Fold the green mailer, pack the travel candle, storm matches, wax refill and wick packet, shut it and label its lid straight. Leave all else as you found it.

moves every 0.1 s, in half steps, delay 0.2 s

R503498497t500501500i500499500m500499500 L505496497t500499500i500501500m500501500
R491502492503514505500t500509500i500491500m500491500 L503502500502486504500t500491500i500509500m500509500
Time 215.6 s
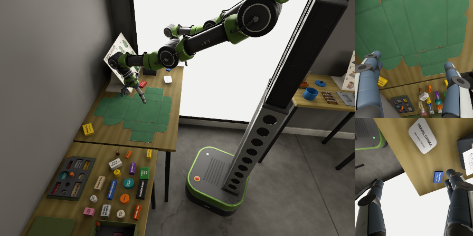C546 R513706597500600500409500541126t500425646i512574647m488574647e564621557 L448700478500600500591500459126t500575645i512426647m488426647e504610450

R473508482507534514500t500512500i500488500m500488500 L500512503506466508500t500488500i500512500m500512500
R459512471509554521500t500511500i500489500m500489500 L500520506511446512500t500489500i500511500m500511500
R453512463507564522500t500510499i500490499m500490499 L499522507511436512500t500489500i500511500m500511500
R454508458503568521500t500511500i500489500m500489500 L503520505512432510500t500489500i500511500m500511500
R458504457499570520500t500511500i500489500m500489500 L503516505513430506500t500489500i500511500m500511500
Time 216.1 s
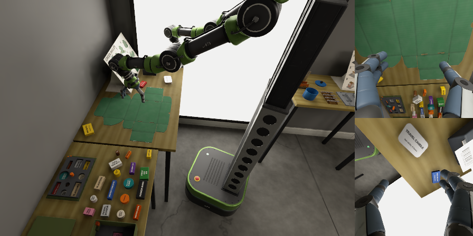C546 R508708595493600504419492558106t500438646i512561647m488561647e565622555 L447702479495600503597505478107t500563646i512439647m488439647e506614448

R464502453494570516500t500512500i500488500m500488500 L509512505513430500500t500489500i500511500m500511500
R468500452490570512500t500511500i500489500m500489500 L510508506513432498500t500489500i500511500m500511500
R470496448484570510500t500511500i500489500m500489500 L515504507514432493500t500489500i500511500m500511500
R474492444481570507500t500511500i500488500m500488500 L519502508513432490500t500489500i500511500m500511500
R477486438475568505500t500512500i500488500m500488500 L523498507514432486500t500489500i500512500m500512500
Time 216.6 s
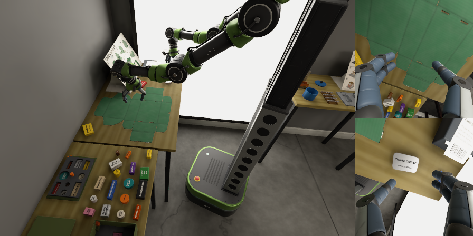C546 R500709586485599508455486588076t500453646i512546647m488546647e570628550 L447705480490599506597508523077t500548646i512454647m488454647e513623441

R480484433470566501500t500511500i500489500m500489500 L528494508516434482500t500488500i500512500m500512500
R483480430466564500500t500508499i500494499m500494499 L529488509517436477500t500495499i500504499m500504499
R484476429463562497500t500503500i500497500m500497500 L532484512519438474500t500486497i500510498m500510498
R484470426460558495500t500508498i500494499m500494499 L535480511519440472500t500496499i500503499m500503499
R487466423457556492500t500514496i500489498m500489498 L538476514520442467500t500489498i500509499m500509499
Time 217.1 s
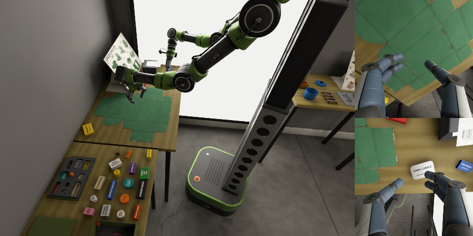C546 R494706572485599496507505600043t500470645i512530646m488530646e575633546 L452705483498599514571492570045t500531645i512469646m488469646e521631435

R491472437462544492500t500504499i500497499m500497499 L532478512518454473500t500504501i500499501m500499501
R497482461475526495500t500495502i500503501m500503501 L520484507511472483500
hold
hold
Rt500498500
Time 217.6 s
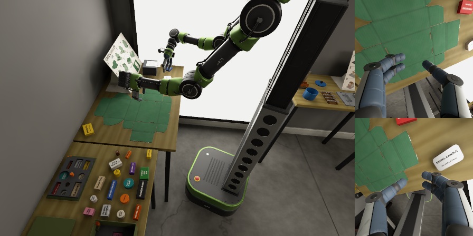C546 R492701559486596477539527588034t500474645i512526646m488526646e579636542 L458701486508596526541473587037t500528645i512473646m488473646e528636431

hold
R503498500
hold
R504496498
R506496500 L504498498
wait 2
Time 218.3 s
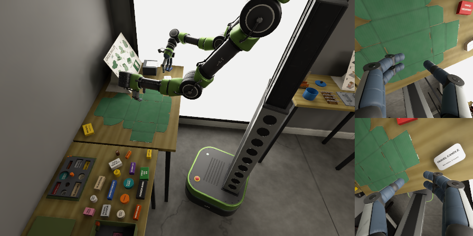C546 R492701559486596476539528588040t500471645i512528647m488528647e579636542 L458701486508596527541472587039t500529645i512473647m488473647e528636430

hold
R501498498 B501499502
B505496511
L501498498 B513491526
B523486543
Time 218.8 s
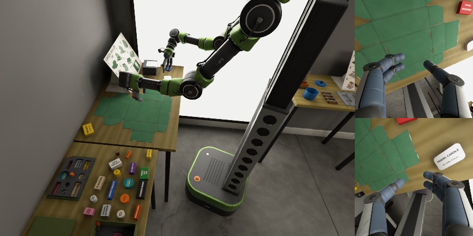C546 R492701559486596476539528588040t500471645i512528647m488528647e579636542 L459701485508596527541472587039t500529645i512473647m488473647e529636430

B530481557
B534479565
B536478568
B534479564
B529482556
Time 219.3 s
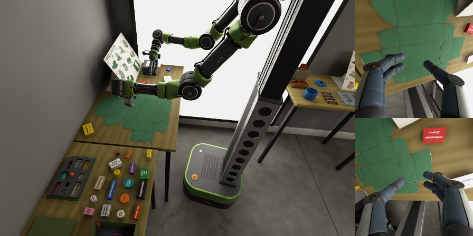C546 R469701549490596474524528593040t500471645i512528647m488528647e557636547 L448701471504596528526472592039t500529645i512473647m488473647e526636429

B521487542
B512492526
hold
hold
hold
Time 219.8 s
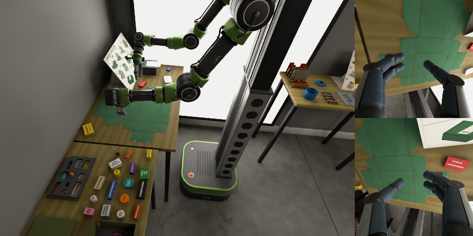C546 R445701535495596473506528596040t500471645i512528647m488528647e534637549 L439701455499596528509472596039t500529645i512473647m488473647e524637426

hold
hold
hold
hold
hold
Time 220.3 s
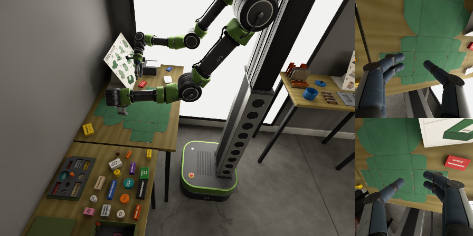C546 R446700535495596473506528596040t500471645i512528647m488528647e533636549 L439701454499596528509472596039t500529645i512473647m488473647e524636426

hold
hold
hold
hold
hold
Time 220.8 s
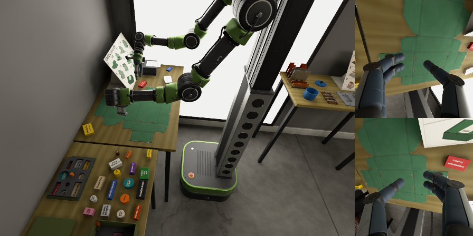C546 R446700535495596473506528596040t500471645i512528647m488528647e533636549 L439701454499596528509472596039t500529645i512473647m488473647e524636426

R503502500 L503502500
R503510500e496510502 L503510500e496510499
R504526498e496526502 L503526500e496526499
R503544500e494542500 L503544500e494542500
R503560500e493548502 L503560500e493548499
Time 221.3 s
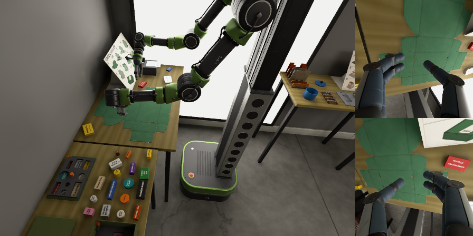C546 R445702535495596473506528596040t500471645i512528647m488528647e533637549 L439702454499596528509472596039t500529645i512473647m488473647e524637426

R502562501e493550502 L503564500e493550499
R502558501e494550500 L503558500e494550500
R503552500e494550500 L503552500e494550500
R503550500e494550500 L503548500e494550500
R503550500e494550500 L503550500e494550500
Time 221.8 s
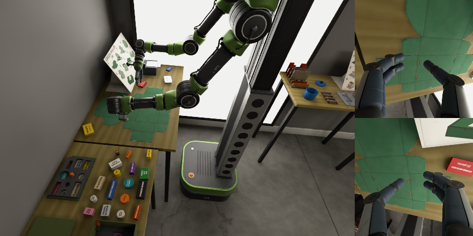C546 R445714535495596473506528596040t500471645i512528647m488528647e533647549 L439714454499596528509472596039t500529645i512473647m488473647e524647426

R503548500e494550500 L503548500e494550500
R501540498e497550500 L500540500e497550500
R501524498e497538500 L500524500e497538500
hold
R503500500
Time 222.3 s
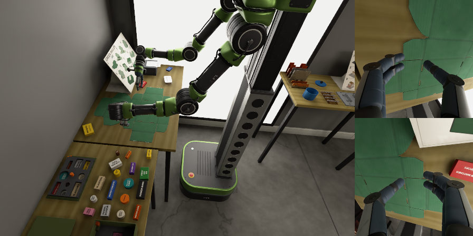C546 R445724535495596473506528596040t500471645i512528647m488528647e533658549 L439724454499596528509472596039t500529645i512473647m488473647e524658426

hold
hold
hold
hold
R497534497 L497532497
R492564494 L491562495
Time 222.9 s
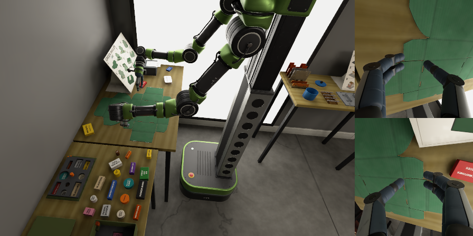C546 R446725535495596473506528596040t500471645i512528647m488528647e533660549 L439725454499596528509472596039t500529645i512473647m488473647e524660426

R494566492 L494566495
R497546495 L495546496
R500524497 L500526500
R503516500 L503514500
R503508500 L504508501
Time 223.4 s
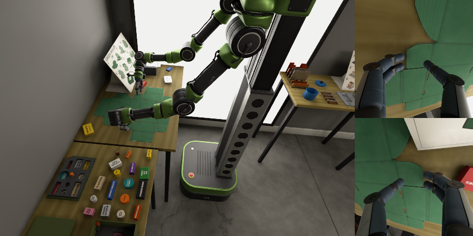C546 R444734534495596472506528596040t500471645i512528647m488528647e529658549 L438734454499596528509472596039t500529645i512473647m488473647e519658426

hold
hold
Lm500498501
Ri500501500m500502501
Li500499500
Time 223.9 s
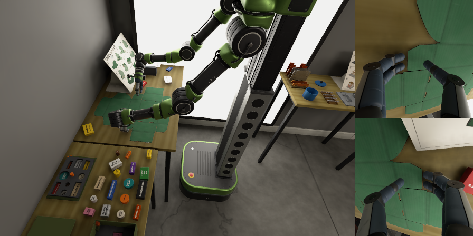C546 R444736534495596473506527596039t500471645i512527647m488527646e528657549 L438736453499596528509472596039t500529645i512473646m488473646e518657426

R502502491m500503501 L502502507m500497501
R501500483 L503500518
R499500476i500501500m500503501 L503498524
R500500479 L503500521
R500502479 L506500505500498500500m500498501
R496502473499496502500i500499500 L508502488500496500500
R495504472 L508502481500494500500i500501500m500500501
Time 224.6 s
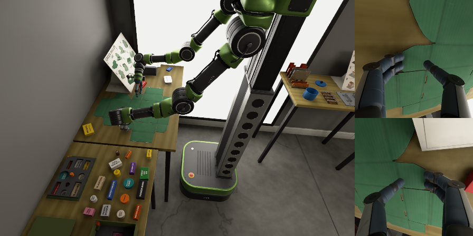C546 R444735531495596473506527596040t500471645i512528647m488529646e528658548 L438736456499596528509473596040t500529645i512472646m488471646e518657427

R497504476i500497500m500497501 L506502484m500501501
Ri500496500 L505502491i500502500
Rm500495500 Lm500502500
Ri500495499m500494500 Li500501500m500502500
Ri500494499 Li500501500
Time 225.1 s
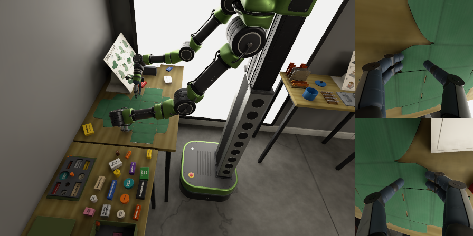C546 R442735528495596474505527596044t500471645i512531647m488532647e527657547 L438735454498596527506473596042t500529645i512471647m488470647e520658426

Ri500494499m500493500 L504502501503500500500m500503500
R503506497i500493499m500492500 L504504498
Li500502500
R503506490m500492499 L503504505
R503504481i500494499 L504502514m500503500
R503496481m500492499 L504494514
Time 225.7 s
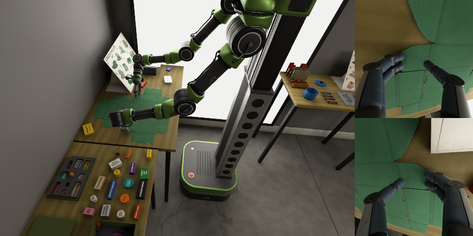C546 R442735528495596474504527596042t500471645i512529647m488530647e526657547 L438735453498596527506473596041t500529645i512471647m488471647e520658426

R503486484 L504484511i500503499m500505499
R504472485i500491498m500490499 L504472511i500506498m500507499
R503456484i500490498m500489498 L504458514i500509498m500510498
R505448478m500488498 L506448521i500511498m500512498
R505446470i500489497m500487498 L508446531i500512498m500514498
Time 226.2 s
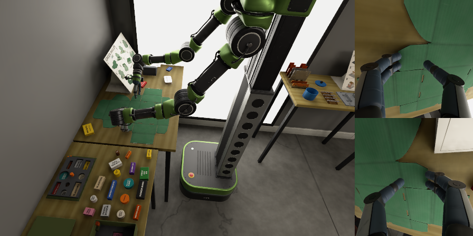C546 R442734526495596474505526596044t500471645i512531648m488532647e527658546 L438733454498596527506473596047t500529645i512465648m488465648e522659426

R503454463i500488497m500487497 L507452538i500513497m500515497
R501462459m500486497 L508462541i500514497m500515497
R501474462i500498500 L506476539m500515497
R502484470i500505501m500486497 L505486531i500510498m500513498
R503490487i500507502 L505492512i500505500m500508500
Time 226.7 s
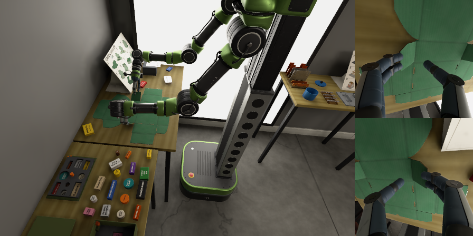C546 R442723522495596474504526596038t500471645i512521645m488531647e530659544 L439722459497596527506474596041t500529645i512472646m488470646e524661428

R505492507m500494500 L504492493i500500501m500503502
R507504535492500504500m500499501 L503504463507500504500i500493502m500498502
R508518559488500508500i500501500m500505502 L502520442513500506500i500492502m500495502
R511540567485498511500m500509502 L503540432518500510500i500493501m500492501
R509554560484498513500m500509502 L502554442518502510500m500492501
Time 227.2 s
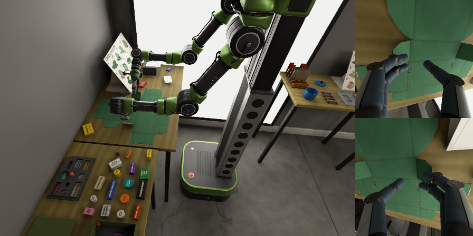C546 R442720520495596472504528596035t500471645i512527647m488518645e531660544 L439720460498596528506472596032t500529645i512479645m488481645e525661429

R508562541485498511500m500506501 L502560460516502509500
R504558520487500510500 L501560480513502509500
R503540505 L501542493509500505500
hold
hold
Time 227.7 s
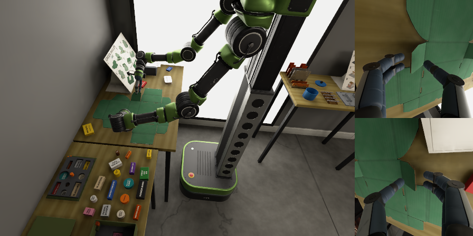C546 R443731531488592462501539592040t500471645i512528647m488527647e530658550 L439731450492591540509461592039t500529645i512472646m488473647e523660423

L504498501
R503498500
hold
R500502487508500499500 L502500510492500501500
R498504462525502498500 L503504524475498502500
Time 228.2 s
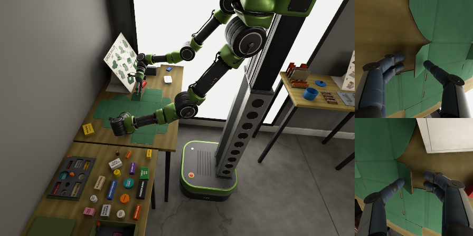C546 R443734531487591460500540592040t500471645i512528647m488528647e529658551 L439734450491591541510459591040t500529645i512472646m488472647e522659422

R498506441544504498500 L505506541456494502500
R499506433555506497500 L506506552444492505500
R498502438554506498500 L506502555446492504500
R497500448540506500500 L504500551459494505500
R497494451531504500500 L503500539466496503500
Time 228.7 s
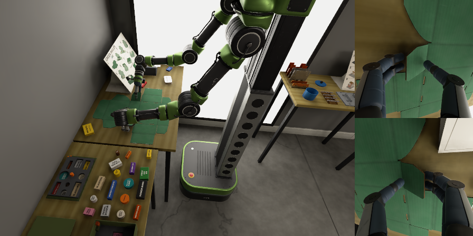C546 R442735525488596475502525597040t500471645i512528647m488528647e533661544 L439735454490596526508474596040t500529645i512472646m488472647e527662428

R497488448527504499500 L501504527465496501500
R498478441513502500500 L501504514466496503500
R499468436489498501500
R501474440463496503500 L502500501
R502490449445492503500 Lt500501501
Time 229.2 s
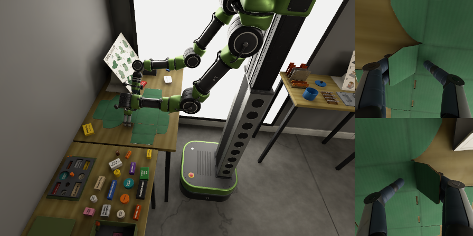C546 R442734513488599504506497600040t500471645i512529647m488528647e534662535 L439736462488599493504508600040t500529645i512472646m488472647e529663435

R501508462445492503500i500498499
R499520476453494502500i500498500m500497499 Lt500502501
R499520486469498503500i500499500m500496499 L502496510503500500500
Rm500496499 L505482525506500500500t500503501
L505470544517502499500t500503501
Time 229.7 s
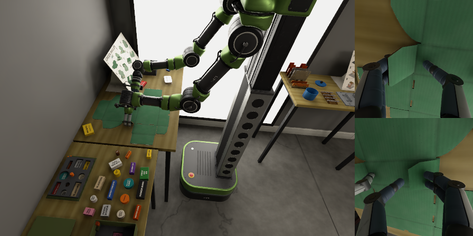C546 R442733502487596473501527596041t500471645i512528646m488530647e532660537 L439736462487599489504512599038t500527645i512472646m488472647e530663436

L506464555533504499500t500501500i500501501
L506474558549506497500t500499500
Rm500501502 L507492551561508496500
Rm500502502 L506510536558508497500
L503522524547506498500i500501499m500503499
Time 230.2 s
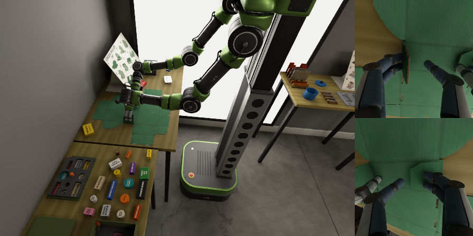C546 R441733501487593467501534594039t500471645i512528647m488526645e531660538 L440732470488599500505500600043t500530646i512471647m488470647e530663436

Rm500503502 L501522514530504499500i500500499m500504499
R504506498 L500512506
R505492510506500500500m500503502 L502490491502500501500
R507464532514502499500m500503502 L500462469489498501500
R506438555517502499500m500504502 L498436446483496501500m500500501
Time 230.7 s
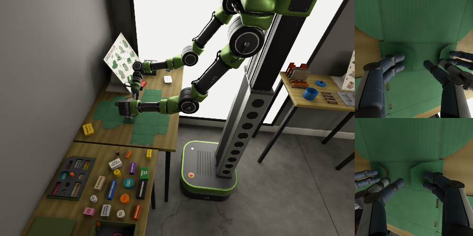C546 R441733501487593467501534594039t500471645i512528647m488526646e531660538 L440733477490594534509467594039t500529646i512473647m488473645e526662433

R507422572m500503501 L499422431m500499501
R516424577m500500499 L511426423493498499500m500499501
R533436578503500497500m500499499 L523436417498500496500m500499500
R549458581500500494500 L541462412500500494500m500499500
R568490590499500492500 L556490403499500492500
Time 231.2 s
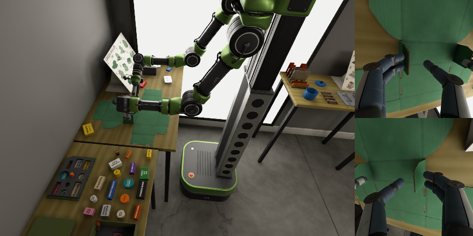C546 R442723512487596474502526596041t500471645i512528647m488530648e536662540 L440722466489596527508474596039t500529646i512472646m488473647e531664431

R579512596499500489500 L568514395501500490500
R586526602499500489500 L572524391499502489500
R586528602499500489500 L573530389501502490500
R586532602498500490500 L573532389499500489500
R577544589498500490500 L566546401501500490500
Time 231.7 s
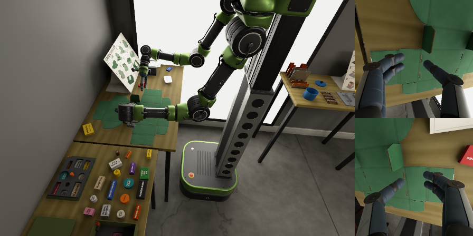C546 R455720531492596474503527596040t500471645i512528647m488529647e545666546 L451720446494596527507473596039t500529646i512472646m488472647e539667425

R561568570499500492500 L552566423499500492500
R541574545 L536574452
R520564522 L519562477
R509540508 L506540492
hold
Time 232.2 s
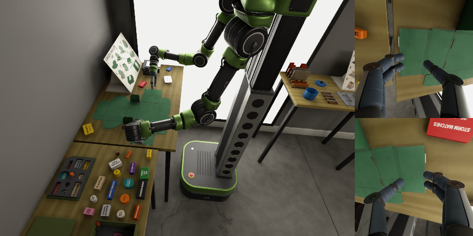C546 R469729547498596472505528596040t500471645i512528647m488529647e551668549 L463729428500596528505472596039t500529646i512472646m488472647e544668421

hold
L503500500500500500500
Ri500501500
hold
R501502496 L503500503
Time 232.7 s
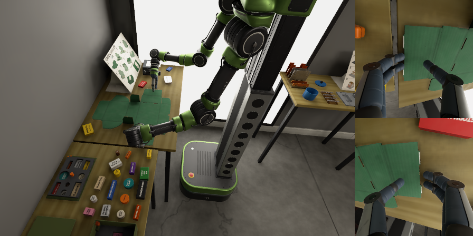C546 R471736549498596473505527596039t500471645i512527646m488527646e551668550 L464736426501596527505473596039t500529646i512473646m488473646e543668420

R501500490 L503498505i500499500m500499500
R500500482 L504494511
R498502475498498499500 L504494517m500498500
R498502472 L505494522500498500500m500499500
R499502470m500501500 L504492520
R500500469 L503486515497500500500i500502500m500502500
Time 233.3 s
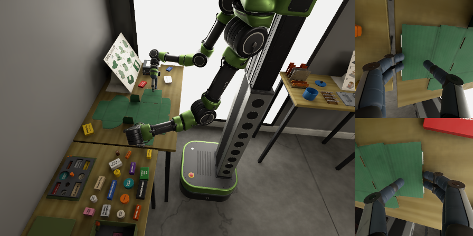C546 R470736547499596473505527596040t500471645i512528646m488528646e551668549 L465735428501596527505472596040t500529646i512472646m488472646e544668421

R501496474500500500500m500497500 L501472514492500501500i500506500
R503488479502500501500i500494500m500494500 L500458518489500501500i500509499m500509499
R501472480506500500500i500491500m500491500 L502446528486500501500i500511499m500511499
R501456477510500501500i500488499m500488499 L504444538484500500500i500513498m500513498
R502444467513500500500i500485498m500485498 L506452545486500501500i500514498m500514498
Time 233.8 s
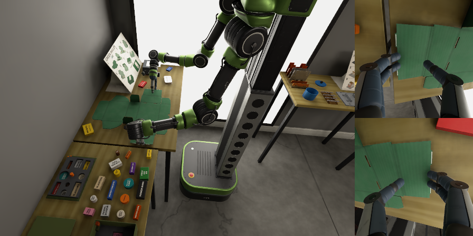C546 R470735543499597475505525597048t500471645i512536648m488536648e552668548 L465731430501597523504477597048t500529646i512464648m488464648e546669423

R502442457514500499500i500483497m500483497 L506466545489500501500i500516497m500516497
R502452452511498499500i500481497m500481497 L506478542492502501500i500516497m500516497
R502468452510498498500i500480496m500480496 L506486542493502499500i500516497m500517497
R500480453508500499500i500480496m500480496 L506492542494500498500i500514497
R500486453507500498500i500481496m500480496 L505498544494500498500i500511498
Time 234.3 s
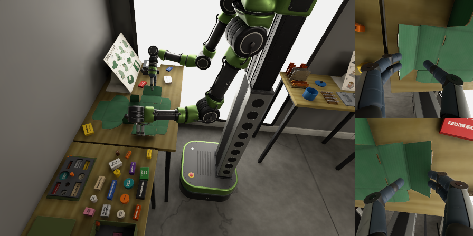C546 R470724539499599486505514599048t500471645i512536648m488536648e555669544 L465721437500599511504489599043t500529646i512469647m488469646e550670426

R502492452506500500500i500484497 L505500544494500500500i500505500
R500492453506500500500i500491498 L504496538494500500500i500500501m500500501
R501490456507500501500i500505501m500505501 L503480515i500493502m500493502
R503488463507500501500i500511503m500511503 L511466491503500500500i500491502m500491502
R503478484503500500500i500512503m500512503 L545466478516500500500i500491502m500491502
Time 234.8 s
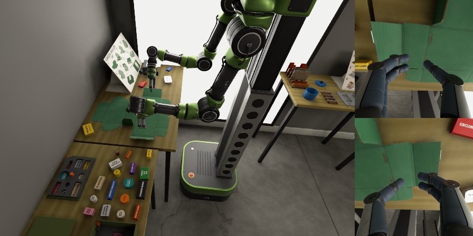C546 R469721531500600492504508600028t500471645i512516644m488516644e556670542 L465720445501600506505494600029t500529646i512483644m488482644e551670428

R510468506497500500500 L586474476527500499500
R545466518484500500500 L617488479533500499500
R589474515475500502500 L621504485533500499500i500499500m500499500
R620488510467500501500 L593538495525500498500
R622504504466500503500 L557572507
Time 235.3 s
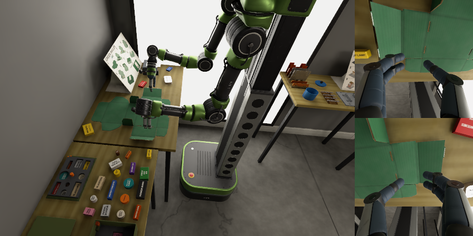C546 R470717527500600494504506600039t500471645i512527647m488527647e558670541 L474715443500599514505486599039t500529646i512473647m488473647e561672428

R592538497475500502500 L525598514507500498500
R553574490484500500500 L508604515
R521598484 L501586511
R507604482 L502556507
R503584487 L503528503
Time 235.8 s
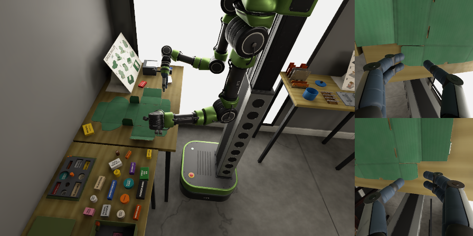C546 R491718528498597474504526596040t500471645i512528647m488528647e577672539 L489726444501596528504472596040t500529646i512472647m488472647e571672429

R504556493
L504506501
R501510498 Li500498501m500498501
R500502500
Li500497501m500497501
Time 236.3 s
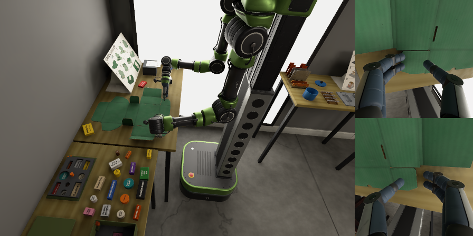C546 R493735525499596472504528596040t500471645i512528647m488528647e577672539 L489735445501596528505472596038t500529646i512474646m488474646e571672429

hold
Ri500501500m500501500 Li500496501
R500496494 L502500494m500496501
R497488482 L501492480
R497488476 L501492474i500495501m500495501
R498498480 L501500480m500496501
R501508490 L502508491i500499500m500500501
R503510497 Li500502500m500502500
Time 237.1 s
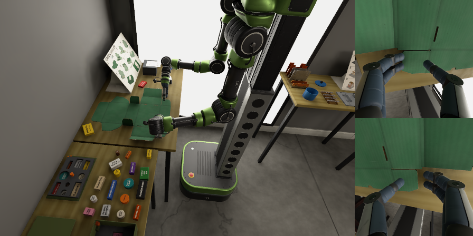C546 R492735523499596473505527596040t500471645i512528646m488528646e577672539 L489735443501596528504472596041t500529646i512471647m488471647e570672429

L502504501
Li500502500
Lm500501500
Li500501500
Lm500501500
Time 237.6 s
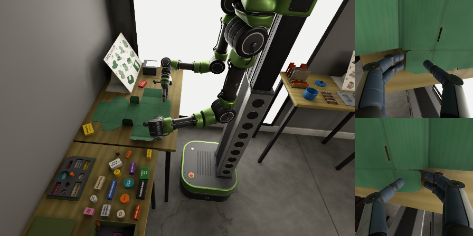C546 R492736522499596473504527596039t500471645i512528646m488527646e577672539 L489736441501596528504472596040t500529646i512472647m488472647e570672429

R502500494i500501501 L502502510
R503500487m500501501 L504502517
R504500480 L503500524
R504502477 L505500525
R504502474 L503492518
R504502474 L504482511m500501500
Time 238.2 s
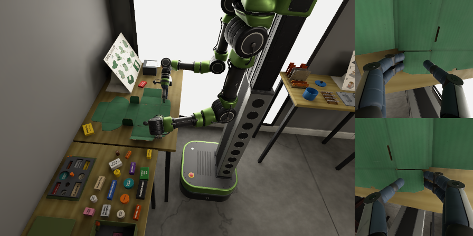C546 R492735520499596473504527596040t500471645i512528647m488528647e577672539 L489736444501596527504473596039t500529646i512472646m488473646e570672429

R504496480i500497500 L504470508
R503486487i500494499m500494499 L504458511i500505499m500505499
R503472490i500493499m500492499 L503450518i500508499m500508499
R502458486i500491498m500490498 L504448527i500509498m500509498
R501450480i500489498m500489498 L504452535i500510498m500510498
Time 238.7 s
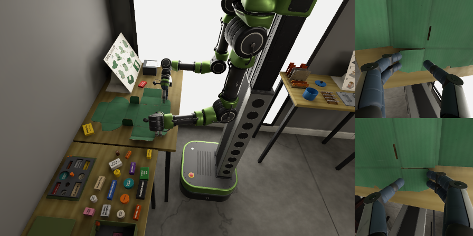C546 R492734517499596474505526596046t500471645i512534648m488534648e578672539 L489731446501596527504473596046t500529646i512466648m488466647e571672429

R501448472i500488498m500487498 L506460539i500511498m500511498
R501454464i500486498m500486498 L506472536i500511498m500511498
R500462460i500486497m500486497 L505482528i500511498m500511498
R501474462i500486497m500486497 L504488511i500509499m500509499
R500484469i500488498m500487498 L502492491i500505500m500505500
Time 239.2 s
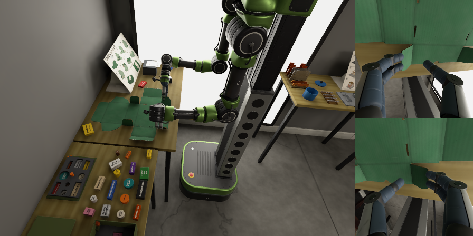C546 R492724513499597474505526596044t500471645i512532647m488532647e579672539 L489721452501596526505474596039t500529646i512473646m488473646e573672429

R502488486m500492499 L500506463508500499500i500501501m500501501
R504488508i500497500m500497500 L498522441513500500500i500499501m500499501
R504500538492500501500i500505501m500505501 L499542433517500499500i500495501m500495501
R506520560487500502500i500508502m500508502 L500554442517500499500i500494501m500494501
R505542568483500501500i500508502m500508502 L501562462516500500500
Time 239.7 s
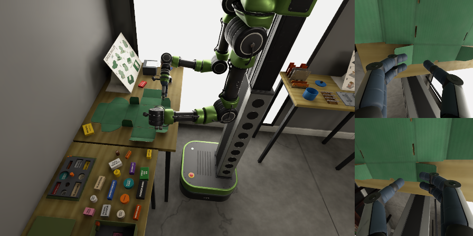C546 R492720509499596473504527596031t500471645i512519645m488519645e579672539 L489722448501595530504470595033t500529646i512478646m488478646e572672430

R505556559483500501500 L500560482513500500500
R503562539484500500500 L502542494
R502560520489500501500 L503522500i500499500m500499500
R502542507492500501500m500501500
L502500501500500500500
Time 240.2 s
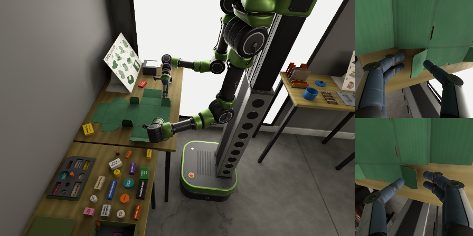C546 R492730521498592462504539592039t500471645i512528647m488527647e578672539 L489733440502591541504459591039t500529646i512473646m488473646e567672428

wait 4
L501500498
R500500500 L500500500
hold
hold
hold
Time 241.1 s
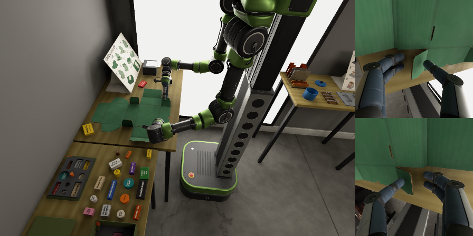C546 R492734521498591459504541591040t500471645i512528647m488528647e576672539 L488734441502591541504459591040t500529646i512472646m488472646e567672428

R501504472518500500500 L501502511483500501500
R498506443535500499500 L502506525465500501500
R498508428552500497500 L505508544448500503500
R499506431558500497500 L507506553442500503500
R498502441548500499500 L504502554452500504500
R497498448534500500500 L502500547465500504500
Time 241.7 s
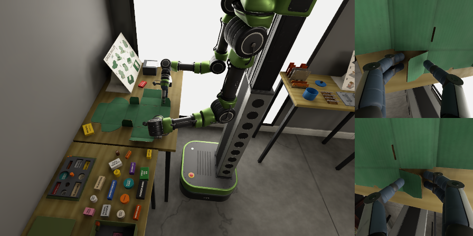C546 R492735515499597475504525597040t500471645i512528647m488528647e578672539 L488735444502597526505474597040t500529646i512472647m488472646e570672429

R496490449526500501500 L501502533468500504500
R498482443521500500500 L502506520466500503500
R499472439502500501500 L504504508472500502500
R501468438475500502500 L503502503t500501500
R498480446452500501500i500499499
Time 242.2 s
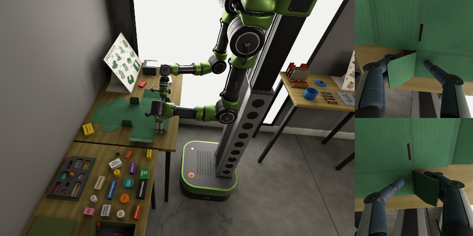C546 R491735505500600501504499600040t500471645i512528647m488528647e576672539 L489736451500600498505502600040t500529646i512472647m488472646e573672429

R498498456442500503500i500498499 Lt500502500
R499514470448500503500i500497499m500498499
R500522482461502503500 L503502503t500503500
R501518490m500498499 L504492517503500500500
Ri500498500m500499500 L504478535510500501500
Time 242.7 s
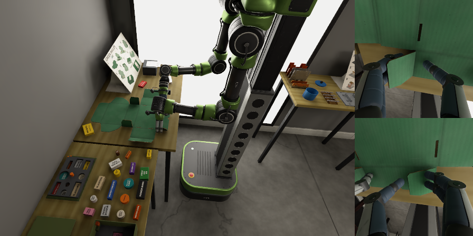C546 R491732492499597475504525597041t500471645i512529646m488529647e576672539 L489736452499599488505512599038t500527645i512472647m488472646e573672428

R503504497497500500500m500500501 L504466551527500499500
L505466559542500497500t500500501
Rm500501501 L504480554556500495500t500499500m500502500
L505500544561500496500t500499500i500502500
Ri500500501m500501501 L504518529552500497500
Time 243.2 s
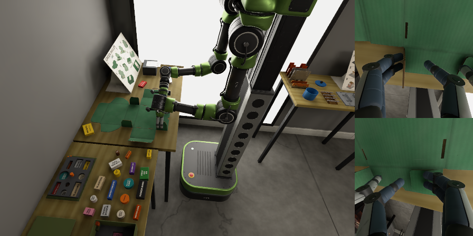C546 R490734491498594466505534594039t500471645i512527646m488527646e576672539 L489732459500600500505500600043t500530645i512471647m488470647e574672428

L502524520538500498500m500503500
R503506500i500501501 L502518510521500500500
R503502503m500501501 L500502500
R504480517508500499500 L501480483494500500500i500499500
R506456536517500499500 L500456466486500501500
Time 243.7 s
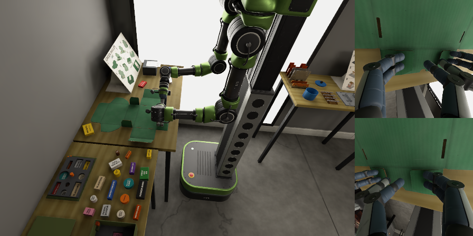C546 R490733491498594466505534594039t500471645i512527646m488528646e576672539 L489733467502595533505467594040t500529645i512473646m488472646e573672429

R506440558i500501500m500501501 L498440443483500501500i500499500
R507436569511500499500i500501500 L500436432
R506428560m500499500 L501430440m500499500
R503422542m500499499 L501424456
R502440523 L499442476
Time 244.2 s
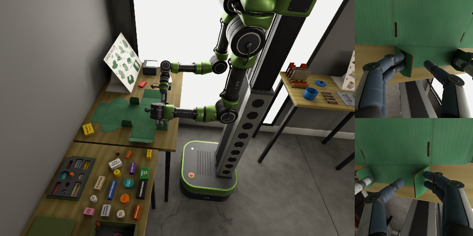C546 R491726499499596473505527596040t500471645i512528647m488529648e579672539 L489725459501596527505473596040t500529645i512472647m488473647e574672429

L501466490m500499500
hold
hold
R503498500
hold
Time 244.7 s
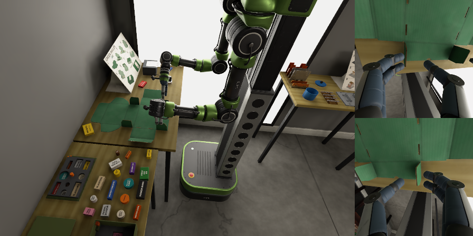C546 R491715505499597475505526597040t500471645i512528647m488528647e579672539 L489715453501597526505474596040t500529645i512472647m488472647e573672429

R521498497492500504500t500505500i500494500m500495500 L488500511496500502500t500508500i500491500m500491500
R556494493481500507500 L463502529490500505500t500517500i500483500m500483500
R587496487468500512500t500505500i500494500m500495500 L442506543485502508500t500518500i500482500m500481500
R605498484461500514500t500505500i500494500m500495500 L436512553482502509500i500487500
R595518478461500514500t500505500i500495500m500495500 L445522553481502507500t500506500
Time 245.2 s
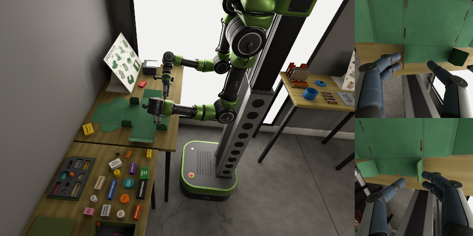C546 R496715504497595469504531595032t500475645i512524647m488524647e583672539 L485715456500597523505477597061t500540646i512461647m488462647e572672429

R567550473464500511500t500502499i500497499m500498499 L457532550481500507500
R530572473471500507500t500509497i500492497m500493498 L470540545482500506500
R498578477476500503500t500503499i500497499m500498499 L481544541485500505500
R485560484t500507498i500494499m500495499 L489546538486500504500
R487536491t500509497i500493498m500492498 L494548535487500502500
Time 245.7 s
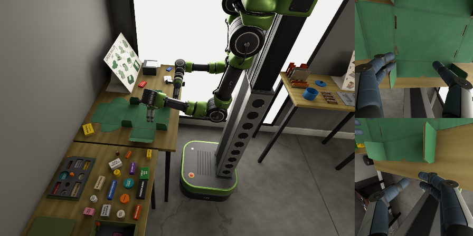C546 R510722498489583446501555584017t500483644i512516645m488517645e601669537 L475721466496599509507491599080t500549646i512452647m488452647e562672430

Rt500497502i500503501m500502501 L496548533486498501500
Ri500506502m500504502 L498548533486498501500
Rt500492503 L498544527
L499540517494500500500
L499538507
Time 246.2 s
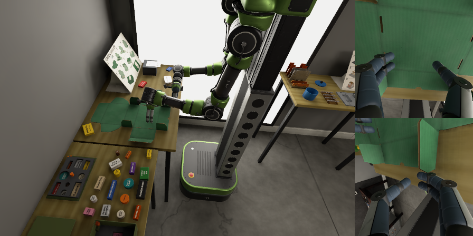C546 R508729497489581442500558581016t500483645i512516646m488517646e597670538 L473732473495600499506502600080t500549646i512452647m488452647e558671432

L502536501
L503530500
hold
hold
Lt500502501
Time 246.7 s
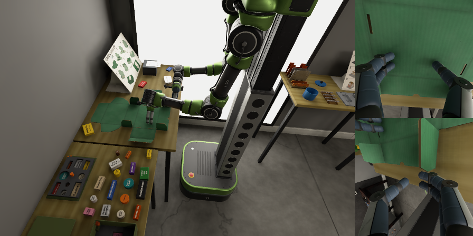C546 R508728497489581442500558581020t500481645i512518647m488518647e597670538 L473737475494600499507501600079t500548645i512452647m488452646e556671433

hold
L504524495t500503501m500501501
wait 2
Lt500503501m500501501
R497500500
Lt500504501
hold
R497500500
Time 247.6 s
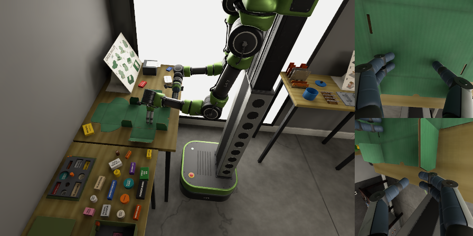C546 R508729497489581442500558581020t500481645i512518647m488518647e597670538 L473737474495600499507501600079t500548645i512452647m488452646e556671433

hold
Lt500504501
R494498500497500500500
R480482502
R462464502494498500500
R446452502492498501500
R436452504489498501500 Lm500500502
R428458504489500501500 Lt500504501
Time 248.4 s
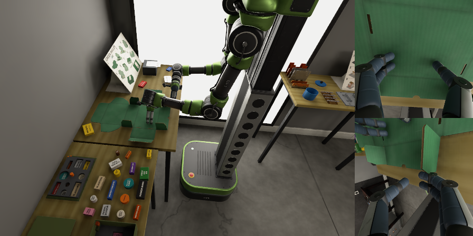C546 R505725497489580441500560580020t500481645i512517647m488518647e595670538 L473737474495600499507501600079t500549646i512452647m488452646e556671433

R421468504489498501500
R416480503487498502500i500503501 Lm500499501
R415494504486498501500i500504501
R416508503486498501500i500505501 Lt500505500
R422518502487498500500i500506501
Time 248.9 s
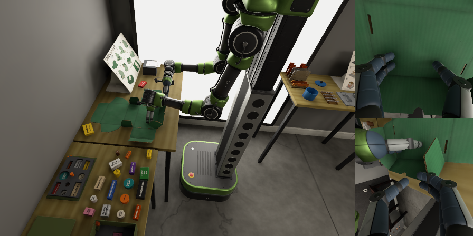C546 R491717497489574434499566575018t500481645i512515646m488518647e582672539 L472737474495600499506501600079t500549646i512452647m488453647e556671433

R442522500492500501500i500507502
R464522499494500500500i500506502
R485516496m500508502 Lm500499500
R495502496i500502501m500511504
R498476496i500498499m500514504
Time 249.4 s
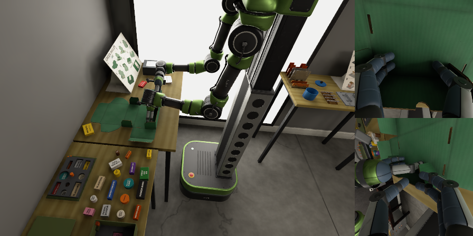C546 R479718498490570430498571571017t500481645i512519647m488510644e567671540 L472737474495600499506501600079t500548646i512452647m488452647e556671433

R494450498503500500500i500497499m500515505 Lt500506500
R466446506515502497500m500513503 Lm500498501
R430456514531502495500
R400478522545502491500m500501500
R381494525552502489500m500495499 Lt500505500m500497501
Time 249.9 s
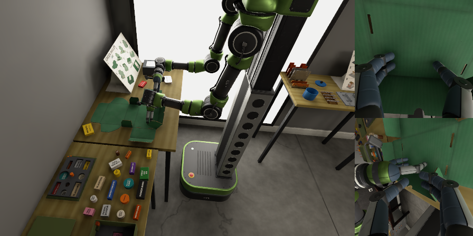C546 R477713498490572431499569572023t500481645i512519647m488522648e567671540 L472737474495600499506501600079t500549646i512452647m488453646e556671433

R377504527554502488500m500493499
R375508527556504490500m500495499
R377514527556504490500m500497499 Lm500497501
R387522525552502492500
R416544518539502494500 Lm500496501
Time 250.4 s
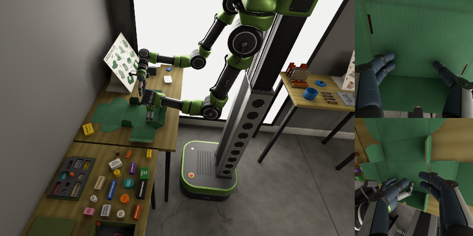C546 R452712504496593464504536593021t500481645i512519647m488519647e544666540 L472737474495600499506501600079t500549645i512452647m488453646e556671433

R448566511524500497500
R476582506 L504524498496500502500
R492582504504500501500
R499560502
hold
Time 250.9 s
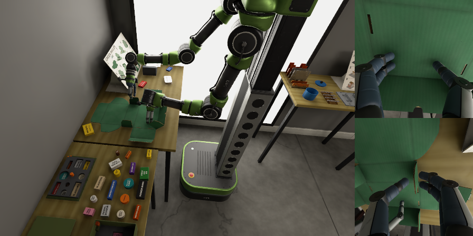C546 R438723508500599485506514599021t500481645i512519647m488518647e524656537 L472737474495600499506501600079t500549645i512452647m488453646e556671433

Lm500495501
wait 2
Lt500506501
Rt500504500i500496500m500496500
R498500499t500505500i500495500m500495500
R498500496t500505500i500495500m500495500 L504526498
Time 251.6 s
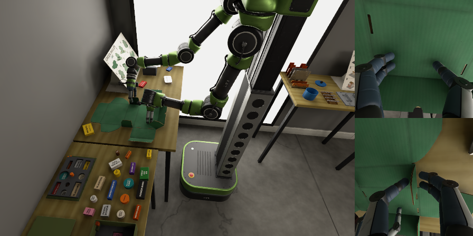C546 R438729508499599486506514599021t500481645i512519647m488518647e523655537 L472737474495600499506502600079t500549645i512452647m488453647e556671433

R497500495t500505500i500495500m500495500
Rt500505500i500495500m500495500 Lm500494501
R498502499t500505500i500495500m500495500 Lm500494500
Rt500505500i500494500m500495500
Rt500505500i500494500m500495500
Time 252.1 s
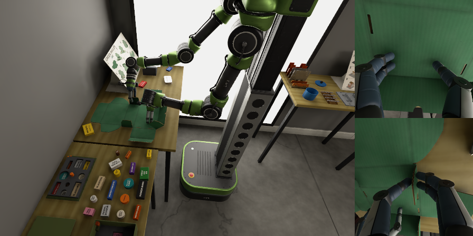C546 R438729507499599486506514599008t500487645i512513647m488512647e522654536 L472737474495600499506501600079t500549646i512452647m488453647e556671433

R502498501t500503499i500497499m500497499
R516490500t500511495i500492496m500492496
R533480499t500518489i500486492m500486492 Lt500507500
R548476496500500503500t500520488i500484492m500484492
R556478495501500508500m500484492
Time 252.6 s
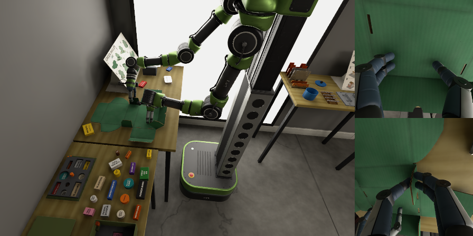C546 R438729507499599486506514599000t500491646i512508647m488508647e523655536 L472737474495600499506501600079t500548646i512452647m488452646e556671433

R563486493502500523500 Lm500494501
R566496493503498537500
R565504495503498549500
R562512495503498558500 Lt500508500
R556520495504500561500
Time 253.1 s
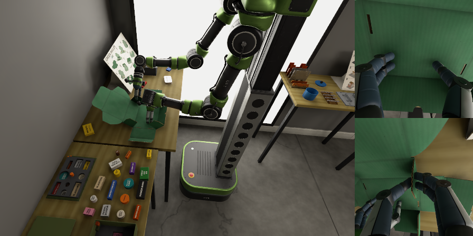C546 R446724507490599487505514599000t500493645i512507646m488508646e541665537 L472737474495600499506501600079t500548646i512452647m488452646e556671433

R552524494504500564500
R548530496504500564500
R542536497504498561500
R533538499503500542500
R523538498 L504522498t500508500m500493500
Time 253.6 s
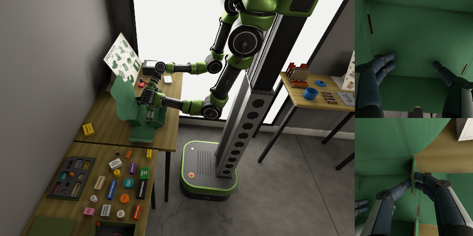C546 R456726506449585489499512599000t500493644i512508646m488508646e572672539 L472737474494600499506501600079t500549646i512452647m488452647e556671433

R511530499502500507500 L504502495498500499500
L504482493503500500500
L504478493503500500500
L501478496t500495500i500503500m500504500
Lt500483500i500510500m500513500
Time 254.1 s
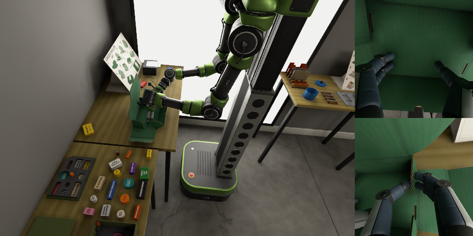C546 R461730506430571491497510599000t500493644i512507646m488507646e583672540 L473737474495600499506501600085t500553646i512452647m488449647e557671433

Lt500496500i500499500m500505500
Lt500497500i500500499m500503500
Lt500504500i500495500m500498500
Li500497500
hold
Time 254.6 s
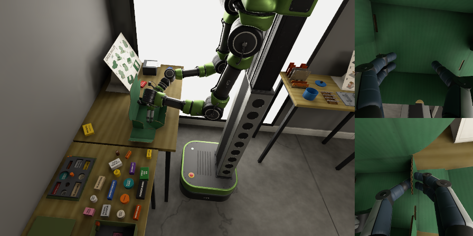C546 R461730506430570491497510599000t500493644i512507646m488507646e583672540 L473734473494600500506500600076t500547646i512455647m488454647e558671432

L497502500m500499500
hold
hold
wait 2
R498512499 L502474491514496502500t500493500i500508500m500508500
R497508500 L506446484529494503500t500489500i500512500m500512500
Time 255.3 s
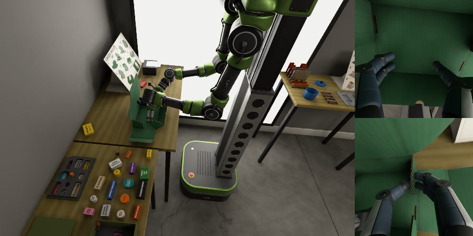C546 R461730506430570491497510599000t500493644i512507646m488507646e583672540 L473734473494600500506500600079t500549646i512452647m488453647e557671432

R496506499 L509426477541492504500t500489500i500512500m500512500
R496502499500500500500 L511420475544492504500t500489500i500512500m500512500
R493500499t500518491m500483492 L511420472546490505500t500497499i500502499m500502499
R494496500 L512422471547490506500t500489498i500508499m500508499
L515432460554490507500t500498500i500501500m500501500
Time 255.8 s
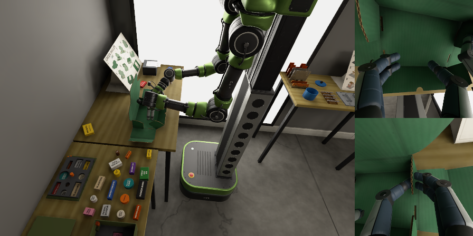C546 R461730506430571491497510599000t500493644i512507646m488507646e582672540 L474725471492598516503484599058t500539646i512463647m488464647e563672430

L519444450560490509500t500491498i500507499m500508499
L523460439566490512500t500500501i500501501m500501501
L523474436568490513500
L519502450553494511500t500503501
L507522470533496507500i500499500m500499500
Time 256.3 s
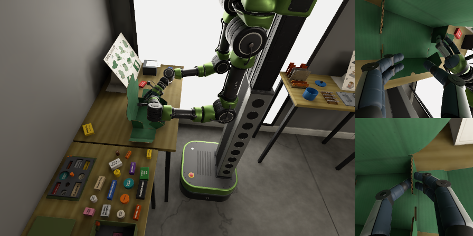C546 R460729506430571491497510599000t500493644i512507646m488507646e582672540 L477710463484582555498444583039t500528644i512471646m488472646e571672429

L483530489
L460524498
L442522503
L438524505m500495501
L442530506m500494501
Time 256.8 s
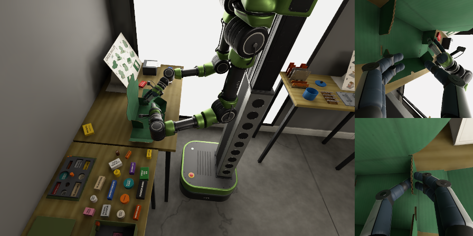C546 R460729506430571491497510599000t500493644i512507646m488507646e582672540 L476711457478565573499425566042t500531646i512470647m488474646e569672429

L448532506500500500500m500493501
L465532504m500492501
L482526503
L496518502m500492501
hold
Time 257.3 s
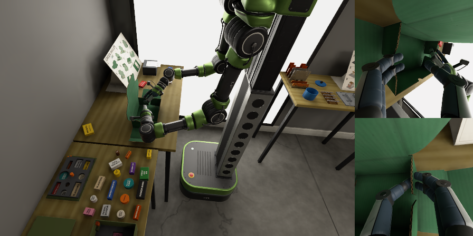C546 R460729506430571491497510599000t500493644i512507646m488507646e582672540 L464717457478565573499425566043t500531646i512470647m488473646e557671426

Li500493501m500491501
Li500491502m500490501
Li500490502
Li500488503m500489502
Li500487503m500489502
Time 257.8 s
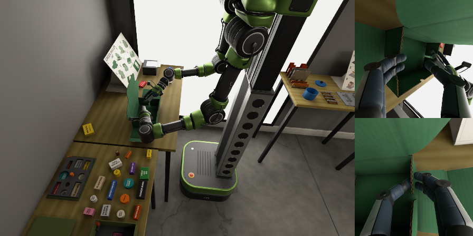C546 R460729506430571491497510599000t500493644i512507646m488507646e582672540 L463718457478565572499426567039t500531646i512477645m488473646e555671426

Li500486503m500488502
Li500485503
Li500484503
Li500483502m500489501
Li500483502
Li500482502m500489501
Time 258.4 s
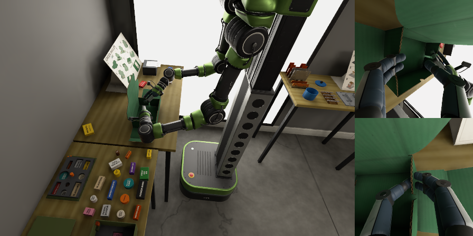C546 R460729506430571491497510599000t500493644i512507646m488507646e582672540 L463718457478565572500426567041t500531646i512475646m488471647e556671426

Li500482502
Li500481502
Rt500515493i500488495m500486494 Li500481502
R500500494t500506498i500495498m500495498 Li500480502
R498498490t500499500i500501500m500501500
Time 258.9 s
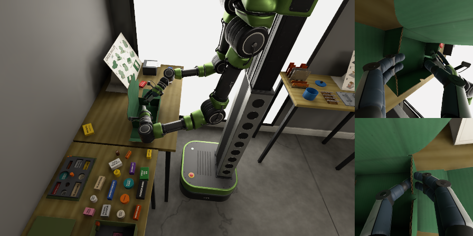C546 R460729506430571491497510599000t500493644i512507646m488507646e582672540 L463718457478565572500426567043t500531646i512473646m488470647e556671426

R499496486t500498500i500502500m500502500 Li500480502m500490500
R497494485t500497500i500503500m500503500 Li500480502
R497492485t500497500i500503500m500504500 Li500479502
R497488485t500488500i500511499m500511500
R499466486t500481500i500519499m500519500 Li500478502m500491501
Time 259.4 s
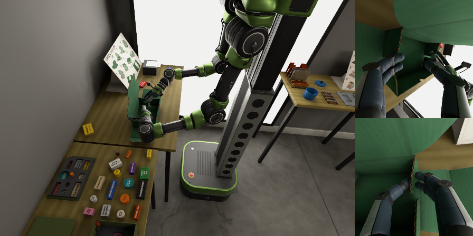C546 R460729504430571491497510599004t500490645i512511647m488509646e581672540 L463718457478566572500426567043t500531646i512472646m488469646e556671426

R499438486i500521499
R502420501501496498500t500490500i500512500 L502514507i500478502
R503416521504492493500i500503500m500505500 L504514511m500492501
R508436562506486484500 L503514515i500477502
R510464600509478477500t500499500 L503514515
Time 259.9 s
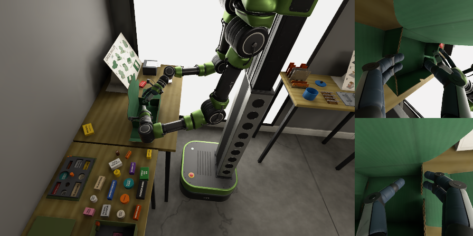C546 R460720501430571490496510599042t500471645i512531646m488528646e582672540 L463718457478566572500426567044t500531646i512472646m488469646e556671426

R507492627511474475500 L503516515m500493501
R504510637512474476500 L503516515
R498526638511476481500 L502516513i500477502
R494536637514478486500 Lm500493502
R492542630521478494500
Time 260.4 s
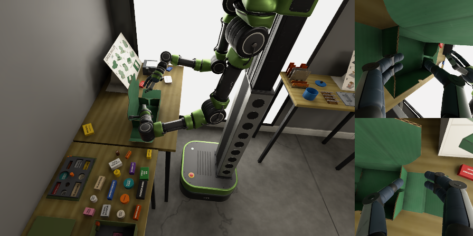C546 R462712517440579486484506599044t500469645i512530646m488530646e577672539 L463717459478566572500426567044t500531646i512471647m488469646e556671426

R491542618529478506500
R492536590539478522500 Lm500492501
R492528562547480537500 Li500477501
R495520540551480548500
R497518529551478551500 Li500476501
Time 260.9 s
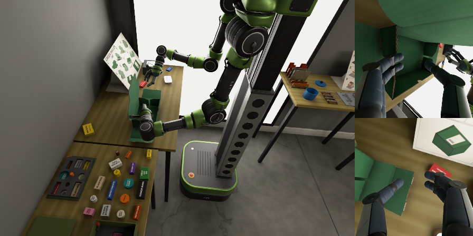C546 R460720545446583488468493595044t500469645i512530646m488530646e567671542 L463717460478566572499426567043t500531646i512471647m488471647e557671426

R495524522547472553500 Lm500491500
R490534515541464551500
R488548505531454547500
R486556498523446541500
R488544495514458527500
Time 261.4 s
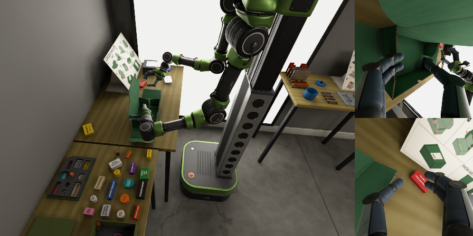C546 R458724553421561502463451579044t500469645i512530646m488530646e577672539 L463717460478566572499426567043t500531646i512471647m488471647e557671426

R494524495508474515500
R497508497503490505500
R500502497 Lm500490501
R500500497
hold
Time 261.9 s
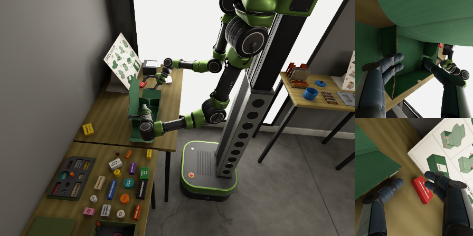C546 R456732553411542484457432560044t500469645i512530646m488530646e574672540 L463717460478566572499426567044t500531646i512470647m488471647e557671426

hold
hold
hold
R500502497
hold
hold
R498500499 Li500476500m500489501
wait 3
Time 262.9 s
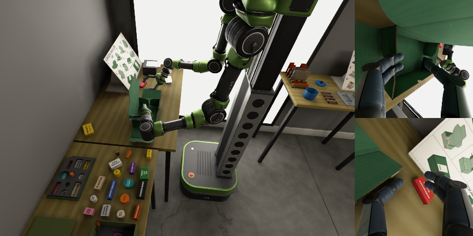C546 R456732552411542484457432560044t500469645i512530646m488530646e574672540 L463717460478566572499426567044t500531646i512470647m488471647e557671426

hold
R494502466497498497500 L503516503504500508500i500477501
R490502434494494492500 L504516501503500515500
R483502418487486476500 L504516501503500515500
R480498422480482459500
R479480435476488451500 Li500477502
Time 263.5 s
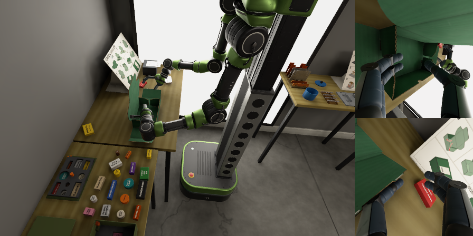C546 R455732548412543482455434560044t500469645i512530646m488530646e574672540 L464717460475564572502426567044t500531646i512469646m488470647e558671426

R484462445472500453500 L502514501i500478502
R494454458460510464500t500499501i500500501
R500458466447518476500
R502460467440526481500
R502460460440534481500
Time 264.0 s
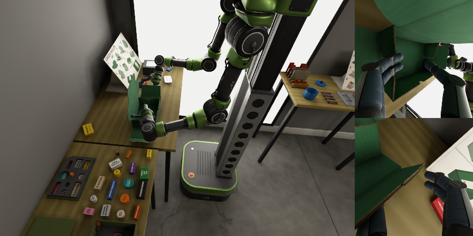C546 R453728535429562468437461567044t500469645i512530646m488530646e564671543 L464717460472563572506426567045t500531646i512470647m488469647e559671427

R504458443448542477500 Lm500491501
R508458428458550475500t500501500
R510462414467556477500
R511472407477556481500
R511490404487550484500
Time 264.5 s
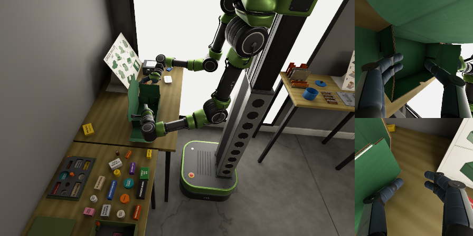C546 R454720525429560463454501589044t500469646i512530647m488530646e568671541 L464717460472563572506426567045t500531646i512470647m488469647e559671427

R508512407497542485500 Li500479501
R508534420510538488500t500497500 Lm500492501
R509548437519534490500
R509546458519524493500t500491501 Li500483501
Rt500492501 Li500484501m500493500
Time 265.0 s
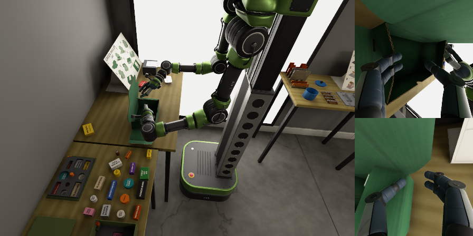C546 R455717509427566481487513598038t500475645i512530647m488530646e579672539 L464718460472563572506426567046t500531646i512467648m488469647e559671427

Li500485501
Lm500493500
R500506503503500500500 Li500485501m500493501
Rt500501500 Li500486501
Li500486500m500494501
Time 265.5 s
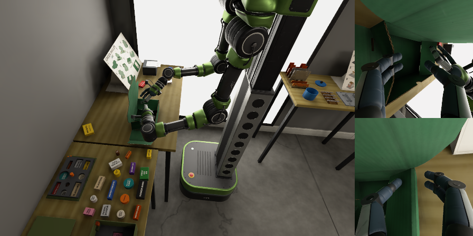C546 R456723502428569497500505600047t500466645i512530647m488530646e580672540 L464718460472563572506426567046t500531646i512467648m488469647e559671427

Rt500502500 Li500487500
R496506492506502500500t500499500i500494500m500495500
R493506471511504499500t500499500 Li500488501
R491508464512506502500t500499500i500494500 Li500488501
R494512474508504506500i500494500m500495500
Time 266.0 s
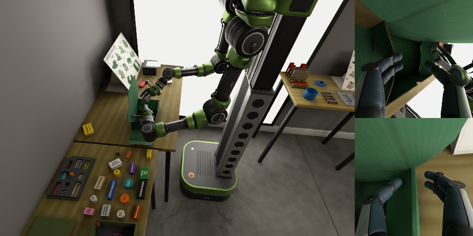C546 R456723501428569498501504600046t500466645i512529647m488529646e580672540 L464718460472563572506426567045t500531646i512468647m488470647e559671427

R497516495501502511500i500498500m500496500 Li500489501
R502520507500500513500t500504500i500496499m500497500
R504520514501500514500t500510498i500492497m500493498 Li500490501
R502516513501500514500t500516497i500488496m500490497
R502514513501500511500m500490497 Lm500494501
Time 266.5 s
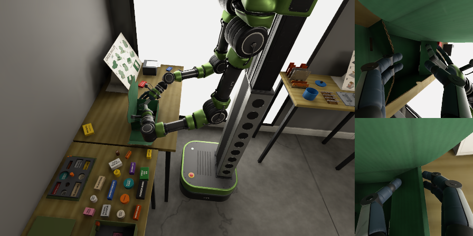C546 R455725497424566502504500600042t500465645i512524647m488524647e578672540 L464718460472563572506426567045t500531646i512468647m488470647e559671427

R502514513501500508500t500513497i500488497m500490497 L504506501i500491501
R504512511t500510498i500488498m500490498 L504504501
R502510510502500504500t500509498m500491498 L504502501i500492500
R504508508t500508498i500491498m500492499 L504500501m500495500
R502506507t500509498i500491498m500492499 Li500493500
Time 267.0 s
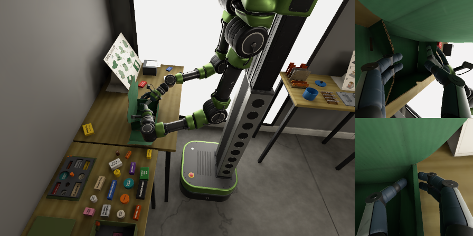C546 R455727500420560503504500600021t500477643i512515645m488516644e580672540 L464718460472563573506426567045t500531646i512468647m488470647e559671427

R502508504i500492498 L503502500i500495501
R503510503t500508498i500492498m500493498 Lm500496500
R502514501t500507498i500492498m500493498 Li500497501
R502520501i500491498 Li500498500m500497500
R502524501t500508498m500493498 Li500499500m500497501
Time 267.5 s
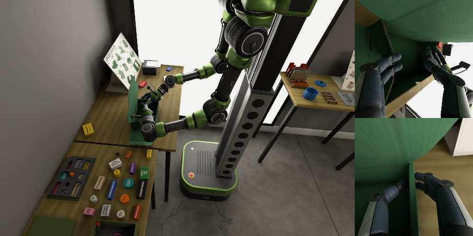C546 R455729501419558503504500600008t500484643i512509644m488509644e581672540 L464718460472563573505426567047t500531646i512466647m488469647e559671427

R502526501i500491497 Li500499500
R502526501504500498500t500509497m500493497 Li500499500m500497501
R503524500507498498500i500490496m500492497 Li500499500
R503528500508498499500t500509497i500491496 Li500499500
R503530500507500501500m500493498 Li500499500m500497500
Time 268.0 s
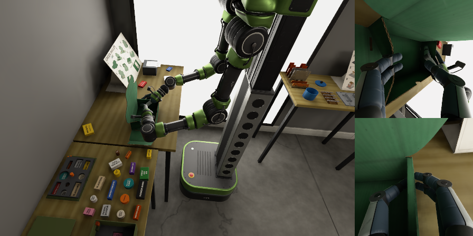C546 R455732501419559503504500600006t500485643i512508645m488508644e580672540 L464718460472563573505425566046t500531646i512468647m488469647e559671427

R503530500506500502500 Li500499501
Li500500501m500497501
R500526500505500507500 Lm500497501
Li500499500
hold
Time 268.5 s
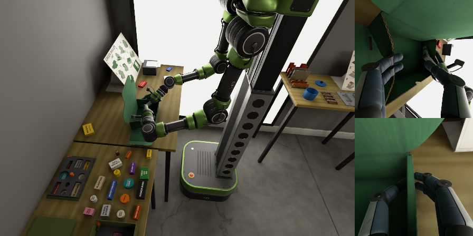C546 R456733501422562504503496600006t500484643i512507645m488507645e578672539 L464718460472563573505425566044t500531646i512470647m488470646e558671427

hold
R500528500
R500532497507502511500 Lm500496500
R501534498
hold
Lm500495501
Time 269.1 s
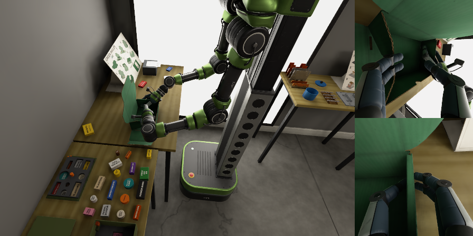C546 R456733501422563505503495600006t500484643i512507645m488506645e578672539 L464718460472563573505425566044t500531646i512470647m488471647e558671427

R500532497
hold
hold
R501518498
R500506500501502514500 Li500501500m500494501
R500494500 L499504502
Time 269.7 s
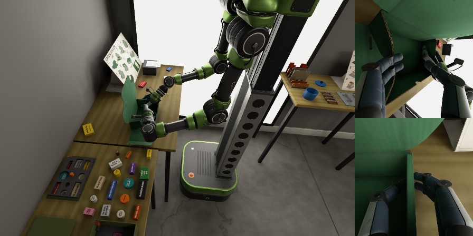C546 R456734502423564506502494600006t500483644i512507645m488506644e577672539 L464718460472563573506425566044t500531646i512469647m488471647e558671427

R500482500 Lm500494500
R500482500t500511496i500491497m500494497 Lm500494500
Li500497500
R501498498505500510500t500506498i500495498m500498499 Lm500497500
R501512498 Li500494501
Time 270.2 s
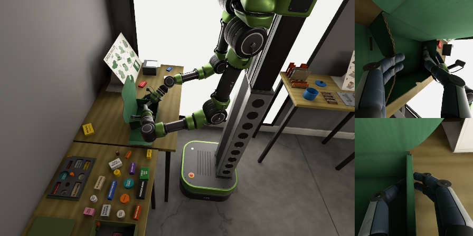C546 R455732502422562506503494600005t500484644i512506645m488505644e579672540 L463718460473563573505425566043t500531646i512474646m488469647e559672427

R501522498506500505500 Li500493501m500502500
R501526498t500508498i500493498m500496499 Li500493501
R503532500506502502500t500509497i500492497m500495498 Li500493501m500503500
R504538498506502505500t500511496m500494498 Lm500503500
Rt500512495i500491496
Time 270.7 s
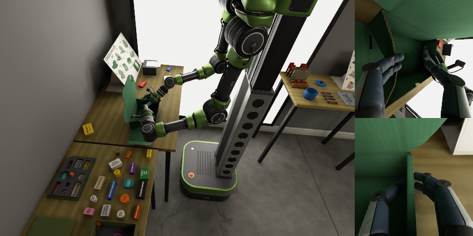C546 R455733502421561507503492600006t500483644i512506645m488506644e579672539 L464718460473563573505425566045t500531646i512471646m488467647e559671427

Lm500502500
R504534498 Li500499500m500502500
Li500501500
hold
Li500501500
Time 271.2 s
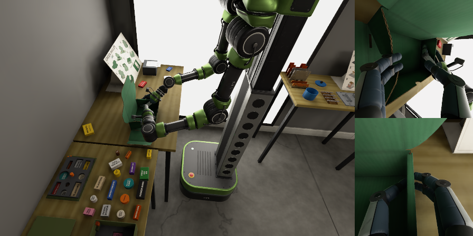C546 R455733502423563508503491600005t500484644i512506646m488505645e577672539 L465718460472563573505425566046t500531646i512467647m488470647e559671427

Li500502500
Li500502500
R504526498 L496500502i500502500
R504514501 L496496502m500499500
R504510508 L496494502
R504510517 L499490502
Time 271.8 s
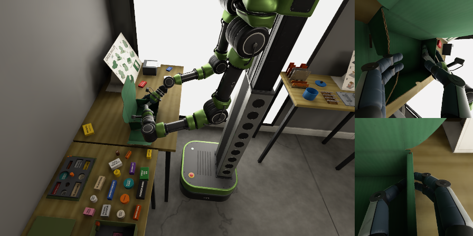C546 R455734502423563508503491600005t500484644i512506646m488505645e577672539 L464718460473563573505425566044t500531646i512469647m488471647e559671427

R506510524 L502490501
R505510528 L503490503
R504510529 L500480494496502502500
R504510529 L496464480489504507500
R504510529 L489464454476506513500
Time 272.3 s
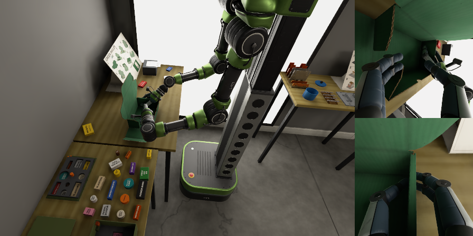C546 R455733505423563509504490599005t500484644i512507646m488504644e579672540 L464716460473563573505425566044t500531646i512470647m488470647e559672427

R504510529 L481484424459510520500
R503510524 L476508401444514526500
L472520387439516529500
R504508508 L473524383434518531500
L473526383434518531500
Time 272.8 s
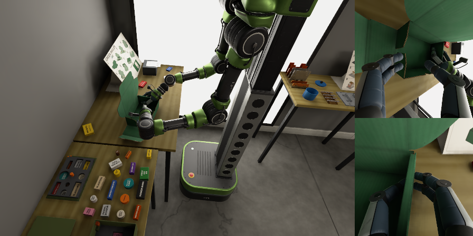C546 R456734510421560509504490599005t500484644i512508646m488504644e581672540 L462712451470571563514437577044t500531646i512470647m488470647e558671426

L475526387436518532500
L476526396437518533500
L480524412441518539500
L482520435446522546500
L488518456450524549500
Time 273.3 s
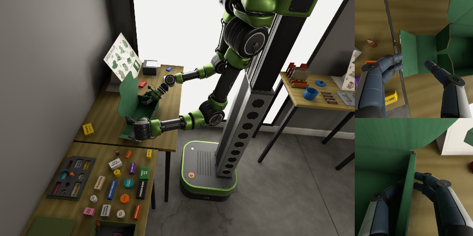C546 R455734511420559509504490599005t500484644i512508646m488504644e581672540 L456718426458585531534483592044t500531645i512470647m488470647e554671423

L489516467455526553500
L489522475460530550500
L487532484467538548500
L484546494478550539500
L482560506487560528500
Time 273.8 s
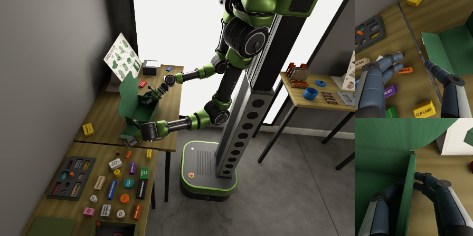C546 R455734511419559509504490599005t500484644i512508646m488504644e581672540 L452722413433574510546530583044t500531645i512470647m488470647e561672426

L482556511494556516500
L490538512499536507500
Lt500504501
hold
Lt500504501
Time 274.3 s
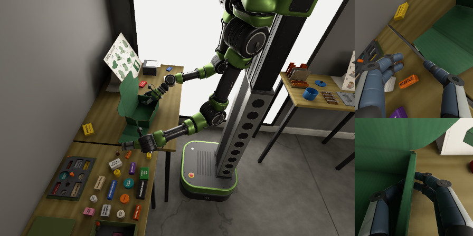C546 R456734511420559509504490599005t500484643i512508646m488504644e581672540 L448732413424559529563553557042t500529645i512470647m488470647e555671422

L502498501500500500500
hold
Lt500502500
L498498499500502503500
Rt500511496m500494497 L490492487497516513500t500501500
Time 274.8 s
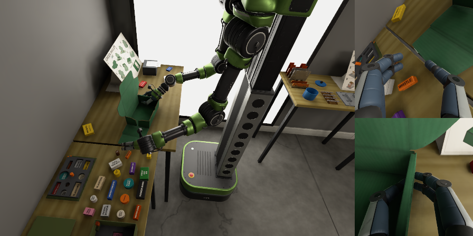C546 R456734511419559509504490599005t500484643i512508646m488504644e581672540 L448733413425559531564552556045t500532646i512470647m488470647e554670422

L478486476495528522500
L457486482494526529500
L442494498497514529500t500499500
L432504515498502524500t500498500
L431510523499496517500
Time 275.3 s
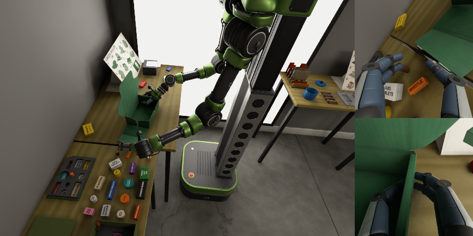C546 R456734511419559509504490599005t500484643i512508646m488504644e581672540 L443731411423550539564562547046t500533646i512470647m488470647e550669419

L452508520499496510500
hold
hold
L502500501
hold
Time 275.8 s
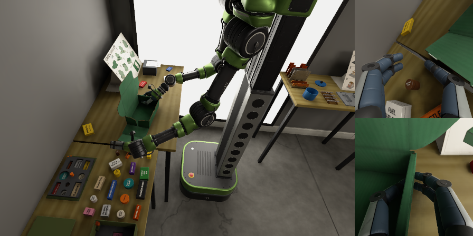C546 R456734511419559509504490599005t500484643i512508646m488504644e582672540 L432732414418542538557568547044t500531646i512470647m488470647e542667417

hold
hold
hold
L503498503
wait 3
L502498513502508510500
L505498528503514515500
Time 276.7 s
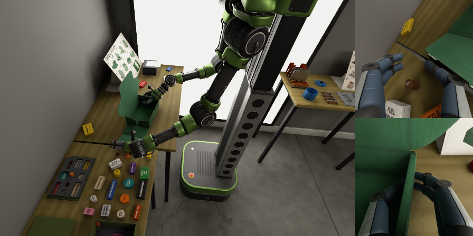C546 R456734511419559509504490599005t500484643i512508646m488504644e581672540 L432732414418542538557568547044t500531646i512470647m488470647e542667417

L506500545502512507500
L507500556502506488500
L504498561504506464500
L499496560506510447500
L497480556508506441500t500500499
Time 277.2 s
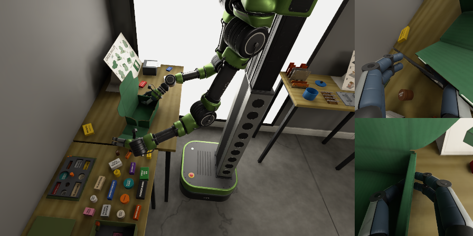C546 R456734511419559509504490599005t500484643i512508646m488504644e581672540 L433732420419539543557569545044t500531646i512470647m488470647e543668418

L501464551511498444500
L505454541527488452500
L510454532544480461500
L512458532554472464500
L514460536554466464500
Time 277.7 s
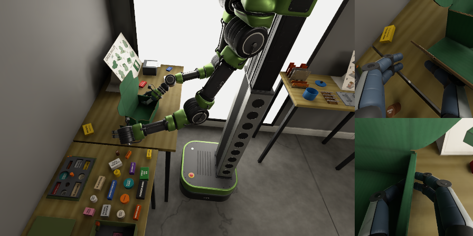C546 R456734511419559509504490599005t500484643i512508646m488504644e582672540 L434728432439562549578535551044t500531645i512470647m488470647e534665419

L520458551545458465500
L528456566536450467500t500501501
L534460581526446470500
L537468589518444476500t500502501
L537488592508450481500
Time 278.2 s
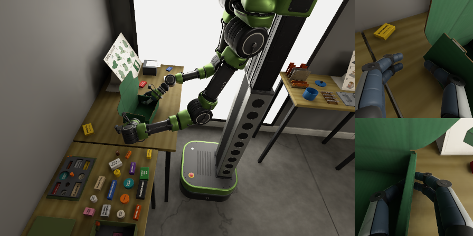C546 R455734511419559509504490599005t500484643i512508646m488504644e582672540 L436720440440560553566499575043t500530645i512470647m488470647e539667420

L534510589500456484500
L530532576487462491500
L528546560478466495500t500505501
L519540537480476499500
hold
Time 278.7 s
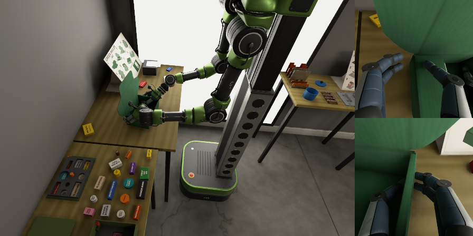C546 R456734511419558509504490599005t500484643i512508646m488504644e581672540 L443719459433568531532489594042t500529645i512470647m488470647e559671428

Lt500502500
L500502500499498502500t500501500
hold
Lt500499500
hold
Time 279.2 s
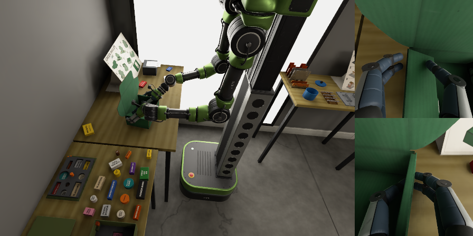C546 R456734511419559509504490599005t500484643i512508646m488504644e581672540 L445723462431569520524496597047t500534646i512470647m488470647e564672429

L502502501496498502500t500495500i500506500m500505500
L500506503493494505500t500494500
L500510503494494508500t500494500i500506500m500505500
L500512500497494510500t500494500i500506500m500505500
L501514496499498510500t500497500i500501500m500501500
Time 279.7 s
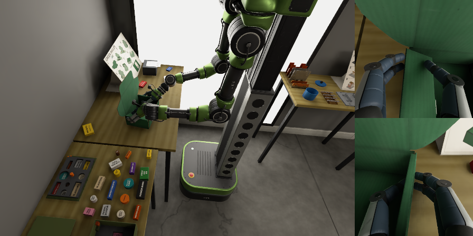C546 R456734511419559509504490599005t500484643i512508646m488504644e581672540 L445723462430569519523497597040t500530646i512473647m488473647e565672429

L501514493501500511500t500494498i500505498m500504499
L499514492501500511500t500489496i500509497m500508497
L499512492502500513500t500486495i500512496m500511497
L499510492501500511500
L501510490502500510500t500489497i500510498m500509498
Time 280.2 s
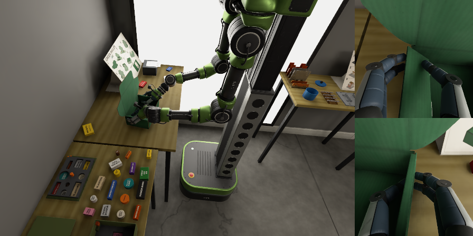C546 R456734511419559509504490599005t500484643i512508646m488504644e581672540 L445726461424563516521500598027t500523644i512478646m488479645e567672429

L501510490m500507498
L499508492t500491498i500507499m500506499
L499508492m500505499
L499510492t500489497
L499512492i500504499
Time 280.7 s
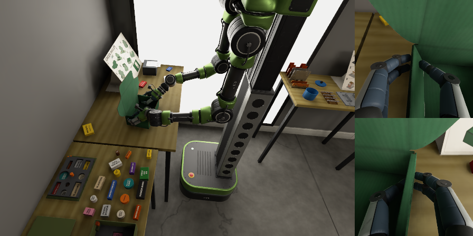C546 R456734511419558509504490599005t500484644i512508646m488504644e581672540 L444727460421559517521500598014t500518643i512487644m488487644e568672429

L499514492
L498518493
L500524494
L500528494
L500528494
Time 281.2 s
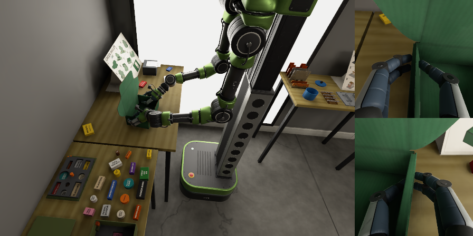C546 R456734511419558509504490599005t500484644i512508646m488504644e581672540 L444729459421558518521500598011t500516643i512489644m488488644e567672429

L500524494496500502500t500489496i500504499m500504499
L500524494493500502500t500491497i500504499m500504499
L500526497492500504500t500492498i500505499m500505499
L500528497493500505500t500491497i500505499
L500528497m500504499
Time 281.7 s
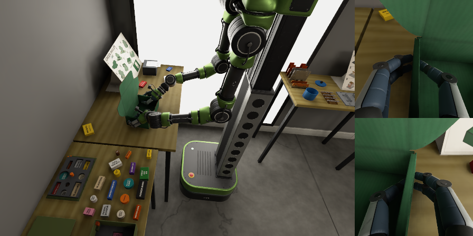C546 R456734511419558509504490599005t500484644i512508646m488504644e581672540 L444732458422560516521502598005t500513643i512490644m488491643e566672429

Rt500510497i500488495m500495498 Lt500490496i500506498m500505499
L500524497499500507500
hold
hold
L498522499
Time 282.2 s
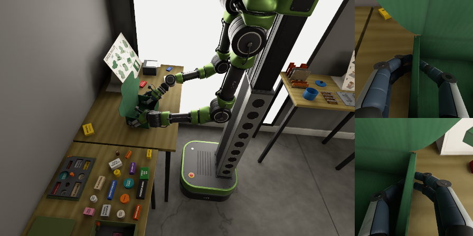C546 R456734512419558509504490599005t500484644i512508646m488504644e581672540 L444733458423562514521505598005t500513643i512491644m488492644e565672429

L498520499
L498512499
R503508503 L502504501
R504508520501494498500 L510502516502496510500
R504508538501488498500 L522502532502490510500
R509506555502484501500 L531504547501486508500m500505498
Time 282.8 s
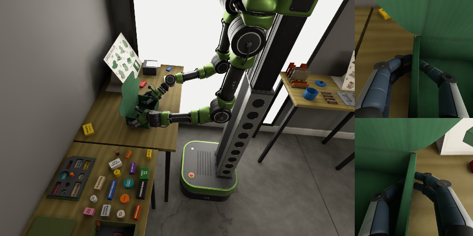C546 R456734512419558509504490599005t500484644i512508646m488504644e581672540 L445733458422562514521505598005t500513643i512491644m488491644e566672429

R511506562500484500500 L537504555501484508500i500507498
R511506564500484500500 L537504558501486508500
R509506560500484500500 L536504554501486508500t500489496
R508506543 L526504538i500507497m500506498
hold
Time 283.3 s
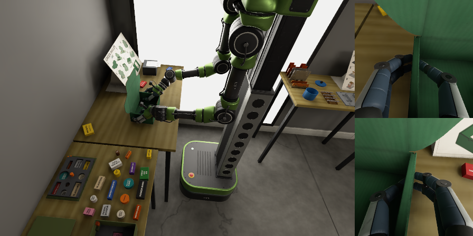C546 R457734522419559502495490599005t500484644i512508646m488504644e582672539 L450733468421561506512505599005t500513643i512491645m488491645e572672428

Rt500512495 L506504508
hold
hold
R502502504t500509497i500492497m500497499 L500498503505500507500t500491497i500505498m500505498
R502498504t500503499i500497499m500499500 L499494502510500506500t500497499i500502499m500502499
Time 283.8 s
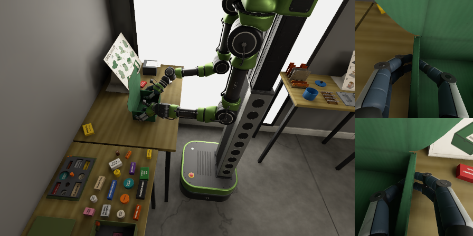C546 R457734525419558499491490599005t500484644i512508646m488504644e582672539 L453733471421561504509505600005t500513643i512491645m488491645e574672427

R502494504t500499500i500501500m500501500 L499488502510500506500t500501500i500499500m500499500
R503482503500500497500t500498500i500502500m500502500 L499480502506500505500t500502500i500498500m500498500
R501446496495510488500t500497500i500503500m500503500 L499444502504500493500t500503500i500497500m500497500
R498410490487520476500t500496500i500504500m500504500 L500410500497502479500t500504500i500495500m500496500
R498388499483528470500t500487500i500517500m500518501 L505390488481504482500t500514501i500485501m500485501
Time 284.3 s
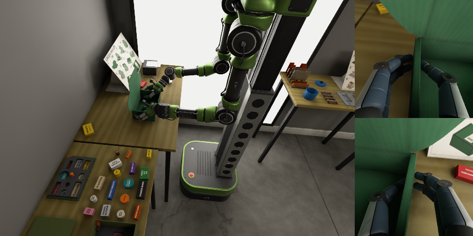C546 R457732526420559499492490599009t500481645i512510647m488505644e583672539 L452731471421560507509500600009t500516644i512489645m488490645e574672427

R502394520485528471500t500480501i500522500m500523502 L513400472462508492500i500484501m500483501
R506432558500512487500t500479501i500524500m500530502 L525434453442514516500t500510501i500486501
R510472587520494507500t500488501i500517500m500521501 L532468438425520536500
R509500589546472529500t500496500i500510500 L538492430415528548500t500502500
R506508570563456543500 L541500427408534550500m500498500
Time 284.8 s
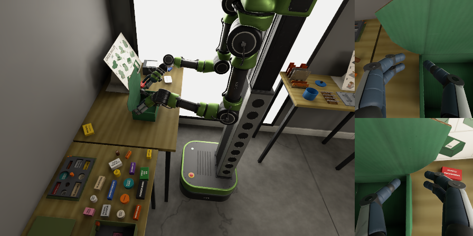C546 R457714530430571506505497600056t500460646i512533647m488532647e583672539 L454713466423564497514522597040t500529645i512473646m488473646e576672427

R501508548576444549500 L544500424404538542500t500501500
R498508533580440547500 L542502423400540531500
R496508523582438546500 L542502420399542519500
R495506522582436546500 L543502418397544510500
R497506521583436544500 L544498417399546498500
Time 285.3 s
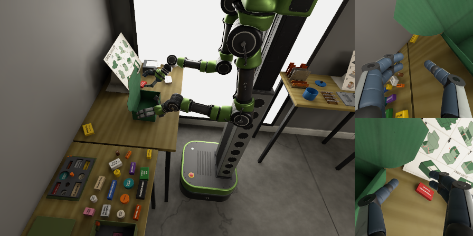C546 R457715543410543506481449584064t500459646i512540647m488540647e587671537 L462712451406531488520581555043t500531645i512471646m488470646e591669422

R497506521583436544500 L546498415401548487500
R496504520583434542500 L547496414403548475500
R495502522583434539500 L547496414408548463500
R492502522584432534500 L548494412414548453500
R491502523583430529500 L548494412420548443500
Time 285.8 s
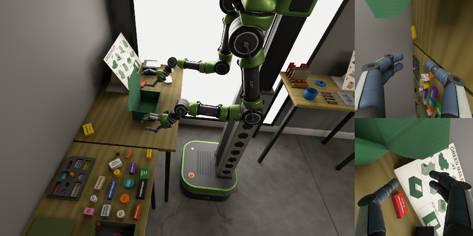C546 R455715547404516478478407529064t500459646i512540647m488540647e585672536 L471712434405532501531593479043t500531645i512471646m488470646e602666423

R488500524586428523500 L548492412429548432500
R488498524584428519500 L548492412437548423500
R488498521585428517500 L548492410450548413500
R488498521585428517500 L549492408461546407500
R486498520585426514500 L554492402472542403500
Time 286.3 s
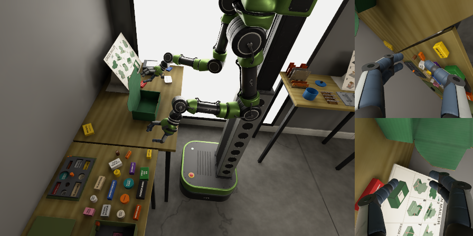C546 R453715551422523442500407463064t500459646i512540647m488540647e575672540 L482711416431572504545547424043t500531645i512470646m488470646e600667430

R486496520585426512500 L562492396479538404500
R486494517584424509500 L568492390490532416500
R486494517584424503500 L574494385499524431500
R484494515584424497500 L580496384502516452500
R484494515585426493500 L584496383501508472500
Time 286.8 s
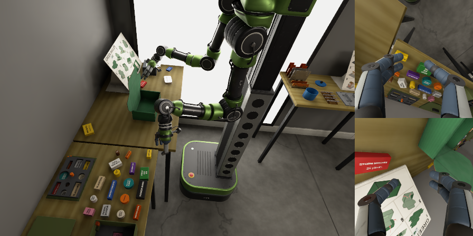C546 R450716555454557432539445427064t500459646i512540647m488540647e564671545 L496711394490600502536505407043t500531645i512470646m488470646e579671431

R483494514584426490500 L586496384500504487500
R484496513584426488500 L588498384
R484504513584426488500 L589498386
R484518513581428488500 L589498386
R488550508566442490500 L589498386
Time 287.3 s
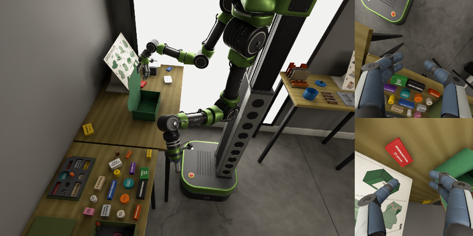C546 R448716559488592463577485438064t500459646i512540647m488540647e552668546 L514711370508600504531501405043t500531645i512470646m488470646e574672432

R492574506546458495500 L590498385
R497566503525476498500 L592496386
R500538503511490499500 L593496390
R502512501 L593496390497500500500
L589496395
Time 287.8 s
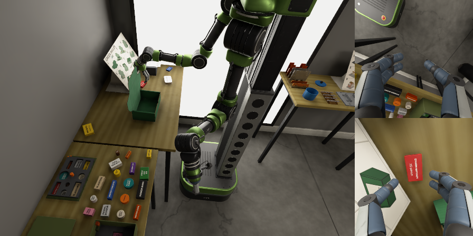C546 R445727561500600499594500465064t500459646i512540647m488540647e548667543 L533710347508600504531501405043t500531645i512470646m488470646e571672432

R503500500 L565498424
L535498459
hold
hold
hold
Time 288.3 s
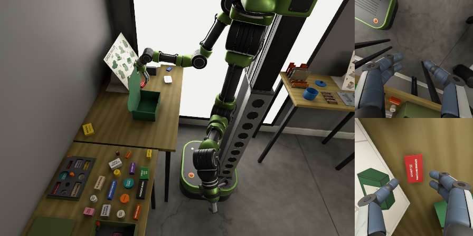C546 R446728561500600500594500465064t500459646i512540647m488540647e547667543 L547710331508600503531500405043t500531645i512470646m488470646e567672425

hold
hold
R504498501
R506496502
hold
R503498503
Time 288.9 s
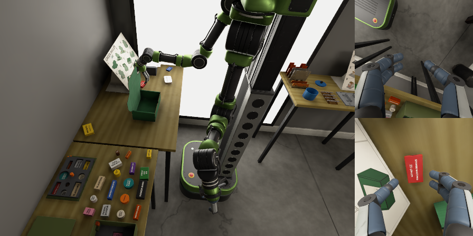C546 R446728561500600500594500465064t500459646i512540647m488540647e548667543 L547710331508600503531500405043t500531645i512470646m488470646e567672425

hold
hold
R502526504500498500500t500505500i500495500m500495500
R502550507
R502556507t500505500i500495500m500495500
R500542506t500505500i500495500m500495500
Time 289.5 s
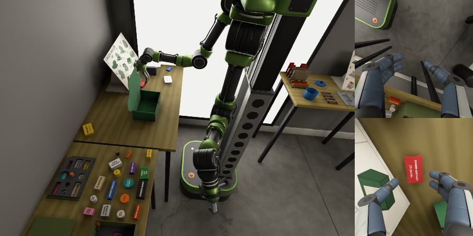C546 R446729562500600500594500465063t500459646i512539647m488539647e548667543 L547710331508600503531500405043t500531645i512470646m488470646e567672425

Rt500505500i500495500m500495500
R502508501t500505500i500494500m500495500
Rt500505500i500494500m500495500
Rt500505500i500494500m500495500
Rt500505500i500494500m500495500
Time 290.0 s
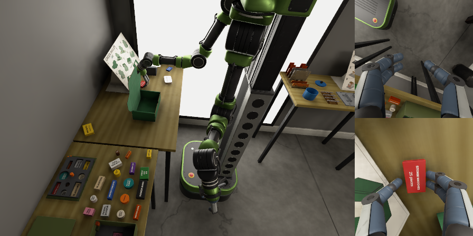C546 R446737563500600500594500466049t500467646i512532647m488532647e547667544 L547710331508600503531500405043t500531645i512470646m488470646e567672425

Rt500505500i500494500m500495500
Rt500501500i500499500m500499500
Rt500503499i500497499m500498499
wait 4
R502492501
R502478501
R502444501
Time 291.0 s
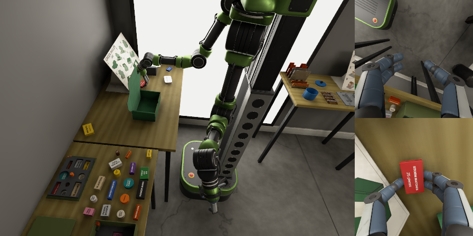C546 R446737562500600500594500466038t500471646i512526647m488527646e547667544 L547710331508600503531500405043t500531645i512470646m488470646e567672425

R503408500496502502500
R510386501485514503500
R518382500468528504500
R528404501448546506500
R534432500433560508500
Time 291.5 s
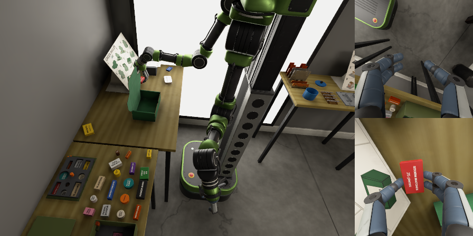C546 R446724562499600498593500464038t500471646i512526647m488527646e548667544 L547710331508600503531500405043t500531645i512470646m488470646e567672425

R537456497424570506500
R539470494420574505500
R539476488419576502500
R537478484422576499500
R534480479423578495500
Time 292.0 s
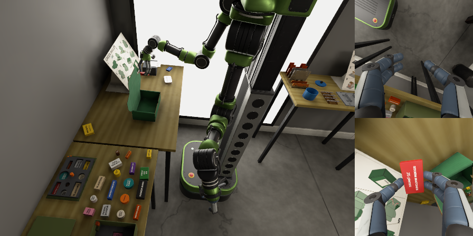C546 R452710561485589456571479433038t500471646i512526647m488527646e554669547 L547710331508600503531500405043t500531645i512470646m488470646e567672425

R533482473424578491500
R533486470425578486500
R531488466425578483500
R530490462426580479500
R528492455426580476500
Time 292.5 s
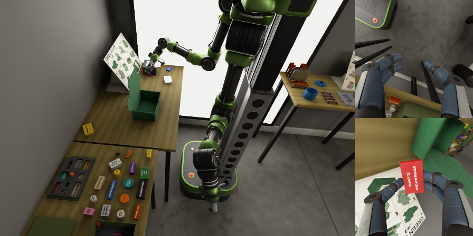C546 R458705555454557432528436428038t500471646i512526647m488527646e567671544 L547710331508600503531500405043t500531645i512470646m488470646e567672425

R526494451430580472500
R524496447432580469500
R522496443433580464500
R519498437436580461500
R517498433437580457500
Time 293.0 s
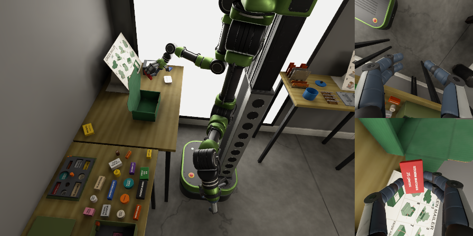C546 R463703546424535445481407468038t500471646i512526647m488527646e581672537 L547710331508600503531500405043t500531645i512470646m488470646e567672425

R516500432440580454500
R514502428442580451500
R511504425445580448500
R508506420447580445500
R506508416450578442500
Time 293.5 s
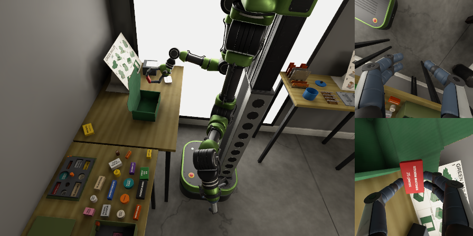C546 R466703533413543477451418530038t500471646i512526647m488527646e591671537 L547710331508600503531500405043t500531645i512470646m488470646e567672425

R501510412452578436500
R500514408455576433500
R497516405459576431500
R496518402462576428500
R495520398467574425500
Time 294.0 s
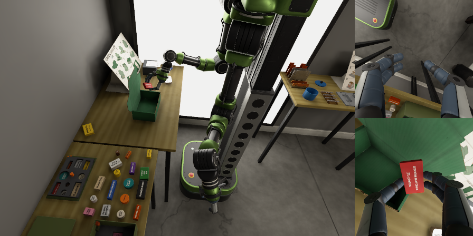C546 R467705517430571501455454577038t500471646i512526647m488527646e581672540 L547710331508600503531500405043t500531645i512470646m488470646e567672425

R492524399468572423500
R492536407473562430500
R494546424478552442500
R498538453487534463500
hold
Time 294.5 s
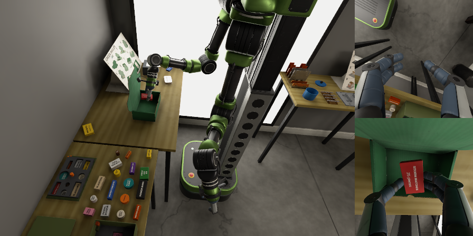C546 R466712494483599505494494600038t500471646i512526647m488527646e557669533 L547710330508600503531500405043t500531645i512470646m488470646e567672425

R504506495
hold
R502500501499500502500
R502500501
hold
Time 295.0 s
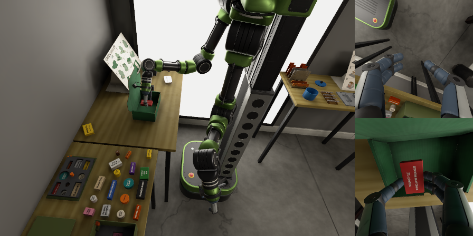C546 R466717488500600501509499600038t500471646i512526647m488527646e550668531 L547710331508600503531500405043t500531645i512470646m488470646e567672425

R502510501
R502532501
R503552503
R502564504
R502568504
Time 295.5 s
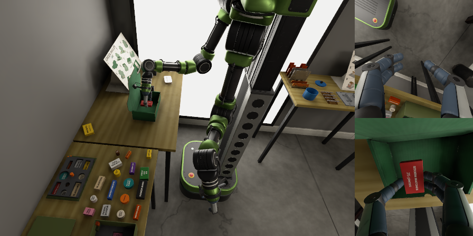C546 R466719488500600500509500600038t500471646i512526647m488527646e550668531 L547710330508600503531500405043t500531645i512470646m488470646e567672425

R500568503
R502558501
R502542501
R503526503
hold
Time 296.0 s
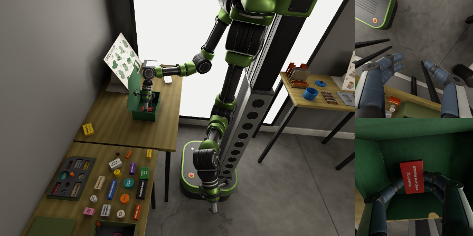C546 R466733488500600500509500600038t500471646i512526647m488527646e550668531 L547710330508600503531500405043t500531645i512470646m488470646e567672425

hold
hold
hold
Rt500502500i500498500m500499500 Lt500509500i500491500m500491500
Rt500499500i500499500m500499500 Lt500513500i500487500m500488500
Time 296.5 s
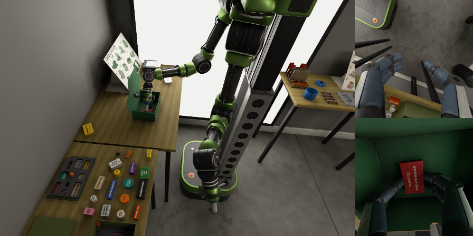C546 R466736488500600500509500600038t500471646i512526647m488527646e550667531 L547710330508600503531500405043t500531645i512470646m488470646e567672425

Rt500498500i500502500m500502500
Rt500497500i500503500m500503500 Lm500494500
Rt500496500i500505500m500505500
Ri500506500
hold
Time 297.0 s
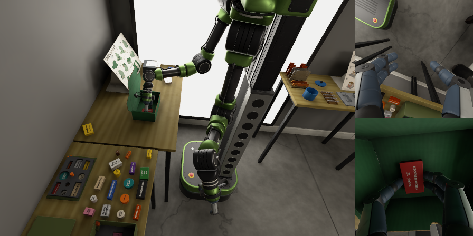C546 R466736488500600500509500600043t500469646i512528647m488529647e550667531 L547710330508600503531500405068t500543645i512458646m488459646e567672425

Ri500502500
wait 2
R502490501i500500499
R502472501
R502444501
R503412500
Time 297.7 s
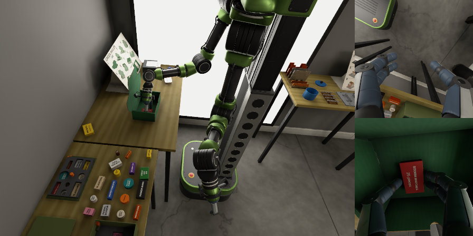C546 R466736488500600500509500600049t500466646i512533647m488532646e550668531 L547710330508600503531500405068t500544645i512458646m488458646e567672425

R504392511499500502500
R509386529496500507500
R515408560496498515500
R524440592493496523500
R529468614493494530500
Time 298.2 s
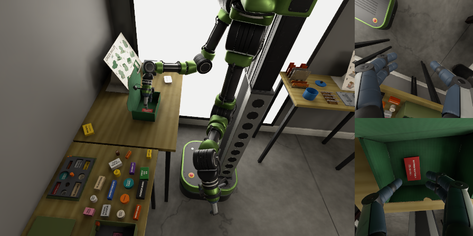C546 R466719490498600499509501600049t500466646i512533646m488532646e552668532 L547710330508600503531500405068t500544645i512458646m488458646e567672425

R532482627493496536500
R532488629495496537500
R532490629496498539500
R532490629499500541500
R532490627502500541500
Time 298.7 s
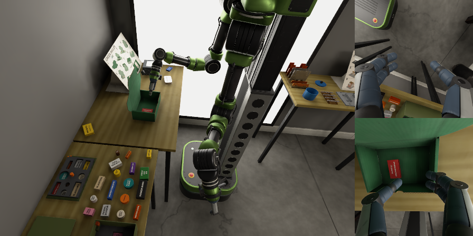C546 R471710512477597494505508600049t500466646i512533646m488532646e569672539 L547710331508600503531500405068t500544645i512458646m488458646e567672425

R532490627505502544500
R532490627506502542500
R528492606506504536500
R518494565505502522500
hold
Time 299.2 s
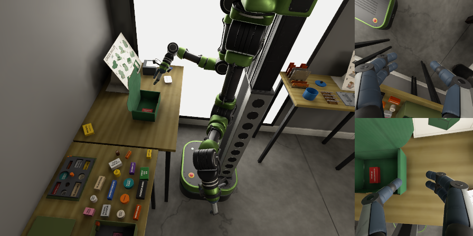C546 R476708539449586493502509600049t500466646i512533646m488532646e587671536 L547710331508600503531500405068t500544645i512458646m488458646e567672425

hold
hold
R502500501
hold
B500500495
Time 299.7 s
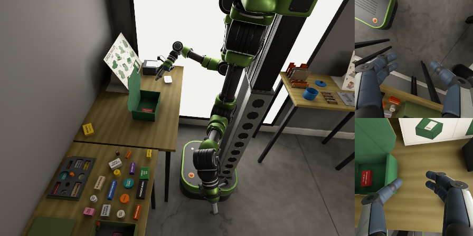C546 R478707547441581495502507600049t500466646i512533646m488532646e590671534 L547710331508600503531500405068t500544645i512458646m488458646e567672425

B500500486
B500500475
B500500465
B500500455
B500500446
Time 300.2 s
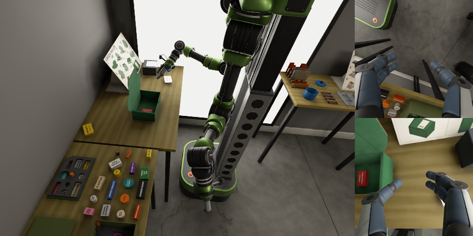C546 R481707553441581499507507599049t500466646i512533646m488532646e592671534 L539710333508600502526500403068t500544645i512458646m488458646e565672426

B500500439
B500500433
B500500427
B500500422
B500500420
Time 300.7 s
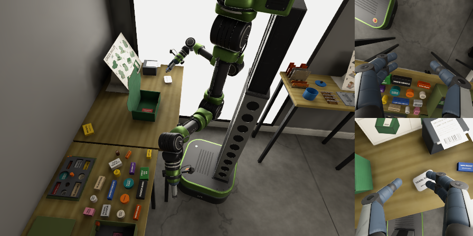C546 R499707575442581511529507596049t500466646i512533646m488532646e603671533 L508710348509600500504500400068t500544645i512458646m488458646e554672433

B500500419
B500500419
B500500420
B500500423
B500500427
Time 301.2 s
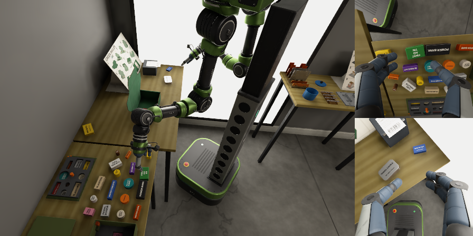C546 R527707597447581526553507584049t500466646i512533646m488532646e617671528 L475710376508600498478500403068t500544645i512458646m488458646e541672446

B500500433
B500500439
B500500447
B500500456
B500500466
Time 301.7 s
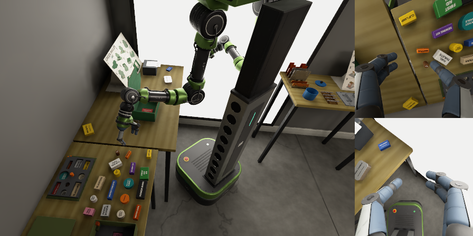C546 R559707610456581539573507568049t500466646i512533646m488532646e628671520 L452710410508600496453500412068t500544645i512458646m488458646e534672461

B500500475
B500500485
hold
hold
hold
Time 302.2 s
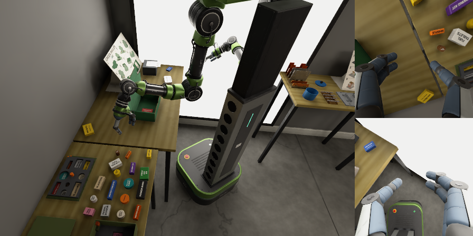C546 R575707613461581544581507558049t500466646i512533646m488532646e632671516 L444710428507600495443500418068t500544645i512458646m488458646e531672468

hold
L460502513502510501500
L420506526502520501500
L387508538503528503500
L377510543503530503500
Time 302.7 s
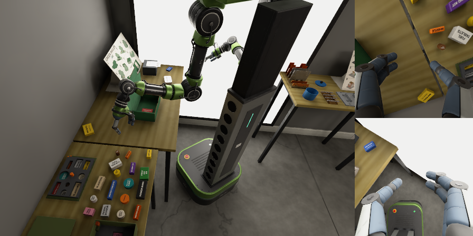C546 R575707613461581544581507559049t500466646i512533646m488532646e632671516 L441710428507600495441500419068t500544645i512458646m488458646e531672468

L374510543505530504500
L374510543505528504500
L377508543505528504500
L377508543505528507500
L379508544505528507500
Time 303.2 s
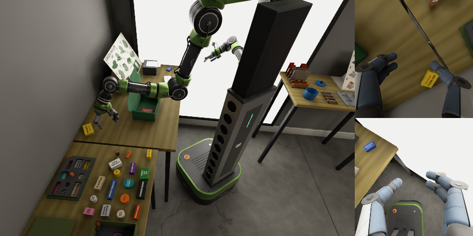C546 R575707613461581544581507559049t500466646i512533646m488532646e632671516 L415713437505600496425501433068t500544645i512458646m488458646e512669465

L377510543505526507500
L383518542505526504500
L394532536505522504500
L423556526505516504500
L455574516502510504500
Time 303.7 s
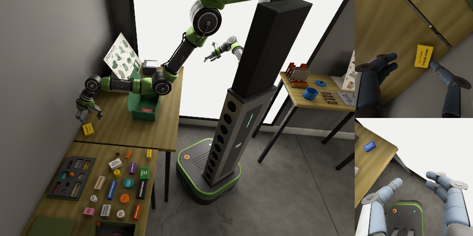C546 R575707613461581544581507559049t500466646i512533646m488532646e632671516 L391715445502600499415501448068t500544645i512458646m488458646e491661464

L484562507
L496536502500502503500
hold
hold
hold
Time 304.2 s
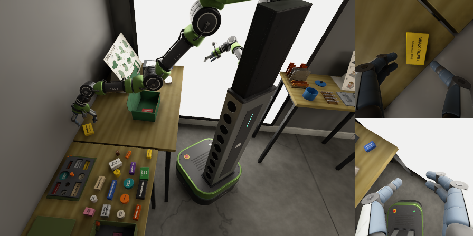C546 R575707613461581544581507559049t500466646i512533646m488532646e632671515 L380727449500600500411500455068t500544645i512458646m488458646e480654464

hold
L509498477500498500500
L516498456500494500500
L518498457
hold
hold
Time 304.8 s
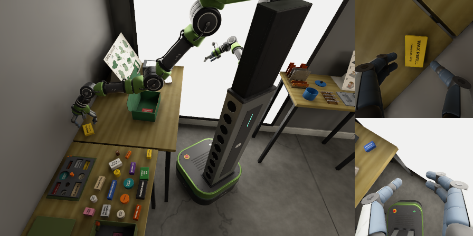C546 R575707613461581544581507559049t500466646i512533646m488532646e632671515 L381728446500600500411500454068t500544645i512458646m488458646e481654463

hold
hold
hold
hold
L501496498
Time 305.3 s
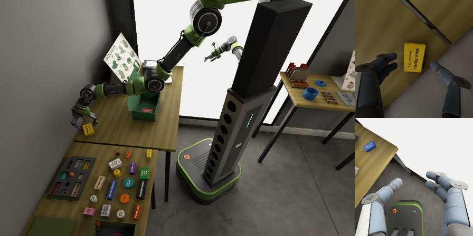C546 R575707613461581544581507559049t500466646i512533646m488532646e632671515 L382728443500600500412500452068t500544645i512458646m488458646e482655462

hold
L503496500
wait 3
L503524500t500495500i500504500m500504500
L503548500i500505500m500505500
L503554500t500495500i500505500m500505500
L503540500t500495500i500505500m500505500
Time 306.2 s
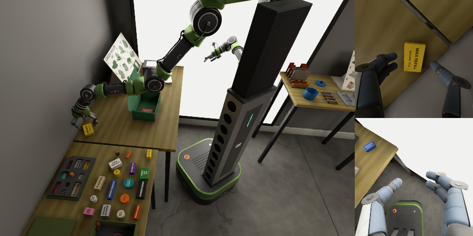C546 R575707613461581544581507559049t500466646i512533646m488532646e632671515 L382728443500600500412500452067t500543645i512458646m488459646e482654462

L503522500t500495500i500505500m500505500
Lt500495500i500505500m500505500
Lt500495500i500505500m500505500
Lt500495500i500505500m500505500
Lt500501500i500505500m500505500
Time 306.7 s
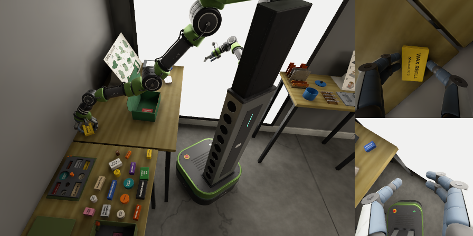C546 R575707613461581544581507559049t500466646i512533646m488532646e632671515 L382737443500600500412500452052t500535645i512466646m488466646e479652462

Lt500498500i500501500m500501500
Lt500494499i500503500m500503500
Lt500492499
Li500503499m500504499
Li500505499m500505499
hold
L503496500
L503490500
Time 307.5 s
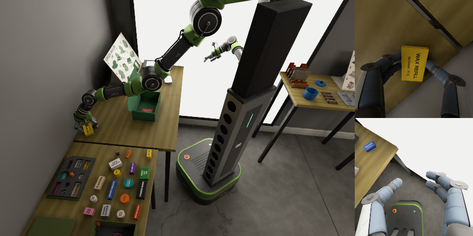C546 R575707613461581544581507559049t500466646i512533646m488532646e632671515 L382737443500600500412500452047t500532645i512468647m488469647e479652462

L503476500
L503442500
L506410500
L521390494
L542388488501498498500
L573408478503496497500
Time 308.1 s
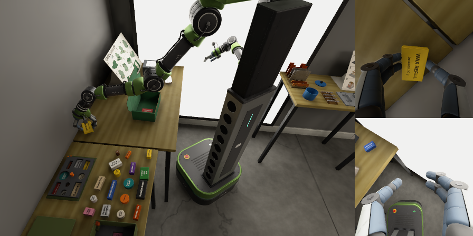C546 R575707613461581544581507559049t500466646i512533646m488532646e632671515 L382729443500600500412500452047t500532645i512468647m488469647e482654462

L598430471504494495500
L618452466504494493500
L626464466505492491500
L632472468505492491500
L634474472504490493500
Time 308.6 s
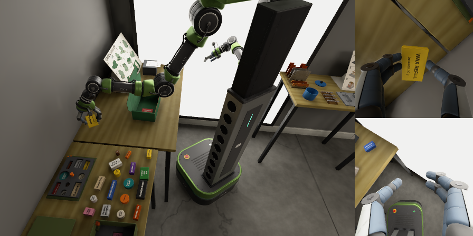C546 R575707613461581544581507559049t500466646i512533646m488532646e632671515 L394712439501600501413501450047t500532645i512468647m488469647e496663462

L636476479504490493500
L636476485502488491500
L637478493502488491500
L636480503501486493500
L635482515501484493500
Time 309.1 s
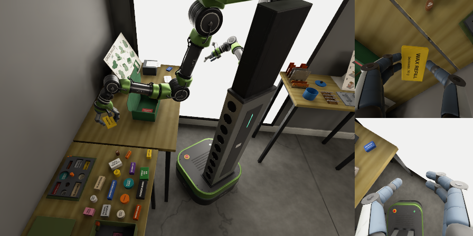C546 R575707613461581544581507559049t500466646i512533646m488532646e632671516 L424706434506600504417508444047t500532645i512468647m488469647e516670464

L633484529500480494500
L624490548499478492500
L616494567498476487500
L601500585495474485500
L583506600491472482500
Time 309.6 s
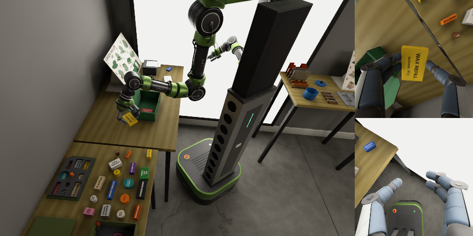C546 R575707613461581544581507559049t500466646i512533646m488532646e632671516 L449702437509599506424511436047t500532645i512468647m488469647e538672470

L564512613489474488500
L548516622488476495500
L533518628492478506500
L521520633496480515500
L509522634499484520500
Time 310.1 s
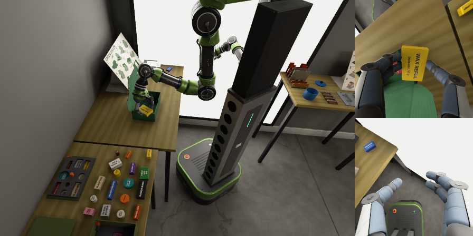C546 R575707613461581544581507559049t500466646i512533646m488532646e632671516 L468703456518598503438513422047t500532645i512468647m488469647e552671469

L502524633502486523500
L494526634502486520500
L488528632501484514500
L487540615499480510500
L488550592499476504500
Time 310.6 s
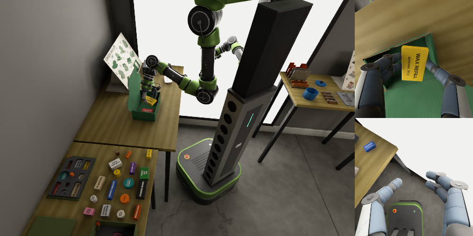C546 R575707613461581544581507559049t500466646i512533646m488532646e632671516 L471708487504600501449503414047t500532645i512468647m488469647e551670461

L493540557500480503500
hold
hold
hold
L501500498
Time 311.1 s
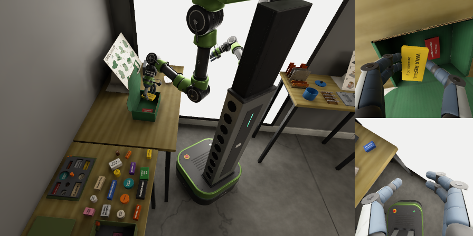C546 R575707613461581544581507559049t500466646i512533646m488532646e632671516 L468716504500600499460500408047t500532645i512468647m488469647e541672465

hold
L500512500500494500500
L500532500500486500500
L501552498500480500500
L501564498500476500500
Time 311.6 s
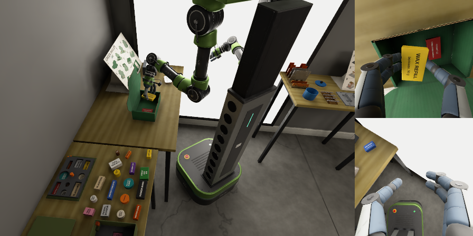C546 R575707613461581544581507559049t500466646i512533646m488532646e632671516 L468717504500600500462500408047t500532645i512468647m488469647e540672465

L501566498500474500500
L501568498500472500500
L501558498500478500500
L501544498502486501500
L501524498
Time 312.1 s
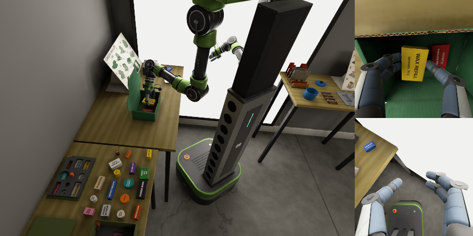C546 R575707613461581544581507559049t500466646i512533646m488532646e632671516 L468729504500600500478500402047t500532645i512468647m488469647e539672467

hold
L501502498500500500500
L501500498
hold
hold
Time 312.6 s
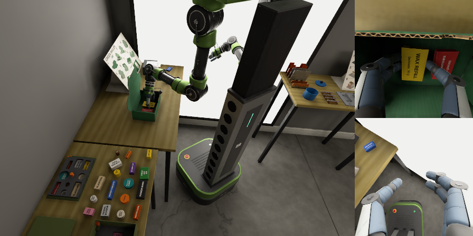C546 R575707613461581544581507559049t500466646i512533646m488532646e632671515 L468736504500600500484500401047t500532645i512468647m488469647e538672468

hold
hold
L501500496
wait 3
Rt500496500i500504500m500504500 Lt500496499i500503499m500504499
Lt500499500i500501500m500501500
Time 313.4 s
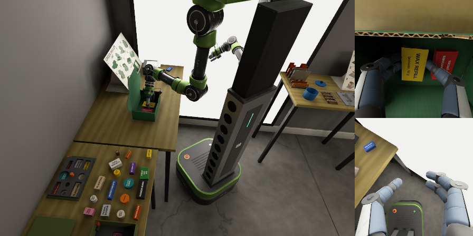C546 R575707613461581544581507559049t500466646i512533646m488532646e632671515 L468736504500600500484500401047t500532645i512468647m488469647e538672468

Rm500504500 Lt500501500i500499500m500499500
Lt500502500i500498500m500498500
Lt500503500i500496500m500496500
Lt500504500i500495500m500495500
Lt500504500
Lm500497500
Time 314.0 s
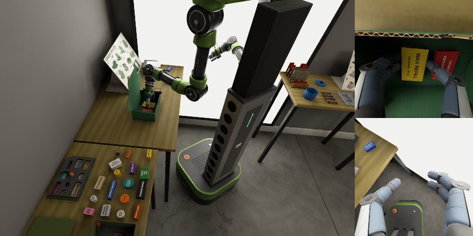C546 R575707613461581544581507559057t500463646i512536646m488536646e632671515 L468736504500600500484500401050t500534646i512467647m488467647e538672468

Lt500502500
hold
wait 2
L501496498
L501482498
L501460498500504500500
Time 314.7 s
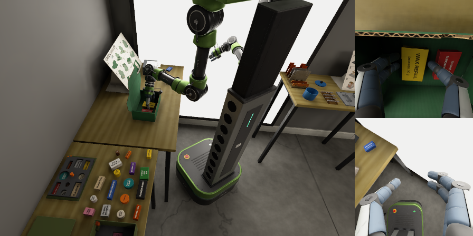C546 R575707613461581544581507559057t500463646i512536646m488536646e632671515 L468736504500600500484500401059t500539646i512463647m488462647e538672468

L501424498500520500500
L504396498500540500500
L515382492500552500500
L526388482500554500500
L524422484500538500500
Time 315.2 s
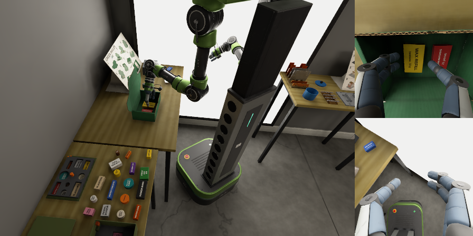C546 R575707613461581544581507559057t500463646i512536646m488536646e632671515 L468725504500600500475500403059t500539646i512463647m488462647e539672466

L515458489500522500500
hold
hold
hold
hold
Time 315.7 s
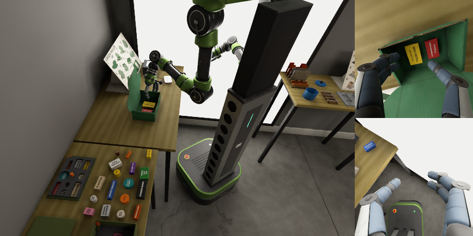C546 R575707613461581544581507559057t500463646i512536646m488536646e632671516 L472710502500600500451500413059t500539646i512463647m488462647e544671462

B500500502
B500500509
B500500519
B500500530
B500500540
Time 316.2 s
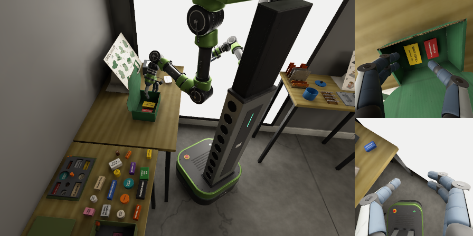C546 R574707613461581544580507559057t500463646i512536646m488536646e632671516 L471710502500600500451500413059t500539646i512463647m488462647e544671462

B500500549
B500500557
B500500565
B500500571
B500500575
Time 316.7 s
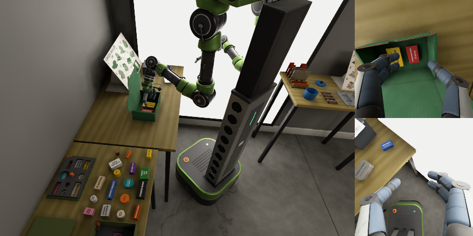C546 R553707608454581537570507571057t500463646i512537646m488536646e626671522 L470710482500600500466500406059t500539646i512463647m488462647e548671454

B500500579
B500500581
B500501582
B500501581
B500500579
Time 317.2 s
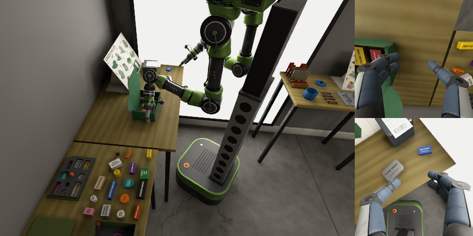C546 R520707592446581523547507588057t500463646i512537646m488536646e614671529 L475711447500600500494500400059t500539646i512463647m488462647e558671443

B500500576
B500500572
B500500566
B500500558
B500500550
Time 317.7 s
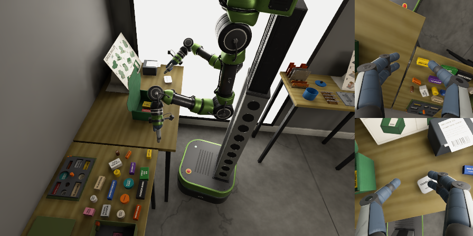C546 R494707569442581508523507597057t500463646i512537646m488536646e599671533 L488711418500600500520500402059t500539646i512463647m488462647e570671434

B500500541
B500500532
B500500522
B500500511
hold
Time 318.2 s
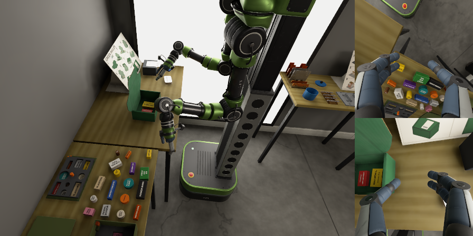C546 R478707548441581496503507600057t500462646i512537646m488536646e591671533 L503711398500600500539500408059t500539646i512463647m488462647e579671431

hold
R508502531496530483500
R513504561492562469500
R517506585488588458500
R519508592485596459500
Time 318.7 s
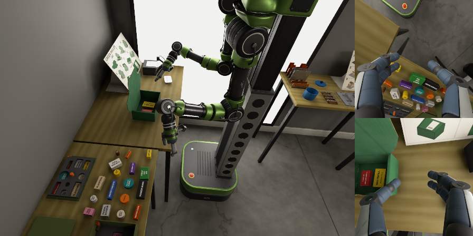C546 R477707546442581495501507600057t500462646i512537646m488536646e590671533 L505710396500600500541500409059t500539646i512463647m488462647e580671431

R519508595483598462500
R518508596480600465500
R519508598479602469500
R519508598480604475500
R522510600480604480500
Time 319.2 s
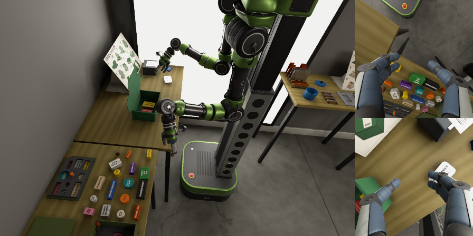C546 R481710564471595514561507579057t500462646i512537646m488536646e585672535 L505710396500600500541500409059t500539646i512463647m488462647e580671431

R523510603480606486500
R525510610481606492500
R528512616481604497500
R528514624483592501500
R530518628487576502500
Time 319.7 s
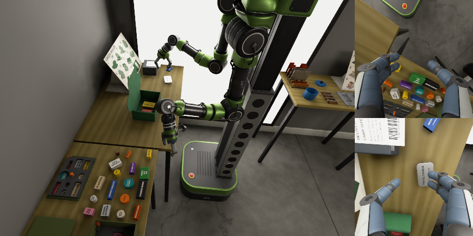C546 R486712587498600509600501507057t500462646i512537646m488536646e576672539 L505710396500600500541500409059t500539646i512463647m488462647e580671431

R530528625493550502500
R529542614497528500500
R522566582
R515582550
R509568521
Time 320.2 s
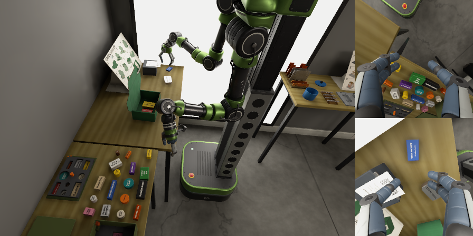C546 R491716611500600500591500459057t500462646i512537646m488536646e569671546 L505710396500600500541500409059t500539646i512463647m488462647e580671431

R505538507
hold
hold
hold
hold
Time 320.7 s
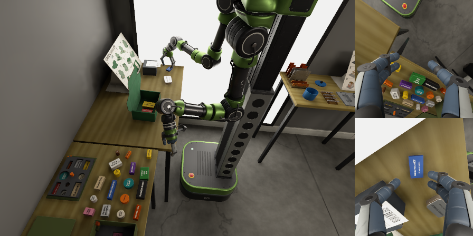C546 R493729620500600500590500456057t500462646i512537646m488536646e567671549 L505710396500600500541500409059t500539646i512463647m488462647e580671431

hold
R500498497
hold
R500498497
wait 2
R510522506500502500500t500505500i500495500m500495500
R518544513500504500500
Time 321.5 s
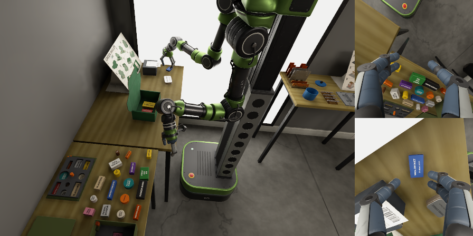C546 R493729619500600500590500456057t500462646i512537646m488536646e567671548 L505710396500600500541500409059t500539646i512463647m488462647e580671431

R518550513t500505500m500495500
R511538509500504500500t500505500i500495500m500495500
R505520504t500505500m500495500
Rt500505500i500495500m500495500
Rt500506500i500496500m500495500
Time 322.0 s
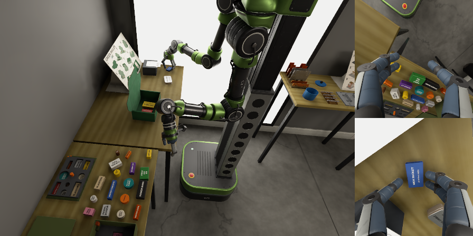C546 R495736621500600500589500455045t500469646i512531646m488530647e567671549 L505710396500600500541500409059t500539646i512463647m488462647e580671431

Rt500506500i500496500m500495500
Rt500506500i500496500m500495500
Rt500506500i500496500m500495500
Rt500501499i500501500m500499500
Rt500503499i500499500m500498500
Rm500498499
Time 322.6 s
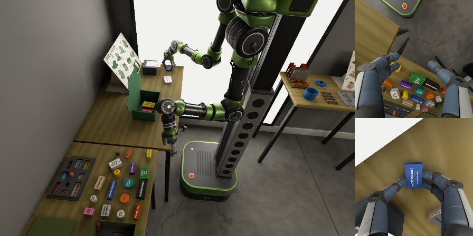C546 R495737621500600500589500454031t500477646i512525646m488524647e567671549 L505710396500600500541500409059t500539646i512463647m488462647e580671431

Ri500497499
Rm500497499
R503498500
R503490500
R503478500
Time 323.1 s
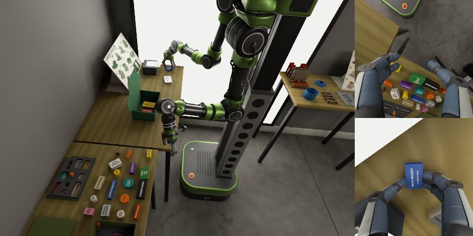C546 R495737621500600500589500454031t500477646i512525646m488524647e567671549 L505710396500600500541500409059t500539646i512463647m488462647e580671431

R501444498
R501412496500498500500
R500390479500488500500
R499392455498478499500
R498422419500458497500
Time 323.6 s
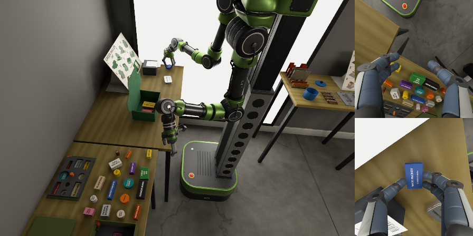C546 R495730621500600500589500454031t500477646i512525646m488524647e568671549 L505710396500600500541500409059t500539646i512463647m488462647e580671431

R495454391498444496500
R493480373498432496500
R489490365498428496500
R486494362498426496500
R486496362497424497500
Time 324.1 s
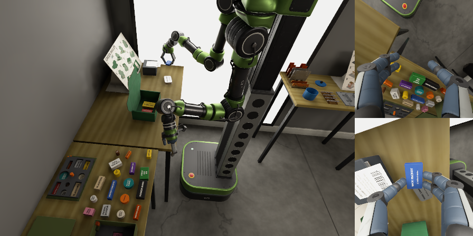C546 R494715605502600500598498482031t500477646i512525646m488524647e572672543 L505710396500600500541500409059t500539646i512463647m488462647e580671431

R483498362497424497500
R483498362498424499500
R479498361497424500500
R478498363497424500500
R475498363496424502500
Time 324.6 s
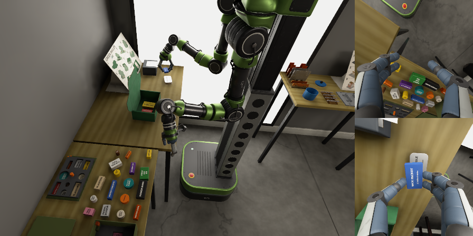C546 R491714579504600501595495531031t500477646i512525646m488524647e578672538 L505710396500600500541500409059t500539646i512463647m488462647e580671431

R473496365496424502500
R472496363496424502500
R469496363496424502500
R466498364495424503500
R465498365495426503500
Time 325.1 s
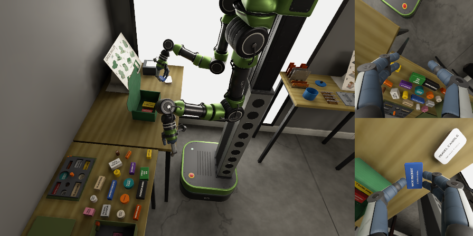C546 R486713548503600503561496580031t500477646i512525646m488524647e577672539 L505710396500600500541500409059t500539646i512463647m488462647e580671431

R462498365493436502500
R461498367493450502500
R458496367496470502500
R457496369497484500500
R455496367
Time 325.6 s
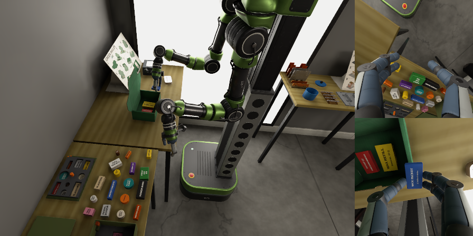C546 R478713520500600501516499599031t500477646i512525646m488524647e566671538 L505710396500600500541500409059t500539646i512463647m488462647e580671431

R456500373
R461514388
R469528410
R480526443
R492516472
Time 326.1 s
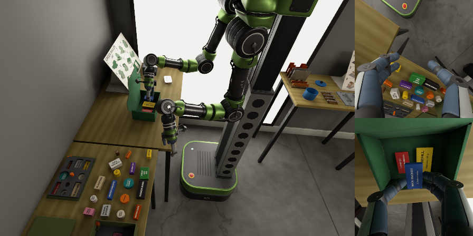C546 R469713493501600500508500600031t500477646i512525646m488524647e553669532 L505711396500600500541500409059t500539646i512463647m488462647e580671431

R499504492
hold
hold
hold
hold
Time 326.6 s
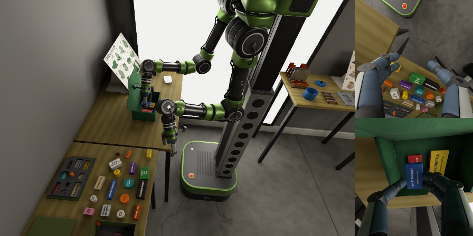C546 R466717485500600500509500600031t500477646i512525646m488524647e549668530 L505711396500600500541500409059t500539646i512463647m488462647e580671431

R503500503
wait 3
R502524501
R502550501
R502572501
R502574501
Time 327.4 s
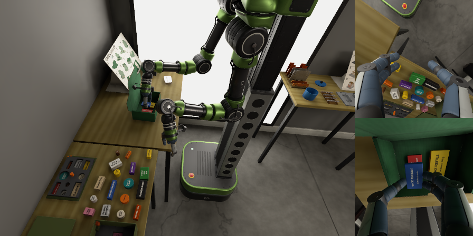C546 R466717486500600500509500600031t500477646i512525646m488524647e550668530 L505711396500600500541500409059t500539646i512463647m488462647e580671431

R502560501
R503540503
R502520501
hold
hold
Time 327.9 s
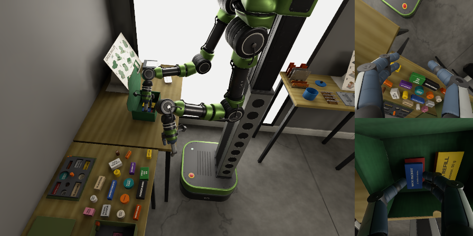C546 R466731486500600500509500600031t500477646i512525646m488524647e550668530 L505711396500600500541500409059t500539646i512463647m488462647e580671431

hold
hold
hold
hold
Ri500499500
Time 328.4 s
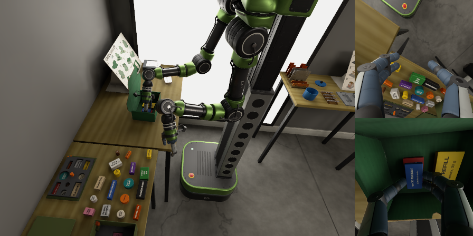C546 R466732486500600499509501600031t500477646i512525646m488524647e550668530 L505711396500600500541500409059t500539646i512463647m488462647e580671431

Rt500501500m500499500
Rt500499500i500501500m500501500
Rt500498500i500502500m500502500
Rt500496500i500504500m500504500
Rt500495500i500505500m500505500
Rt500485499i500512500m500512500
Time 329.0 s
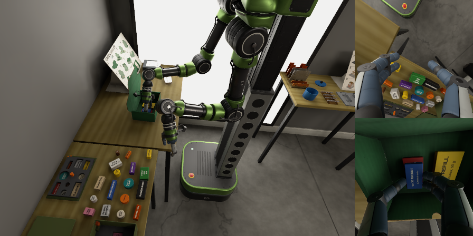C546 R466732486500600500509500600033t500476646i512526646m488525647e550668530 L505711396500600500541500409059t500539646i512463647m488462647e580671431

Rt500475499i500519500m500518500
Rt500470497i500520500m500519500
Rt500475497i500512500
Rt500483497
hold
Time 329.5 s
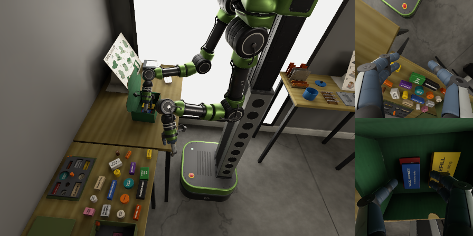C546 R466732486500600500509500600075t500452645i512545647m488543647e550668530 L505711396500600500541500409059t500539646i512463647m488462647e580671431

Rt500498500
Rt500503501
R502496501t500506502
R502480501t500510502
R502460501t500510502
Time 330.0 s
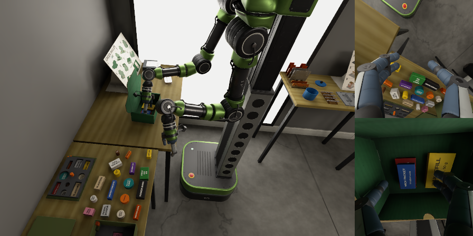C546 R466732486500600500509500600095t500437643i512549647m488549647e550668530 L505711396500600500541500409059t500539646i512463647m488462647e580671431

R503422503
R507396511500502500500
R518402544500510500500
R532430583500520500500
R545464614501528498500
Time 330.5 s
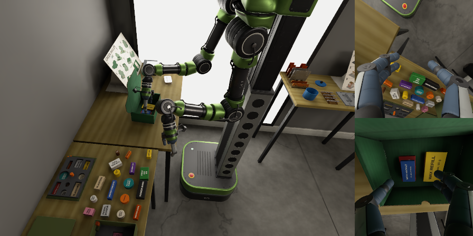C546 R466721486500600500509500600084t500448645i512549647m488549647e550668530 L505711396500600500541500409059t500539646i512463647m488462647e580671431

R550486629501532498500
R551498635501536498500
R551504638501538498500
R549504636503540500500
R549504636503540500500
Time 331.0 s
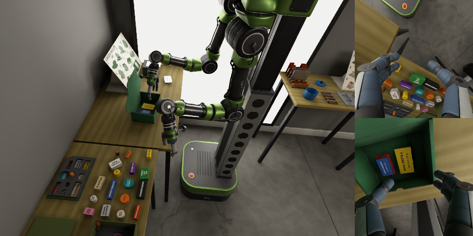C546 R474713508500600499527501596084t500449646i512549647m488549647e563671537 L505710396500600500541500409059t500539646i512463647m488462647e580671431

R548504635503542500500
R548504635503544500500
R547504637501548498500
R545506638501554498500
R544506640501560498500
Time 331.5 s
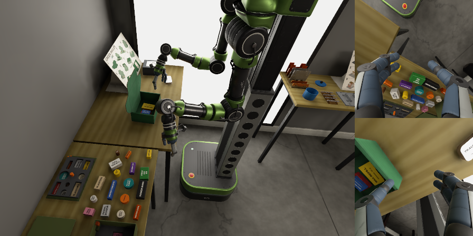C546 R484714536500600500554500584084t500449646i512549647m488549647e577672539 L505710396500600500541500409059t500539646i512463647m488462647e580671431

R540508639502568501500
R535510635502580501500
R530518625502588501500
R520548593503576500500
R510576559503552500500
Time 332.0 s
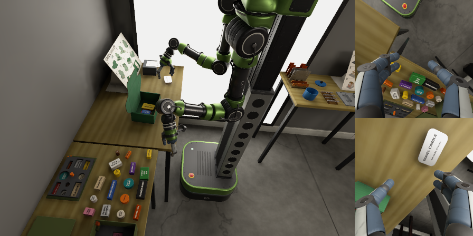C546 R492715565500600499586500552084t500449646i512549647m488549647e583672535 L505710396500600500541500409059t500539646i512463647m488462647e580671431

R504570527503526500500
hold
R502514501502504501500
hold
hold
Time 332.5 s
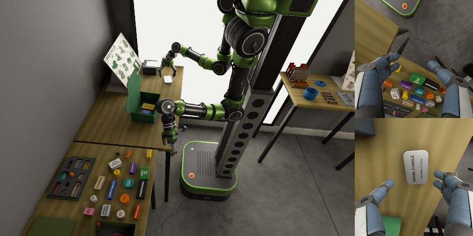C546 R494726578500600499598500518084t500449646i512549647m488549647e583672534 L505710396500600500541500409059t500539646i512463647m488462647e580671431

hold
R502514504500502500500t500505500i500495500m500496500
R504530508
R507542511500504500500t500505500i500495500m500496500
R507544511500504500500t500505500i500495500m500495500
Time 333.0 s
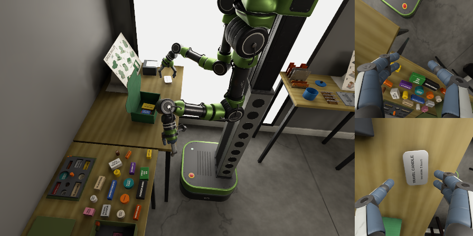C546 R494727578500600500598500517083t500449646i512549647m488549647e584672534 L505710396500600500541500409059t500539646i512463647m488462647e580671431

R506538508t500505500i500495500
R505530504t500505500i500495500m500495500
Rt500505500i500495500m500495500
R503508500t500505500i500495500m500495500
Rt500505500i500495500m500495500
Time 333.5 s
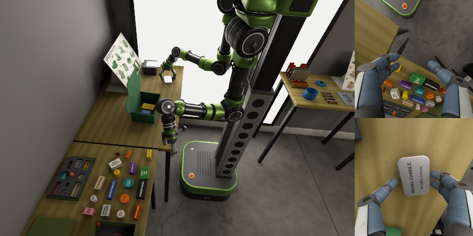C546 R495735580500600499599500515067t500458646i512541647m488542647e583672534 L505710396500600500541500409059t500539646i512463647m488462647e580671431

Rt500505500i500495500m500495500
Rt500505500i500495500m500495500
Rt500500499i500499500m500495500
Rt500505499i500497499m500497499
Rt500510498i500493499m500494499
Rt500515497i500490498m500491498
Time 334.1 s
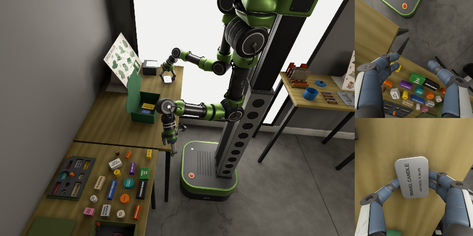C546 R495736580500600500599500515055t500463646i512535647m488535647e583672534 L505710396500600500541500409059t500539646i512463647m488462647e580671431

Rm500490498
Rt500514498i500489498m500489498
Rt500513498
R501490498
R501478498
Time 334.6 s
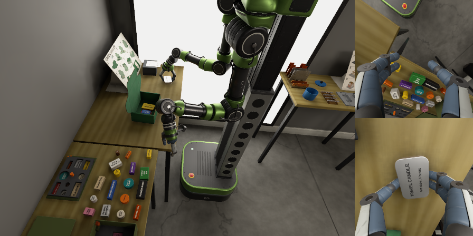C546 R495737580500600500599500515052t500465645i512535646m488535647e583672534 L505710396500600500541500409059t500539646i512463647m488462647e580671431

R501442498
R500410497500498500500
R496390480500490500500
R487392457500480500500
R474422423500464500500
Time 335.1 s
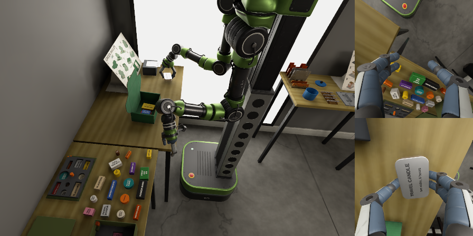C546 R495727580500600500599500516052t500465645i512535646m488535647e584672534 L505710396500600500541500409059t500539646i512463647m488462647e580671431

R464454394501452498500
R459482376500442497500
R457490369498438499500
R455494367498438499500
R455494367497438500500
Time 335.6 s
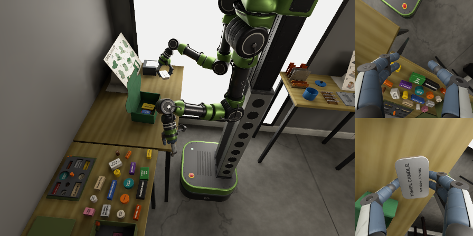C546 R489714564501600501592499540052t500465645i512535646m488535647e583672536 L505710396500600500541500409059t500539646i512463647m488462647e580671431

R455496367499438502500
R454494366499436502500
R454494366499436502500
R454494366497436500500
R454494366497436500500
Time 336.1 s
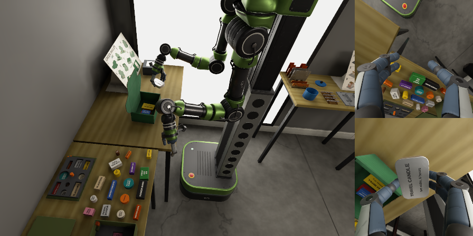C546 R480713536501600502565498576052t500465645i512535646m488535647e575672539 L505710396500600500541500409059t500539646i512463647m488462647e580671431

R455498370496438502500
R461512383496444502500
R470526406497454500500
R481526439497470500500
hold
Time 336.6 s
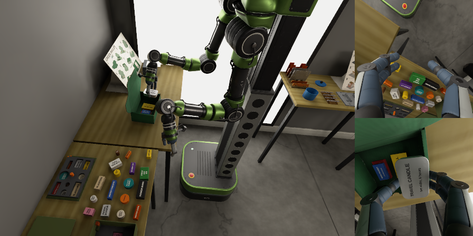C546 R470713509500600501525499597052t500465645i512535646m488535647e560670536 L505711396500600500541500409059t500539646i512463647m488462647e580671431

hold
hold
hold
hold
R501524498
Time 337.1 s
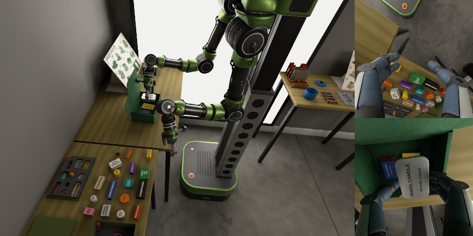C546 R468717501500600500512500599052t500465645i512535646m488535647e555669535 L505710396500600500541500409059t500539646i512463647m488462647e580671431

R501550498
R501568498
R501570498
R501556498
R503538500
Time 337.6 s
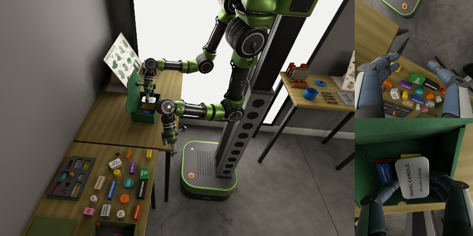C546 R468723501500600500512500599052t500465645i512535646m488535647e555669535 L505711396500600500541500409059t500539646i512463647m488462647e580671431

R502518501
hold
hold
R503500500
hold
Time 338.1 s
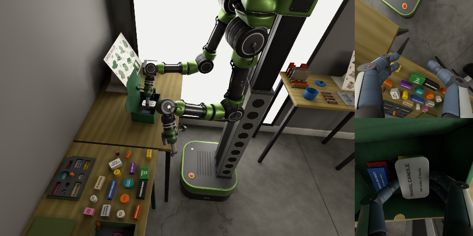C546 R468731501500600500512500599052t500465645i512535646m488535647e555669534 L505711396500600500541500409059t500539646i512463647m488462647e580671431

hold
Rt500506499i500494499m500494499 L468492528520492522500t500495500i500505500m500505500
R502498501t500501500i500499500m500499500 L435488555540482542500
Rt500499500i500502500m500502500 L407482576557470554500t500495500i500505500m500505500
R502496501t500498500i500503500m500503500 L399482582564462552500t500499500i500501500m500501500
R502480501t500497500i500504500m500504500 L395482587570456544500t500496499i500503499m500503499
R502458501t500494500i500506500m500506500 L395482587575450538500t500497500i500503500m500503500
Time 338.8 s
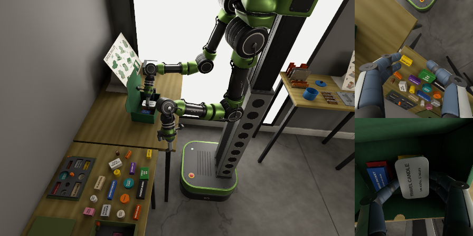C546 R468732501500600500512500599055t500464645i512536647m488536647e555669534 L496709403481597516546523414051t500534646i512467647m488466647e579671431

R502422504t500494500i500504500m500504500 L395482587579446525500t500497500
R504394511500496506500t500496500 L393482585583442513500t500499500
R508396546499478520500 L394482588585442496500
R512416584497458537500 L391482588585444483500
R512444618496440554500 L392480590584448469500
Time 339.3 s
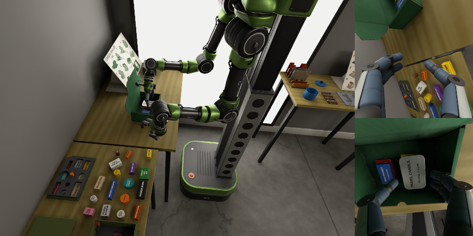C546 R468721501499600500512500599067t500458645i512541647m488542647e555669535 L473706422448571548558571460044t500531645i512470647m488470647e572672429

R507458634496430567500 L391480591583454458500
R494468631496426576500 L391480591583458452500
R480472619497426581500 L396482585578464451500
R461474601497428587500 L425488560557474464500
R449474585496430591500
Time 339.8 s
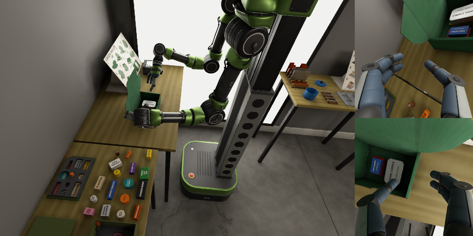C546 R468708523464593489472500596067t500457645i512541647m488542647e568672539 L449702441439549562575560527044t500531645i512470647m488470647e553670424

R435474571498434595500
R431474560499442591500
R449480538500460565500
R473488519
R490494505501492514500
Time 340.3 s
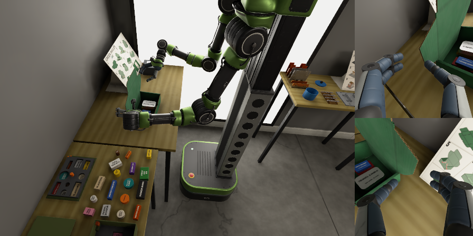C546 R457702539429559461438476575067t500457645i512541647m488542647e565671544 L439700448439543566579538548044t500531645i512470647m488470647e544668423

hold
hold
L503498500
hold
R503500500
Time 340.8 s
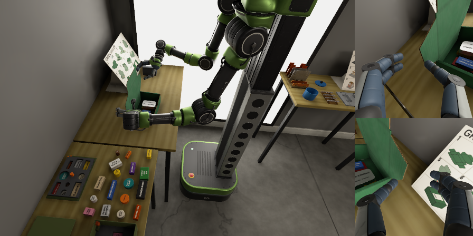C546 R451700543424542451436461566067t500457645i512541647m488542647e561670546 L439700448439543566579538548044t500531645i512470647m488470647e544668423

R501500498
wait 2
R499498476t500505500i500495500m500495500 L507498522500496500500t500496500i500505500m500505500
R498498453498500499500 L513498543500494500500
R495498435t500505500i500495500m500495500 L518498560500492500500t500496500i500505500m500505500
R496498434498498499500t500505500i500495500m500495500 L518498560500492500500t500496500i500505500m500505500
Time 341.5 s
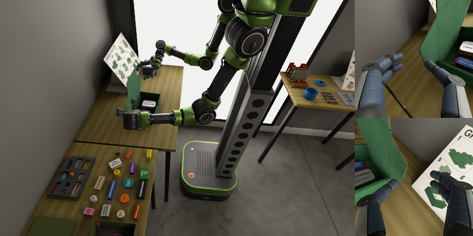C546 R451700542424542451436461566066t500458645i512541647m488541647e561671545 L440700449438543566578538549042t500530645i512471647m488471647e545668423

R499498452t500505500i500495500m500495500 L513498543500494500500t500496500i500505500m500505500
Rt500505500i500495500m500495500 L509498523t500496500i500505500m500505500
Rt500505500i500495500m500495500 Lt500496500i500505500m500505500
Rt500505500i500495500m500495500 Lt500496500i500505500m500505500
Rt500505500i500495500m500495500 Lt500496500i500505500m500505500
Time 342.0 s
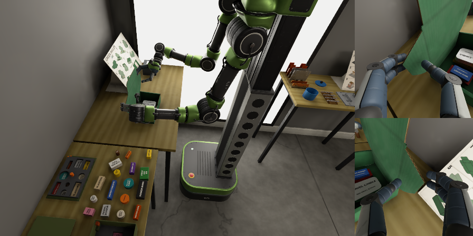C546 R450700531424543450435462566050t500466645i512533647m488534647e563671543 L442700459435543563576538552028t500524645i512479647m488478647e550670426

Rt500504500i500495500m500495500 Lt500496500i500505500m500505500
Rt500504500i500495500m500495500 Lt500496500i500505500m500505500
Rt500504500i500495500m500495500 Lt500496500i500505500m500505500
Rt500504500i500495500m500495500 Lt500496500i500505500m500505500
Rt500504500i500495500m500495500 Lt500496501i500505500m500505500
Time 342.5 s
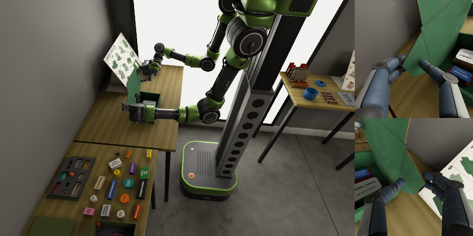C546 R450700531425543450435462566037t500473645i512526647m488527647e563671543 L442700459435543563576538552015t500518645i512486647m488485647e551670426

Rt500504500i500495500m500495500 Lt500496501i500505500m500506500
Rt500504500i500495500m500495500 Lt500499500i500501500m500501500
Rt500504500i500495500m500495500 Lt500496498i500504498m500504498
Rt500504500i500495500m500495500 L502500501t500492496i500506497m500506497
Rt500504500i500495500m500495500 Lt500489495i500508496m500508496
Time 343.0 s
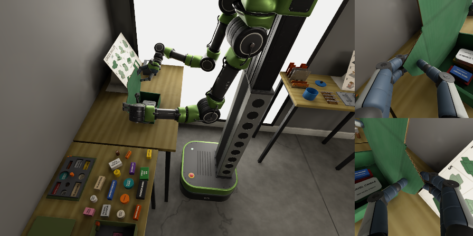C546 R450700531425543450435462566024t500479645i512519647m488519647e563671543 L442700459435543563576538552007t500514646i512490647m488490648e551670426

Rt500504500i500495500m500495500
Rt500504500i500495500m500495500 Li500508497m500508497
Rt500504500i500495500m500495500
Rt500504500i500495500m500494500
Rt500499500i500495500m500494500 Li500508497
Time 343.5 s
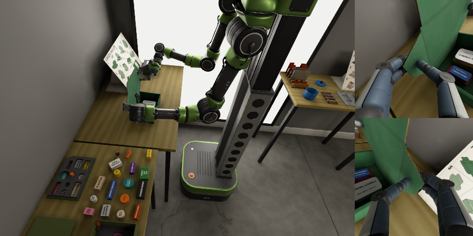C546 R450700531425543450435462566012t500484645i512513647m488513647e563671543 L442700459435543563576538552003t500512644i512492646m488492646e551670426

Rt500501500i500499499m500499499
R504498498500502497500t500505498i500496498m500497498 L504498501501498496500
R514498493496512483500t500510496i500494497m500495497 L516496503503488481500
R526496488490526468500t500511496i500492497m500493497 L529494506504476464500
R535494480486542467500m500492497 L541494511508458462500
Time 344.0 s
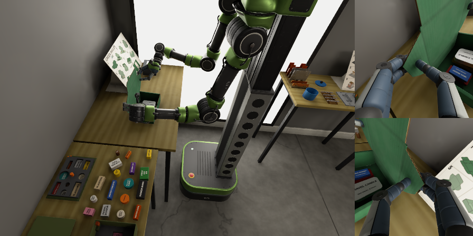C546 R450700531425543450435463566006t500486645i512508647m488508647e563671543 L442700459436543563576538552002t500511644i512492646m488492646e550670426

R539496476485556474500m500491496 L545496518510442469500
R537496469486564483500m500490495 L546498526512432479500t500494498m500510495
R533496465486566488500t500505498i500493497m500488495 L542498533514426486500
R527498462485568493500 L538500535517426486500t500497500i500507497m500512495
R522498461482566493500 L537502537523430483500
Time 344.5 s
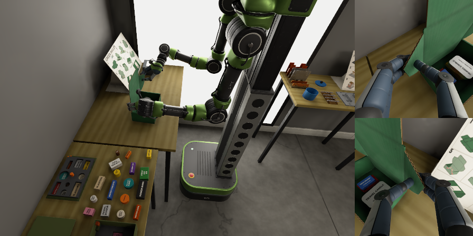C546 R456700528422555469452480586000t500492643i512507646m488510647e575672539 L449700461430555545563518575000t500508643i512493646m488490647e563672428

R521502460474562491500 L536506535532436475500m500509497
R524504460465556486500m500492496 L538512535540446471500
R528510458458550485500 L545526530547466488500
R531516461454542490500 L551540520549486507500
R536526467458520509500 L551552499536514525500t500494497m500507497
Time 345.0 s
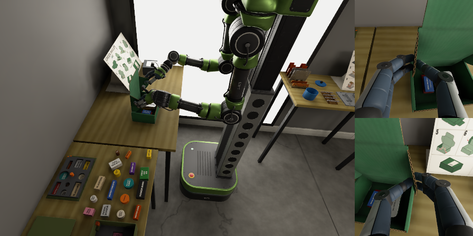C546 R460701521419559497491493599000t500491644i512506646m488507646e591671539 L455700467423561519524500597000t500509644i512493646m488493646e580671427

R542536481467498527500 L543556484523536535500
R541544498483476538500 L535558477509546545500m500505497
R536546510495460543500 L528556479505544549500
R529548512505456546500m500494498 L519542487502530538500
R525546511510460547500
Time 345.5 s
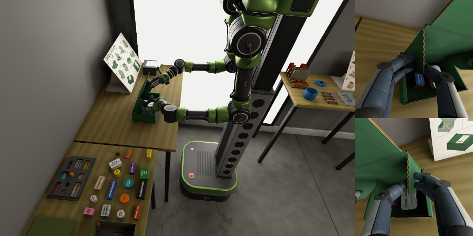C546 R468707515416554492505523597000t500490644i512507646m488506645e601669540 L465709469419545539532478592000t500511645i512494645m488494646e588670428

R519534506507474535500 Lt500492496i500504498
R512520502504486520500 L500500500500502503500
hold
hold
hold
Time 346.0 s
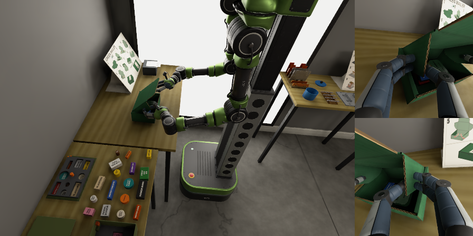C546 R473714517409531473477517596000t500489645i512507646m488506645e599669535 L467715468419531549547484587000t500511645i512494645m488493646e585671429

hold
R501498498500500500500
hold
hold
R503502500
hold
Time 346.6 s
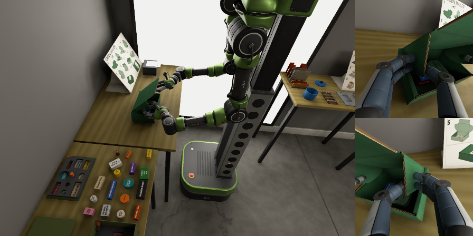C546 R472713517409530473477517596000t500489645i512507646m488506645e599669535 L467714467419530549547484587000t500511644i512494645m488493646e585671429

R503498500500500500500
hold
hold
Rt500508496m500496498
hold
Rt500505498i500496499m500497499
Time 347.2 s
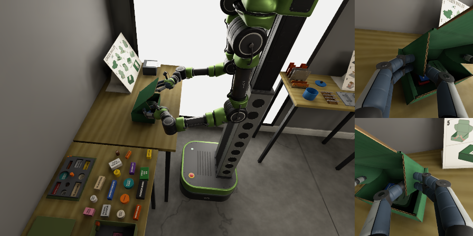C546 R472713517409530473477517596000t500489645i512506646m488506645e599669535 L467714467419530549547484587000t500511644i512494645m488493645e585671429

Rt500501500i500499500m500499500 Li500504500
Rt500499500i500501500m500501500
Rt500497500i500502500m500502500
R500502500t500496500i500504500m500503500
Rt500493500i500508500m500508500
Rt500490501i500516500m500516501
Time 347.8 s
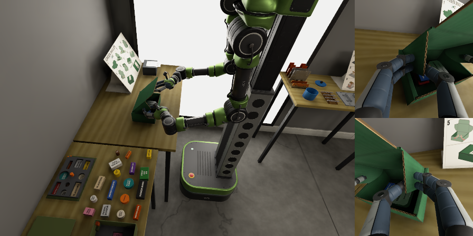C546 R473713517409530473477517596003t500488645i512508646m488507646e599669535 L467714467419530549547484587000t500511644i512493646m488493645e585671429

Ri500512500m500517500
hold
Rt500498500m500503500
Rm500498501
hold
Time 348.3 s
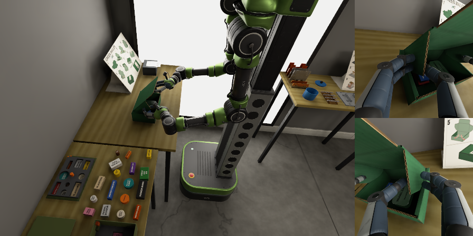C546 R472713517409530473477517596030t500477646i512522646m488525646e599669535 L467714467419530550547484587000t500511644i512494646m488493645e585671429

R503500500
R504504501503496500500m500499500
R504508501503494500500
R503506503503492500500
R513498500502496491500
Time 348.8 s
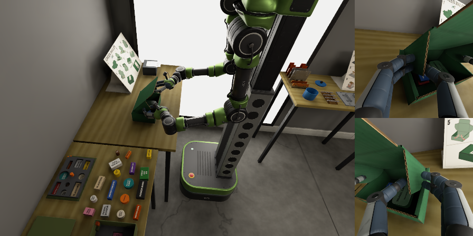C546 R473714517409530472477517596030t500476646i512523646m488523647e599669535 L467714467419530550547484587000t500511644i512494646m488493645e585671429

R537480497502500473500
R560462491508504460500
R571450484522502456500
R564446481538498467500
R549448479554490483500 Lt500491496m500505499
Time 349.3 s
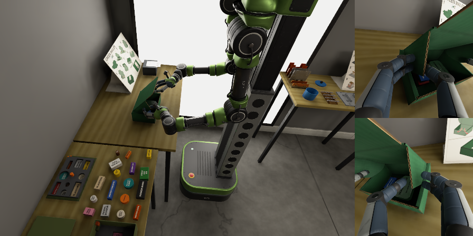C546 R477712516414542471476517596030t500476646i512523646m488523647e603668534 L467714467419530550547484587000t500511644i512494646m488493645e585671429

R538452477565482495500
R531456476570478501500
R528456474570476504500
R525456474570474504500
R523454470569472506500
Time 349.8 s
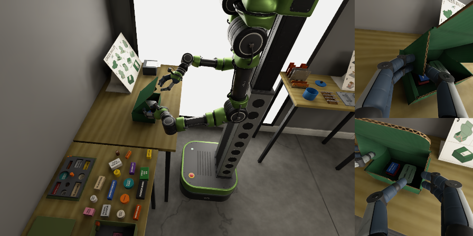C546 R488703512422561486470484594030t500476646i512523646m488523647e613665540 L467714467419530550547484587000t500511644i512494646m488493646e585671429

R516454466569470509500
R508452457566466512500
R500452450562462513500
R493450444559458514500
R488452440556456514500
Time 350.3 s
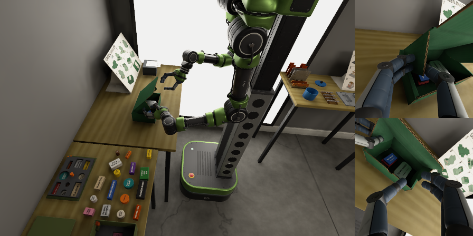C546 R492693505420560500455441567030t500476646i512523646m488523647e606666552 L467714467419530549547484587000t500511644i512494646m488493646e585671429

R481456439554454514500
R471470441551456514500
R458490454543464511500
R447520473528478508500
R447536492513490503500
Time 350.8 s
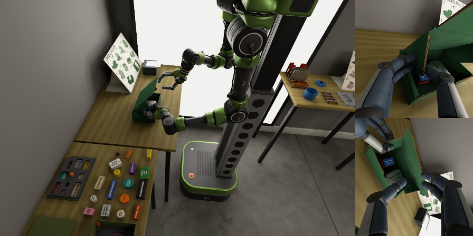C546 R489684493414551496449417521030t500476646i512523646m488523647e591670550 L467714467419531550547484587000t500511644i512494646m488493646e585671429

R465530501
hold
hold
R502500501
hold
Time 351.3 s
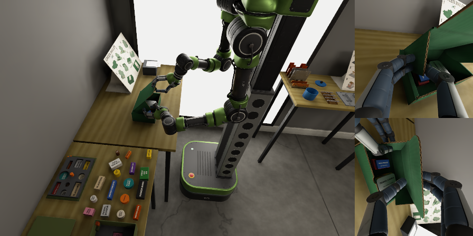C546 R480688490413549494450413505030t500476646i512523646m488523647e585671545 L467714467419531550547484587000t500511644i512494646m488493646e585671429

hold
hold
hold
R503498503
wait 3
R493492505t500503500i500498500m500497500 Lt500492496m500504498
R485486508t500505500i500496500m500495500 Lt500497498i500501499m500502499
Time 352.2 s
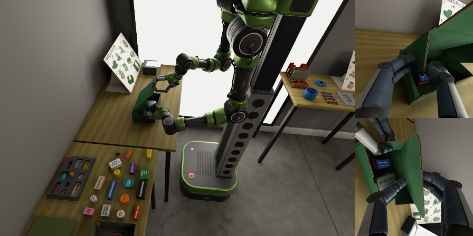C546 R480688490413549494450413506030t500476646i512523646m488523647e585671545 L467714467419531550547484587000t500511644i512494646m488493646e585671429

R485486508t500505500m500495500 Lt500501500i500499500m500499500
Rt500505500i500496500m500495500 Lt500502500i500498500m500498500
Rt500505500i500496500m500495500 L504500501t500503500i500497500m500497500
Rt500505500i500496500m500495500 L506500502t500504500i500496500m500496500
Rt500505500i500501500m500494500 L507500504499500502500t500510500i500487500m500487500
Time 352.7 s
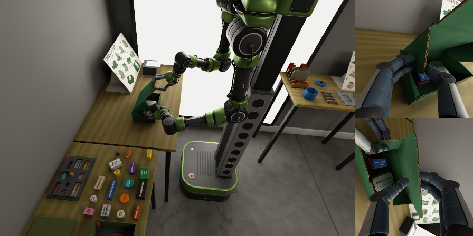C546 R478686491413549494450413506019t500482646i512519646m488518647e584672544 L467714467419531550547483587004t500513645i512493646m488491646e585671429

Rt500505500m500499500 Lt500518501i500479501m500480501
Rt500505500 L506498502t500524501i500476501m500476501
Rt500505500 L506498502t500527501i500472501m500472501
Rt500505500m500500499 L507498504t500518500i500478500m500479500
Rt500502499i500499500m500497499 L512496502497498497500
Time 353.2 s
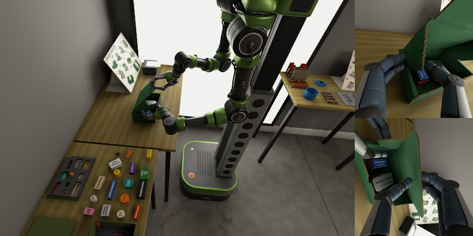C546 R478686491413549494450413506011t500490646i512519646m488515647e583672544 L468715468419530549547484587048t500535646i512470647m488469647e586671429

Rt500506496i500494498m500491497 L534484500493496481500
Rt500513493i500488496m500486495 L553468493488494461500
Rt500517490i500485494m500483493 L557456473487492447500t500501500
Rt500514492i500489496 L541452448488494443500
Ri500489496m500484493 L504460424490496444500
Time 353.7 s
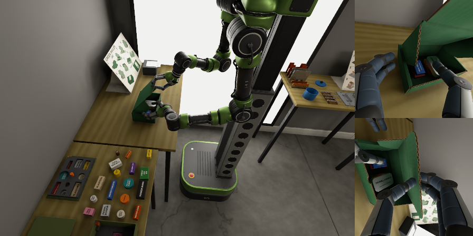C546 R478686491413549494450413506000t500497643i512514645m488512646e583672544 L473712468422543546543482589079t500548646i512453647m488453647e591669429

L468468415492500448500
L428476433494504455500
L399480461496508462500
L383482492497512469500
L381486514501514472500
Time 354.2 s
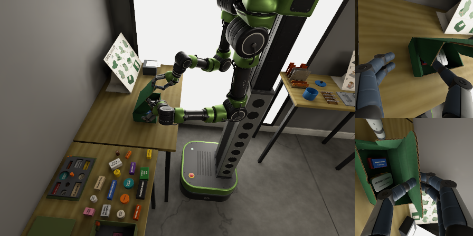C546 R478686491413549494450413506000t500498642i512513644m488511646e583672544 L470705454444571542534473590079t500549646i512452647m488452647e584671431

L393494543505518475500
L414502571511520475500
L441512594515522479500
L465518609520522483500
L480524617522522487500
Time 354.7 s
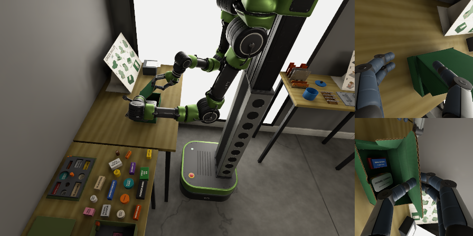C546 R478686491413549494450413506000t500498642i512513645m488511646e584672544 L450704458462579549537465586079t500549646i512452647m488452647e550670426

L486526619523520488500
L488526619523520488500
L491526616523520488500
L501526601519518490500
R502502501500500503500 L512526581514514493500
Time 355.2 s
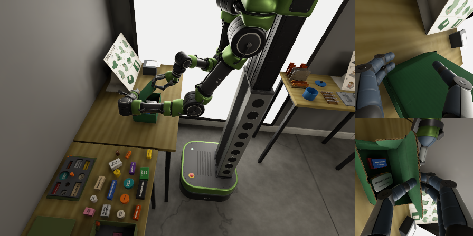C546 R478686491413549494450413506000t500498642i512513645m488511646e584672544 L444710485482572567546446571079t500549646i512452647m488452647e532664430

R504506501503500521500 L523524553508508496500
R507510501506500542500 L528520532
R513516500506500558500 L524512515
R516520500507500566500t500512494m500483493 L516506506
R517524499508498567500
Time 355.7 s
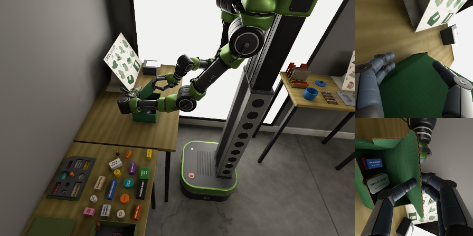C546 R478687491407537495463407504000t500498642i512513645m488511646e587671547 L446715499490567573549439562079t500549646i512452647m488452647e524660435

R518530497508498567500 L503500500
R517538496508498567500 L503500500
R517546496507498566500t500511494i500486494m500482491
R512554495506496555500 L504498498
R505562494505496541500
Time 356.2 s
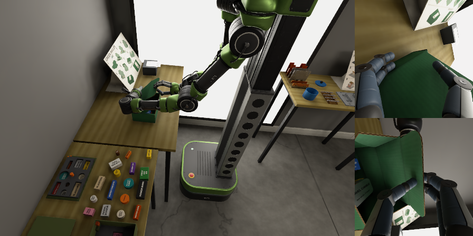C546 R481692492400491497509400499000t500498642i512516646m488512647e593668558 L448715500490567573549439563080t500549646i512452647m488452647e526661435

R490560497t500510496
R477552499501498511500t500507497i500485493m500480490
R477536502t500505499i500484493 Lm500504500
L504502498500498497500
Rt500508496i500487495 Lm500505500
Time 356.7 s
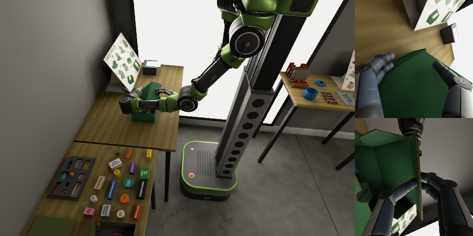C546 R480702491406468494533405497000t500500641i512515645m488514647e590670555 L448715500490567574549439562081t500549646i512452647m488449646e525661435

Rt500510494i500489495 L506500500
Lm500505501
hold
R494500500t500506497i500495498m500490496 L504500498
R487500502501496498500t500500501i500500501m500500501 L501500496500494497500m500506500
R482502503500496497500t500498500i500501500m500501500
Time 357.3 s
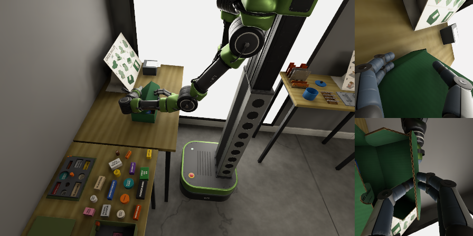C546 R479704491406467494533406497000t500497643i512513645m488513646e589670553 L447715500490567573549439562081t500549646i512452647m488450647e525661435

R482506503498498493500t500497500i500502500m500502500 L503500497498496499500m500506500
R482510503498502487500t500496500i500503499m500502499 L504500498499500502500
R483510501497506479500t500488501i500506500m500504499 L506500500499504502500
R487510500496508473500t500488502i500507500m500503499 L506500500499504502500
R493512499496508471500t500489502i500506501 L506500500496506502500
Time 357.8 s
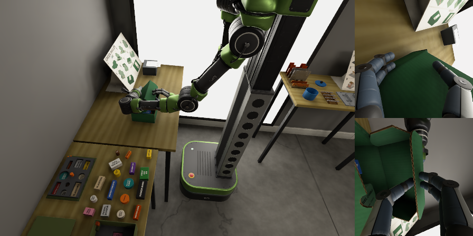C546 R476705492404471493529404498009t500494643i512519646m488520647e589670552 L447715499489567573548440563079t500549646i512452647m488453647e526661435

R500512500496510465500i500504501 L506500500496506502500m500503500
R503508500495512454500i500503501m500495499 L506500500495508503500
R510506498494516445500t500498500i500501500m500492498 L507502501495508503500m500502500
R514508496493516437500m500490498 L507502501492510506500
R518512494495514432500t500499500i500497500m500490498 L510504501491514508500m500501500
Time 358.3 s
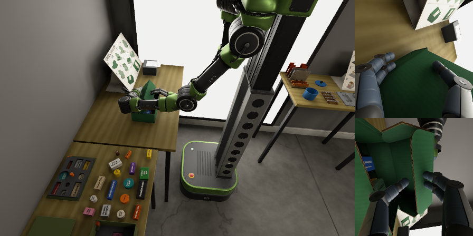C546 R475708492400495501505400499030t500481645i512527647m488528647e589670552 L447715499491569572553442562079t500549646i512452647m488454647e525660435

R521514494494508430500i500494500m500490498 L510504501491516511500
R522518495494502430500i500492500m500490498 L510506501491516511500m500501500
R522520495493500431500i500491500m500496500 L510508501490516512500m500499500
R522524495494498440500i500493499m500500501 L510508501488514514500
R524530494495498451500i500496500m500502501 L510508501487514515500
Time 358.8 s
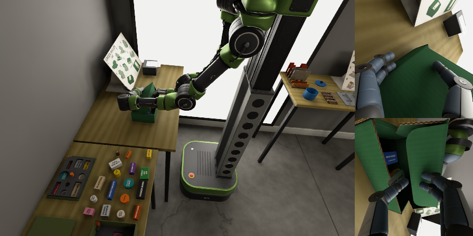C546 R479712492409541508460409503023t500480645i512522647m488517645e586671548 L448716499493572569562449560079t500549646i512452647m488454647e523659436

R522534495496500468500m500502501 L510510501487512515500m500499500
R521538494i500500501 L509510502489512517500m500499500
R517532496499500492500i500501501 L507510501490510515500
R513522498m500503502 L507512501490508515500m500499500
R510510498i500502501 L507512501491506513500
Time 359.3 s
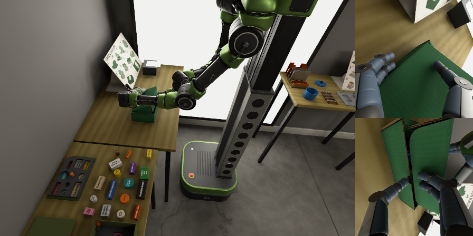C546 R484718491423563507437422506020t500480645i512516646m488517646e582672543 L449718499491576564570459558080t500550646i512452647m488453647e524660437

R513504498i500503501m500504502 L508516499492504512500t500498500
R524498497m500505501 L508518499492504512500
R538492496i500504500 L508518499492504512500t500497500
R541490495i500502499 L507518501495504512500t500496500
R529490496m500499500 L506518500
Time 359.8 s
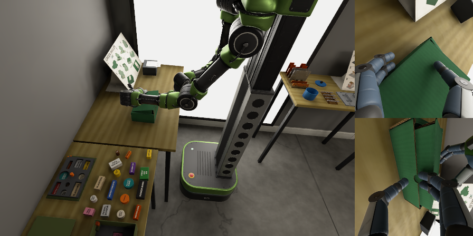C546 R487721491424564507436423505022t500480645i512518647m488520647e583672545 L450720500487579560576469557081t500551645i512452647m488453647e526661438

L506518500499500507500t500496500
L504516498t500496500
L503514497
hold
hold
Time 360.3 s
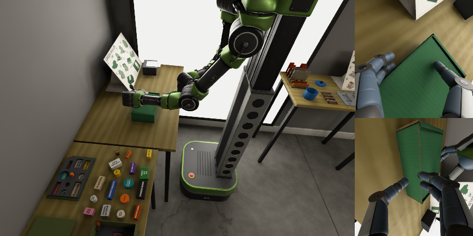C546 R492720490424564506436423505023t500480645i512519646m488520647e585671547 L451723500483578560578474557080t500550645i512452647m488453647e528662438

Lt500495501
Lt500494501
hold
R499496507t500496500i500504500m500504499 L503504500t500492501i500504500m500504500
R489484543498498499500 L494490500497502500500t500486500i500512500m500512500
R480472585495496496500 L484472500493500496500t500487500i500512500
R474464617494496495500m500501500 L478446492480480483500t500488500i500512500m500498500
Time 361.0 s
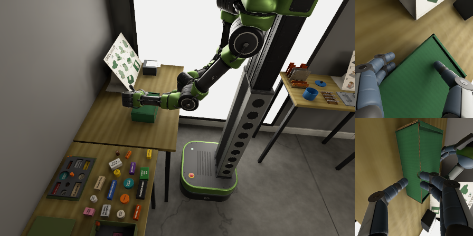C546 R491720491424564506436423505026t500478645i512521646m488521647e585671547 L451723500484578560578473557079t500550645i512454647m488454647e527661438

R474460633493496496500 L480424483469458466500t500488500i500511500
R476462637493496499500 L489414464473446451500t500495499i500504499m500506499
R478464637492496501500 L494414445490444444500t500486497i500509498m500519498
R483470638492496504500 L499432423523454446500t500496500i500503500m500506500
R484476639493496505500 L502452408553464450500m500505500
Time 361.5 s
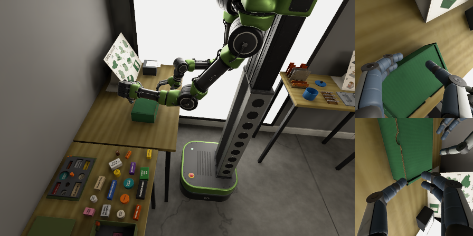C546 R486712515426567500433426507030t500476645i512523646m488523646e595670547 L447711496489589545558468575051t500533645i512469646m488461647e527661438

R489482640494498508500 L507466399576468460500t500500501i500501501m500502500
R490486641494498510500 L509472400581468469500t500490498i500508499m500511499
R497492642495498512500 L508480428561476481500t500499500i500501500m500501500
R500496645496498515500 L505488463533486492500t500503501i500498501m500501501
R505502646499500517500 L503494490i500496501
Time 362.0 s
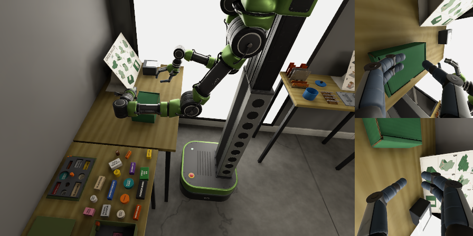C546 R482708544423563493436424510030t500476645i512523646m488523646e599669536 L448701478500565576522426564032t500524644i512476646m488473646e529663428

R508508646500502518500 Li500497500
R512514644503502518500
R516518642507502519500
R521522639510502519500
R525526637512504520500
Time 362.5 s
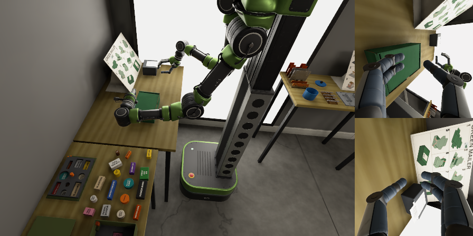C546 R483709575416553492446416510030t500476645i512523646m488523646e590670529 L448700475498558582518420557040t500529645i512472646m488472647e530663426

R529532635514506520500
R529540630516506519500
R515550609516506519500
R500558584511504518500
R493546549508504512500
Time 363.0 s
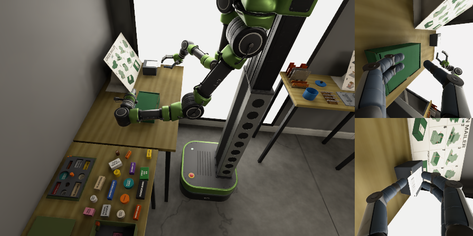C546 R487714600409542497458409505030t500476645i512523646m488523646e581672533 L448700475498558581518420557040t500529646i512472646m488472647e530663426

hold
hold
hold
hold
hold
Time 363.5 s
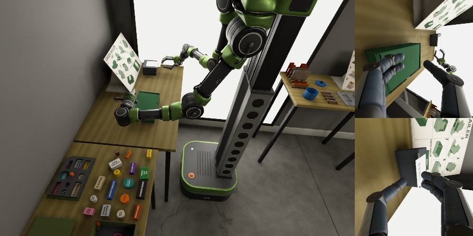C546 R486722612406534501466406500030t500476645i512523646m488523646e577672538 L448700475498558581518420557040t500529646i512472646m488472647e530663426

hold
R479500500t500503500i500497500m500496500
R457498501t500504500i500496500
R450498500t500504500m500496500
R459498499t500504500i500496500m500496500
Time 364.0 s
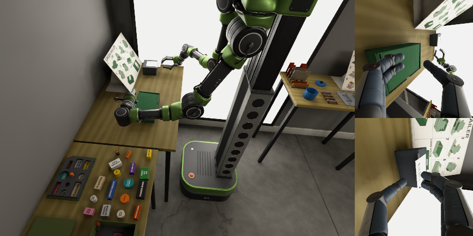C546 R484722612406535501466406500027t500477645i512522646m488521646e577672539 L448700475498558581518420557040t500529646i512472646m488472647e530663426

R476498501t500504500i500496500m500496500
R490498499t500504500i500496500m500496500
Rt500504500i500496500m500496500
Rt500504500i500496500m500496500
Rt500504500i500496500m500496500
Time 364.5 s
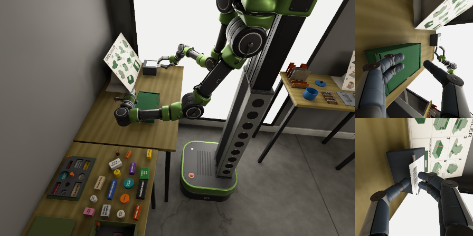C546 R477722612406535501465406500017t500483645i512517646m488516646e574672542 L448700475498558581518420557040t500529646i512472646m488472647e530663426

Rt500504500i500496500m500496500
Rt500504500i500496500m500495500
R503498500t500504500i500496500m500495500
R508494499t500504500i500496500m500495500
R517488499t500504500i500496500m500498500
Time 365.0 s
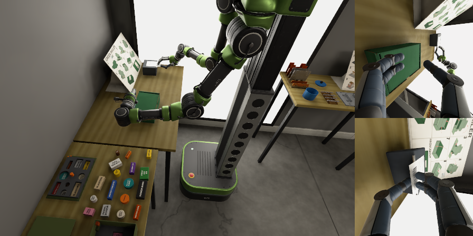C546 R477722612406535501465406500004t500489645i512511646m488509646e574672542 L448700475498558581518420557040t500529646i512472646m488472647e530663426

R523486498t500499500i500496500m500501500
R527482499t500501500i500499500m500498499
R538474498t500506497i500497498m500494498
R550460500t500511495i500494497m500491497
R554440498t500512494i500492496m500490496
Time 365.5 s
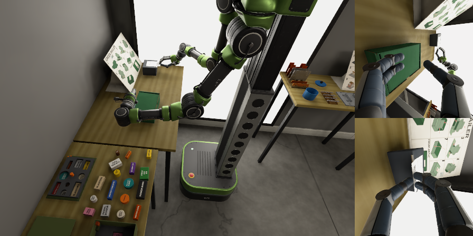C546 R480720612406535501465406501000t500491646i512507647m488508647e575672541 L448700475498558581518420557040t500529646i512472646m488472647e530663426

R547424490498500499500i500493497
R520426462498502490500
R493440425496504480500
R470462393497508479500
R462478375500508482500
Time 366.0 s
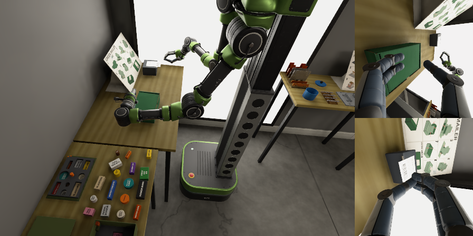C546 R489709610407536501464407501000t500497643i512504645m488503645e579672535 L448700475498558581518420557040t500529646i512472646m488472647e530663426

R461490367503508487500t500505498i500496499m500495498
R462492365506506492500t500499501i500501501m500499500
R465494365508506494500t500498501m500501500
R466494364508506496500t500500501m500499500
R468496362507504504500
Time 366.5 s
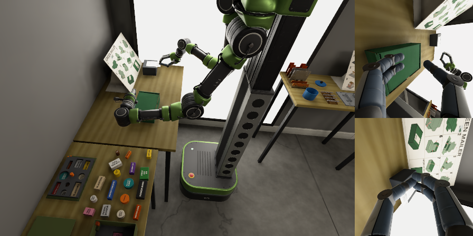C546 R482704585413548507452412503000t500496644i512505645m488504646e589671528 L448700475498558581518420557040t500529646i512472646m488472647e530663426

R470498362507500511500t500501500
R470498362504498517500i500499500
R472498363503498515500t500501499m500498499
R472498363500500516500
R473498362500498516500
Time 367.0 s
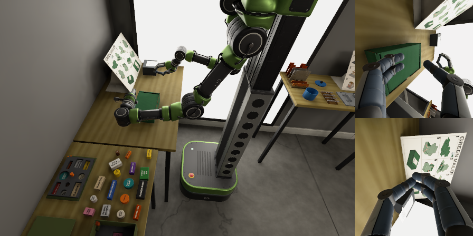C546 R474703554411544513456410499000t500495645i512505646m488504646e601669534 L448700475498558581518420557040t500529646i512472646m488472647e530663426

R473498362499498517500
R473500362497498516500
R474498360496496515500
R476498361494496516500
R476498361494496516500
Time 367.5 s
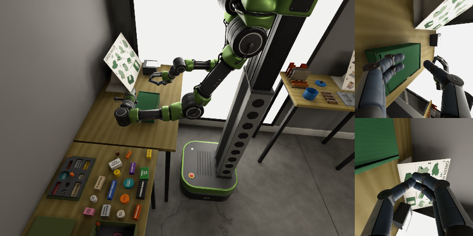C546 R468703525407534513466406499000t500495644i512505646m488504646e597669545 L448700475498558581518420557040t500529646i512472646m488472647e530663426

R477500370494496516500
R485498406495496512500
R493498449
hold
hold
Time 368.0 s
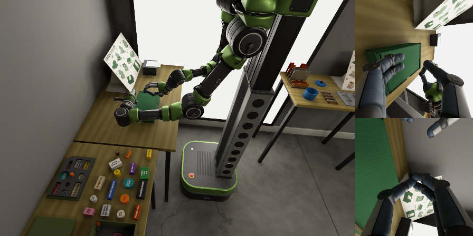C546 R463703499403524510476403502000t500495644i512505646m488504646e584671544 L448700475498558581518420557040t500529646i512472646m488472647e530663426

hold
hold
R511504543502500494500t500500501i500501500m500499500
R518508586506500487500t500494501i500506500m500506500
R528510621507502482500t500487501i500512500m500512500
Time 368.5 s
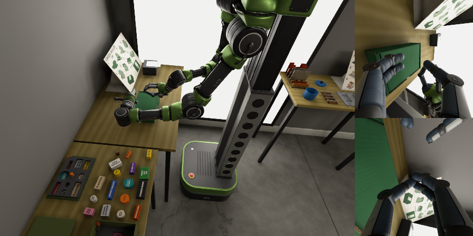C546 R463703498403524509476403502000t500495644i512505646m488504646e584672544 L448700475498558581518420557040t500529646i512472646m488472647e530663426

R530510631507502482500t500486501i500513501m500514501
R532512632506502481500m500511501
R530512631504500483500t500495500m500506500
R530512631503500481500
R532512629501500483500
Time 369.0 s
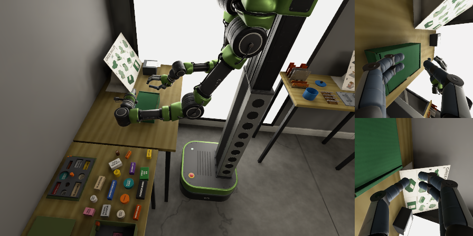C546 R468705523407536511464407498020t500481646i512518647m488518647e594670546 L448700475498558581518420557040t500529646i512472646m488472647e530663426

R532514629499500486500
R532514629498500487500
R532514629498500487500
R532514632497500485500
R533516631493496486500
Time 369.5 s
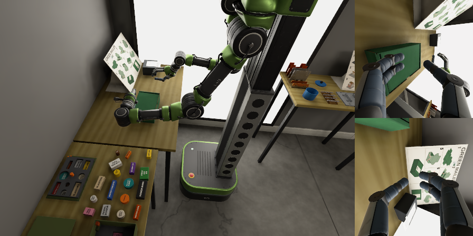C546 R474709551412546509454411498022t500480645i512519647m488519646e601669537 L448700475498558582518420557040t500529646i512472646m488472647e530663426

R533516631490494494500
R536518630490494502500
R536518630495498509500
R539520630497498513500
R539520630497498513500
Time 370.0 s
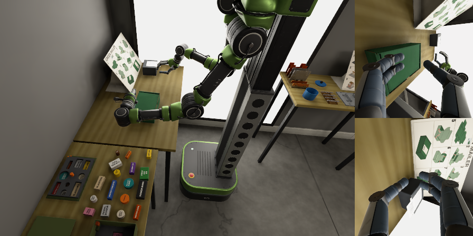C546 R481713578414551503449414501022t500480645i512519647m488519646e593670529 L448700475498558581518420557040t500529646i512472646m488472647e530663426

R539522630500498516500
R534524624501498517500
R512532600503498518500
R487538571501500517500
R462532539502500513500
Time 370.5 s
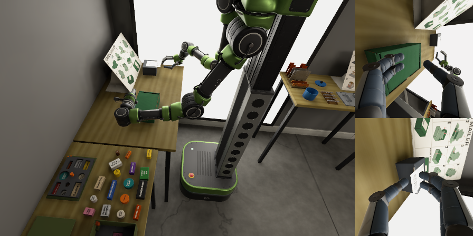C546 R487717605409541501459409501022t500480645i512519647m488519646e581672533 L448700475498558581518420557040t500529646i512472646m488472647e530663426

R449520517
R452506504
R463500500
R480498499
hold
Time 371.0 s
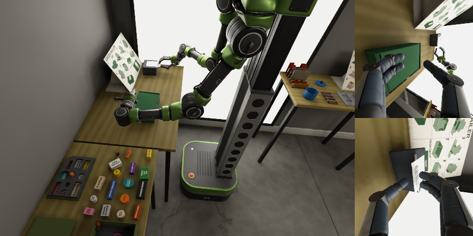C546 R479722612406534500466406500022t500480645i512519647m488519646e575672541 L448700475498558581518420557040t500529646i512472646m488472647e530663426

hold
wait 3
R500498497
hold
hold
hold
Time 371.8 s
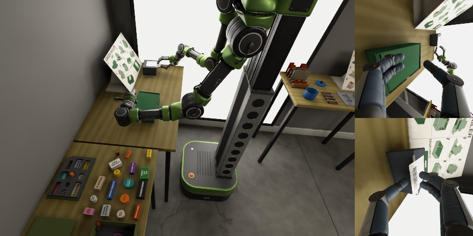C546 R477722612406534501466406500022t500480645i512519647m488519646e574672542 L448700475498558581518420557040t500529646i512472646m488472647e530663426

Rt500504500i500495500m500496500
Rt500505500i500494500
Rt500505500m500496500
Rt500505500i500494499m500495500
Rt500505500i500494499
Rt500505500i500494500m500495500
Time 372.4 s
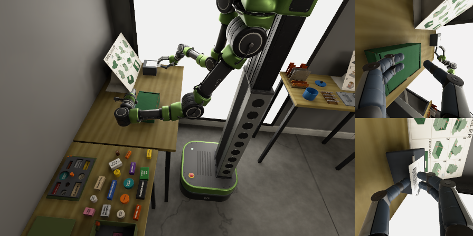C546 R477722612406534501466406500015t500484646i512515647m488516646e574672542 L448700475498558581518420557040t500529646i512472646m488472647e530663426

Rt500505500i500495500m500495500
Rt500505500i500495500m500495500
Rt500505500i500499500m500495500
Rt500501500m500495500
Rt500504498i500496498m500498499
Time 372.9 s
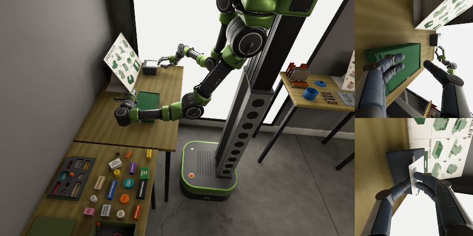C546 R477722612406534501466406500002t500490646i512508647m488510647e574672542 L448700475498558581518420557040t500529646i512472646m488472647e530663426

Rt500510495i500491496m500494497
Rt500516492i500487494m500490495
Rt500516492i500486494m500489494
Rt500514492
hold
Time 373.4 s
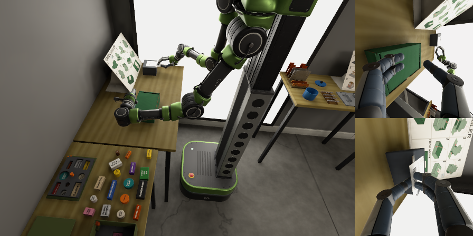C546 R477722612406534501466406500000t500493645i512507647m488508646e574672542 L448700475498558581518420557040t500529646i512472646m488472647e530663426

Rm500489495
Rt500513493
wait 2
R506498500
R508496499
R511494499
R514492499
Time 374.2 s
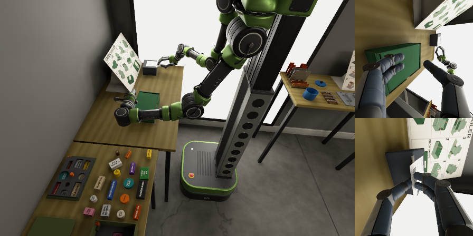C546 R477722612406534501466406500000t500494645i512507646m488507646e574672542 L448700475498558581518420557040t500529646i512472646m488472647e530663426

R523488498
R533484499
R541478498
R544470498
R545460499
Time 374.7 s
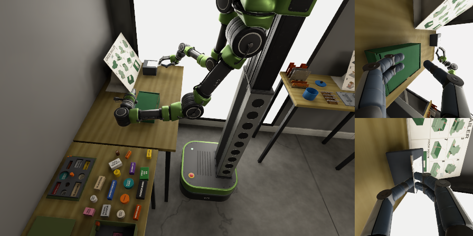C546 R480720612406534501466406500000t500495644i512507647m488507646e575672541 L448700475498558581518420557040t500529646i512472646m488472647e531664426

R544448498
R541434498
R535426499
R523444498
R511468499
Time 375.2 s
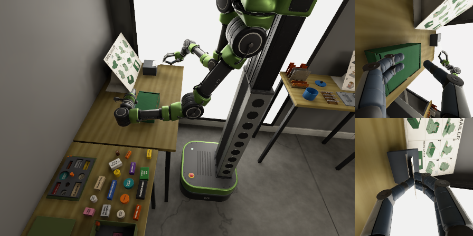C546 R488712611406535501465406500000t500494644i512506647m488507646e578672536 L448700475498558581518420557040t500529646i512472646m488472647e530663426

hold
hold
hold
Rt500512495m500489495
R493498478500502494500
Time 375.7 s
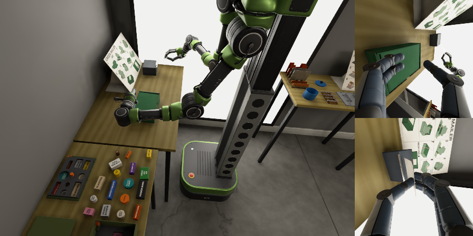C546 R491705611406535501465406500000t500494644i512506647m488507646e578672535 L448700475498558581518420557040t500529646i512472646m488472647e530663426

R475494437496506483500
R461492398495508478500t500512494i500486493
R456492376498508477500
R458494367503508484500
R462494365506506490500
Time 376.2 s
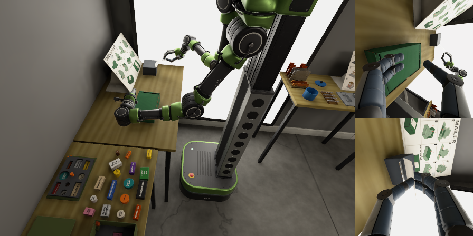C546 R488704604409541503459409503000t500494645i512506647m488507646e581672532 L448700475498558581518420557040t500529646i512472646m488472647e530663426

R465494365508506494500
R466494367508506496500
R468496365507506501500
R469498366506502508500
R471498365504500514500
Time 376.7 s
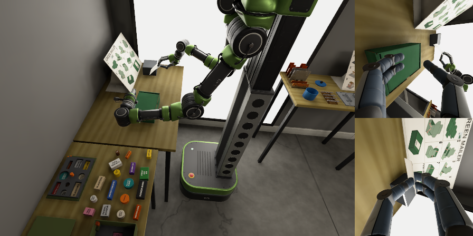C546 R479704576413549510451413502000t500494644i512506647m488507646e594670529 L448700475498558581518420557040t500529646i512472646m488472647e530663426

R472498363503498515500
R472498363501498517500
R473498365500498516500
R475498363500498516500
R475498363497498516500
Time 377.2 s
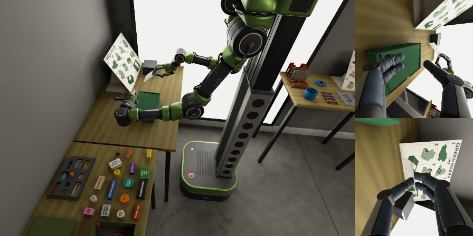C546 R473703547410542513458409499000t500494644i512506647m488507646e602669538 L448700475498558581518420557040t500529646i512472646m488472647e530663426

R475498363497498516500
R476500364494496516500
R476498364494496516500
R476498364493494515500
R481498387494496513500
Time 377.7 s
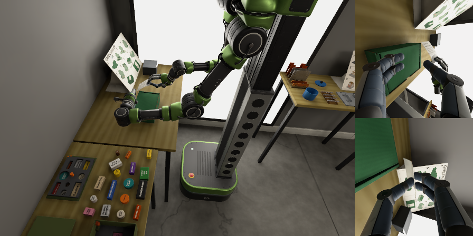C546 R467703522406533512467406499000t500494644i512506647m488507646e593670546 L448700475498558581518420557040t500529646i512472646m488472647e530663426

R489498430
hold
hold
hold
hold
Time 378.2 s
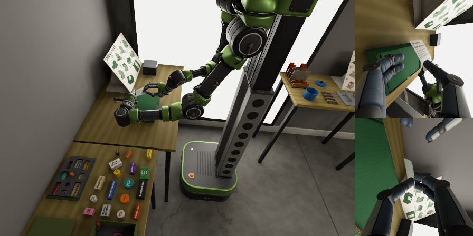C546 R463702498403524509476403502000t500494644i512506647m488507646e583672544 L448700475498558582518420557040t500529646i512472646m488472647e530663426

hold
hold
R502500501
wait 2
R504524501500498503500
R509544502500496503500 L505500507
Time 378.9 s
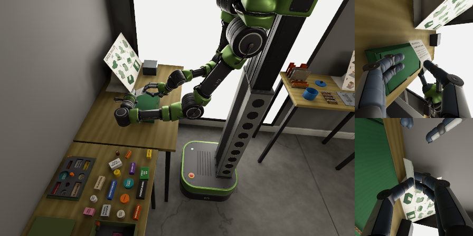C546 R463703499403524509476403502000t500494644i512506647m488507646e584672544 L448700475498558582518420557040t500529646i512472646m488472647e530663426

R518554500500496497500t500511495 L508506541
R530546499499498486500 L514514580
R539534497497500476500 L517520609
R544526498496500468500 L521522620
R545518496497500463500 L521522620
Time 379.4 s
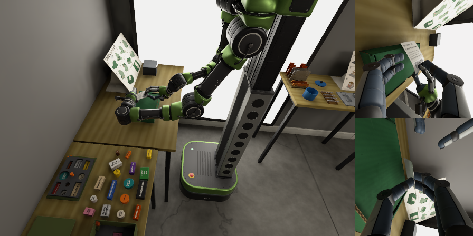C546 R465709499403524507476403502000t500494645i512506646m488507646e585671545 L448701478498558582518420557040t500529646i512472646m488472647e531664427

R541512495497500463500 L522526613500498500500
R529506496498500472500 L520538591
L518548562
L513546534
L508536515
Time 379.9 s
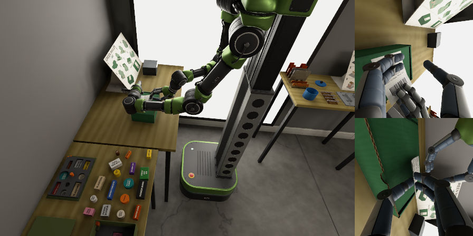C546 R474715498412548507452412504000t500494645i512506646m488507646e585671545 L452707504498558581518420558040t500529646i512472646m488472647e532664435

L503524503
L503518500
L503516500m500497500
Lm500494500
Lm500491501
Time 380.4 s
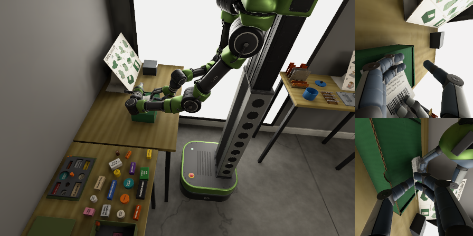C546 R474715498414550507450413504000t500494645i512506646m488507646e584671544 L453714508498558581518420558037t500529646i512472646m488477646e530663437

Lm500489502
Li500497501m500487502
Lm500486502
Rt500506498i500492497m500494498 Lm500484502
Rt500501500i500499500m500499500 Li500497501m500483503
Rt500498500i500502500m500502500 Li500496501m500482503
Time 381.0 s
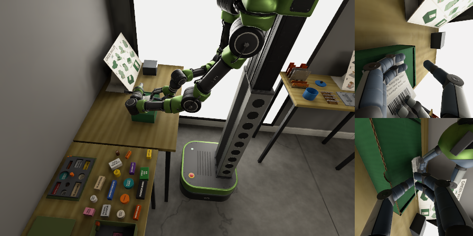C546 R474715498414550507450413504000t500494645i512506647m488507646e584671544 L453714508497559581518421558035t500529646i512474646m488479645e530663437

Rt500497500i500503500m500503500 Lm500482503
Rt500496499i500504499m500504499 Lm500481502
Rt500492500i500508500m500508500
Rt500491500m500506500 Lm500480501
Rt500492500m500504501
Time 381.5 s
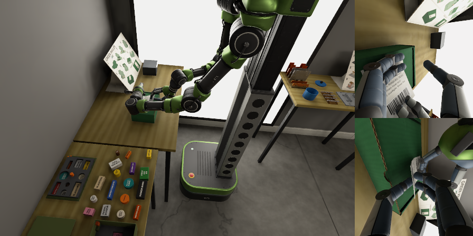C546 R474715498414550507450413504002t500491645i512509647m488509646e584671544 L453714508497559581517421559037t500529646i512472647m488476646e530663437

Rt500494500m500502501 Lm500479501
Li500498500m500479501
Lm500478501
hold
R500500500498500490500t500501500 Lm500477501
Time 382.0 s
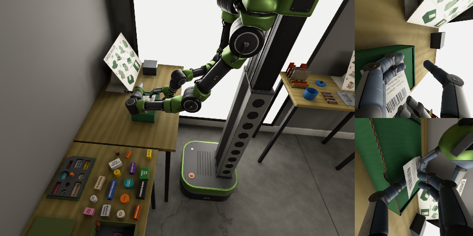C546 R474715498414550507450413504019t500480645i512516647m488516647e584671544 L453714509497559581517421559038t500529646i512472647m488476647e530663437

R498498499498500472500t500502500 Lm500477501
R496498499495500454500t500502500 Lm500476501
R494498498495500444500t500503500
R500498497495500451500
R514498496497500466500t500502500 Li500500499m500475500
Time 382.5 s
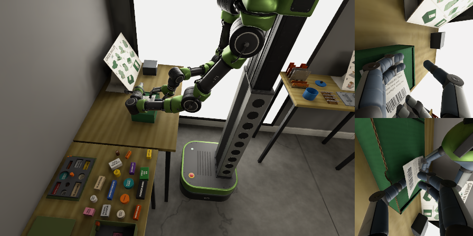C546 R474715498418557506443418505019t500480646i512516647m488516647e580672541 L453714509497559581517421559039t500529646i512471647m488475647e530663437

R534498494497500485500
R556496493500500500500
R563494493501500508500 Lm500474500
R542494497t500499500 Lm500473500
Li500500501
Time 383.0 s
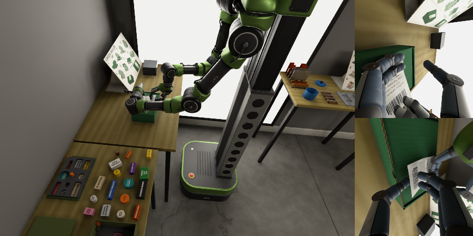C546 R476716497436577504423436507014t500485646i512516647m488516647e575672538 L453714508497559581517421559038t500529646i512472646m488475646e531663437

hold
hold
Li500501500
Lm500475501
Lm500474501
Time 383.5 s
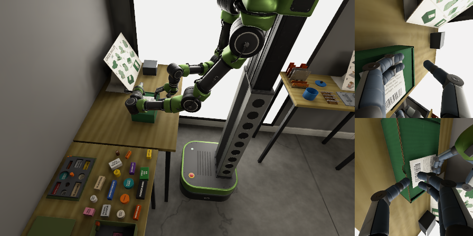C546 R483715497433574505426433507016t500483646i512516647m488516647e580672541 L453713509497559581518421558040t500529646i512471647m488473646e530663437

hold
R498500499
hold
hold
hold
R527508496503500521500 L505498497503502500500
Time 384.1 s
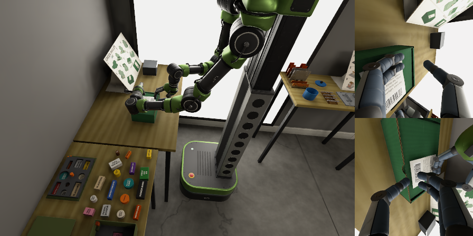C546 R483715497433574505426433507016t500483646i512516647m488516647e579672541 L453713509497559581517421558040t500529646i512472647m488472647e530663437

R549520495504502538500 L505484497m500475500
R559540495506502542500 L497482500
R545556496503500534500 L489490504
R520564498502500520500 L486508504m500487500
R496562499 L487522502m500492500
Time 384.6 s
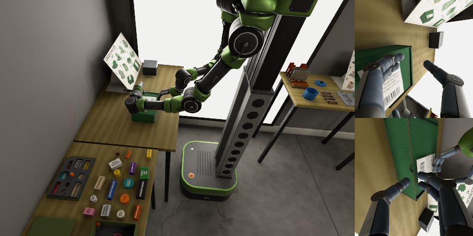C546 R489719496421561508439421505016t500483646i512516647m488516647e587671548 L453711509498558581518420558045t500529646i512472647m488461647e531663437

R483542501 L494524500m500495501
R480522502 L503520500m500494501
L521516500m500493501
L541514501m500492501
L558514500m500492501
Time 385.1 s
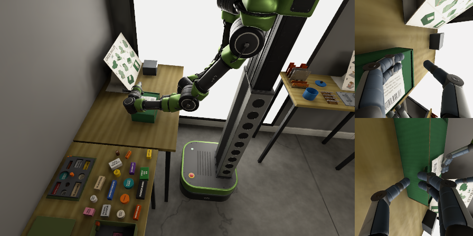C546 R488728496417556508444417505016t500483646i512516647m488516647e588671549 L451712509498559581518421558042t500529646i512472647m488468647e527661437

L566512496m500491501
Ri500501500 L568510495m500491501
Rm500501500 L566510493
R500500500 L566510493
L566510493m500490501
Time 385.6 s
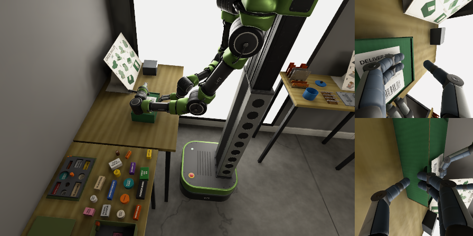C546 R488728496417556508444417505015t500483646i512515646m488515647e588671549 L461713508497559581519421558040t500529646i512472647m488472647e538666436

L568510495
L562508495
Rm500502501 L545506496m500490500
L527506496
hold
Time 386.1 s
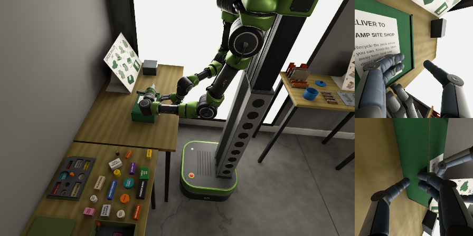C546 R488728496417556508444417505015t500483646i512515646m488515646e588671549 L472714507498559581519421558040t500529646i512472647m488472647e550670433

Lm500491500
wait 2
R520480504498502499500t500492500i500510500m500511500 L505496497t500509500i500492500m500481500
R536458513498506496500t500483500i500521500m500522500 L505486497t500510500i500490500m500478499
R534436534496516489500t500479500i500523500m500526499 L502476494m500477499
R517426557494526482500i500515500m500515500 L499466492t500504500m500480499
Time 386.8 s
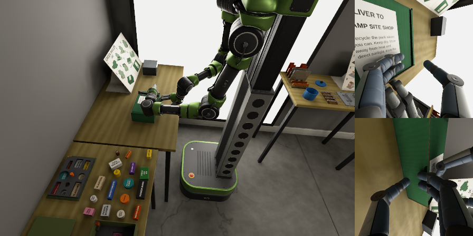C546 R488728496418556508444417505019t500482646i512517646m488517647e589671549 L475714507498558581518420558042t500530646i512471647m488471647e553670432

R499420572494534476500m500505500 L495442478
R491418579495538475500 L488418461m500499500
R488416579495538475500 L480422431m500510501
R491420576494536476500 L475442406m500513501
R495444556496526483500 L474462389
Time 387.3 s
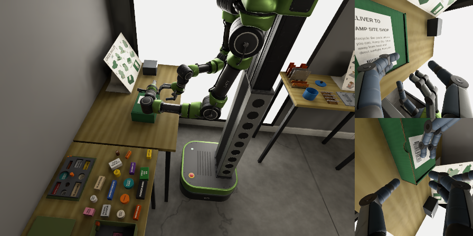C546 R492713508428566519436425519060t500461646i512538647m488539647e591670549 L474705504498558581518420557066t500539646i512462647m488448646e555671431

R498470530 L471470383m500506500
L469474382
L472476387
L482482419
L492490457
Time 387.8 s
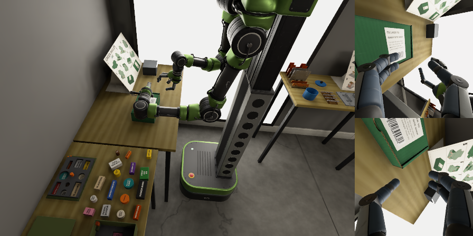C546 R490703518440575528433433532060t500461646i512538647m488538647e588671544 L468695482498558582518420557060t500539646i512462647m488461647e552670428

hold
hold
hold
hold
hold
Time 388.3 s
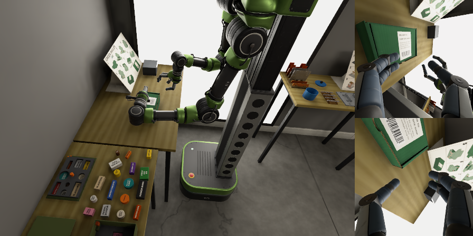C546 R490703518440574528433433532060t500461646i512538647m488538647e588671544 L466693472498558582518420557060t500539646i512462647m488462647e549670426

hold
hold
hold
hold
hold
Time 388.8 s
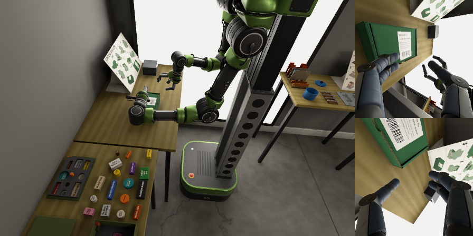C546 R490703518439574528433433532060t500461646i512538647m488538647e588671544 L466693472498558582518420557060t500539646i512462647m488462647e549670426

hold
hold
hold
hold
hold
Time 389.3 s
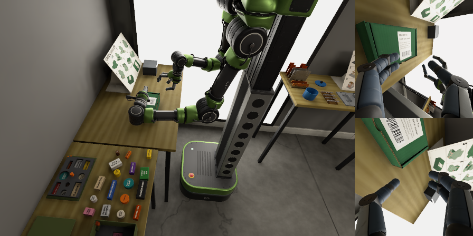C546 R490703518439574528433433532060t500461646i512538647m488538647e588671544 L466693472498558582518420557060t500539646i512462647m488462647e549670426

done
